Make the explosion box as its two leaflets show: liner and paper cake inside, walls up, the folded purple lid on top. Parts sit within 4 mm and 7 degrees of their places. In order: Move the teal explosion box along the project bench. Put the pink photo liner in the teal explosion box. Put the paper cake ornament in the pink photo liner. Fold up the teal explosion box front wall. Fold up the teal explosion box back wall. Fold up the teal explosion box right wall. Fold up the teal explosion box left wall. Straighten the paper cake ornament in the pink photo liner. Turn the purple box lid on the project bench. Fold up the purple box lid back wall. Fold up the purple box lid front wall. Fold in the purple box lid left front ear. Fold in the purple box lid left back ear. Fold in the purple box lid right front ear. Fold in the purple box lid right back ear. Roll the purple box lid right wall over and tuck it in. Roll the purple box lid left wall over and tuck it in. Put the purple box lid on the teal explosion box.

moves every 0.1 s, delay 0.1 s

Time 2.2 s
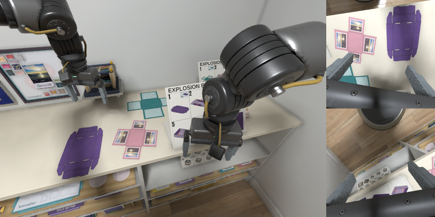C540 R532593309500600500400500509110e592508308 L431582360500600500400500509110e396502309 E505540

hold
E510505
E535518
E565534
E586546
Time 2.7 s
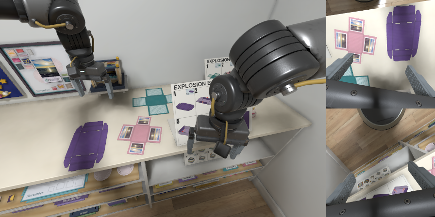C542 R537592307500600500401500516110e597508302 L440581365500600500401500516110e402502317 E509542

E586546
E564534
hold
hold
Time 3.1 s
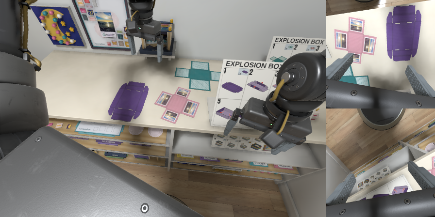C552 R560589293500600500412500547110e615505269 L487578380500600500412500547110e435498346 E528552

hold
hold
hold
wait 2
B505500500
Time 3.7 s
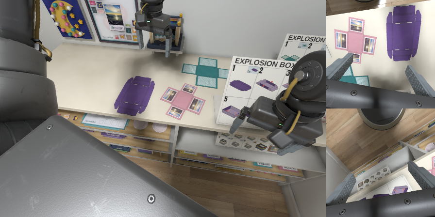C553 R562589291500600500413500550110e616504266 L492578380500600500413500550110e439498349 E530553

B517500500
B531500500
B545500501
B554500501
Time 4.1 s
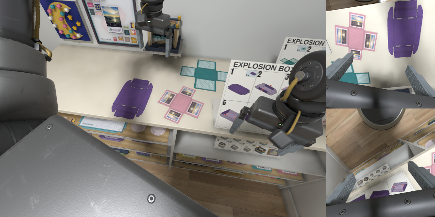C553 R562588292500600500413500550110e616504265 L492577381500600501413500550110e439498348 E530553

B559500501
B561500501
B558500501
B549500500
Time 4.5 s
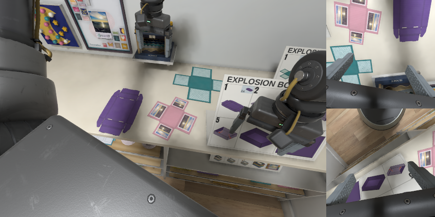C553 R562589291500600500413500550110e614504263 L492578380500600500413500550110e437498346 E530553

B538500500
B525500500
hold
hold
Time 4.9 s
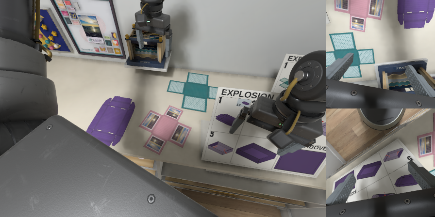C553 R562589291500600499413500550110e615504264 L491578380500600499413500550110e438498347 E530553

R498498496500501500465 L498497495501501500500 B500500500
R503500496500505500500e500494495 L501500496500506500500
R510503498499510500500e502490490 L507504498500514500500
R518504493499520499500e508493486 L511506494499527500500
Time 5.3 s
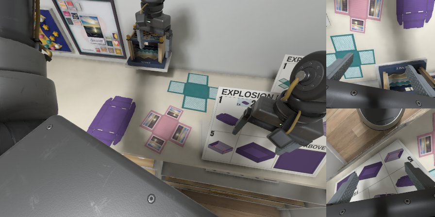C553 R563589291500600500415500553090e616504266 L492578380500600500416500554110e439498349 E530553

R523503486499529498500e514497483 L514505487500538500500
R529504481499538498500e516493476 L516504482500547500500
R533505479498542498500e518494474 L518506481500550499500
R535506480498544497500e520499474 L519507482500552499500
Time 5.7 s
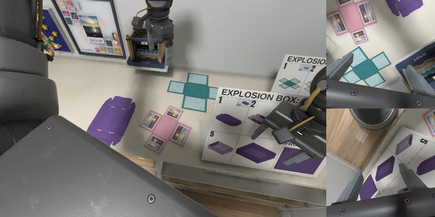C553 R572591286501600498444503583075e621501259 L498580375500600500455500589110e442497348 E530553

R535506481498544497500e522505475 L519508484500552500500e511502501
R535506481498544496500e521506475 L518508484500552500500
R535506480498545496500e517500473 L518508483500552500500
R534506480499545495500e513496472 L517509484500552500500e513503502
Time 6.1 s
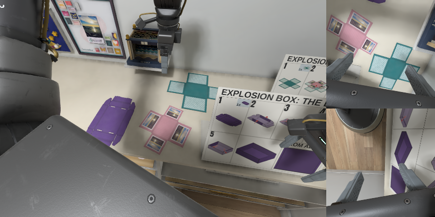C553 R586593278503600493501507600075e629502248 L505583368500600500523500597110e447496347 E530553

R534506480500544495500e513498472 L517510486500552500500e513508505
R534506482500544494500 L515513490500552499500e513507504
R535506485499544494500 L514514493500552499500
R536507487499544494500 L513514495500552500500e514506502
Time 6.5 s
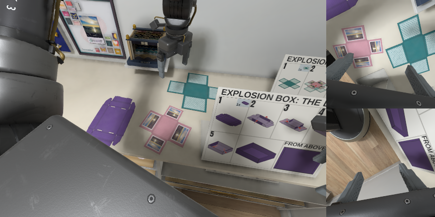C553 R599596271505599490558505581075e634502237 L511588363500600500581500559110e452498349 E530553

R536507489500544494500 L513514497500552500500e514510505
R536509491501544495500 L513516498500552500500
R537509494503544497500 L511517500500552500500
R538510496504544498500 L510518501500553500500e513512505
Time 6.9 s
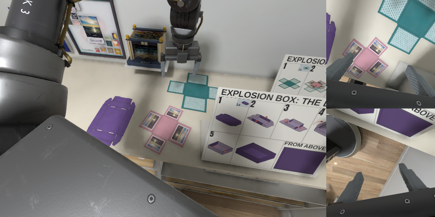C553 R613599267505599488594500534075e640506229 L516594362500600499600500492110e458501350 E530553

R538510498504543499500 L511518502500552500500
R538511501503543500500e511516478 L511518502500552499500e512515506
R538511504503544500500 L509518504500552500500e511513505
R538511505502544500500 L508517505500552500500e511513504
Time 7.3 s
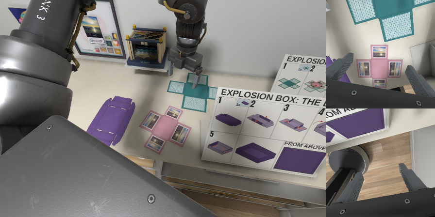C553 R628603266498600491597499475075e646514218 L520601363500600499570500429110e463505352 E530553

R538511506501544501500 L508518508500551500500e511515505
R538512505501543501500 L511525519500544499500e513525508
R539512506501543501500 L513534532500538499500e517535511
R538512506500543502500 L511540545500532500500e520543511
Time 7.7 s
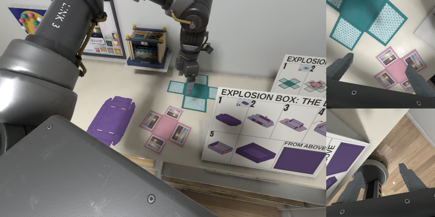C553 R644607269493600495565501424075e649520214 L524609368500600500513500401110e468512354 E530553

R538512507499543503500 L509540552500528500500e522547509
R535511505498540503500 L505539554501520500500e524550506
R531509504498535502500 L503535550501511500500e525545501
R523506503499526502500 L501525538e522536498
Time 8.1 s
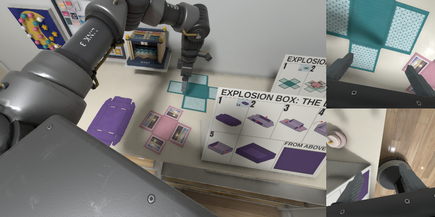C553 R658612270487599499514501401075e651526214 L527625388499600500479499402110e477530357 E530553

R515504502499517501500 L500516526e517527497
R507501501500508500500 L499507513
R502500500500503500500
hold
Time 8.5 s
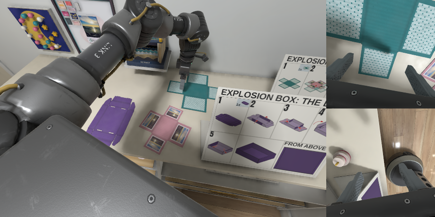C553 R664614271486599501493500400075e651528216 L527631397499600500478500403110e484541356 E530553

hold
hold
L501509501
L501518502500500499500
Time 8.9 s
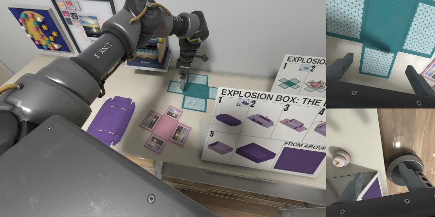C553 R664614271485599501492500400075e651528216 L528631397499600500478500403110e484541356 E530553

L500529502
L500534502
L500529501
L501519501
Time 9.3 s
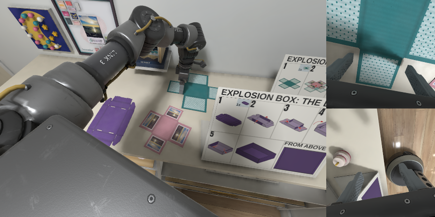C553 R664614271485599501492500400075e651528216 L528642398500600500478500403110e486548356 E530553

L500508500
hold
hold
hold
R499500500500500500497 L500502500500500500483
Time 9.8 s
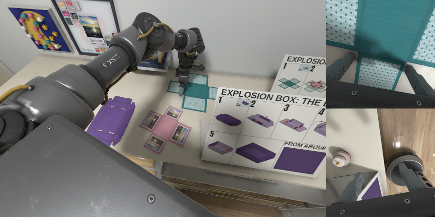C553 R664614271485599501492500400075e651528216 L528645398500600500478500403110e487552356 E530553

hold
hold
hold
hold
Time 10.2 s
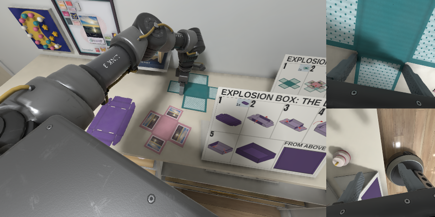C553 R663614271485599501492500400072e651528216 L528645398500600500478500403096e488552356 E530553

hold
R500500503 L499499500
R501502506 L499493500
R502505513500501500500 L498484495
R503508521 L496475485500502500500
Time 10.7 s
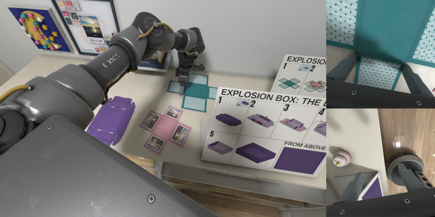C553 R664614272485599501492500400072e651528217 L528644398500600500478500403095e487551356 E530553

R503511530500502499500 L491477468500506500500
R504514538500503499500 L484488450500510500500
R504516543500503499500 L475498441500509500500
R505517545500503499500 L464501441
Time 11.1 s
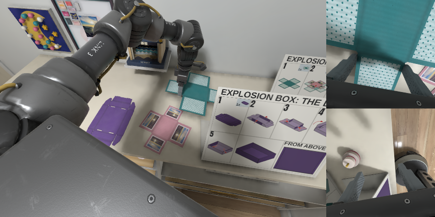C553 R665618283486599502490500401072e649531229 L525637387500600501471501404095e475542360 E530553

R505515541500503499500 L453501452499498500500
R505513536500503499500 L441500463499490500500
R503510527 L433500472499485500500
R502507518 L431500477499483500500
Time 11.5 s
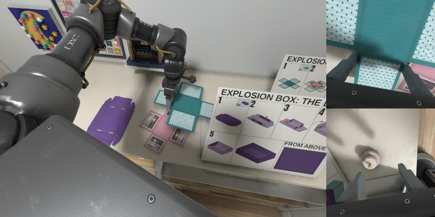C553 R667624299486599502486500401072e643537248 L508637367500600501472501404095e453539364 E530553

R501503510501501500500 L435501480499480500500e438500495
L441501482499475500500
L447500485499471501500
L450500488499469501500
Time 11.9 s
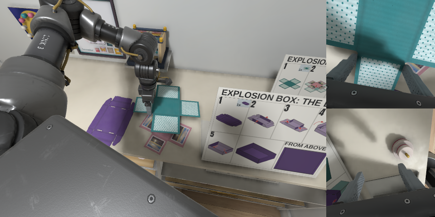C553 R668626304486599502484500401072e640540254 L483637359501600501498501400095e429540362 E530553

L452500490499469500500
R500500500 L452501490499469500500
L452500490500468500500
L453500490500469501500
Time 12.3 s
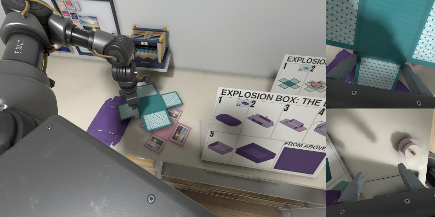C553 R668626304486599502484500401072e640540254 L464637355501600500540500408095e409542356 E530553

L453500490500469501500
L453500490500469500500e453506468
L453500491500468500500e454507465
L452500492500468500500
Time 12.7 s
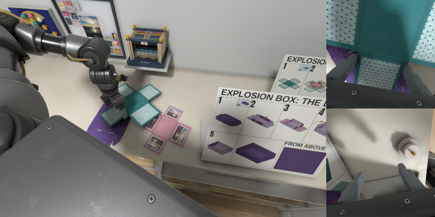C553 R668626304486599503484500401072e640540254 L445637351500600500574500433095e390545345 E530553

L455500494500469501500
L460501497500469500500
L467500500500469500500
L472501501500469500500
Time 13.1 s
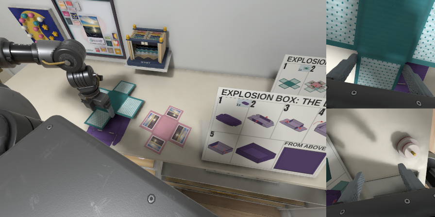C553 R668626304486599503484500401072e640540254 L428637348500600500596500470095e374549330 E530553

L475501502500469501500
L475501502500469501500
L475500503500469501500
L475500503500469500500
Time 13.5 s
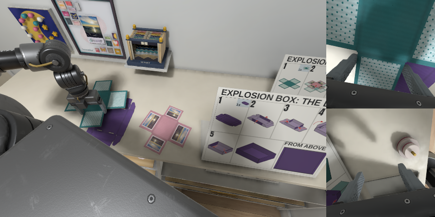C553 R668626304486599503484500401072e640540254 L417638349500600500599500513095e367553321 E530553

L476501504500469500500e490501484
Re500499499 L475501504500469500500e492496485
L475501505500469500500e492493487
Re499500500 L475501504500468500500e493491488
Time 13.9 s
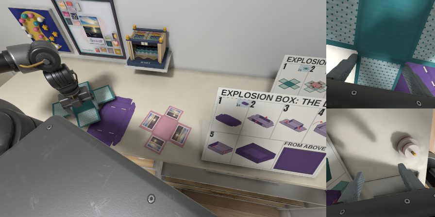C553 R668626304486599503484500401072e640540254 L407638351500600500585500553095e363554314 E530553

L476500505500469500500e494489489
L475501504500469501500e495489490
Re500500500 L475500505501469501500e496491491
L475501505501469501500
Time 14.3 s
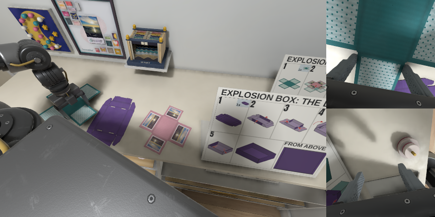C553 R668626304486599503484500401072e640539254 L397638352500600500555500584095e361550309 E530553

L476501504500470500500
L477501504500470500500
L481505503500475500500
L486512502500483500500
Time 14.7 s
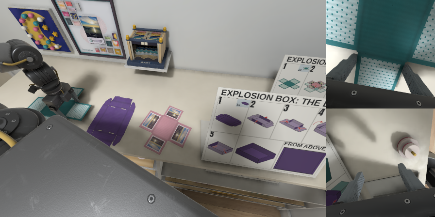C553 R668627304486599503484500401072e640540254 L388639354500600500516500599095e359548306 E530553

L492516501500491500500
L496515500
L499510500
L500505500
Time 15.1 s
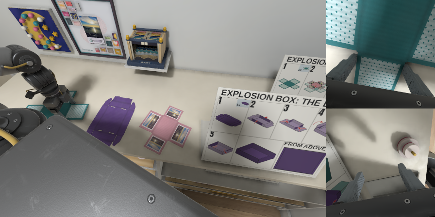C553 R668627304486599503484500401072e640540254 L384644355500600500499500600095e359548306 E530553

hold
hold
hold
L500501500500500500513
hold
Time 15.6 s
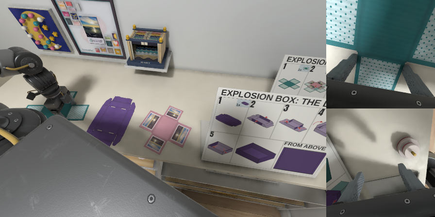C553 R668627304486599503484500401072e640540254 L384645355500600500499500600095e359549307 E530553

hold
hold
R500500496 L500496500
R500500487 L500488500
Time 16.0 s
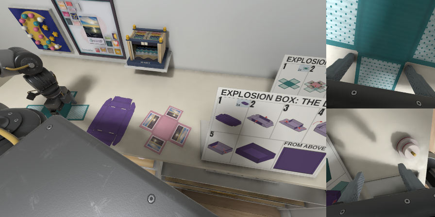C553 R668627304486599503484500401072e640540254 L384645355500600500499500600108e359549307 E530553

R500500473 L509480500500503500500
R500499457 L525476500500511500500
R500499454500500500500 L544479501500519500500
R500500462 L559487502500526500500
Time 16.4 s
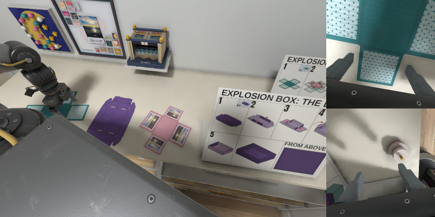C553 R668626295487599502484500401072e646538243 L388639355500600500504500600108e360548306 E530553

R500501479 L566495503500529500500
L569499503499531500500
R499500499 L570499503499531500500
L569498502500531500500
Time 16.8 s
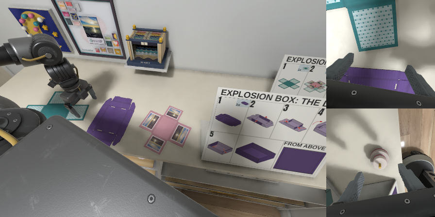C553 R667627285487599502484500401072e650537231 L412635356500600500541500591108e367551321 E530553

L569497502500530500500e544504551
L569497502500530500500e551495551
L570497502500531500500e557484549
Re500502500 L569498502500531500500e564476545
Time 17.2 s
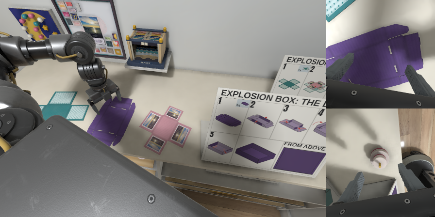C553 R667627285487599502484500401072e650537231 L439635357500600500574500567108e384553341 E530553

L569497502500531499500e569469539
Re499497500 L568496502500530500500e573468534
L568496502500530500500e572477527
L568497502500530500500e571487520
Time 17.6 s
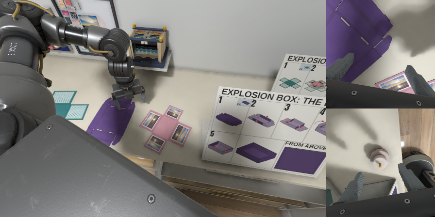C553 R667626284487599502484500401072e650536231 L466633358499600500595500530108e411541357 E530553

L569498502499531499500e568494514
R500500500 L569498502499531499500e566497509
L568496502500530499500e565495504
L563498501500528500500
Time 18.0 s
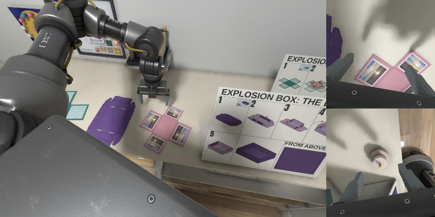C553 R667626284487599502484500401072e650536231 L493632359500600500599500488108e439538363 E530553

L553498501500523500500
L538498501500516499500
L521499501501509499500
L507499500501504499500
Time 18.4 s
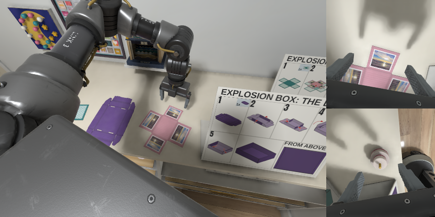C553 R667626285486599502484500401072e649536231 L514631359499600500590501457108e459537363 E530553

L501500500
hold
L500500500
R500502500 L500501500500500500490
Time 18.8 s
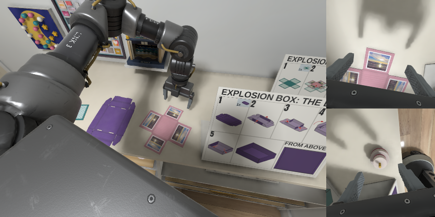C553 R667626285487599502484500401072e650536231 L517631359500600501589500454108e462537363 E530553

R500509500 L499508499499500500500
R500519500 L498516499
R501532500500501500500 L498527499
R501540500e501529505 L499532500
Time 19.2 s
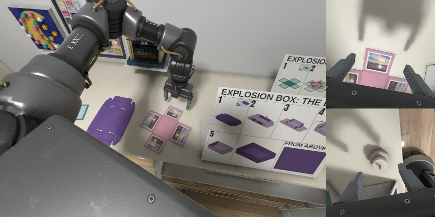C553 R668629285487599502484500401072e650538232 L517634359500600500589500454098e462539363 E530553

R501535500e501527504 L499528500
R501523499500500500500 L500518500
R500509500 L500508499
R499502500
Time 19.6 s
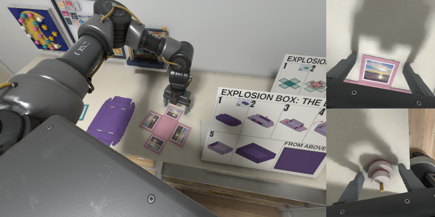C553 R668643284486599502484500401072e650547233 L516645359500600499589500454098e463546363 E530553

hold
hold
hold
R499499499500500500475 L499501500500500500477
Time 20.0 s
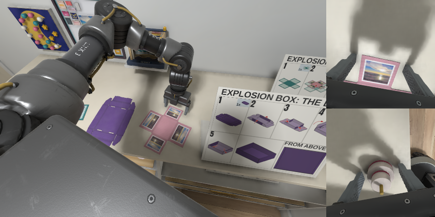C553 R668643285486599502484500401072e650548234 L516645359500600500589500454098e463546363 E530553

hold
R500500500
hold
hold
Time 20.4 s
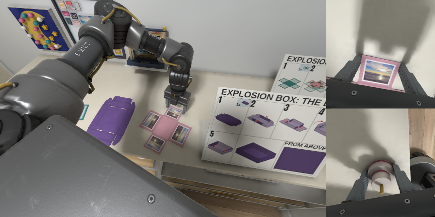C553 R668643285486599502484500401050e650547234 L516645359500600500589500454078e463546363 E530553

hold
R500497500 L500498500500500500497
R500491500 L500492500
R498478499 L494484500500498500500
R496464496 L482479500500494500500
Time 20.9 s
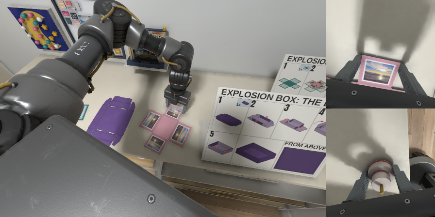C553 R668641284486599502484500401049e650547233 L516643359500600500589500454077e463546363 E530553

R491454490 L466482499499489500500
R483451482 L452490498499485500500e453491503
R473454480 L443497498500482500500
R464460482e501474468 L440500498500481500500
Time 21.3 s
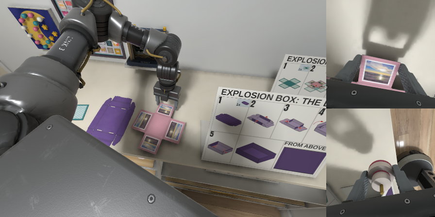C553 R663624280487599502484500401049e651538225 L502638358500600499595500469077e450542364 E530553

R454470489500499501500e499477477 L439500499500480500500
R446481498499498501500e498483491 L440500499500480500500
R441491505499497501500e498491503 L440501499500481501500
R440496510e497494513 L440501498499481501500
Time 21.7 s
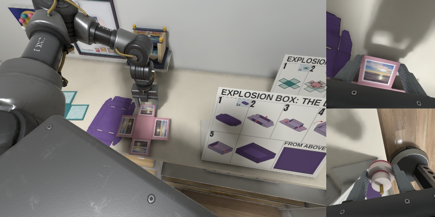C553 R645613277487599502485500401049e652530216 L479638358501600500600499495077e427542362 E530553

R440498511500498501500e496495518 L441501499499481500500
R440498511500498501500 L440500499500481500500
R439498510500497500500 L440500498500481500500
R439498511 L440500498500480501500
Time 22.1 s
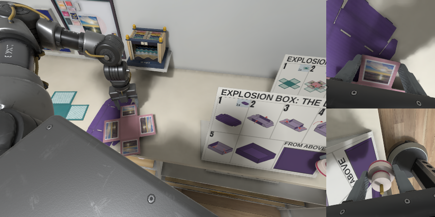C553 R622612280487599502488500401049e650527222 L455638357501600500598499521077e403544354 E530553

R440499511500498501500 L440501499500480501500
R441499511500498501500e484491540 L440501499500480501500
R441499511500497501500 L441500499500481500500
R441499511500497501500 L440500498500481500500
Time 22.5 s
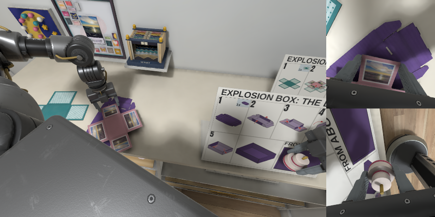C553 R599612284487599501491500400049e645525236 L431638357500600500588500547077e381548338 E530553

R441500511500497501500 L440500498500481500500
R442502512500497501500 L441501498500481501500
R442503513500497500500 L441500499500480501500
R442504513500497500500e461497549 L441501499500481500500e480505462
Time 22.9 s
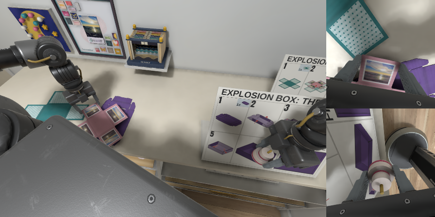C553 R576612289486599501495500400049e636523255 L408638356501600500573500568077e366553320 E530553

R443503512e458497545 L440500499500480500500e484497465
R447502511500498501500e459499539 L439500498500481501500e486489471
R458502509500498501500e466501530 L440500498500481501500e490485476
R472502507 L441500498500481501500e492483480
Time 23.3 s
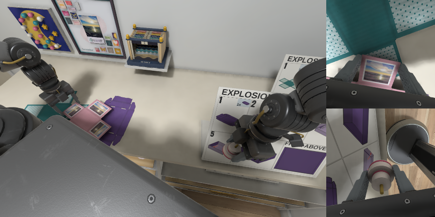C553 R554613294486599500498500400049e620522273 L385638355501600499553500585077e359553306 E530553

R484501504 L441500499500480501500e495481486
L441499499500480501500e497483491
R498500500500499500500 L440499499501480500500
L441500499501481500500
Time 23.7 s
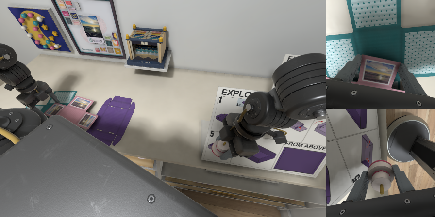C553 R548614295486599500499500400049e612522279 L361638355501600499528500596077e357546300 E530553

L443501498500481501500
L449501499500483501500
L461503499500487501500
L477507500500492500500
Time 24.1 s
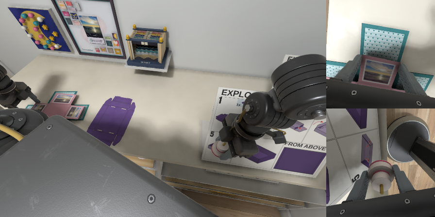C553 R548614295486599500500500400049e612523279 L339639354501600500504500600077e357545301 E530553

L490508500
L497505500
hold
hold
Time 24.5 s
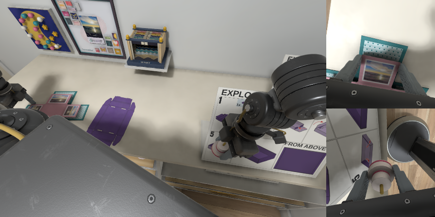C553 R548614295486599500500500400049e612523279 L335641354501600500499500600077e358547304 E530553

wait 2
L500506499500500501500
L500511499
L501510499500501501500
hold
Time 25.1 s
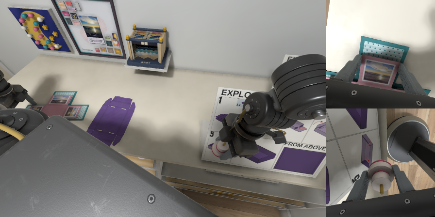C553 R548614295486599500500500400049e612523279 L335643354500600500499500600077e358547304 E530553

hold
hold
L500499500500500500513
hold
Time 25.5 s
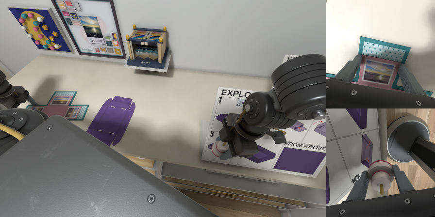C553 R548614295486599500500500400049e612523279 L335644354500600500500500600077e358547304 E530553

hold
hold
hold
Le500495501
Le501492502
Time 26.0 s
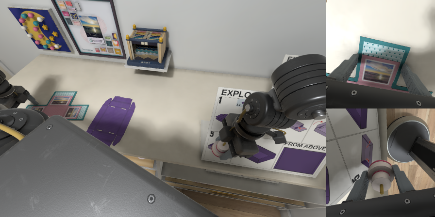C553 R548614295486599500500500400049e612523279 L335644354500600500500500600090e358547304 E530553

Le503489505
L500500500e502489504
Le503488505
Le503489504
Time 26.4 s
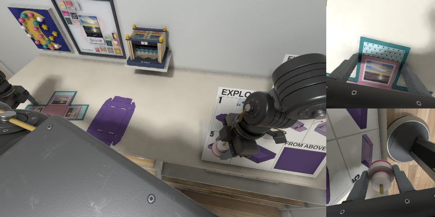C553 R548614295486599500500500400049e612523279 L335644354500600500500500600090e359544305 E530553

Le503489505
Le504488505
Le505486507
Le507482510
Le509478513
Le511476516
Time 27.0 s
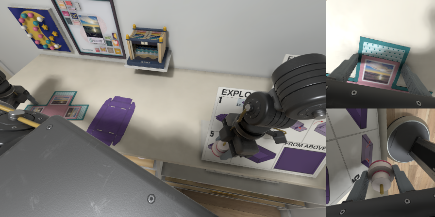C553 R548614295486599500500500400049e612522279 L335644354500600500500500600090e360541307 E530553

Le514471520
L501500499500500500500e514473520
Le512481517
Le509488512
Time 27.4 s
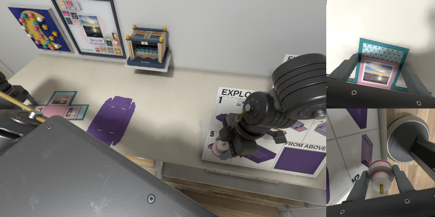C553 R548614295486599500500500400049e612522279 L335644355499600500500500600090e363534311 E530553

L499494499e507487507
L500486498e505484502
L512479500500502500500e505478498
L531477502500506500500
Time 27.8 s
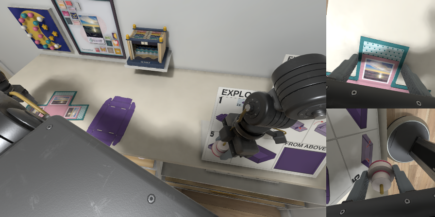C553 R548614295486599500500499400049e612522279 L335642354500600500500500600090e366529315 E530553

L550480504500510500500
L562487505500513500500
L569492506500514500500
L571494506499515500500
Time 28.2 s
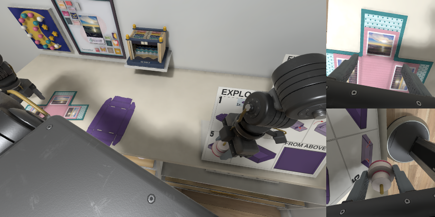C553 R548614295486599500500500400049e612522279 L352634356499600501511499599090e369519313 E530553

L570494506499515499500
L570494505500514499500
L571494505500514499500
L570494505500514500500e509508519
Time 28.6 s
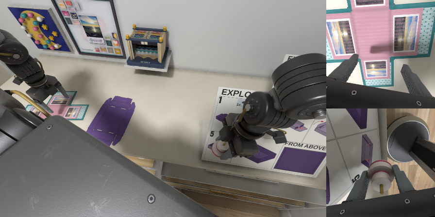C553 R548614295486599499500499400049e612522279 L379632358500600500531500595090e372516316 E530553

L571495506500515500500e511512524
L571495506500514499500e516514529
L571494507500514499500e524509534
L570493507500514499500e537497539
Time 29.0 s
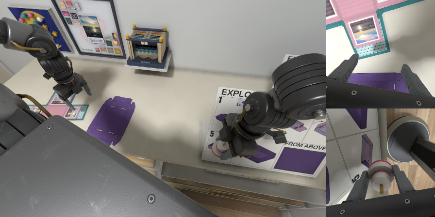C553 R548614295486599500500500400049e612522279 L407630360499600500549500587090e376520325 E530553

L571493506500515499500
L572493506500515499500
L574493501500515499500
L573493495500515499500
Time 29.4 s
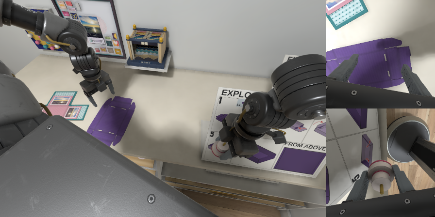C553 R548614295486599500500500400049e612523279 L434628362499600500565500576090e394517341 E530553

L571493486500515499500e561488524
L566493477500514499500e559490518
R500499499 L563493470500513499500e557492514
L558494466500512499500e553497512
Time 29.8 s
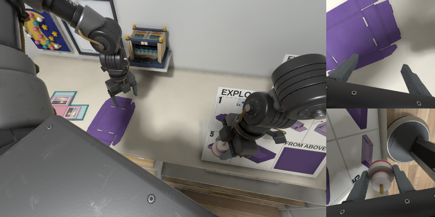C553 R548614295486599499500499400049e612522279 L461626357499600500578501562090e419511351 E530553

L546495470500509499500e541503509
L532496478500506499500e525507507
L517498489500504499500e512507505
Le504505502
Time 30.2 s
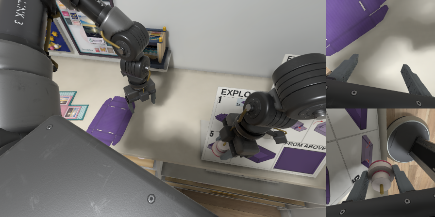C553 R548614295486599500500500400049e612522279 L479624346500600501586500551090e436511356 E530553

L501500499
hold
hold
hold
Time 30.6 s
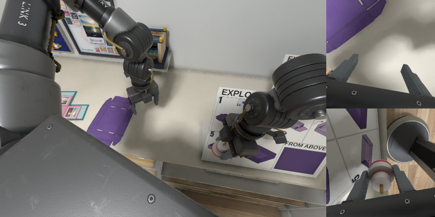C553 R548614295486599500500499400049e612522279 L482624345500600500587500550090e438512356 E530553

hold
R500497500 L499497500
R500491500e500491500 L500490500e499492500
R500481500e500482500 L500481500e500483500
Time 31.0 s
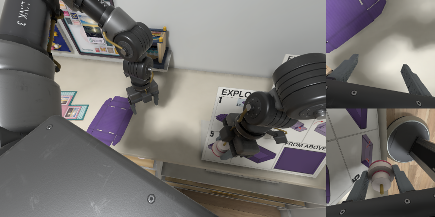C553 R548613295486599499500499400049e612522278 L481623345500600500587500550090e437512356 E530553

R500474500e500475500 L500474500e500475500
R500472499e500473499 L499472500e500473499
R500473500e500473499 L500473500e500473499
R500478500e500477500 L500478500e501478501
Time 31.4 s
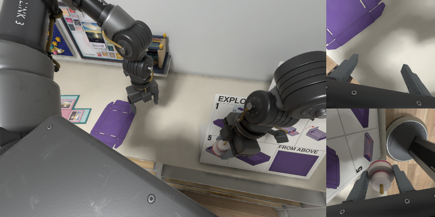C553 R548612295486599500500500400049e612523278 L481622345500600500587499550090e437513356 E530553

R500486500e500485502 L500486500e503485503
Le502494502
R500499500
hold
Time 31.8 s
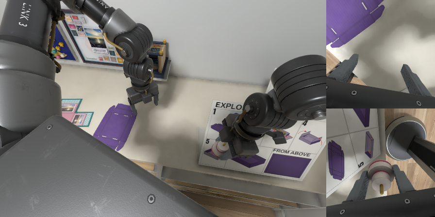C553 R548614295486599500500500400049e612523279 L481624345500600500587500550090e437513356 E530553

hold
hold
hold
B499500503
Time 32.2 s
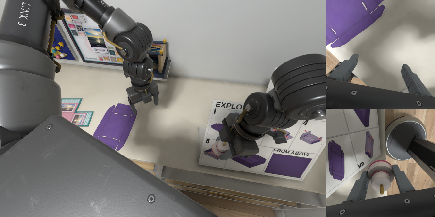C553 R548614295486599500500500400049e612523279 L481624345500600500587499550090e437513356 E530553

B498500510
B496500519
B495500527
B493500534
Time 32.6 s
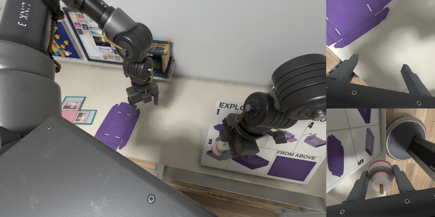C553 R548614295486599500500499400049e613523278 L481624345500600500587500550090e438512357 E530553

B491500541
R499500500 B490500549
L499499499 B489499555
B487499560
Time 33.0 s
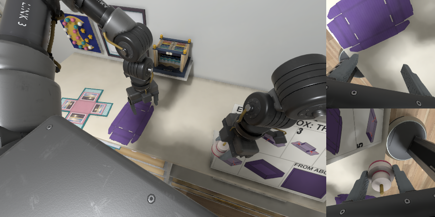C553 R548614295486599500500500400049e613523277 L481624345500600500587500550090e440513358 E530553

B486499566
B485499571
L499499499500499500500 B484499575
R500499500 B483499579
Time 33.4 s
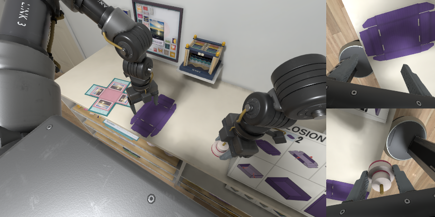C553 R548614295486599499500499400049e614523276 L481624345500600500587500550090e441512358 E530553

L499500499 B483499581
B483499584
B483498585
B482498587
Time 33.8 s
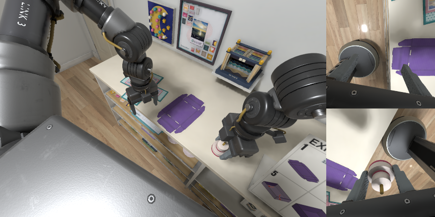C553 R548614295486599499500499400049e614523276 L481624345500600500586500550090e442513359 E530553

B482498585
R499500499 B482498582
B483498581
B483498579
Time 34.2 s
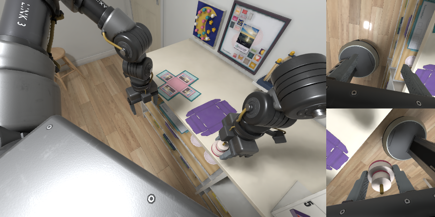C553 R548614295486599499500499400049e614523276 L481624345500600500586500550090e441513359 E530553

B484498577
B485499572
B486499568
B487499564
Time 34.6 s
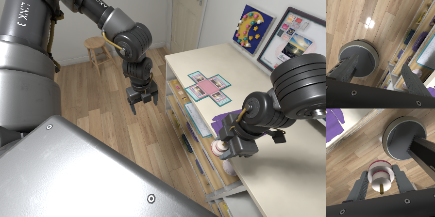C553 R548614295486599499500499400049e614523277 L481624345501600500586499550090e441513358 E530553

B488499559
B489499552
R501500499 L501499500 B490499544
B492499538
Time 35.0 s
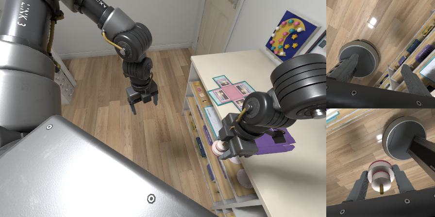C553 R548614295486599499500499400049e613523277 L481624345500600500586499550090e439513358 E530553

B494499530
L502500500 B496499523
B497499515
R502500500 L502500500500501500500 B499499508
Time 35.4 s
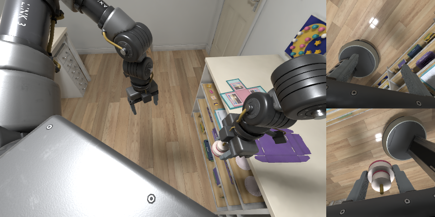C553 R548614295486599500500500400049e613523279 L481624345500600500586499550090e438512357 E530553

L501500500 B502499506
B507499513
B512500524
R499500502 L499501502 B518500537
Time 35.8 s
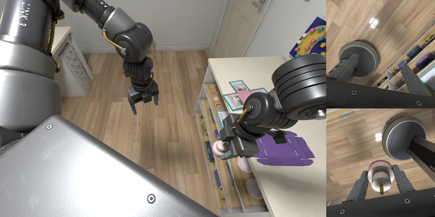C553 R548614295486599500500500400049e612523278 L481623345500600501587499550090e438512357 E530553

B523500547
L498501501 B528501557
R500500501 B532502567
R500500501 L499500500500499500500 B535502575
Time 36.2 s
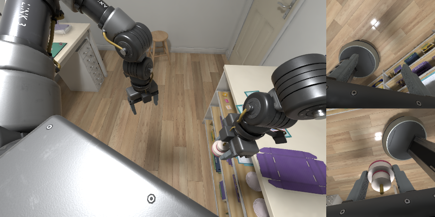C553 R548614295486599500500500400049e613523275 L481624345500600500587499550090e439512356 E530553

B538503579
B541503584
B543504586
B544504587
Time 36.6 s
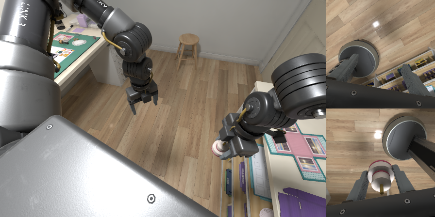C553 R548614295486599500500500400049e613523274 L481624345500600500586499550090e439512356 E530553

R499500500 B544504586
B542504583
B541504581
B539504574
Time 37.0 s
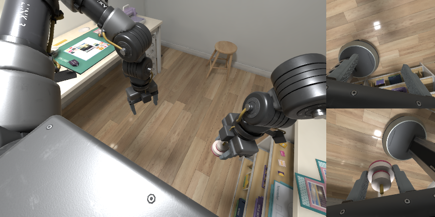C553 R548614295486599499500499400049e612523273 L481624345500600500586500550090e439512356 E530553

B536503567
B533503562
B528503553
R500499498 B524502544
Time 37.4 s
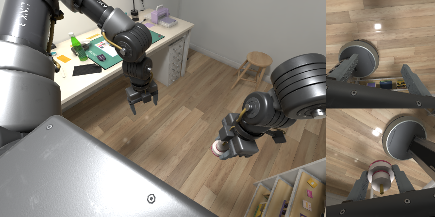C553 R548614295486599499500499400049e612523275 L481624345500600500586500550090e438512356 E530553

L500499499 B518502531
B513502522
L502499498 B507502513
R501499498 B503501503
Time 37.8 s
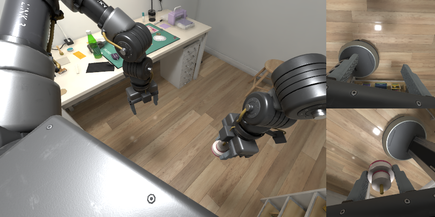C553 R548614295486599499500499400049e612523278 L481624345500600500586499550090e437512356 E530553

B501501495
L500499499500501500500 B503501488
B505501481
B508501473
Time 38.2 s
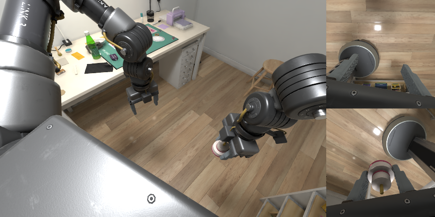C553 R548614295486599500500500400049e612523280 L481624345501600500587499550090e436512356 E530553

R502501501 L502501501 B509501466
L502500500 B511501459
B513501453
L501499499 B515501446
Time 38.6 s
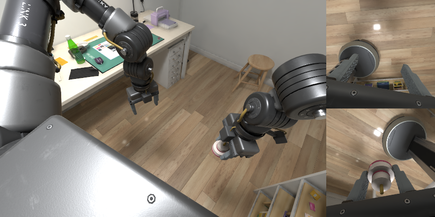C553 R548614295486599500500499400049e611523280 L482624345501600500587499550090e435512355 E530553

B516500439
R501500500500501500500 B518500433
R501500499 L502500500 B519500427
B521500422
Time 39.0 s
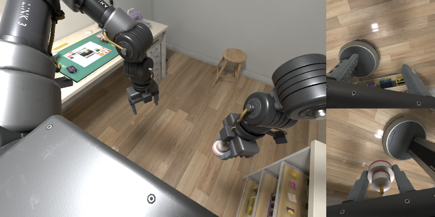C553 R548614295486599500499499400049e611523280 L482624345501600500587499550090e434512354 E530553

R501500499 B522499417
B523499413
B523499408
B524498407
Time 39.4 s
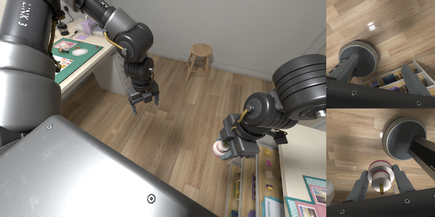C553 R548614295486599500499500400049e611523281 L482624345501600500587499550090e433512353 E530553

B525498405
B526498404
B526498403
B526497402
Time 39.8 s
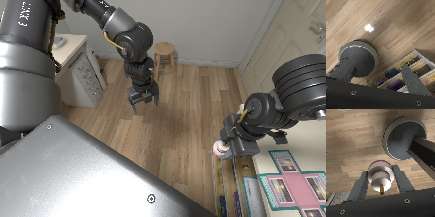C553 R548614295486599500499500400049e610523281 L482624345500600500587500550090e433512353 E530553

B526497403
B525497406
B525497409
B524497412
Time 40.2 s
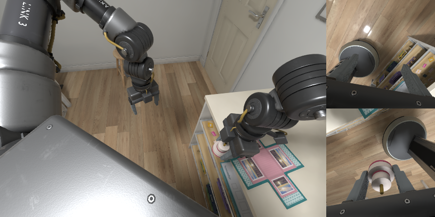C553 R548614295486599500499499400049e610523281 L482624345500600500587500550090e432512353 E530553

B523497416
B522497421
B522498425
B520498431
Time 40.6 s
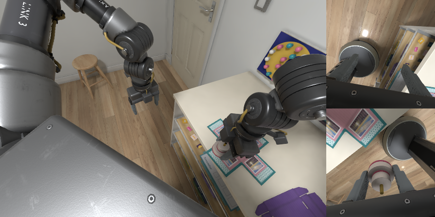C553 R548614295486599500499500400049e611523281 L482624345500600500587500550090e433512354 E530553

B519498434
B517498439
B516498446
B514498453
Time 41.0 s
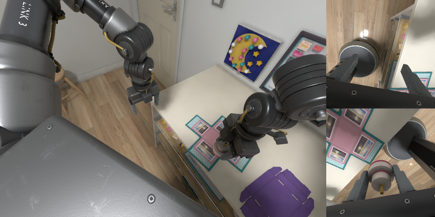C553 R548614295486599500499500400049e611523280 L482624345500600500587500550090e434512354 E530553

B512498459
L498500500 B510499466
B508499473
R498499500 B507499478
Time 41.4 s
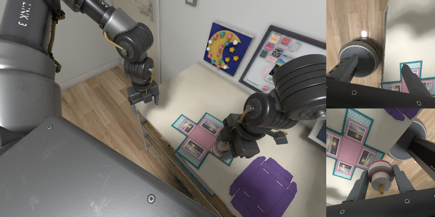C553 R548614295486599500499500400049e612523279 L482624345500600500587500550090e436512355 E530553

B505499484
R499500500500499500500 L499499499 B503499492
hold
hold
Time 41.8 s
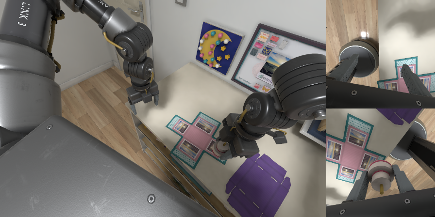C553 R548614295486599500500500400049e612523279 L481624345500600500587500550090e437512356 E530553

L499500500
hold
hold
hold
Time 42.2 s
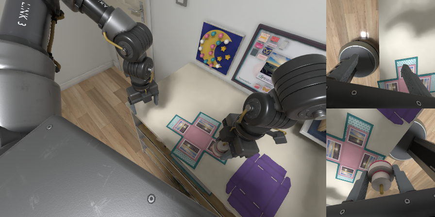C553 R548614295486599500500500400049e612523279 L481624345500600500587499550090e437512356 E530553

hold
hold
B500500500
L499499501
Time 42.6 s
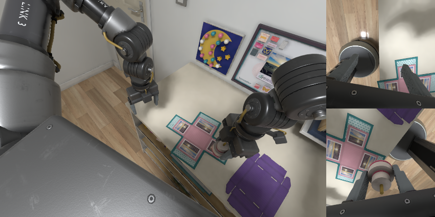C553 R548614295486599500500500400049e612523279 L481624345500600500587499550090e437512356 E530553

L497498504501499500500
L494496507501498500500
L491494510502497499500e488494495
L488493513502497499500e485491494
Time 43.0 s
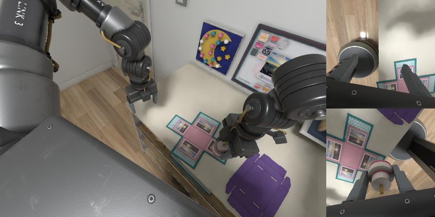C553 R548614295486599500500500400049e612523279 L480623347501600501586499551090e435512356 E530553

L485491515503496499500e481490492
L483490517503495499500e477490491
L480489518503494498500e474489488
L478487519503494497500e470489486
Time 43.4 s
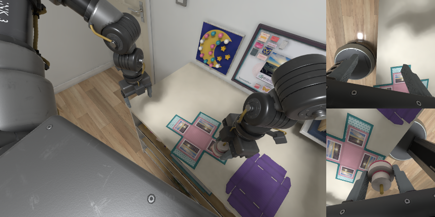C553 R548614295486599500500500400049e612523279 L474619353502600505583495556090e428508353 E530553

L475487519504493497500e467491485
L474487518504492496500e464494483
L472487518503492496500e462496481
L471488517503492495500e460498479
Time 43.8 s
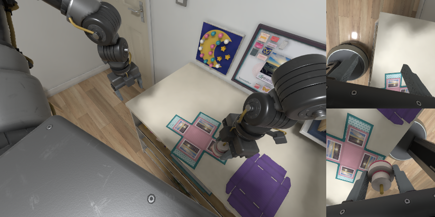C553 R548614295486599500500500400049e612523279 L464614360507599510576488563090e415505347 E530553

L471489515503492494500e458501477
L472492512502492492500e457505476
L474495509501492491500e456510475
L476498507501493490500e457516475
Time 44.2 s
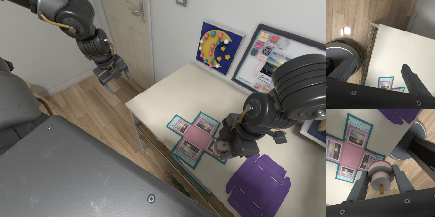C553 R548614295486599500500500400049e612523279 L453610366515598514568480571090e398505338 E530553

L480501505501494489500e458522475
L485504503501495488500e460526476
L491508500500496487500
L498511498499497486500
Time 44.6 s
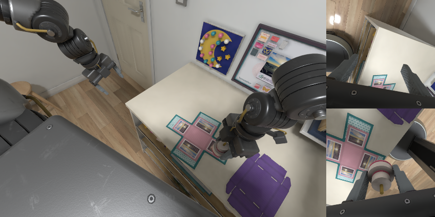C553 R548614295486599500500500400049e613523279 L446611368529594517558469576090e382513328 E530553

L507513497499499485500e472543485
L515515496499501484500e479547490
L524516495500503484500e482550493
L532515495500505484500e490553499
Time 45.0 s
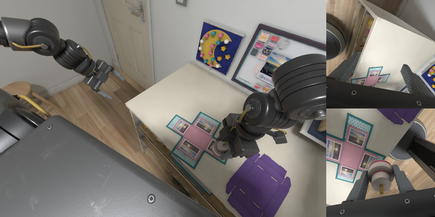C553 R548614295486599500500500400049e613523279 L449616367548586516550459576090e370530322 E530553

L540513494500507484500e497552505
L548511492500509483500
L553509490500510484500e510548514
L554507487499510487500e517543519
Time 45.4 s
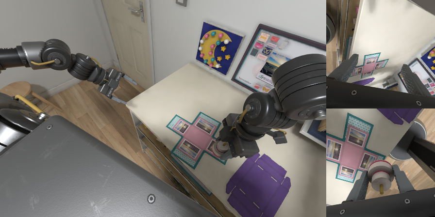C553 R548614295486599500500500400049e613523279 L465621364567573510547448571090e368550323 E530553

L556505483497511489500e523536524
L552505479495510493500e527529526
L547505476492509497500e529522527
L541506474490508501500e532516528
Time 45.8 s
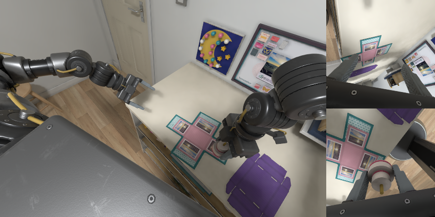C553 R548614295486599500500500400049e612523279 L486624357577564496549445567090e376565331 E530553

L534507473490507505500e533509528
L527508473490506509500e534503528
L520507475491505512500e534494528
L515507478493504513500e534491526
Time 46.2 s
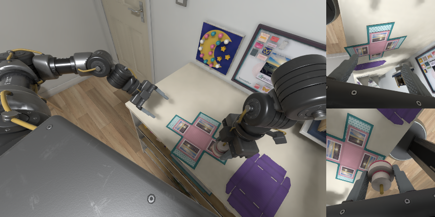C553 R548614295486599500500499400049e612523279 L499627347570568480559459569090e389570342 E530553

L510506482495504515500e534485525
L505506485497504516500e533481523
L500504491499503516500e533477521
L496503495501501516500e531475518
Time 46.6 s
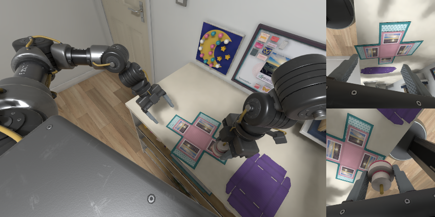C553 R548614295486599500500500400049e612523279 L503629340554579472569476568090e403565352 E530553

L492502499502500517500e530472516
L489501503504500517500e529470514
L487499508505499516500e525470511
L486497511506498515500e522471508
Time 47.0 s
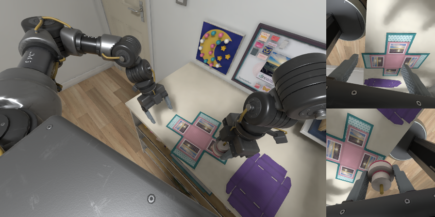C553 R548613295486599500500500400049e612522279 L499630340535590475573490567090e414553359 E530553

L485496512507498514500e521470506
L484495513507498513500e519471504
L484493515508497512500e517472502
L484492515507496511500e516474500
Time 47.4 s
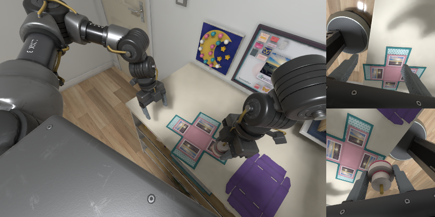C553 R548614295486599499500499400049e612523279 L493629345519597485572497569090e422543361 E530553

L485492514507496510500e515476499
L486492514506497509500e512479499
L488492512506497507500e511483498
L490492510505498506500e507486499
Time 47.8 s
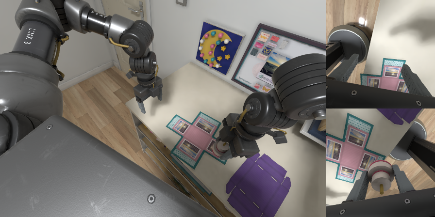C553 R548614295486599500500500400049e612523279 L487625351506600494569500572090e427533361 E530553

L492494508504498505500e507488499
L494496506503498504500e506490499
L497497504
L498499501501500501500
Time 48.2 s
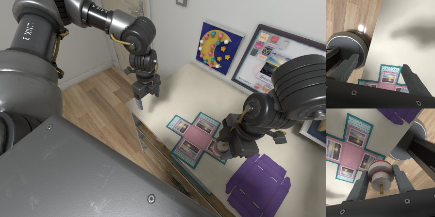C553 R548614295486599500500499400049e612523279 L484623354500600499567500575090e429528360 E530553

hold
L500500500
hold
hold
R499505505 L504502503500500500460
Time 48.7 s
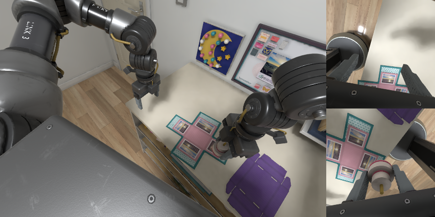C553 R548614295486599500500500400049e612523279 L484623354500600500567500574090e430527360 E530553

R498512512 L509505508500500500460
R496524525 L519509516500500500460
R496533536 L527513524500500500460
R494541544 L535517531500500500460
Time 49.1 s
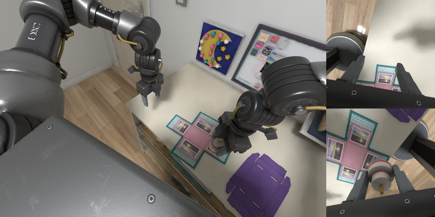C553 R547620302486599499500499400049e611527282 L489625359500600500567500574058e433529362 E530553

R494543546 L539520534500500500460
R493545547e473533520 L541520535500500499460e544514503
R494545545e470531518 L540519534501500499469
R495545537 L537517532
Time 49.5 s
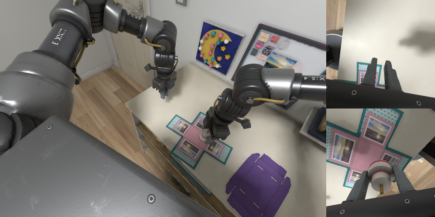C553 R544637319486599499500499400049e602540289 L504633371500600499567501574009e448534363 E530553

R496543526 L533516528
R498535514 L525512521
R499524505 L516507513
R500512500 L507503506
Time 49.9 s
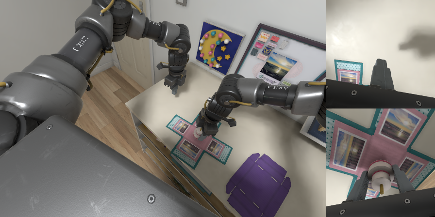C553 R543652328486599499500499400049e593552293 L516639381500600500567500574000e464540362 E530553

hold
hold
hold
hold
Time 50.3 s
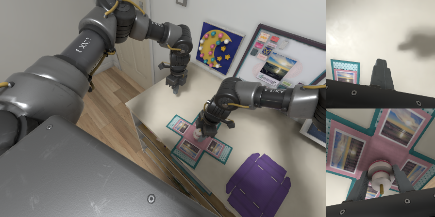C553 R543654328486599499500499400049e593555294 L517639383500600500567500574000e466541362 E530553

R501503501
R502507501
R501509500
R501508500
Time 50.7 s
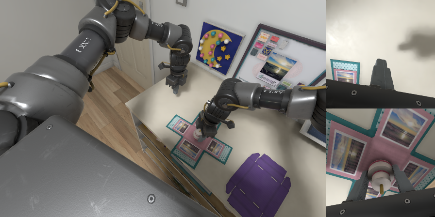C553 R544656329486599500500500400049e593556294 L517639383500600500567500574000e466541362 E530553

R500505500
hold
hold
hold
R500500500500500500515
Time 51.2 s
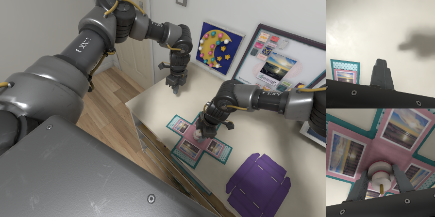C553 R544658329486599500500500400049e593557294 L517639383500600500567500574000e466541362 E530553

hold
hold
hold
R499496500 L503500498
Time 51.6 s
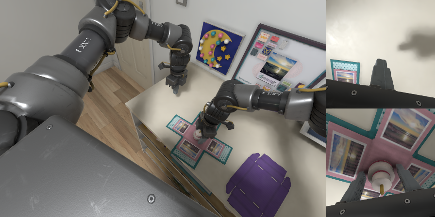C553 R544658329486599500500500400064e593557294 L517639383500600500567500574000e466541362 E530553

R499489500 L509502495
R500475500 L520504490500499500500
R501459499 L535507483500498500500
R505457497502505504500e523470491 L547510476500498500500
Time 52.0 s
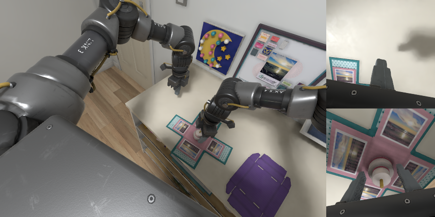C553 R543654329486599500500500400064e593554293 L520640381500600500567500575000e469542361 E530553

R512475491507515512500 L556512472500498500500
R520497485511524521500 L558512471500498500500e554513477
R524511481512529527500 L560513471500498500500
R525515481511529529500 L560512471500497500500
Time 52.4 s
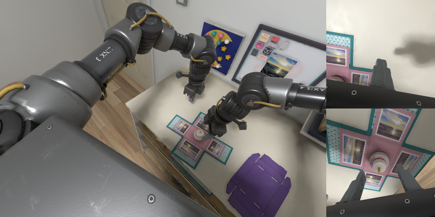C553 R548643326474596511483507402064e611551285 L541644371500600500564500577000e488547355 E530553

R522516482509527530500 L558512471
R518514485507522526500 L555511472501498500500
R514510489505515520500e527534446 L551512474501498500500
R509506494503509512500 L545510477500498500500
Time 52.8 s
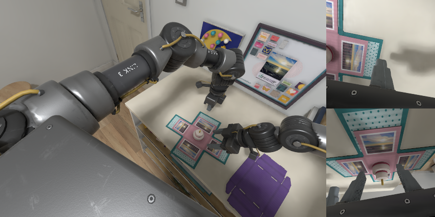C553 R555648319449578536447504416064e636572257 L563649360500600500562500579000e509554341 E530553

L533507485500498499500
L520504492
L508501499
R498500500500500500500
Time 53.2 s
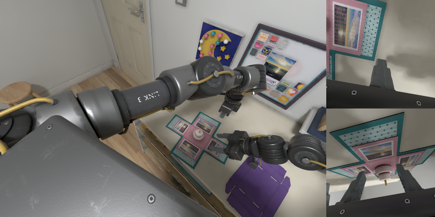C553 R558650318444571543440500420064e639577249 L577652353500600500560500580000e525564322 E530553

hold
hold
R498502501500500500460 L500503500e499500502
R495506504500500500460 L499506500e499501502
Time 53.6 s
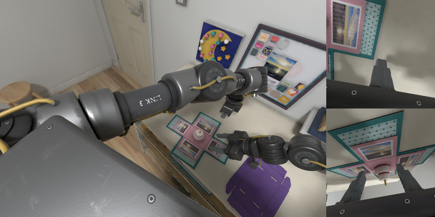C553 R558650318444571543440500420064e639577249 L577652353500600500560500580000e526564321 E530553

R490511507500500500460 L498509500e499503502
R487514508500499500460 L499509500e499503501
R488514508500499500460 L499509500e499503501
R491512507500500500468 L500508500e499502501
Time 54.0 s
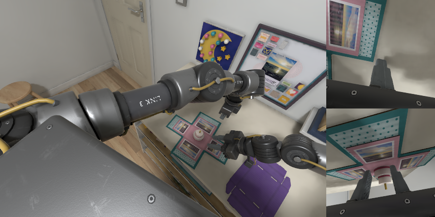C553 R555654320444571542440500420032e637580252 L577655353500600500560500580000e525565321 E530553

R495510503 L500511499501500500500e499504500
R497509501 L499512499e499503501
R500507500 L498509497e498501503
R500508500 L498505497e497497505
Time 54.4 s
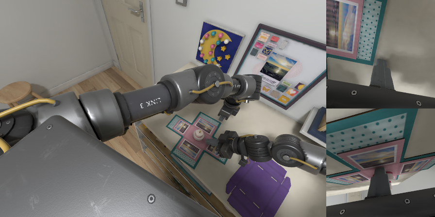C553 R552658322443571542440500420000e634583254 L577659353500600501560499580000e525566321 E530553

L497503496e497496507
L496500496e496495508
L496496496
L497489497
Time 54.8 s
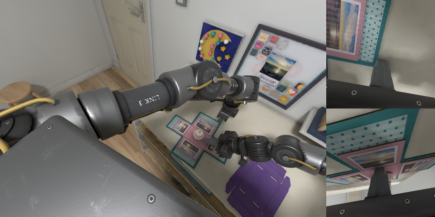C553 R552658322443570543440500420000e634583254 L576661352501600501560498580000e524565324 E530553

L496482496e496486511
R501508497 L495478494e493483514
L493476492e489480517
L492475490
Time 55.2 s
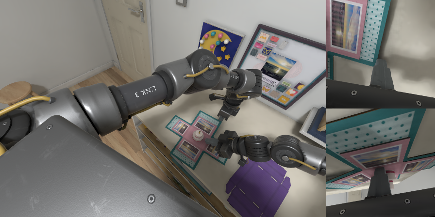C553 R552658322443570543440500420000e634584254 L575655351501600502560498580000e521560328 E530553

L490475487
L489477485
L487480483
L485485482
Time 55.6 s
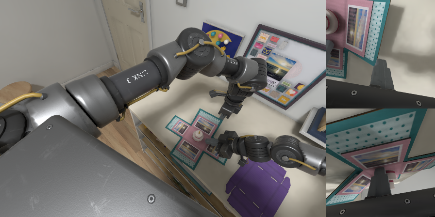C553 R552658322443570543440500420000e634584254 L572645347501600502560498580000e516551335 E530553

L480493480
L474501478e481490517
L469507476
R501508499498500499500 L470506478
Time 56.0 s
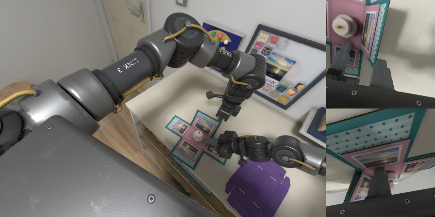C553 R552658323443569543440500420000e634584254 L565641339501600501560498580000e509546342 E530553

L474504479
L480503483
R501508498 L488502489
L495500496
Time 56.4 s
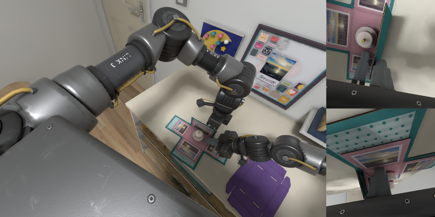C553 R552658323442569543440500420000e634584254 L555643331501600501560499580000e503546346 E530553

L498492501
L496483502
L486478492
L474479479e486481507
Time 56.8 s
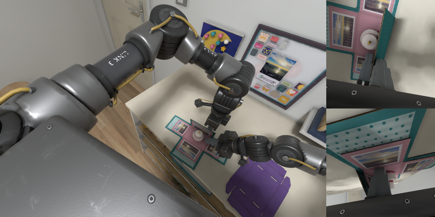C553 R552658322442569543440500420000e634584254 L553640330500600501560499580000e501544347 E530553

L463489463
L459502452
L464518445
L472529444
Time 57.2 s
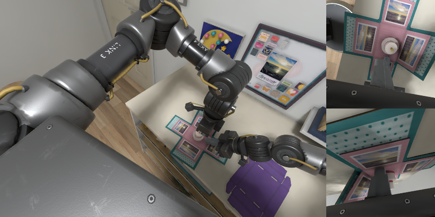C553 R552657322442570543440500420000e635583254 L541635317501600501560499580000e497540350 E530553

L479536445
L483536449e530533478
L488528462
L492519475
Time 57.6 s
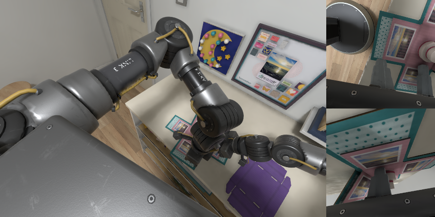C553 R552658322442570543440500420000e634583254 L531647296500600501560499580000e506552344 E530553

L496510488
hold
L500500501
hold
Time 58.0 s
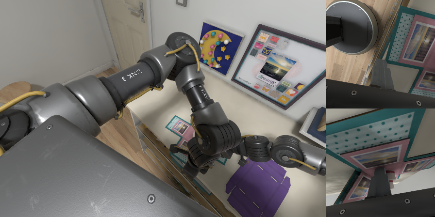C553 R552658322442570543440500420000e634584254 L529653289500600501560499580000e511558340 E530553

hold
hold
hold
L501501502
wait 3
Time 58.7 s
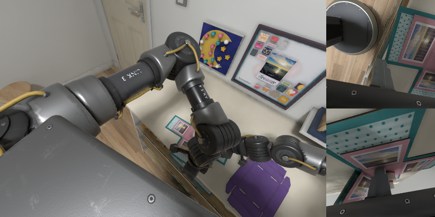C553 R552658322442570543440500420000e634584254 L529653289500600501560499580000e511557340 E530553

L503510498499499500500
L505519495
L505522497
L503517501
L502510503
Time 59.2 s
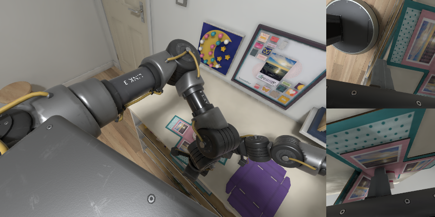C553 R552658322442570543440500420000e634584254 L530658288500600500559500581000e511563339 E530553

L502505503
L503502504
L504500505
L504496506
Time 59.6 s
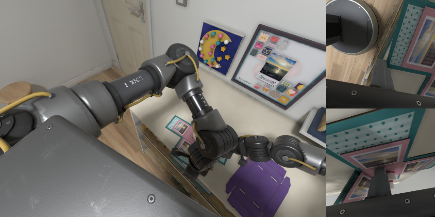C553 R552658323443570543440500420000e634584254 L531661289500600500559500580000e511565339 E530553

L504489506
L503482506
L504478508
L505476510
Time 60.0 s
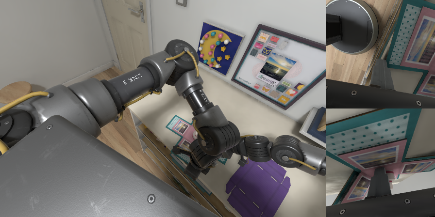C553 R552658322443570543440500420000e634584254 L532657290500600499559501580000e510562340 E530553

L506475513
L508476516
L510477519
L511480521
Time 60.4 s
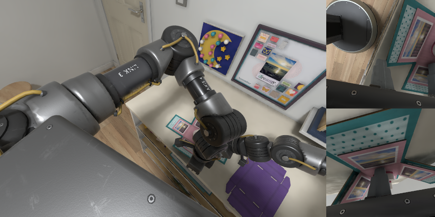C553 R552658323443570543440500420000e634584254 L534648293500600499559501580000e508553343 E530553

L512485523e492481506
L512493529
L513500536
L513504537
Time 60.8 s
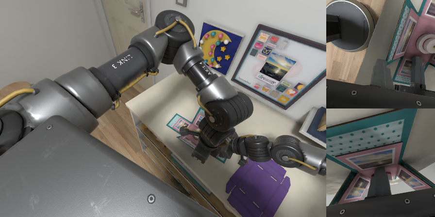C553 R552658323443570543440500420000e634584254 L538641301500600500559500580000e505546346 E530553

L513505535
L513504530
L512503525
L508502515
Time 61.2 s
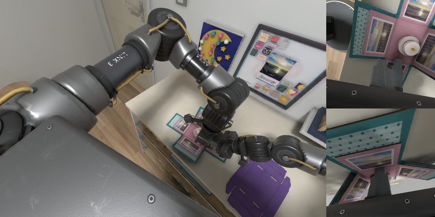C553 R552658322443570543440500420000e634584254 L543643314500600500559500581000e500547348 E530553

L503500506
L499492502
L496484503500501500500
L488479510500510500500e486477507
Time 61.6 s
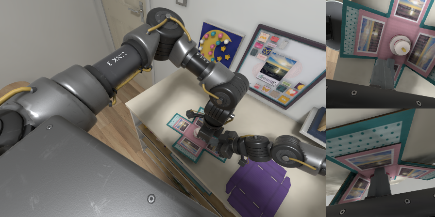C553 R552658322443570543440500420000e634584254 L544642318500600500559500581000e499546349 E530553

L478478518500522500500
L468486527500537500500
L462495533500546501500
L459503536499552501500
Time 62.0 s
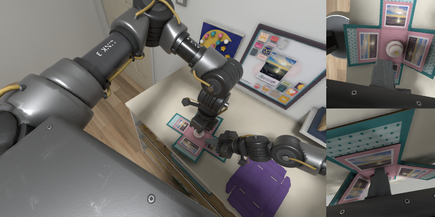C553 R552658322443570543440500420000e634583254 L537634324501600500578499562000e491537353 E530553

L461507536499552501500
L461517539500551500500e458501515
L462527540500547500500
L464535540500543500500
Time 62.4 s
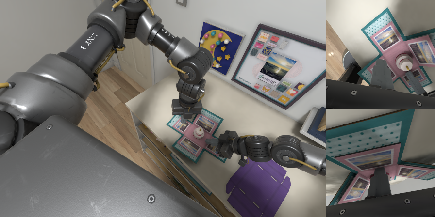C553 R552658322443570543440500420000e634584254 L521637338500600500600500497000e474536360 E530553

L468537537500539500500
L477530529500530500500e473525507
L485520520500520500500
L493510510501510500500
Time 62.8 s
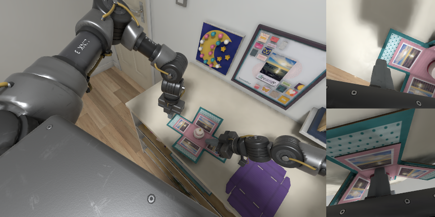C553 R552658322443570543440500420000e634584254 L509650352500600500586500448000e462544364 E530553

L498503504501504500500
hold
L501500500
hold
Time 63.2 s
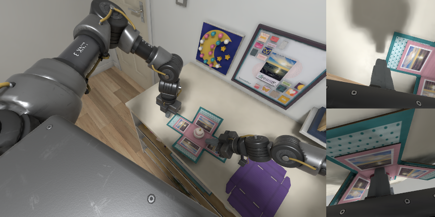C553 R552658322443570543440500420000e634584254 L507652354500600500580501441000e459546364 E530553

hold
L500492500
L500481500
L501463501
L502452497500497500500
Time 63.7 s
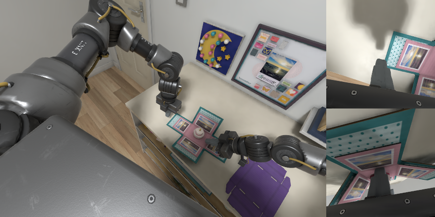C553 R552658322443570543440500420000e634583254 L507649354500600500580500441000e458544364 E530553

L509459477500484500500
L516477456499469500500e521485495
L522492441499458500500
L523498437500454500500
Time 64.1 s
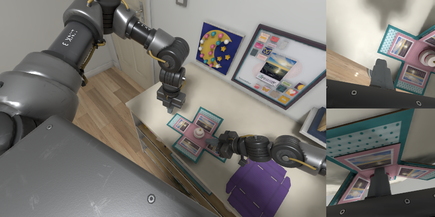C553 R552658322443570543440500420000e635584254 L510634346500600500591500458000e460534363 E530553

L523501435500453500500
L523501434499452500500
L524501433499452500500e563504476
L524501434499452500500e565503468
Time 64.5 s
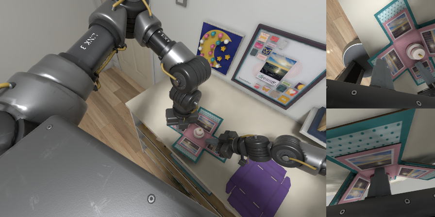C553 R552658322443570543440500420000e634583254 L518633320500600501598500518000e480536358 E530553

L523505438500454500500e562506465
L520513444499458500500
L513531464499472500500
L505547485
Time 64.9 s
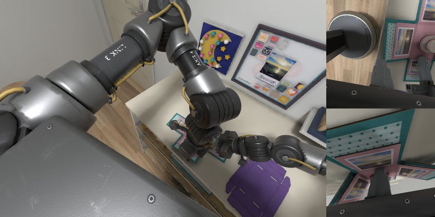C553 R552658323443570543440500420000e634584254 L527636296500600501570500572000e505539345 E530553

L500546499
L500532502
L500515501
L500506501
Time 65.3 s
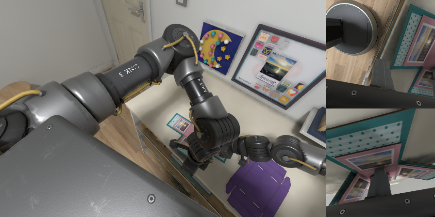C553 R552658322443570543440500420000e634583253 L529651291500600500562500579000e509554341 E530553

L500501501
hold
hold
L504509499500499500500
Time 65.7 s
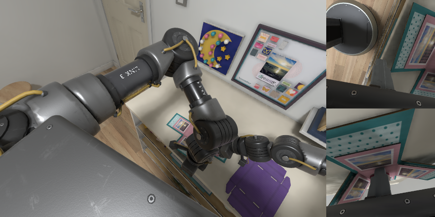C553 R552658322443570543440500420000e634584254 L529653292500600500562500579000e509556342 E530553

L507518498
L507521500500499500500
L504517503e502510496
L502511503e500506499
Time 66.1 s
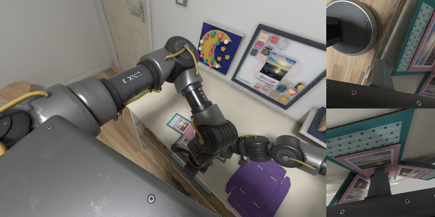C553 R552658322443570543440500420000e634584254 L531659291500600500561500579000e510560341 E530553

L502505503e499502501
L503501505
L505500507
L505495506
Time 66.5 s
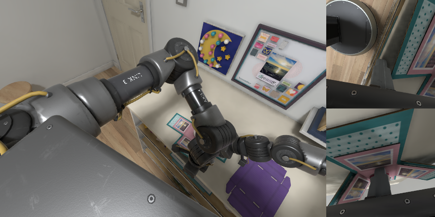C553 R552658322443570543440500420000e634583254 L532660292500600500561500580000e510562341 E530553

L503489504
L503483505
L503479506
L504476508
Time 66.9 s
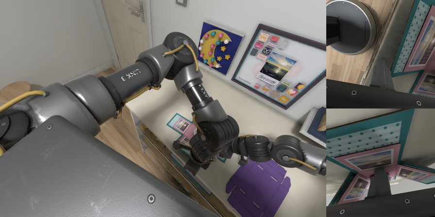C553 R552658322443570543440500420000e634583254 L532656294500600500561500580000e509558341 E530553

L505476511
L507477513
L509479515
L511481517
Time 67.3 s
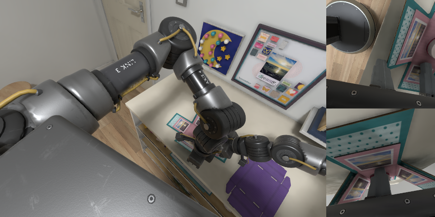C553 R552658322443570543440500420000e634583254 L535646298500600500561500579000e507550344 E530553

L512484520
L512491526e490487507
L512499532
L512505537
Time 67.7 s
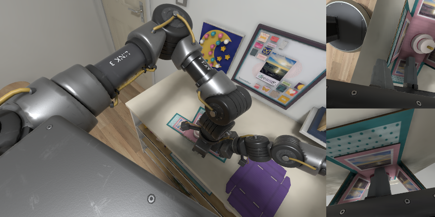C553 R552658323443570543440500420000e634584254 L539641306500600500561500579000e504544346 E530553

L514507536
L514505531
L512504525
L508502516
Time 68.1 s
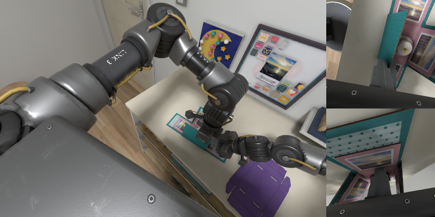C553 R552658322443570543440500420000e634584254 L544643318500600500561500579000e500544348 E530553

L503500507
L500492503
L496484503501502500500
L488478510500511500500
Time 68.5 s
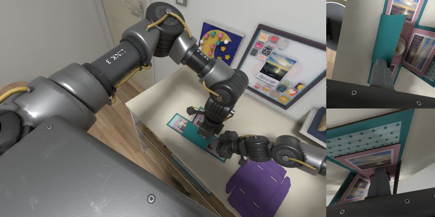C553 R552658322443570543440500420000e634584254 L545641321500600500561500579000e499544349 E530553

L479479518500522500500e475474512
L469486528500536500500e467476515
L463495534500546500500e461483517
L461502537500552500500e459490517
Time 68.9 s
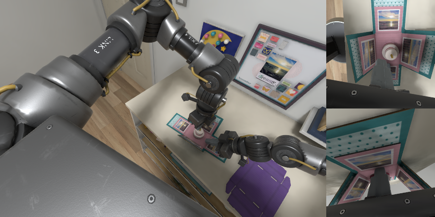C553 R552658322443570543440500420000e634584254 L536634328500600501584499554000e491535353 E530553

L462507538500552500500e460494515
L462517540500550501500
L463528541500547501500
L466535540500544500500e463528514
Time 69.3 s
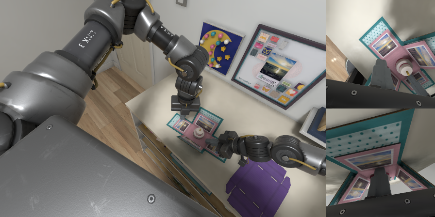C553 R552658322443570543440500420000e634584254 L521638343500600500599500488000e475533359 E530553

L469537538500540500500e462538513
L476530529500530500500e472532508
L485521520500520500500
L494509510500510500500
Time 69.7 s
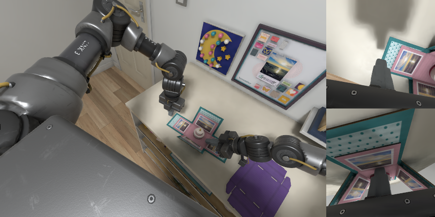C553 R552658322443570543440500420000e635583253 L510651356500600500583500444000e462544363 E530553

hold
hold
hold
hold
L501511501
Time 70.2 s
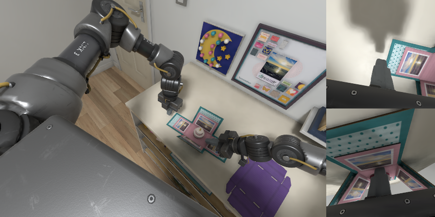C553 R552658322443570543440500420000e634583254 L509652358500600500579500439000e460545364 E530553

L502520501501501500500e503520501
L502523501e502524500
L502517500e500521500
L502511499e501512499
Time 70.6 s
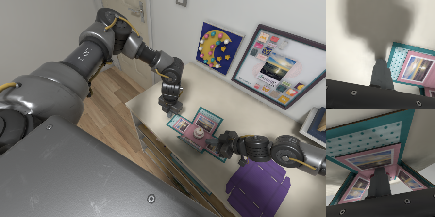C553 R552658322443570543440500420000e634584254 L509659358500600501579500438000e461552364 E530553

L504505498
L506502497
L506502496
L505496496499500500500
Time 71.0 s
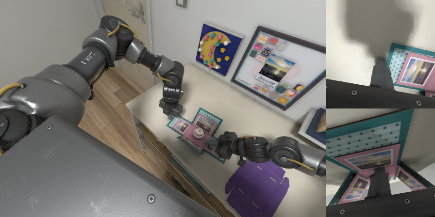C553 R552660322443570543440500420000e634585254 L510662357500600501579501438000e462556364 E530553

L504490497
L506482496
L507477495
L510475493
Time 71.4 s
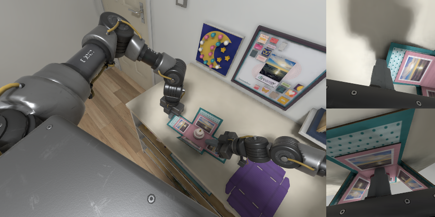C553 R552660322443570543440500420000e634584253 L511658356499600501579501439000e463554363 E530553

L513475491
L516476489
L518478487
L519482486
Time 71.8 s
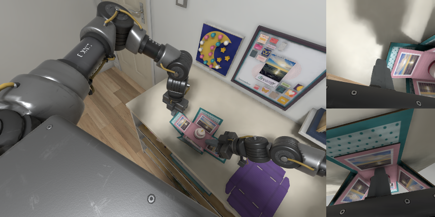C553 R553660322443570543440500420000e634584254 L515648354499600501579501439000e464548363 E530553

L521486485
L525494482
L528501479e528500492
R500501502500500500510 L492502508500500500500e491501502
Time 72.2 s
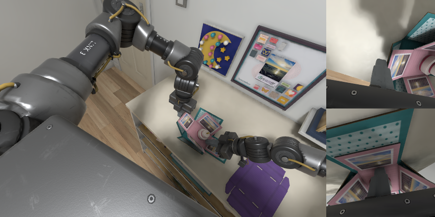C553 R553660322443570543440500420000e634584253 L522643348499600501579501439000e470544362 E530553

R500500501500500500505 L481504516e480503505
hold
hold
hold
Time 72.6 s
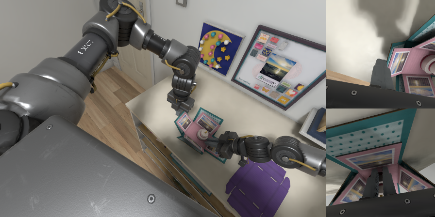C553 R553659322443570543440500420010e635584252 L519643350500600500579501439000e469544361 E530553

hold
hold
hold
hold
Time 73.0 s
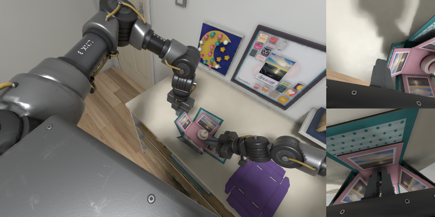C553 R552659322443570543440500420000e634584253 L519643350499600501579501439000e467544362 E530553

hold
hold
R500497495499502499500
R498494490499504499500
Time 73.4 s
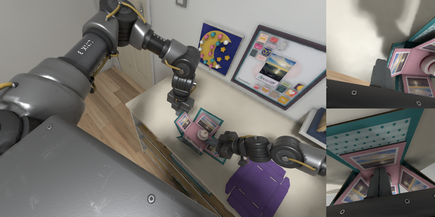C553 R552659322443570543440500420000e634584253 L519643350499600501579501439000e468544362 E530553

R490493486
R483496486
R482500493
R486504501
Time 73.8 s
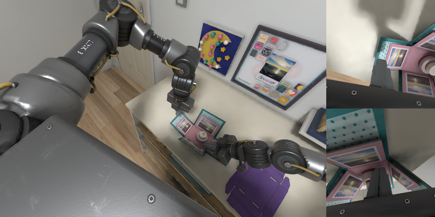C553 R548657317445571545437500422000e635584252 L519643350500600501579501439000e468544362 E530553

R492507504
R497509503
R500509501
R501508499
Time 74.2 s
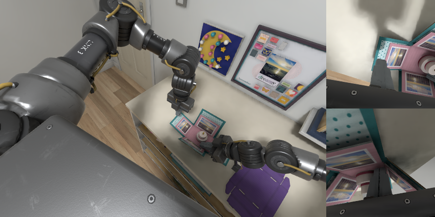C553 R545659318445570545437500422000e632587253 L519643350500600501579501439000e468544362 E530553

R501509499
hold
hold
hold
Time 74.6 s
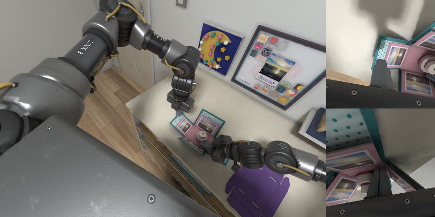C553 R545659319444569546437500422000e632588253 L519643350500600501579501439000e468544362 E530553

hold
L495503503
L488507505500501500500
L479515505499502500500
L476522504499502500500
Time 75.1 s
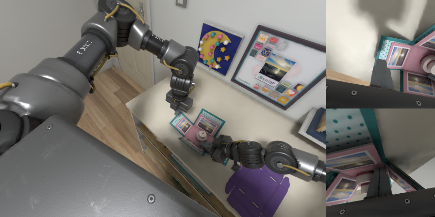C553 R545659319444569546437500422000e632588253 L517644351499600501579501438000e466544363 E530553

L481526500
L490524497500501500500
L499514494
L505503494
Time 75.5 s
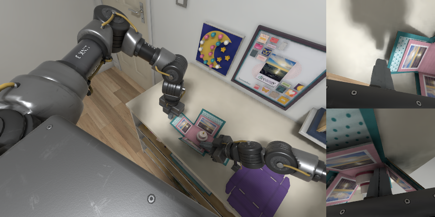C553 R546659319444569546437500422000e633588253 L510653351500600500577500437000e461551364 E530553

L508491494
L509483494
L512479491
L514479489
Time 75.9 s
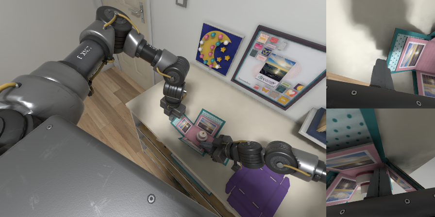C553 R546659319444569546437500422000e633588253 L512651349500600500577501436000e463550364 E530553

L517481487
L518485487
L521492484e523494494
L523499482e528498492
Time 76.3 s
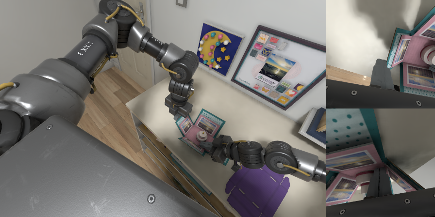C553 R545659319444569546437500422000e633588253 L517643344499600500577501436000e468545363 E530553

L517503487
L509502494
hold
R500509499498500498500 L500501501
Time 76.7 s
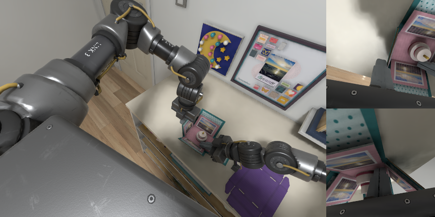C553 R545659319444569546437500422000e632588253 L523643339499600500577501436000e475545361 E530553

hold
hold
R502509498 L511502491500499500500
L520504483
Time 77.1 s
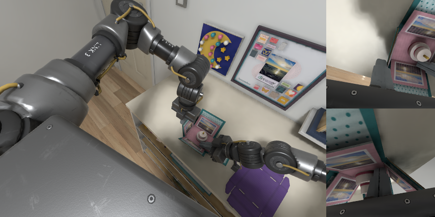C553 R545659319444569546437500422000e632588253 L524643339500600500577500436000e475545361 E530553

L525505479
L522504483
L514502490
L505499497
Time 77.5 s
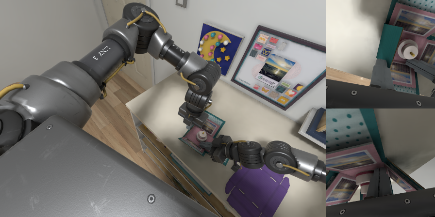C553 R545659319444569546437500422000e632588254 L531644332499600500578501437000e484547357 E530553

L501492502
L501485504499498500500
L501479508498490498500
L499477512496479496500
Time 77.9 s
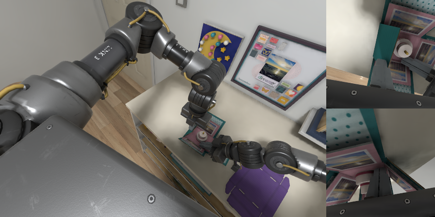C553 R545659319444570546437500422000e633588253 L533642331500600500578500438000e486545357 E530553

L496483516493466495500
L494492518491457494500e460504514
L494498518488452495500
L495500515486451496500
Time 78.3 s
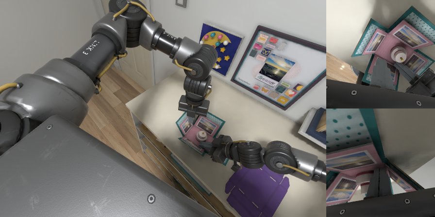C553 R545660319444569546437500422000e632588254 L532635336507600494596491474000e474544361 E530553

L497501511484452496500
L498502508483453496500
L499504505481456497500
L499505503481461498500e469520502
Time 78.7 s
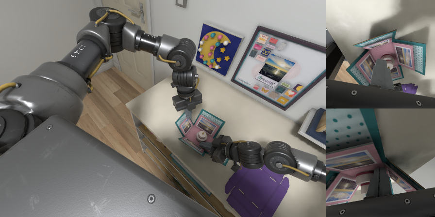C553 R545660319444569546437500422000e632588253 L530635341521596482591487540000e458551364 E530553

L500504501484470499500
L501502501489480500500
L502501500494490500500
hold
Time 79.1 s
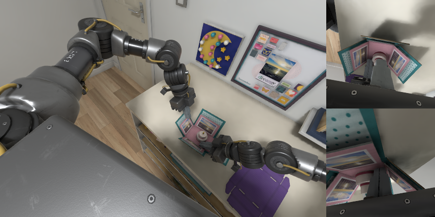C553 R545659319444569546437500422000e633588253 L530636341532591474565499576000e448557365 E530553

hold
hold
R505501495499500499500 L503508499
R510492491499499498500e508486497 L506516496500501500500
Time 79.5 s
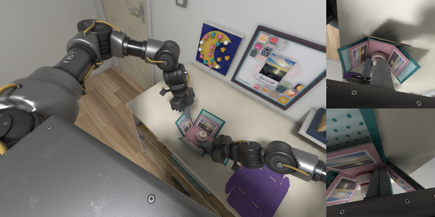C553 R546659319444570545437500422000e632588253 L530636341533590473562500578000e447558365 E530553

R521481486499492489500 L512530492
R532474483500484479500 L516540489501502500500
R541477479499476470500 L516544487
R544484477497469465500 L514538489
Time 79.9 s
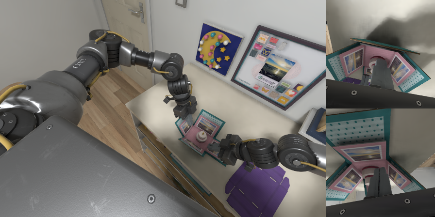C553 R554653313452579538449511415000e636577254 L534649338532591473564500577000e452565363 E530553

R539491481498462466500e489443531 L510529491
R531498485499457469500e483456531 L507522494
R526505488499453473500e479469529 L504516497
R525508488497451476500e478476528 L502511499
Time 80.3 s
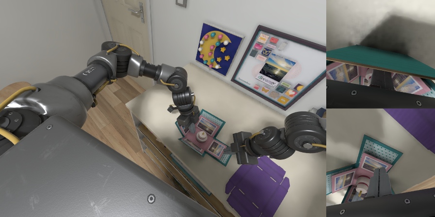C553 R569650305476595519505521402000e634556264 L539660335532591473564500577000e459574361 E530553

R524509488495451480500e477482525 L500508500
R522509490494455482500e476485524
R518509493494464487500 L500508500500500501500
R512506496495476492500
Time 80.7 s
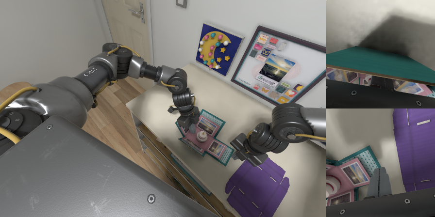C553 R578653301495600504566506425000e626549274 L539660335533590473564499577000e459575361 E530553

R507503498497488496500
R503501500
hold
hold
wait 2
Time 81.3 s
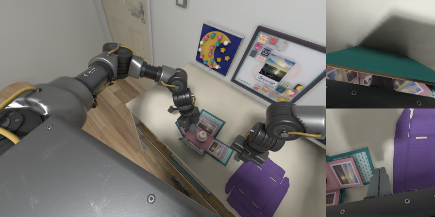C553 R580654300500600500577500436000e622547277 L539660335533591473564500577000e460575361 E530553

R501501502
hold
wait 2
R500511502499500500500
R500520503499499500500
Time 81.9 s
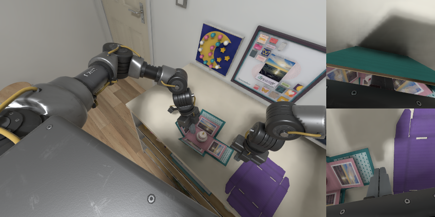C553 R580654301500600500577500436000e622547277 L539660335533591473564500577000e460575361 E530553

R499522503
R499517503e501517499
R499511502e502514498
R498506503e501513498
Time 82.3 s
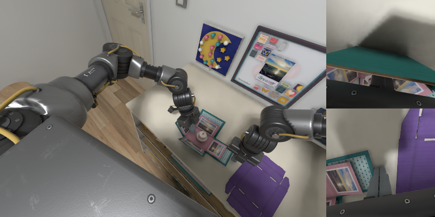C553 R579661301500600499578499437000e621554278 L539660335533591473564500577000e460575361 E530553

R497502505e498507501
R495501506e496503503
R496496505e497496503
R496490505500500501500
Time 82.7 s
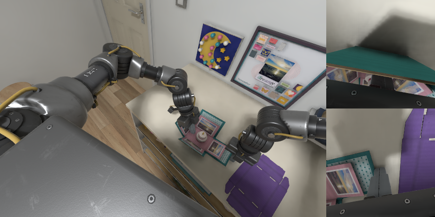C553 R579663302501600499578499437000e621557278 L539661335532591473564500577000e460575361 E530553

R495482506
R493478507
R491476509
R488475511
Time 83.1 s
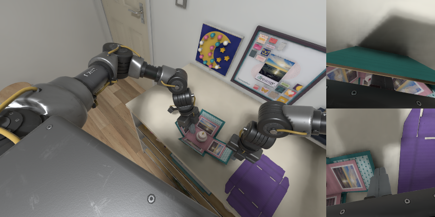C553 R578657303501600499578498437000e620553279 L539660335532591473564500577000e460575361 E530553

R486476513
R484478515
R482482516
R480485517
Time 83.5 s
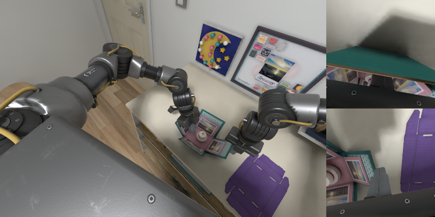C553 R574647306501600499578498437000e617546281 L539660335532591473564500577000e460575361 E530553

R477494520
R475501523e474498517
R473504524e471501518
R473505524
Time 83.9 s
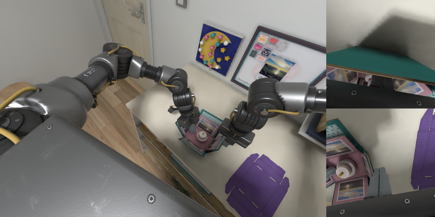C553 R565643313500600499578499437000e610544286 L539660335533591473564500577000e460575361 E530553

R476505521
R480504517
R488502511
R496499505
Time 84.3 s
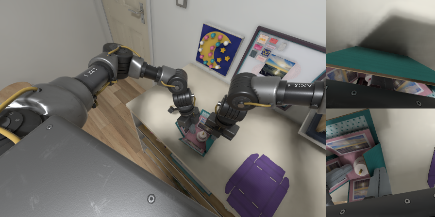C553 R555645321500600499578499437000e599545292 L539661335533591473564500577000e460575361 E530553

R501491502
R505483498500501500500
R516477488500507500500e518478489
R529478474500514500500e533476480
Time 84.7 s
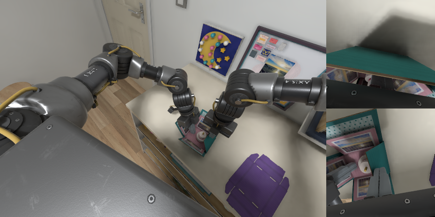C553 R555642322500600499577499437000e599543292 L539661335533591473564500577000e460575361 E530553

R544484462500520501500e549483469
R552492454500524501500e555492462 L500506500
R555497451500526500500 L497499502
R555498450499526500500 L494489505
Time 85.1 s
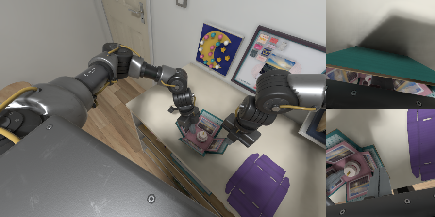C553 R569635308500600500560500420000e615536281 L539660335533591473564500577000e460575361 E530553

R555497449499526500500 L487468510e484477507
R554496448499526500500 L483449512501500500500e479464509
R552496449500526500500 L485445509504505501500e486458508
R549497453500524500500 L493451503509512503500e507457505
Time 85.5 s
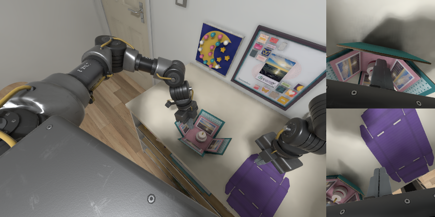C553 R590634288499600500528500404000e636536259 L534650338532591474564500577000e454567362 E530553

R538499464499518500500 L509470492515525506500e542461499
R526499477499512500500 L523487482521535509500
R513500489499506500500 L530498476522541512500
L529500477519539513500
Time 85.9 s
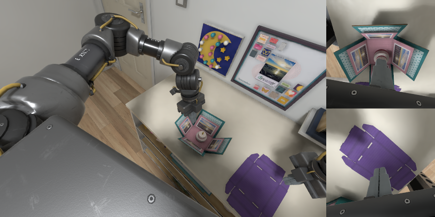C553 R606632274499600500502500400000e647536239 L536637336520597483584492554000e466552363 E530553

L522499482514531511500e569475469
L514500488509520508500e548478474
L506499494504510504500e524484485
L502500498
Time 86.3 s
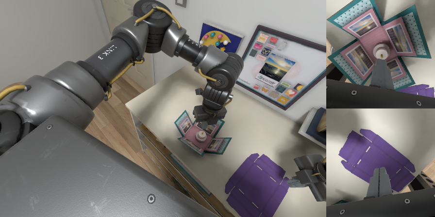C553 R607632273499600499500499400000e647535237 L545636329501600499599499513000e494542352 E530553

hold
L500501501500500500500
L500500500
hold
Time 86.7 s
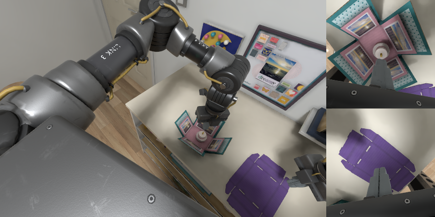C553 R607632272499600499500499400000e648535237 L546636328500600500600500510000e496541350 E530553

hold
R500500499 L499500498
hold
hold
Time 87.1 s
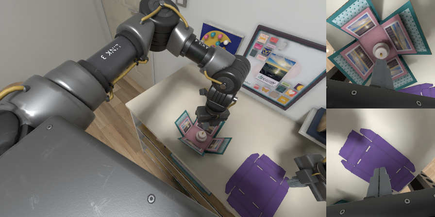C553 R607632272499600499500499400000e648535237 L546636328500600500600500510000e496541350 E530553

R500499499
hold
hold
L500503500500500500540
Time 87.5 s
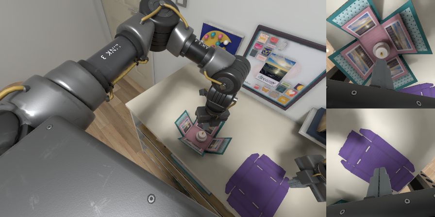C553 R607632272499600499500499400000e648535237 L546636327500600500600500510000e496541350 E530553

L500507500500500500540
L501510500500500500540
L501510500500499500540
L501510500500499500534
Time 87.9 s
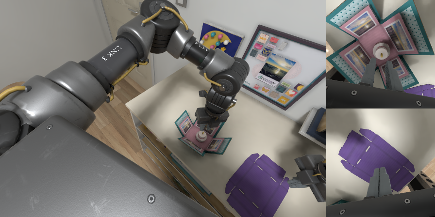C553 R607632272499600499500499400000e648535237 L546638327500600500600500510028e497542350 E530553

L500510500
L500511500
L501513500
L501521500
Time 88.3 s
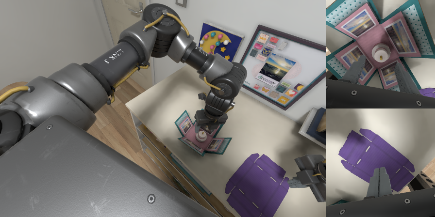C553 R607632272499600499500499400000e648535237 L546642328500600500599500511062e497545350 E530553

L500529500
L499531500
L500527500
L500521500
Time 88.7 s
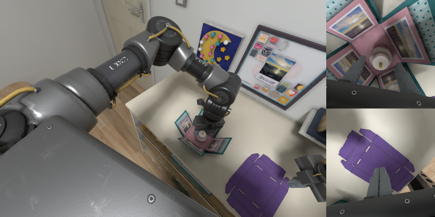C553 R607632272499600499500499400000e648535237 L547652327499600500599501511062e499553349 E530553

L500515500
L499508500
L500503500
hold
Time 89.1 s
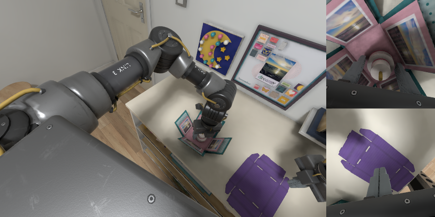C553 R607632272499600499500499400000e648535237 L547659328500600500599500511062e499558349 E530553

L500500500
hold
hold
hold
L499500501
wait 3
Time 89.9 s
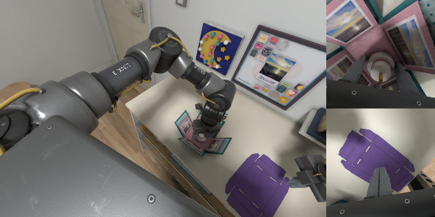C553 R607632272499600499500499400000e648535237 L546659328500600500599500511062e499558349 E530553

L500500500500500500485
hold
hold
hold
L500499500
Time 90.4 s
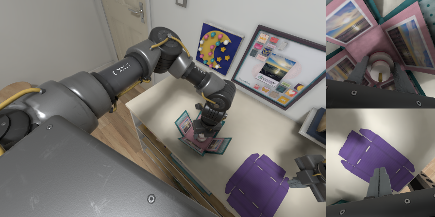C553 R607632272499600499500499400000e648535237 L547659328500600500599500511050e499558349 E530553

L498497501
L496495503
L495498503
L496503503e496499502
Le500500500
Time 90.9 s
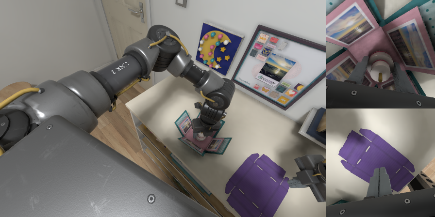C553 R607632272499600499500499400000e648535237 L545658329500600500599500511049e498557350 E530553

L499502501
hold
hold
hold
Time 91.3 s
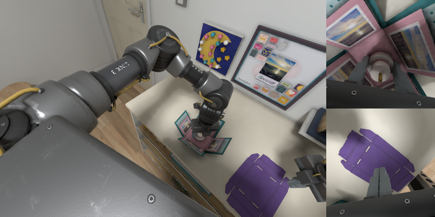C553 R607632272499600499500499400000e648535237 L545659329500600500599500511049e497557350 E530553

L500500500500500500511
hold
hold
hold
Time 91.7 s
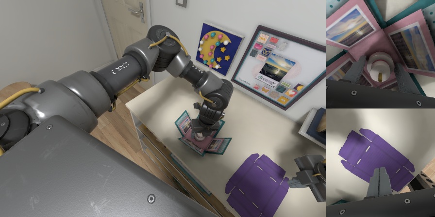C553 R607632272499600499500499400000e648535237 L545659329500600500599500511060e498557350 E530553

L500495500
L500486500
L500470500
L499452499
L492447508
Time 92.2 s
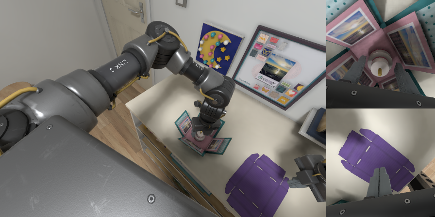C553 R607632272499600499500499400000e648535236 L545654329500600500599500511060e497554350 E530553

L478457524500502500500e471464514
R499500500 L465475540499504500500
L456490550499505500500
L453499554499505500500
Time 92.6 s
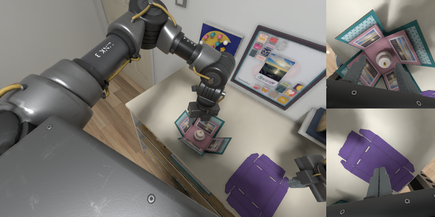C553 R607632272499600499500499400000e647535237 L538637337500600500600500508060e486540356 E530553

L453502553500506500500
L461501544500505500500e457496511
L472501531500504500500e471495506
L484500518
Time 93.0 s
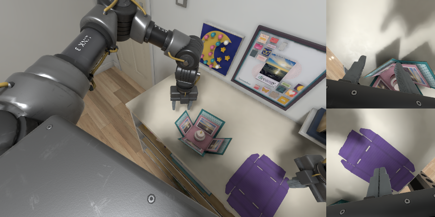C553 R607632272499600499500499400000e648536236 L521637356500600499600500501060e467539362 E530553

L494500508
hold
L500500500
hold
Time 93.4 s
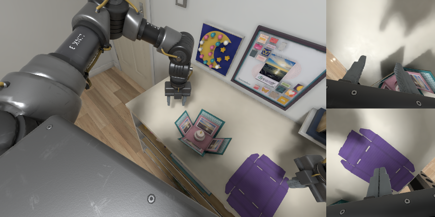C553 R607632272499600499500499400000e648536237 L516637361501600499600499499060e462538363 E530553

hold
hold
B500500498
B500500490
B500500479
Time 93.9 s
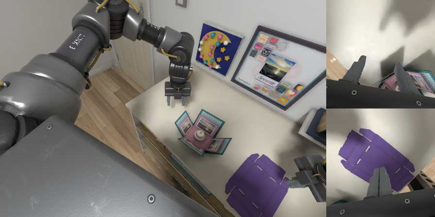C553 R607632272499600499500499400000e648536237 L516637361500600499600500499060e462538363 E530553

R501500499 B500500467
L502499499 B500500457
B500500448
R501500499 B500500440
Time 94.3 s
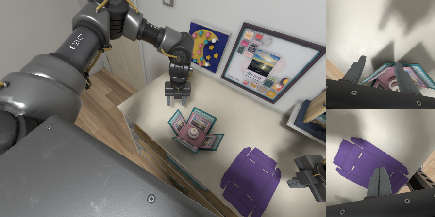C553 R607632272499600499500499400000e648536236 L516637361501600499600499499060e463538362 E530553

R500500499 L501500500 B500500432
B500500427
R500500498501501500500 L501500499 B500500423
B500500420
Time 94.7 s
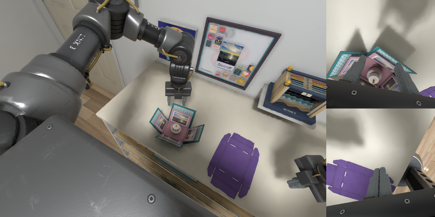C553 R607632272499600499500499400000e648536236 L517637361500600499600500499060e463538362 E530553

B500500419
B500500419
B500500421
B500500424
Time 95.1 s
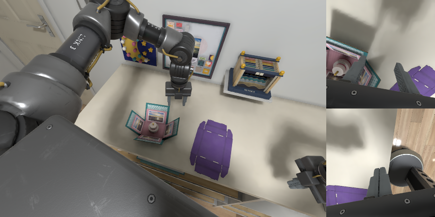C553 R607632272499600500499500400000e648536236 L517637361500600499600500499060e463538362 E530553

B500500431
B500500437
B500500444
R499499501 B500500452
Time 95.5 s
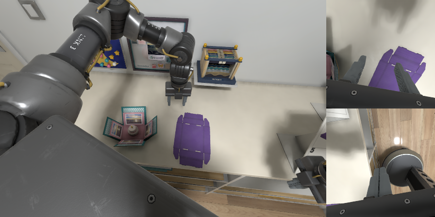C553 R607632272499600500499500400000e648536236 L517637361500600499600500499060e463538363 E530553

L498500500 B500500462
B500500474
R499500501 B500500486
R498500502 L498500501
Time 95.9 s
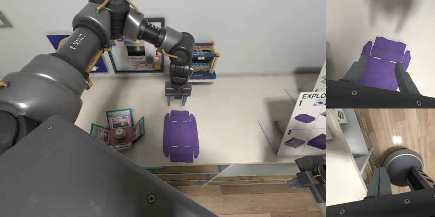C553 R607632272499600500499500400000e648536236 L516637361500600499600500499060e462538363 E530553

R498500502499499500500
hold
hold
R501500499
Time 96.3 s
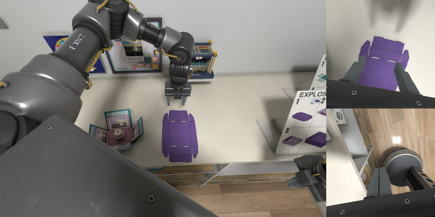C553 R607632272499600499500499400000e648536237 L516637361500600499600500499060e463538362 E530553

hold
hold
hold
L502504503500500500540
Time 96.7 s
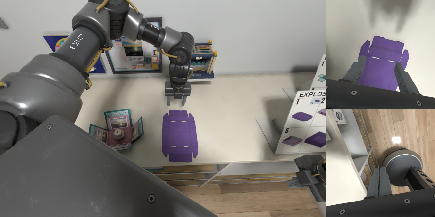C553 R607632272499600499500499400000e648536237 L516637362500600499600500499060e462538363 E530553

L505510506500501500540
L510518511500501500540
L513523515500501500530
L512521514501501500500
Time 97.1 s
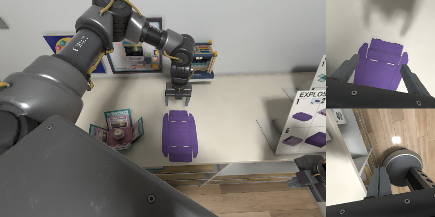C553 R607632272499600499500499400000e648536237 L518641364500600499600500498095e465541363 E530553

L508515510
L504507505
hold
hold
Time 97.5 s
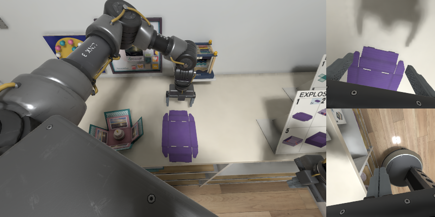C553 R607632272499600499500499400000e648536236 L522647368500600500600500497110e469546362 E530553

hold
hold
L500508501
L500518501
L500530500
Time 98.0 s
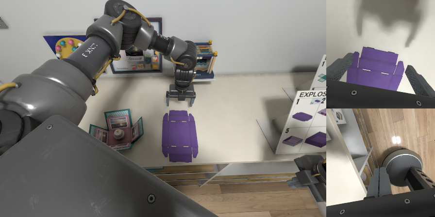C553 R607632272499600499500499400000e648536237 L522648368500600500600500497110e470547362 E530553

L500535500
L500531500
L500520501
L500509500
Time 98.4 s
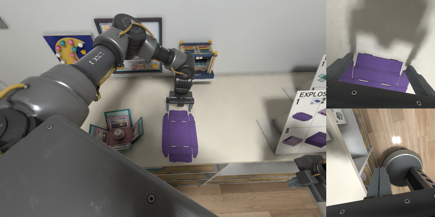C553 R607632272499600499500499400000e648536236 L522660368500600500600500497110e472555361 E530553

L500503499500500500500
hold
hold
L499501499500500500490
hold
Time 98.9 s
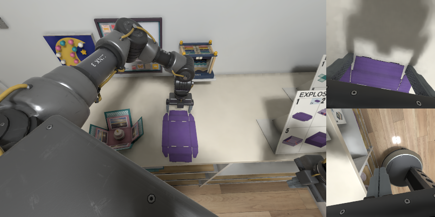C553 R607632272499600499500499400000e648536237 L522662369500600500600500497110e473557361 E530553

hold
hold
L499500500
L499495500
L499490499500499500500
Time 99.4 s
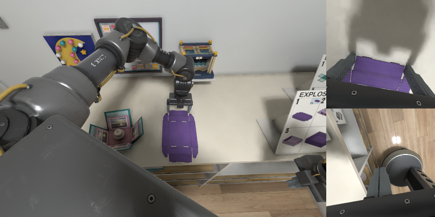C553 R607632272499600499500499400000e648536237 L522662369500600500600500497102e472557361 E530553

L499488495500495500500
L497490490500490500500e496493502
L495494487500485500500e494496502
L493497486500481500500
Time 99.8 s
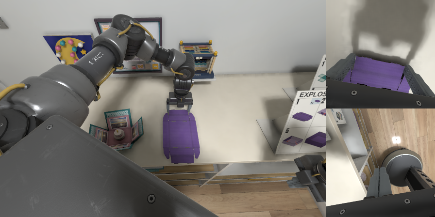C553 R607632272499600499500499400000e648536237 L521659367500600500600500504102e471555361 E530553

L493500484499480500500
L493500483499480500500
L493500483499480500500
L493501482500479500500
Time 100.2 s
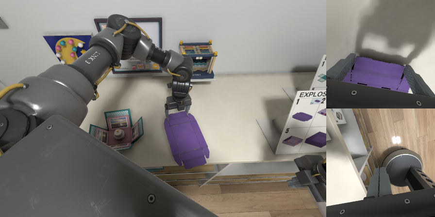C553 R607632272499600499500499400000e648536237 L519658361500600500596500529102e467555362 E530553

L493501482500480500500
L493501483500480501500
L493500484500480500500
L493501483500480500500
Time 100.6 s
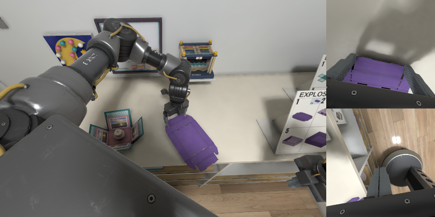C553 R607632272499600499500499400000e648536237 L516658354500600500584500555102e464558363 E530553

L493501482500480500500e497504500
L493501483500480500500e498503500
L493500483499480500500
L493501484499481500500
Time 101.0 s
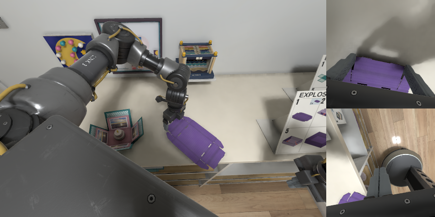C553 R607633272499600499500499400000e648536237 L513659347500600500566500575102e463560363 E530553

L495502487500484500500
L496505490500488501500
L498508494500493500500
L499510497
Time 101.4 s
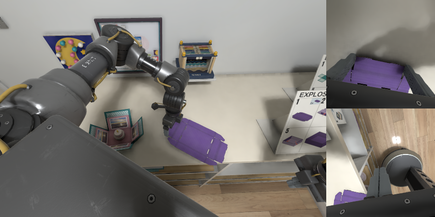C553 R607632272499600499500499400000e648536237 L511660342500600500547500588102e462562363 E530553

hold
L499503500
hold
L500500500
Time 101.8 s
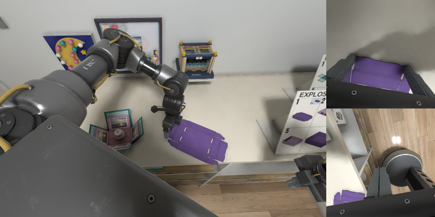C553 R607632272499600499500499400000e648536237 L511662341500600500545500589102e461564362 E530553

hold
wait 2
L501500500
hold
hold
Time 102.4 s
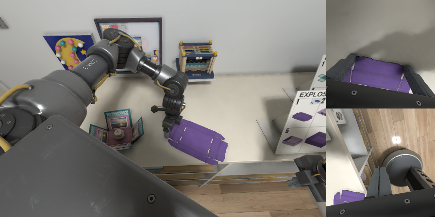C553 R607632272499600499500499400000e648536237 L511662341500600500545500589102e462565362 E530553

hold
L500500500500500500508
hold
hold
hold
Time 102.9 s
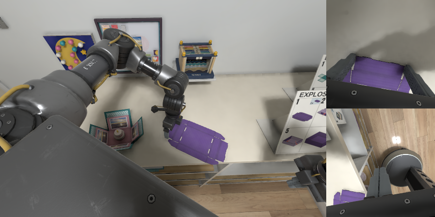C553 R607632272499600499500499400000e648536237 L511662341500600500545500589102e462565362 E530553

R499500501 L500499499
R494502505501502502500 L500491500
R486504512502503504500 L502481502
R474508523504506509500 L514475513
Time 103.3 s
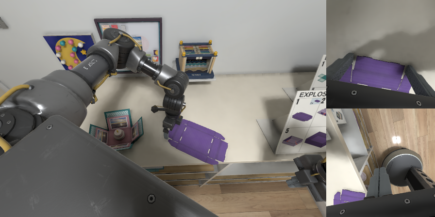C553 R606633273498600500500500400000e648536237 L511661341500600500545500589110e462564362 E530553

R462512534506509513500 L529475525
R455515541506512515500 L542481537e531481495
R452516544506513517500 L546486541
R451516545506513518500 L537492534
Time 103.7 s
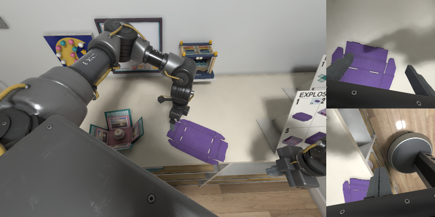C553 R593637284484598507488505401000e646543243 L521652350500600500545500589110e468557362 E530553

R449517545506512519500e489534521 L525495523
R448516546505512519500 L512498511
R449515545504512519500 L504499504
R451514544504511518500
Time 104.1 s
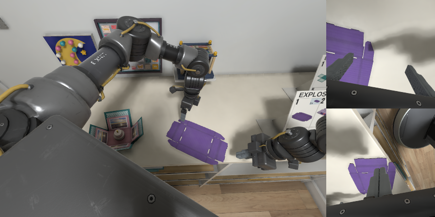C553 R573644302463591517471506405000e641555252 L532650360500600499545500589110e476555360 E530553

R456514540503510517500
R467511530502507513500e486528512
R477507520502505510500e490518508
R489503510e495508504
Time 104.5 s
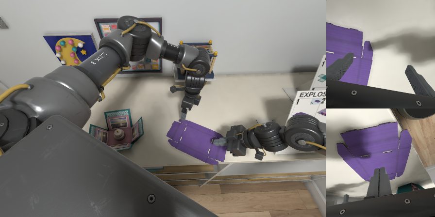C553 R557649317447581526458501409000e635570259 L532650360500600500545500589110e477555360 E530553

R496501503e499504500
hold
hold
hold
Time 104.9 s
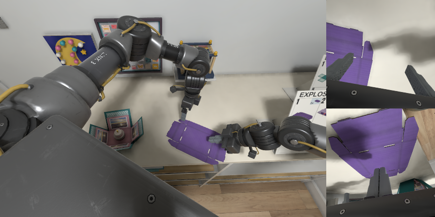C553 R554650320444578528456500410000e634572260 L532650360500600500545500589110e477555360 E530553

R496505502500501500515 L502501499500500500460
R491511504 L504503497500500500460
R485519507 L508506494500500500460
R482524509500501500500 L512509493500500500460
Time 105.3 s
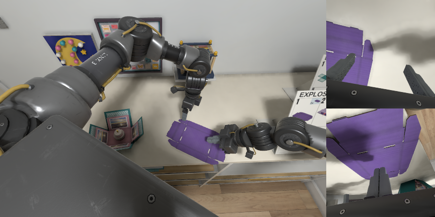C553 R552652321444578529455500411007e633573261 L533650359500600500545500589096e478555359 E530553

R486524506 L518512490500500500460
R492519503 L522514488500500500460
R498514500 L523515486500500500460
R501512498 L522514487500500500460
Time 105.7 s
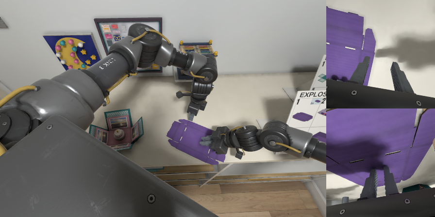C553 R547660323444578529454500411015e628580264 L540655355500600500545500589038e484559356 E530553

R501512497 L518511490501500500469
L513510494
L507510498500500500500
L503510499
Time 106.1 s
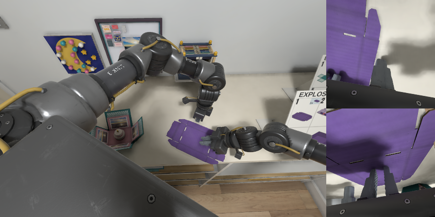C553 R547660324443576530454501411015e628581264 L547660352500600500545500589000e492563353 E530553

L500508499
L499506499
L497503497e500498501
L496501495
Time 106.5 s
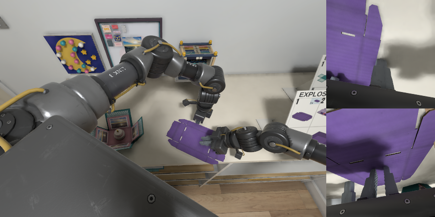C553 R547660324443576530454501411015e628581264 L547662351500600500545500589000e493565352 E530553

L497500495
L498499495
L498496496
R501512499 L499493496
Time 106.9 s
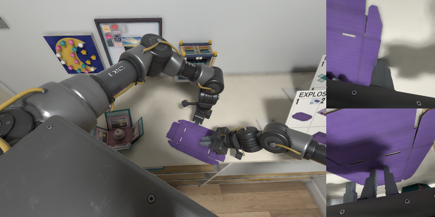C553 R547660323443576530455501411015e628581263 L546662350500600501545499590000e492564352 E530553

L498490494
L497489493
L496489490
L494491487
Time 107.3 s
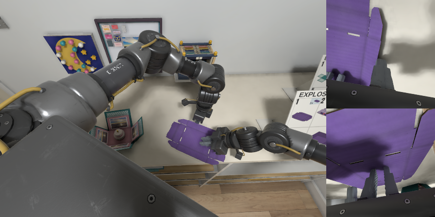C553 R547660323443576530455500411015e628581263 L545658349501600502545498590000e491562353 E530553

L492495484
L492500483
L492505483
L493507486
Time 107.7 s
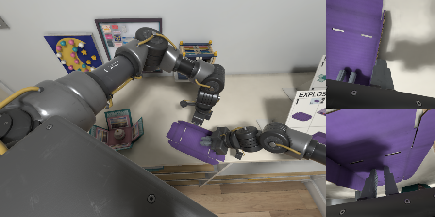C553 R547660323443576530455501411015e628581264 L543655344500600501545499589000e490560355 E530553

L494509489
L495510491
L496509495
L498506498
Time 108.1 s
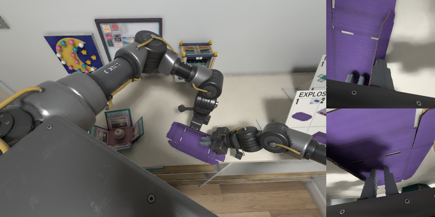C553 R547660323443577530455501411015e628581264 L541658339500600501545499589000e489563355 E530553

hold
hold
hold
hold
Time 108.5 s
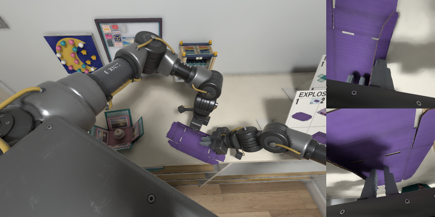C553 R547660323443576530455501411015e628581264 L541658339500600501545499589000e488563355 E530553

hold
hold
L499498500
L499492501499499501500
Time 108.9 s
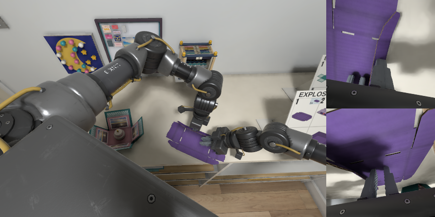C553 R547660323443576530455501411015e628581264 L541658339500600501545499589000e488563355 E530553

L500484504499498501500
L501480504
L495487490e499487502
L486497471e500488501
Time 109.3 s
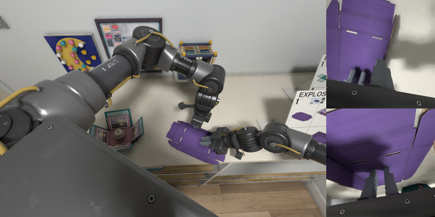C553 R547660323443577530455501411015e628581264 L540652339500600500543500590000e488560356 E530553

L477504454e503495499
L472505444e504503498
L472505441e514500493
L473507445e520502489
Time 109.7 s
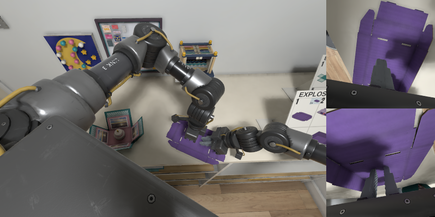C553 R547660323443577530455501411015e628581264 L531653320500600500543500590000e489558355 E530553

L480515460e518509489
L488522476
L495522491
L499517499
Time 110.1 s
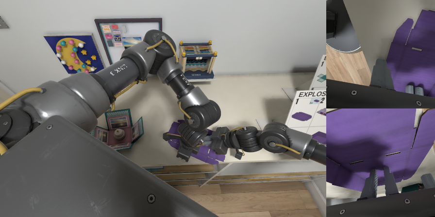C553 R547660323443576530454501411015e628581264 L524659306500600500543500590000e495561352 E530553

L501510503
L502506504
L503503506
L504502508
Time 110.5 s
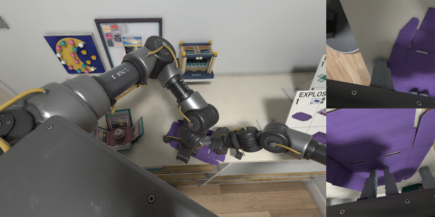C553 R547660323443577530454501411015e628581264 L524662306500600500543500590000e495565351 E530553

L503500508
L503499506
L502495504
L502492505
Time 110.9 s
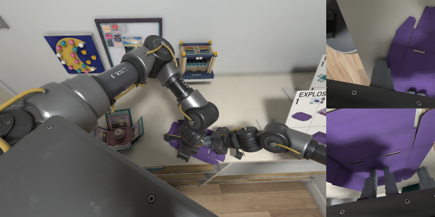C553 R547660323443577530454501411015e628581264 L525662307499600499543501590000e494565352 E530553

L503490507
L504489508
L506489511
L507491514
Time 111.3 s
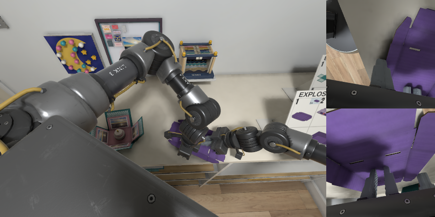C553 R547660323443577530454501411015e628581264 L526658309499600499543501590000e494562352 E530553

L509494517501500499500
L510498519
R501512499498500499500 L510503520
L509508518
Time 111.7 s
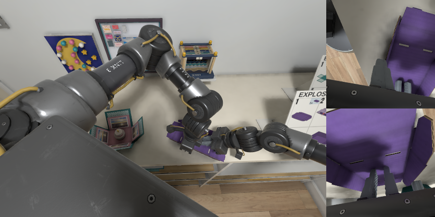C553 R547661324443577530454501411015e628582264 L528655314499600500544500590000e493559354 E530553

L507513515
L506516512
L504511509
L502506505
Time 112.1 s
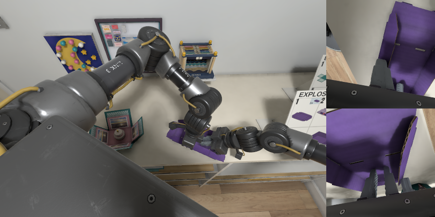C553 R547660323443576530454500411015e628581264 L530658318500600500543500590000e491560354 E530553

hold
hold
hold
hold
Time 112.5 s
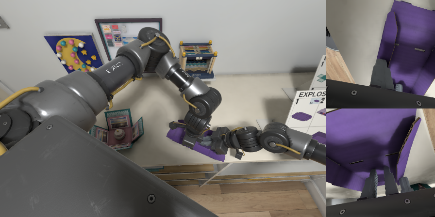C553 R547660324443576530454501411015e628582264 L531658319500600500543500590000e491560354 E530553

hold
hold
L500498502
L499492500
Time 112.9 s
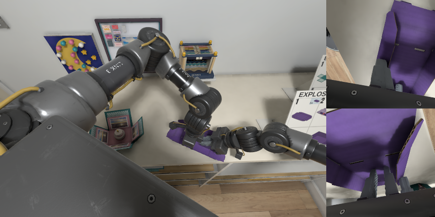C553 R547660324443576530454501411015e628582264 L531658319500600500543500590000e491560354 E530553

L498484498500501500500e501484501
L494480496
L479485497
L462494500
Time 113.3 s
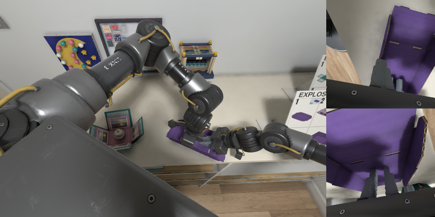C553 R547661323443576530454500411015e628582264 L529652317500600500544500590000e491556355 E530553

L453502505
L455508508
L470520508
L489528508e487520503
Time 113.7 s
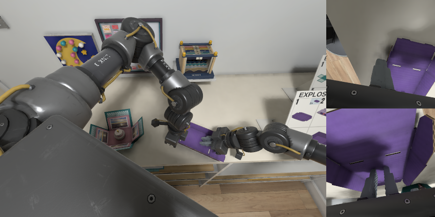C553 R547661323443577530454500411015e628582264 L512653318500600501544499590000e479556360 E530553

L507523519e494512501
L519511529
L527502527
L531501515
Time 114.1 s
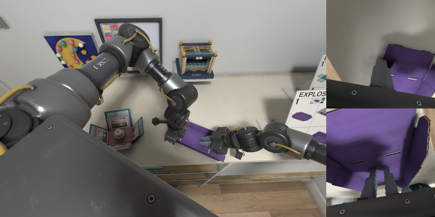C553 R547660323443576530454500411015e628581264 L514660326500600500544500590000e475561361 E530553

L530501500
L525501490
L516501483
L509500484
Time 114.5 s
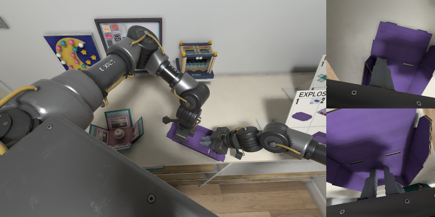C553 R547660323443576530454500411015e628581264 L525660325500600500544500590000e482561358 E530553

L505500498
L506499515
L509497528
L510492530e494487504
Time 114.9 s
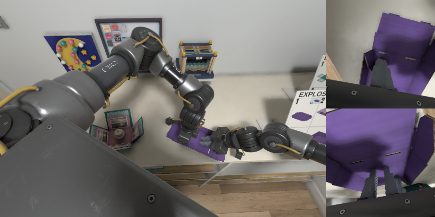C553 R547660323443576530454500411015e628581264 L527659325500600500544500590000e485561357 E530553

L506482523e495479504
L500474516
L497479527
L496490544
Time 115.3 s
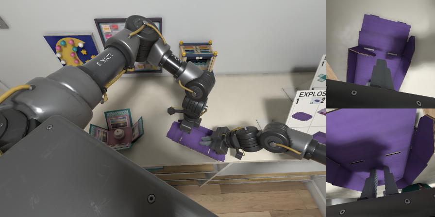C553 R547660323443576530454500411015e628581264 L529652334500600500544500590000e483554358 E530553

L498503555
L499511553
L499522535
L497529512
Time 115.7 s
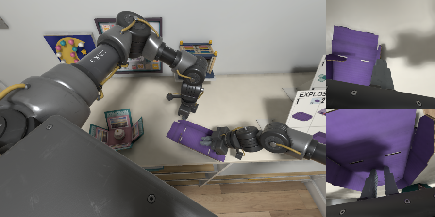C553 R547660323443576530454500411015e628581263 L528653353500600500544500590000e476552361 E530553

L492524486e500514499
L489511470
L496503464
L508502469
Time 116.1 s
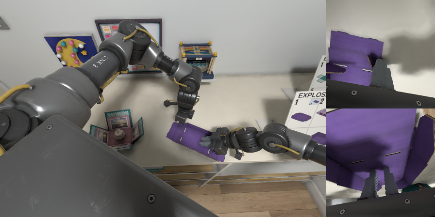C553 R547661323443576530454500411015e628582264 L525661347500600500544500590000e476558361 E530553

L520501479
L525501489
L524501499
L519501504
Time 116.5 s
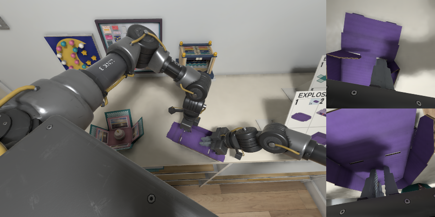C553 R547661323443576530454500411015e628582264 L532661339500600500544500590000e482560358 E530553

L506500499
L493499489
L485497480
L484492478e495495503
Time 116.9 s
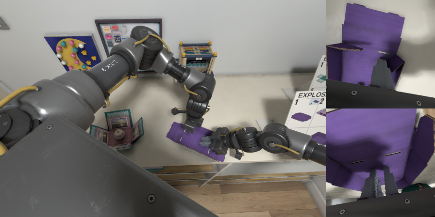C553 R547661323443576530454500411015e628582264 L533660337500600500544500590000e485561357 E530553

L487482484e495484504
L491474495
L496480501
L499492502
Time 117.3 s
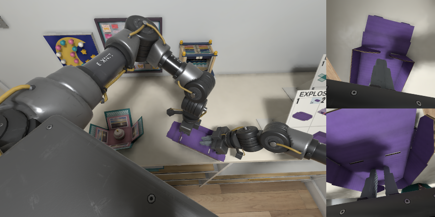C553 R547660323443576530454500411015e628581264 L528651331500600501544499590000e483554358 E530553

L500500501
hold
hold
hold
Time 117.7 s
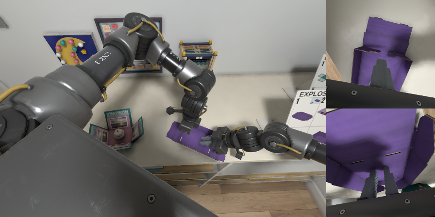C553 R547660323443576530454500411015e628581264 L528650331500600500544500590000e482553359 E530553

hold
L501502502
L501503503
hold
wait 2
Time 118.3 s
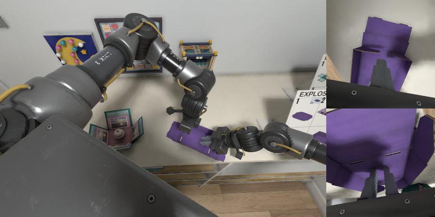C553 R547660323443576530454500411015e628581264 L528651331500600500544500590000e482553359 E530553

L496500505499500500540
L492500509499500500540
L492501509499500500540
L495504506500500500540
L498506503500500500540
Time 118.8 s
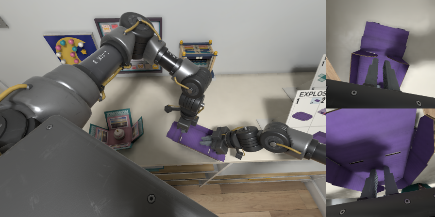C553 R547660323443576530454500411015e628581264 L525651334500600500544500590019e479553360 E530553

L500507502500500500531
L500507502
L500507502
L500505501
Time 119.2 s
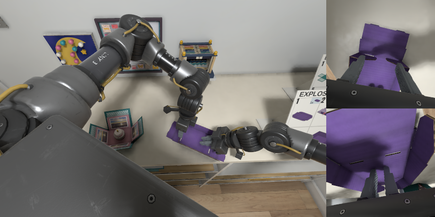C553 R547660323443576530454500411015e628581264 L525653334500600500544500590064e478554360 E530553

hold
hold
R503504497498500498485 L500507501500500501476
R506495495497499497500e503488502 L500510501
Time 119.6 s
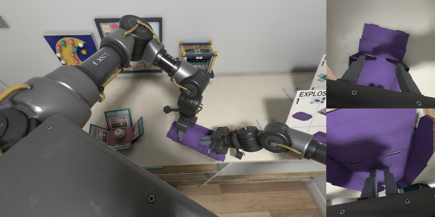C553 R547660323443576530454501411015e628581264 L525653334500600500544500590064e478554360 E530553

R511484486494499490500e503469510 L500513501
R513474478491499482500 L500514500
R513475467486499472500
R512482459483499467500
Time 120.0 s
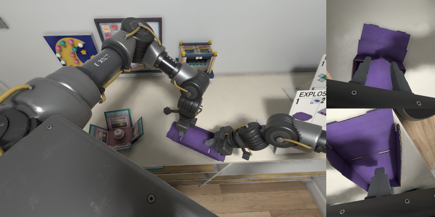C553 R551654316456587522455500411000e628572267 L525655334499600500544500590041e479556359 E530553

R511495453483500466500
R510507451485500469500
R508521466490500479500e459499529
R508528488e479513512
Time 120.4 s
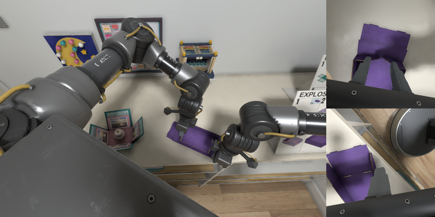C553 R555653298495600503456500410000e614557283 L525655334500600500544500590041e479556359 E530553

R511523514e495511502
R514512531
R505502537
R492500532
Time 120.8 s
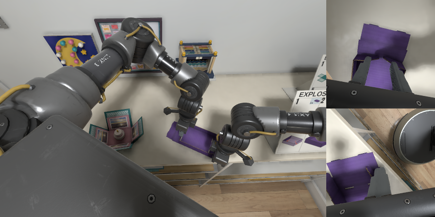C553 R558660304500600500455500411000e608560286 L525655334499600500544500590041e479556359 E530553

R480500523
R476501514
R473501506
R481501498
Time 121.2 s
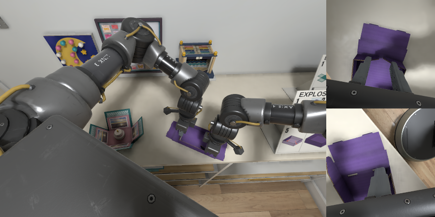C553 R551660312500600500456500410000e601561290 L525655334499600501544500590040e479556359 E530553

R495500502 L501508499
R507499512 L501508499
R515496522
R517491526
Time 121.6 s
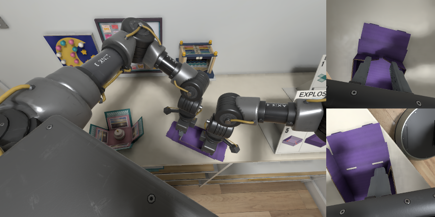C553 R550660314500600500455500410000e598561292 L525655334499600500544500590040e479556359 E530553

R514481519e504481500
R513474510
R523479512
R537490523
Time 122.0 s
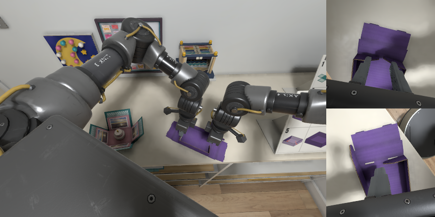C553 R556652321500600500456500410000e600555291 L525655334499600500544500590040e479556359 E530553

R545502531
R544511531
R528522519
R511528504
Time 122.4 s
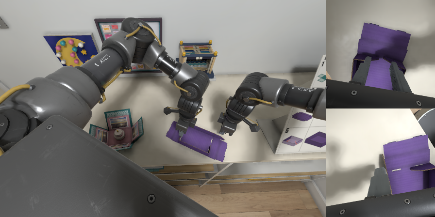C553 R572653331500600500455500411000e604554289 L525655334499600500544500590040e479556359 E530553

R494523485e503513497
R483512473e505505497
R474503475
R470501487
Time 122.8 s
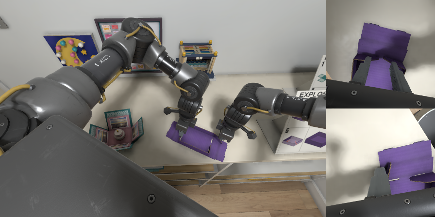C553 R569660325500600501455500410000e605559288 L525655334499600500544500590040e479556359 E530553

R471501502
R476501512
R481501519 L501508499499499499500
R490500518
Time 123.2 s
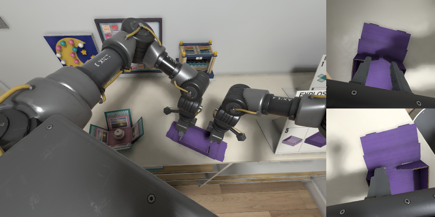C553 R558660326500600500455500411000e600560291 L525655334499600500544500590040e479556359 E530553

R495500504
R496499487
R494497475
R492491473
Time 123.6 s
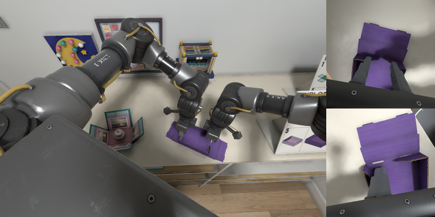C553 R556660325500600500455500410000e596560292 L525655334500600500544500590040e479556359 E530553

R495481480e507485499
R500474490
R503480497
hold
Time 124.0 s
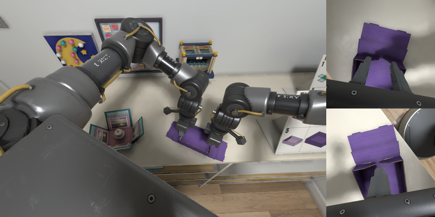C553 R554652318500600501455501411000e600555291 L525655334500600500544500590040e479556359 E530553

hold
R501501501
hold
R502501500500497500534
R505501499500492500500
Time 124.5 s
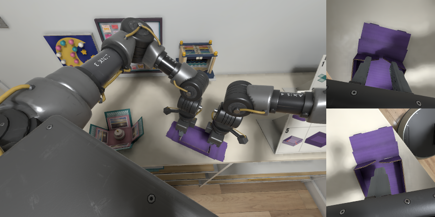C553 R554651318500600500455500410000e601554291 L525655334500600500544500590040e479556359 E530553

R509500497500482500500
R515500495500470500500
R520501493500459500500
R524501491499452500500e515486492
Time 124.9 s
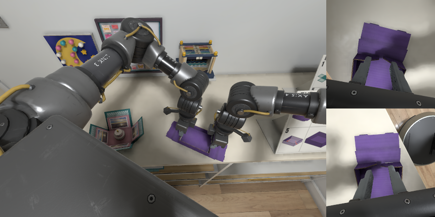C553 R557651317500600501477501403034e604552290 L525655334500600500544500590040e479556359 E530553

R525501490499449500500e516485491
R525501490500448500500e514484491
R524501490500448500500
R524502490500447500500
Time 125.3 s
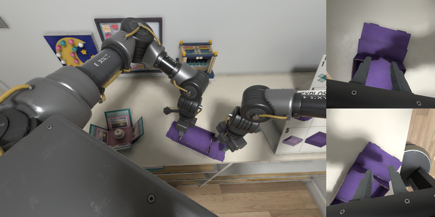C553 R567651313500600500542500409034e609547286 L525655334500600500544500590040e479556359 E530553

R525507490500454500500e517500488
R526515489500468500500e522512485
R524519490500482500500e520517486
R518518492
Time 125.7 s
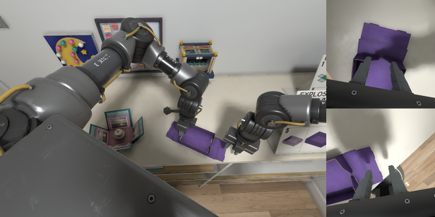C553 R576653308500600500586500449034e616546282 L525655334500600500544500590040e479556359 E530553

R510512496500498500500
R504507499
R501502501
hold
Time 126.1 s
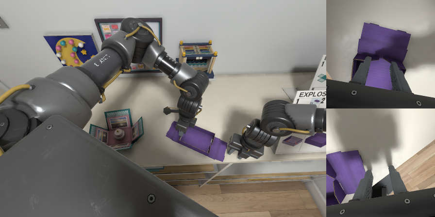C553 R581659306500600500590500456034e620550279 L525655334500600500544500590040e479556359 E530553

hold
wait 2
R501501502
hold
R501501502
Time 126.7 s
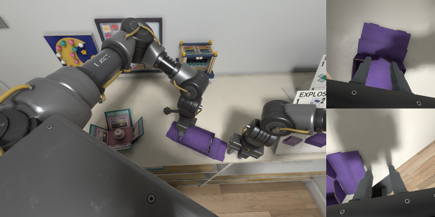C553 R581659306500600500589500455034e620550279 L525655334500600500544500590040e479556359 E530553

hold
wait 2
R499506501499500500500
R497511501
R496512502
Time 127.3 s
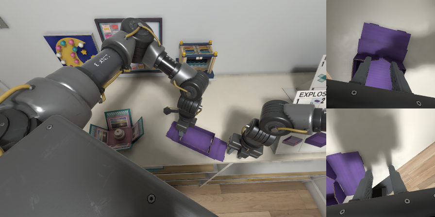C553 R581660307500600500589500455034e619551279 L525655334500600500544500590040e479556360 E530553

R497508502e498512501
R497504503e501511499
R496502503e502510498
hold
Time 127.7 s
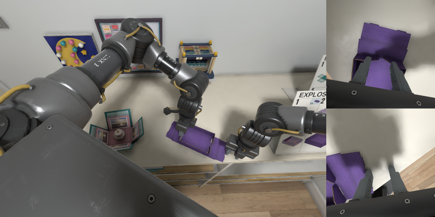C553 R579662307500600500589500455033e619555280 L525655334500600500544500590040e479556360 E530553

hold
R497500502
R497498502
R497495502
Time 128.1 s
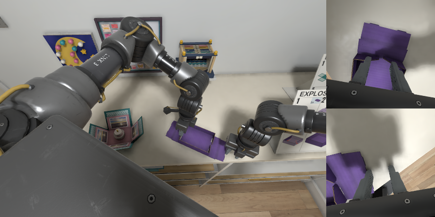C553 R579661307501600499589499455033e619555280 L525654334500600500544500590040e479556360 E530553

R497492502
R496489503
R496487503501500502500
R493485505503500506500
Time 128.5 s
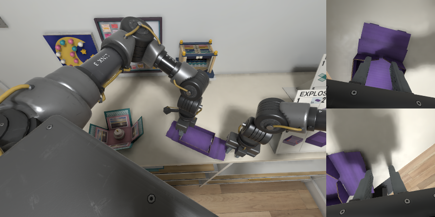C553 R578658308501600499589499455033e618553280 L525654334500600500544500590040e479556360 E530553

R490484506505500511500
R487484508507500514500
R484485509507500515500
R482489511507500514500
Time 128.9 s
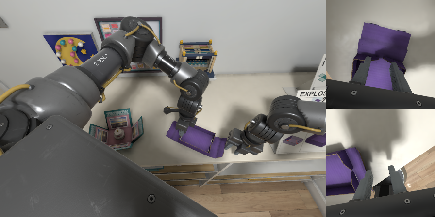C553 R574652309487599506588515456033e624551275 L525654334500600500544500590040e479556360 E530553

R479492512507500514500
R478496512507500514500
R477500513507500514500
R478505512507500514500e507521489
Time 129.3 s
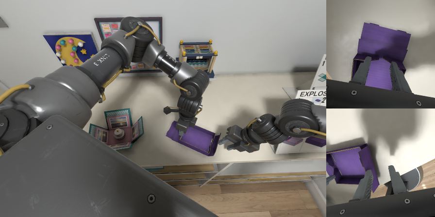C553 R566649313469594515584535458034e630554269 L525654334500600500544500590040e479556360 E530553

R479508512507500513500e505523490
R484511510504500509500e500520496
R488513507e495514503
R493514505498500498500
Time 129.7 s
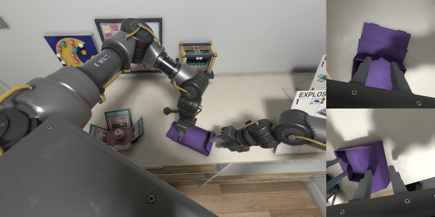C553 R558652318455587522578550461034e632563266 L525655334500600500544500590040e479556360 E530553

R495513504497501494500
R498509502497500494500
hold
hold
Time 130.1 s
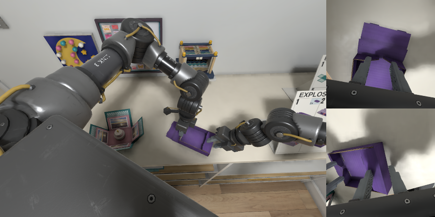C553 R557656318460590519580544460034e628565270 L525655334500600500544500590040e479556359 E530553

R501503501498500496488
R500505501496500493500
R499507501494500488500
R500508501492500485500
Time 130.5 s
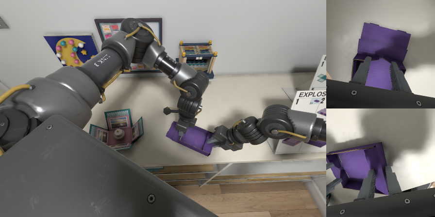C553 R556657319466592517583538459022e625563274 L525655334500600500544500590040e479556360 E530553

R500508501491500483500
R500507501491500483500
R501506501491500483500
R502506501492500483500
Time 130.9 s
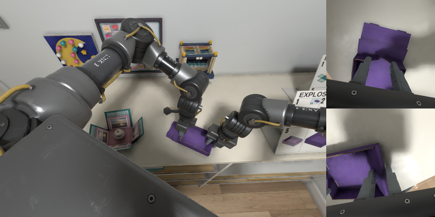C553 R556659318487599506589514456022e612560284 L525655334500600500544500590040e479556359 E530553

R502504501495500489500
hold
R502501501499500499500
hold
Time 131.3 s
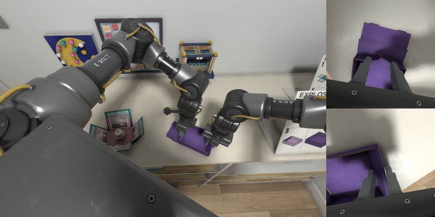C553 R557660318500600500589500455022e600558291 L525655334500600500544500590040e479556359 E530553

R501501501
R501501501500501500484
R503501500
R504501499500500500500
R505501499
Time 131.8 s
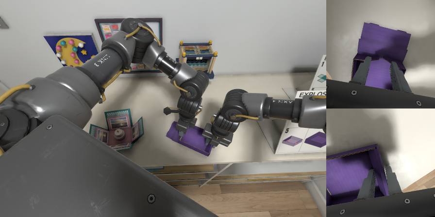C553 R557660318500600500589500455020e600558291 L525655334500600500544500590040e479556359 E530553

hold
hold
R501503500
R501505500
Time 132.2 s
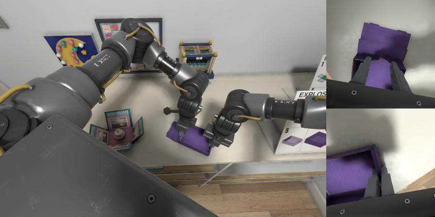C553 R558660318500600500589500455006e601558291 L525655334500600500544500590040e479556360 E530553

R501507500
R501510500
R501511501
hold
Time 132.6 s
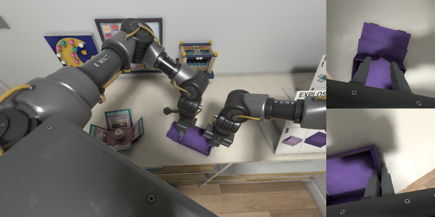C553 R558661318500600500589500455006e601558291 L525656335500600500544500590040e479557360 E530553

hold
L500501501499500500494
L498494502499503500500
L493491505499516501500
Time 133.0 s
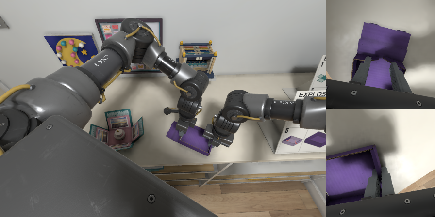C553 R558661318500600500589500455006e601559291 L525655335500600500544500590040e479556360 E530553

R501509500 L488490509500531500500
L484494511500544500500e487484504
L481497511500552500500
L480500511500555501500
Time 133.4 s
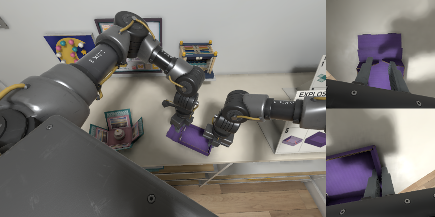C553 R558661318500600500589500455006e601559291 L521652337500600500573500569034e474552361 E530553

L480500511499556501500
L481501512499557500500e485489503
L481503512500554500500
L479509512500544500500
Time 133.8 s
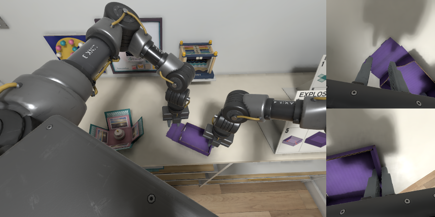C553 R558661318500600500589500455006e601559291 L513651341499600500600501500034e468547363 E530553

L477516513500531500500e474517506
L480519511500516500500e474522504
L486517509500506500500
L494510505
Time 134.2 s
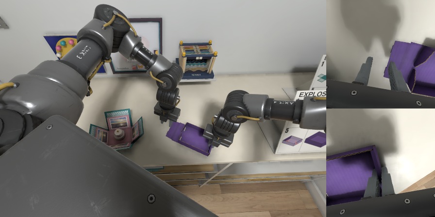C553 R557661318500600500589500455006e601559291 L504657345500600500590500456034e459551364 E530553

hold
hold
hold
hold
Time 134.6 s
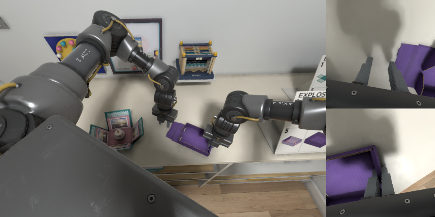C553 R558662318500600500589500455006e600559291 L502659346500600500589500455034e457554364 E530553

hold
hold
L501500500
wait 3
L501507500500499500500
L501512499
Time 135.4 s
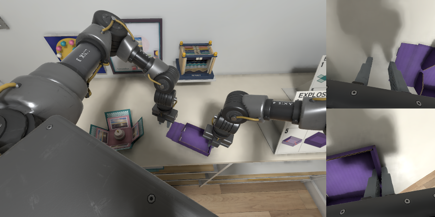C553 R558662318500600500589500455006e601559291 L502659346500600500589500455034e458553364 E530553

L501512498499499500500
L503507499
L505504499
L506502498
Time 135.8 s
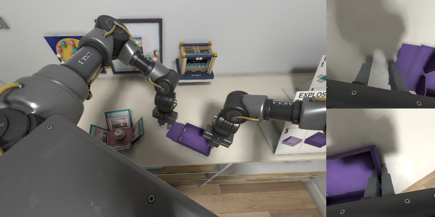C553 R558662318500600500589500455006e601559291 L503663345500600500590500456033e458556364 E530553

L506502498
hold
L504500499
L504499499
L504496499
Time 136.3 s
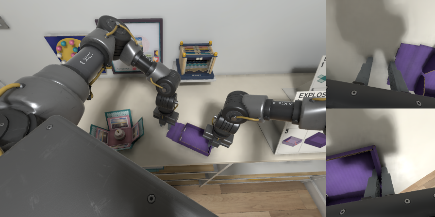C553 R558662318500600500589500455006e601559291 L504663345499600500590501456033e460557364 E530553

L504492499
L505488499
L506486498499500498500
L509484497497500494500
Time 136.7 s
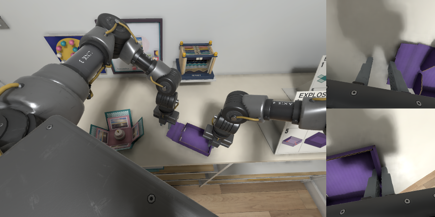C553 R558662318500600500589500455006e601559291 L504660344499600500590501456033e460555364 E530553

L511484496495499489500
L514484495493499486500
L517486494493500485500
L520489492493500486500
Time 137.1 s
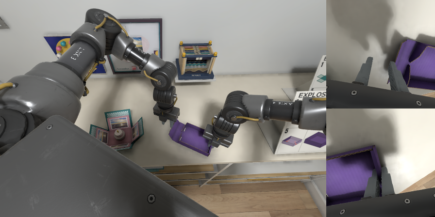C553 R558662318500600500589500455006e601559291 L507654343511599495590488457034e452552365 E530553

L522492490493500486500
L523496490493500486500e484511499
L524500490493500486500e485514499
L524504490493500486500e487520498
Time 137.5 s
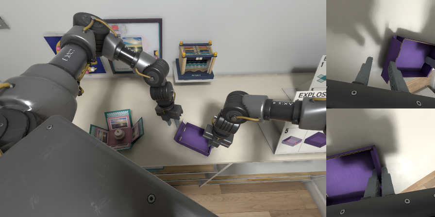C553 R558662318500600500589500455006e601559291 L515650339529595486585467459034e443555365 E530553

L522508490494500487500e490523497
L518511493496500491500e496519498
L513513495
L509514497501500503500
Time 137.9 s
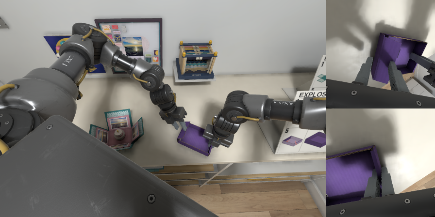C553 R558661318500600500589500455006e601559291 L524652335544587479578451462034e440562364 E530553

L506513498503500507500
hold
hold
hold
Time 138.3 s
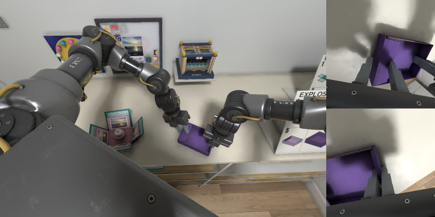C553 R557661318500600500589500455006e600559291 L526656334540590481581456461034e446563364 E530553

L501503501502500504488
L501505500503500508500
L502506500506500512500
L502507500507500515500
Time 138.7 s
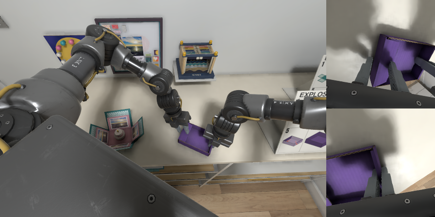C553 R558661318500600500589500455006e601559290 L526657334536592483583460460034e451562364 E530553

L502507500508500517500
L501508501508500518500
L500507502509500518500
L499506502508500517500
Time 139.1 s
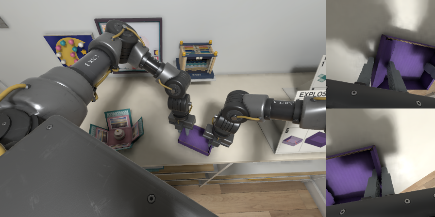C553 R558661318500600500589500455006e601559291 L526659334516598492589482457022e468559362 E530553

L500503501506500511500
L500502501
hold
hold
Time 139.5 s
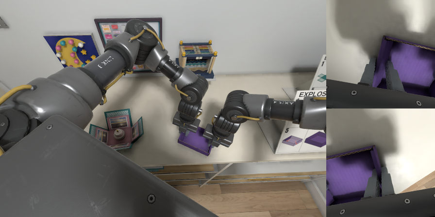C553 R557661318500600500589500455006e600559291 L526660334500600500590500456022e481557359 E530553

R500501501
hold
hold
hold
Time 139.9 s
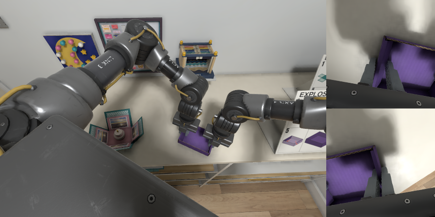C553 R557661318500600500589500455006e600558290 L526660334500600500590500456022e481557358 E530553

hold
R500500500
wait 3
R500500500500500500540 L498500501500500501485
R500499500500500500540 L497500501
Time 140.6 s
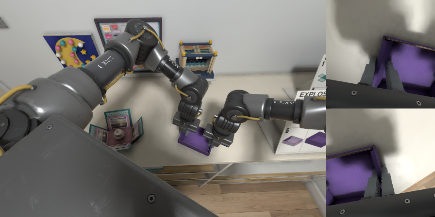C553 R557661318500600500589500455006e600558290 L526660334501600500590500456022e481557358 E530553

R501496499500500500540 L497500502
R501491499500500500530 L498501501
R503478500501500503500 L499501500500500500497
R506465500503500508500 L499502500
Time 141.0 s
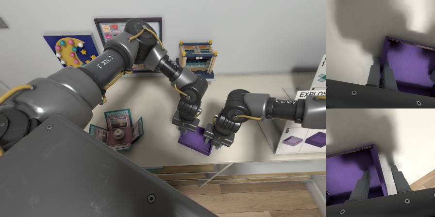C553 R558660318500600500590500455046e601557290 L525660334500600500590500456006e481557358 E530553

R512464497507499516500 L499504500
R515470493511499522500 L500506500500500500508
R515481493510499520500 L500508500
R511488496507499514500 L500511500
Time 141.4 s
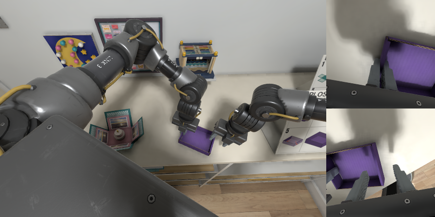C553 R562647317482598508588520457051e619552279 L525660334500600500590499456005e481557358 E530553

R504495499503499507500
hold
hold
hold
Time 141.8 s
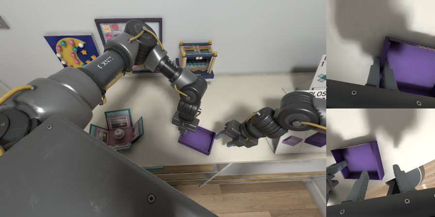C553 R564643316469594514585534460051e629553270 L525661335500600500590500456007e481558359 E530553

hold
hold
hold
L499498500
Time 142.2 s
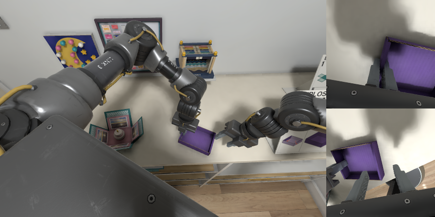C553 R564643316469594514585534460051e629553270 L525661335500600500590500456006e480558359 E530553

L500489500
L503473502500503500500
L506462502500507500500
L508461503500515500500
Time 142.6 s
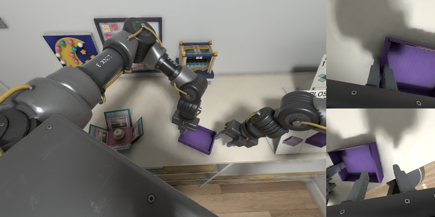C553 R564644315469594514585534460051e629553269 L525657334500600500590500455006e480555358 E530553

R500499499501500501500 L509467504500523500500
R500497497503501505500 L511472506500527500500
R501494492505501509500 L513472506499529500500e506472495
R501487483509502518500 L513471506499530500500
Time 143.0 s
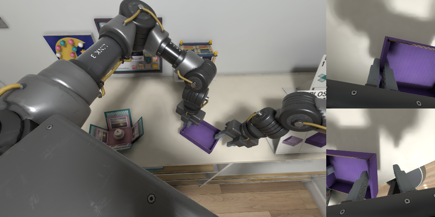C553 R564643315467593516584537460052e630553268 L529644336500600501575500434007e482544358 E530553

R501479476514503526500e545523428 L512471505499530499505
R502475470517504532500 L510472505499528499500
R503473467518504534500 L507474508500526500500
R500475471518502535500 L503480509500520500500
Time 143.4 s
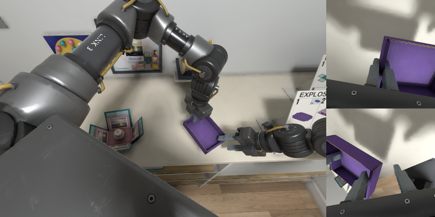C553 R562635309441574532566567466054e645562245 L535633337500600500545499411009e484534355 E530553

R494477481519501536500 L504486505499512499500
R486481496520501535500 L501495502499506499500
R481486506519501534500e486550486 L500499502
R477491512516500526500e483544505
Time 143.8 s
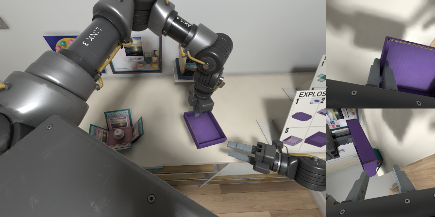C553 R560626301417530547526595485051e649578220 L536627340500600500526500403006e484529355 E530553

R477495513510500517500e484533513
R480497511505500508500
R484499508
R491500505
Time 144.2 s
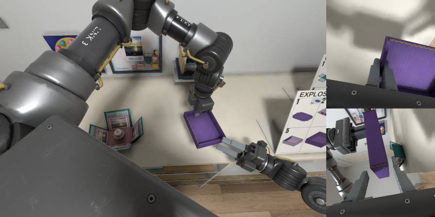C553 R551623305413501549501600500051e643591222 L536627340500600500525499403006e483528354 E530553

hold
hold
hold
hold
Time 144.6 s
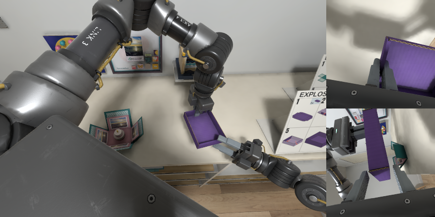C553 R549623307413500549500600500051e642593224 L536627340500600500526500403006e484528354 E530553

hold
R499500499
R499499499 L499500499
hold
hold
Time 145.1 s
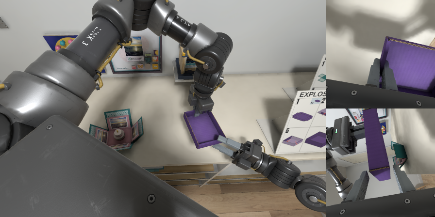C553 R549623307413500549500600500051e642593224 L536627340500600500526500403006e484528354 E530553

hold
R499500500500500500475
hold
hold
hold
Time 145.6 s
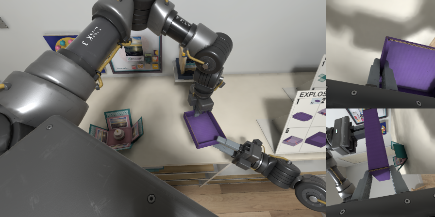C553 R549623307413500549500600500034e642593224 L536627340500600500526499403006e483528354 E530553

hold
hold
R500500500500500500492
hold
hold
L500500500500500500524
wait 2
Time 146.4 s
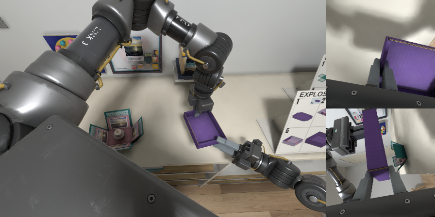C553 R549623307413500549500600500033e642593224 L536627340501600500526499403010e483528355 E530553

hold
hold
hold
L499496500
L499488500
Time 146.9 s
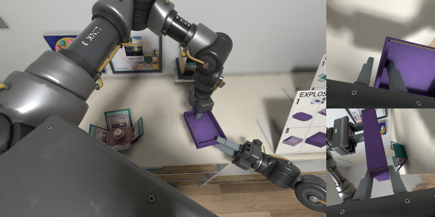C553 R549623307413500549500600500033e642593224 L536627340501600499526499403030e483528355 E530553

L495476503500503500500
L488465509500509500500
R500500499497500502500 L475462519500519500500
R499499499492500505500 L461469530500529500500e456471503
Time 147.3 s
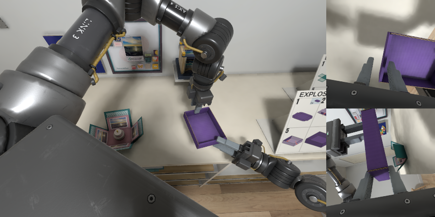C553 R549623307413500549500600500033e642593224 L533617342501600500518500402030e479522354 E530553

R499499500481500511500 L453481531501534498500
R499499501469500518500 L453492524503533494500
R500500500458500524500 L461504510504521485500
R500499500453500527500e498504496 L472514495504504475500
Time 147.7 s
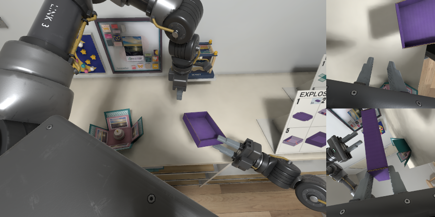C553 R549623307413500549483594470033e642594223 L516610352506600501476503403030e459514356 E530553

R500499499450500529500 L482522481502490466500
R499498500450500529500 L488528472500485462500
R500500500452500528500e499504496 L491528470498485463500
R500499501458500524500 L493525472497488468500e425575484
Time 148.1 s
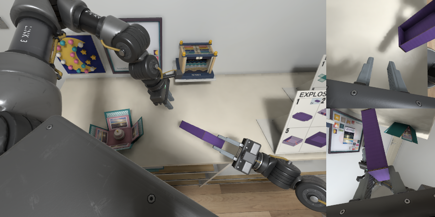C553 R549623307413500549455543422033e641596221 L509619345549587507490514401030e426531360 E530553

R501499500463500521500 L494522476496490472500e433569474
R502499500465500521500 L494521478495491473500e440565467
R502500500464500521500 L493521480495492474500e451563463
R502501501463500522500 L492521481496493475500e463556466
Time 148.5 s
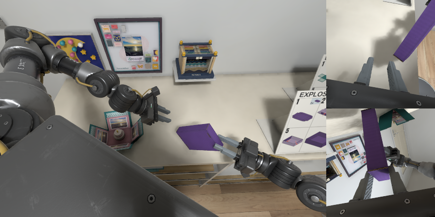C553 R549623307413499550451485414033e641597220 L507628335576564512508508401030e400558352 E530553

R503500502458500524500 L493518485497495478500
R505501502454502527500 L495513489498496483500
R512502506457512528500 L499507494499498490500
R519505510463523526500
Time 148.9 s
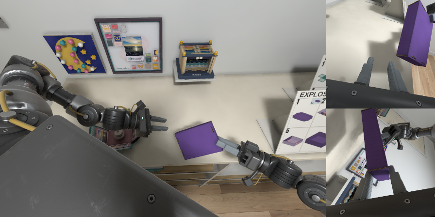C553 R551623307414500552465427442033e640599218 L504634330589543515516501401030e390575341 E530553

R526506512468530526500e492517468
R530507514471533528500e489518472
R533508516475533531500 L500501499
R533509517478534532500
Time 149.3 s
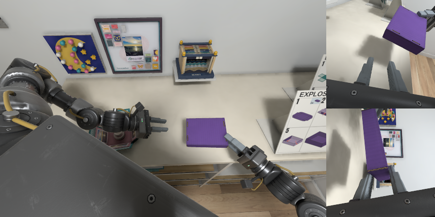C553 R561625313441502581484402491033e637605208 L504634329590541515516501401030e389577340 E530553

R531508517482533533500
R529507515486531532500
R522506511492524526500
R515504507496517517500
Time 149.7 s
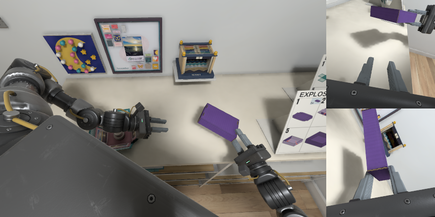C553 R573628319477505597528405512033e628616202 L504634329590541515516501401030e389578340 E530553

R508502504498509509500
hold
hold
R500500500
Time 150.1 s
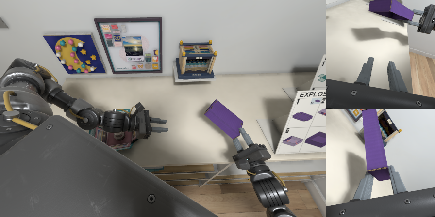C553 R576629320488506599541409511033e623621201 L504634329590541515516501401030e389577340 E530553

hold
B500500502
B500500510
B500500521
L499500500 B500500534
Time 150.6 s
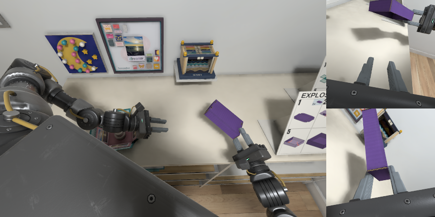C553 R576629320487506599541409511033e622621200 L504634329590541515516501401030e390578341 E530553

R498500501 B500500545
L498500500 B500500555
B500500563
B500500570
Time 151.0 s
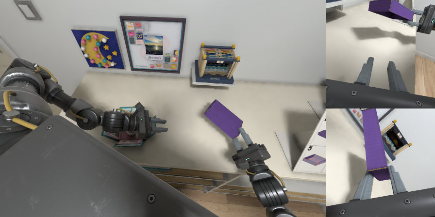C553 R575629320487506599540409511033e622621199 L504634329590541515516501401030e392577342 E530553

B500500575
R499499500 B500500579
L499500500 B500500580
B500500580
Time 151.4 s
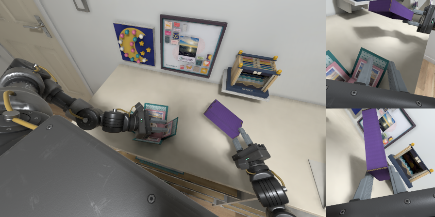C553 R575629321487506599540409511032e622621198 L504634329590541515516500401030e393577343 E530553

B500500577
B500500574
B500500568
B500500561
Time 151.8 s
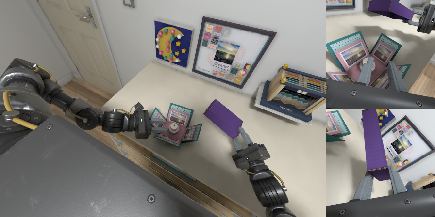C553 R575629321487506599540409511032e622621198 L504634329590541515516500401030e392577343 E530553

R501500499 L501499500 B500500552
B500500542
B500500530
L501500500 B500500518
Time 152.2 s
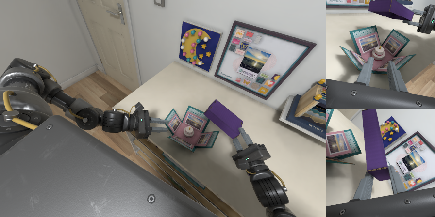C553 R575629320487506599540409511032e622621200 L504634329590541515516500401030e391577341 E530553

R501500499 B500500507
R502500499 L502500500
hold
hold
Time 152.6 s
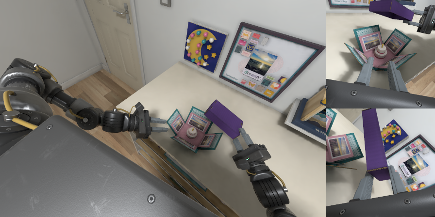C553 R576629320487506599540409511032e623621201 L504634329590541515516501401030e389577340 E530553

hold
L500500500500500500540
R498501501 L499503500500500500540
R495503502499499500500 L499507499500499499540
R491507504498498500500 L497514499500499498540
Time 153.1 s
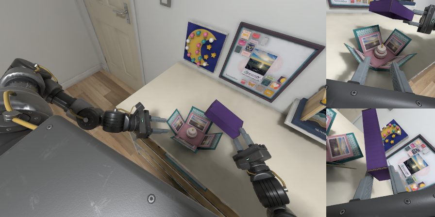C553 R576629320487506599540409511032e623621201 L504634329590541515516501401050e390578340 E530553

R489511506498498499500 L496520499500499498534
R490517504498498499500 L498524500500499497500
R494521501499499500500 L502524500500498496500
R497521499 L508520501501499496500
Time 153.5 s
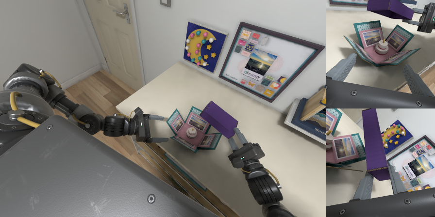C553 R572633322485508599539409514032e621623204 L503641329591538516518500402098e391583339 E530553

R498516499 L512515501501499497500
R494508499 L514508502
R490504498 L513503503
R489500498 L511500503
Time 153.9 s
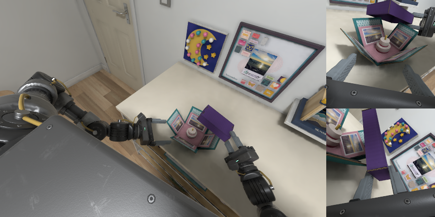C553 R570640322485509598540409514032e618625203 L507648329592534518519500402098e395590339 E530553

R491499498 L509499502
R493498499 L507499500499500500500
R493497499 L507498500
R493495499 L507498499498500500500
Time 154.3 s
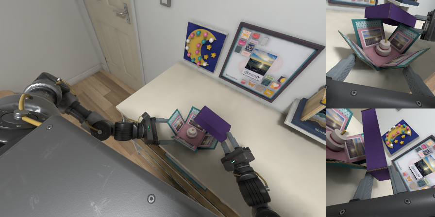C553 R567640321485509598540409514032e615627203 L511648330592534518519500402098e399591340 E530553

R493495499 L508498499498499499500
R493495499500499499500 L508498500498499499500e508502504
R492496498 L508498500e508501505
R491496498 L508498501499500500500
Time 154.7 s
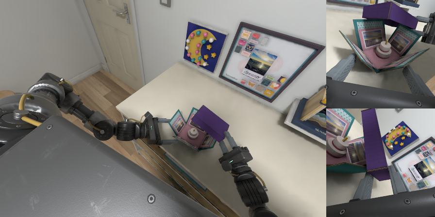C553 R564638321485509598539409514032e614628203 L514647330592534518520497402098e401592341 E530553

R491497499 L507498500498499500500
R491497499e496503503 L507498500
R490497499e496502503 L507498500
R491498499e496502503 L508499501499500500500
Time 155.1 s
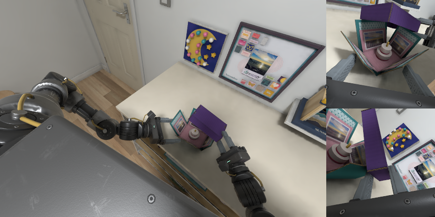C553 R561637320485509598539409515032e612629204 L517646330592534518521495402098e403593343 E530553

R491498499500499500500 L508499501498499499500
R492499499501498500500 L508499500498499499500
R491498500501497500500 L508499500498499500500
R491499500500497500500 L508499501498499500500
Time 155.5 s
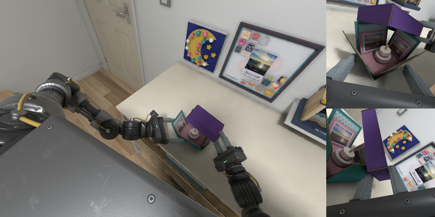C553 R557636320484509598538409515032e611630205 L520646330592534518522493403098e406594343 E530553

R492499500500497501500 L508500501
R492499500500497501500 L507500501498500499500
R492499500 L507500501498500500500
R491499500500498501500 L508499501498499500500
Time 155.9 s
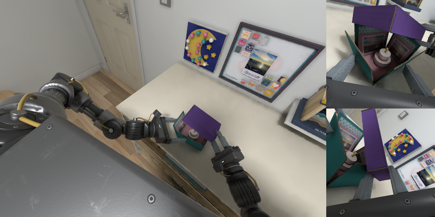C553 R554636320480509598539409516032e611630206 L523646331592534518522491403098e408595344 E530553

R492499500500497501500 L508500501498499500500
R492498500500497502500 L507500501498499499500
R493498500500497502500 L506501501498499499500
L505500500
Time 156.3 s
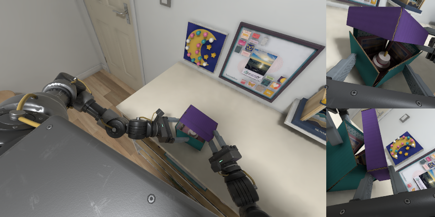C553 R551636320477508597539410517032e610631207 L525646331592534518523488403098e411595345 E530553

R497499500
L501500500500500500497
L500500500500500500509
hold
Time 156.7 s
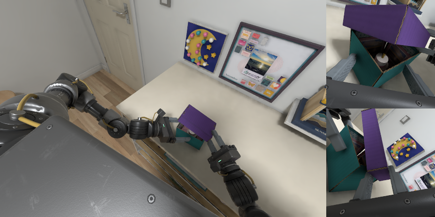C553 R550635320476508597540410517032e610631207 L527646331592534518523486404098e412596345 E530553

hold
hold
hold
R498499498502500494500 L501502501501500501500
R497499496504501488500 L502503502502501501500
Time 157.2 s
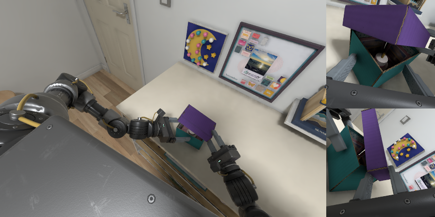C553 R550635320476508597540410517032e610631207 L526646331592534518523487404098e411596345 E530553

R495500495505502485500 L502504503503501501500
R495501496506502485500 L501503503503501500500
R495502497506501484500 L500502502
R496503498505501484500 L500501501501500500500
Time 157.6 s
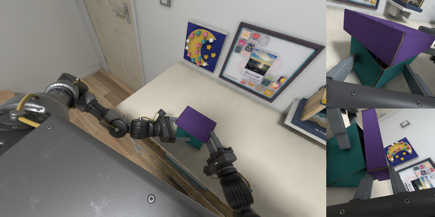C553 R548635319480505598521403510032e606633206 L527647332592534518522490403098e412596345 E530553

R497505498504501485500
R497505499504500486500e497502502
R498504499503499490500e500500502
Re501500502
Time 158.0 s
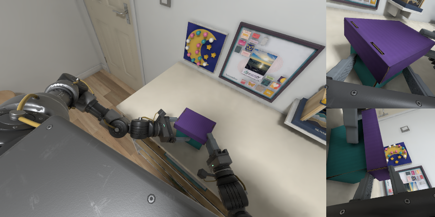C553 R547637318482503598501400503032e603634205 L527647333592534518522491403098e412596345 E530553

hold
hold
hold
R501500499499500501500 L500505498501500500500
R501501498 L498510495501501500500
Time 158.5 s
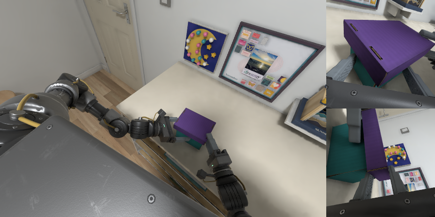C553 R547637318482502598499400502032e603634205 L527647332592534518522491403098e412596345 E530553

R502503498500501501500 L497515495503501501500
R501504500 L497515498504501501500
R501506501500500500500 L498514499504502501500
R501508502 L499512500504502501500
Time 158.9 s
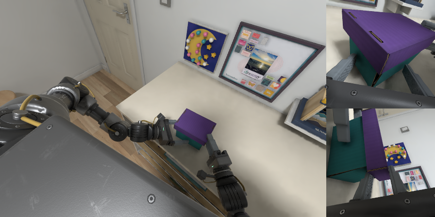C553 R548638318483502599500400502032e603635205 L526653331592534518521495402098e412599344 E530553

R501509502 L500507500
R501508501
R501506500
R500504500
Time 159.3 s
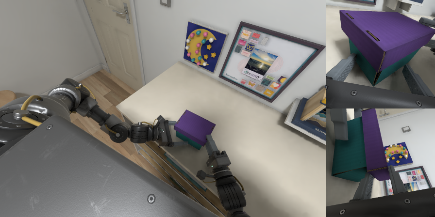C553 R548641318483502598500400502032e603635205 L526655331592534518520498402098e413600343 E530553

R500503500 L500500500
hold
hold
R500502500499501500512
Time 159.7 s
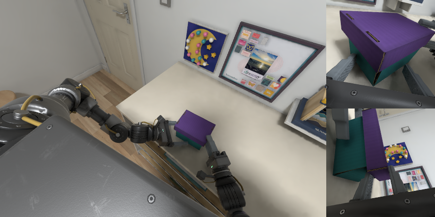C553 R548641319483502598500400502033e603635205 L526655331592534518520498402098e413600343 E530553

hold
hold
hold
R502499498
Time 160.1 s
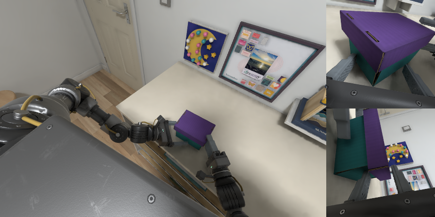C553 R548642318483502599500400502045e602635204 L526655331592534518520498402098e413600343 E530553

R505498495
R509498487e512493490
R510498477
R511494467 L495499499
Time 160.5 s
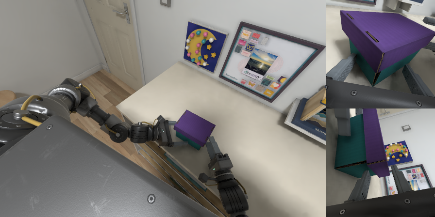C553 R550641315483503599500400503045e604634202 L526655331592534518520498402098e413600343 E530553

R510487459 L485497498501501500500e489492500
R508483462 L472488497502502501500
R505485471 L461473497501501503500
R502491484 L461466496500501504500
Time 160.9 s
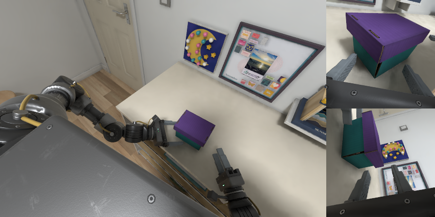C553 R554637301483503599500400503045e610630191 L518652331592535517518500402098e408597343 E530553

R501496494 L470470497500500504500
L483481498
hold
R500500500
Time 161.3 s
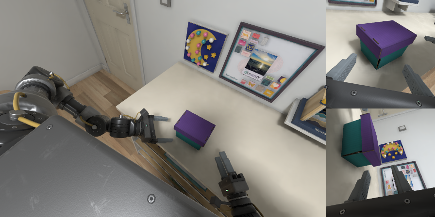C553 R555635298483503599500400503045e611628187 L508642329590539517518500402098e395586341 E530553

hold
hold
R500500500
hold
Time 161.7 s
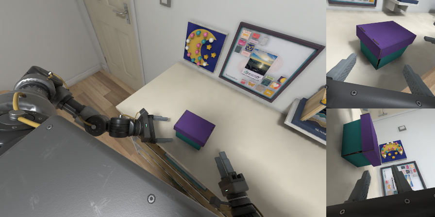C553 R554635298483502599500400503045e611628187 L508642329591539517518500402098e395585341 E530553

hold
hold
hold
hold
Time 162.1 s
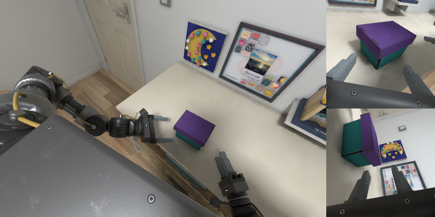C553 R554635298483503599500400503045e611628187 L508642329591539517518500402098e395585341 E530553

hold
hold
hold
hold
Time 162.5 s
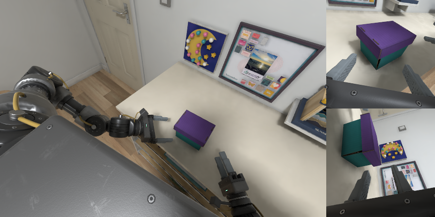C553 R554635298483503599500400503045e611628187 L508642329591539517518500402098e395585341 E530553

done
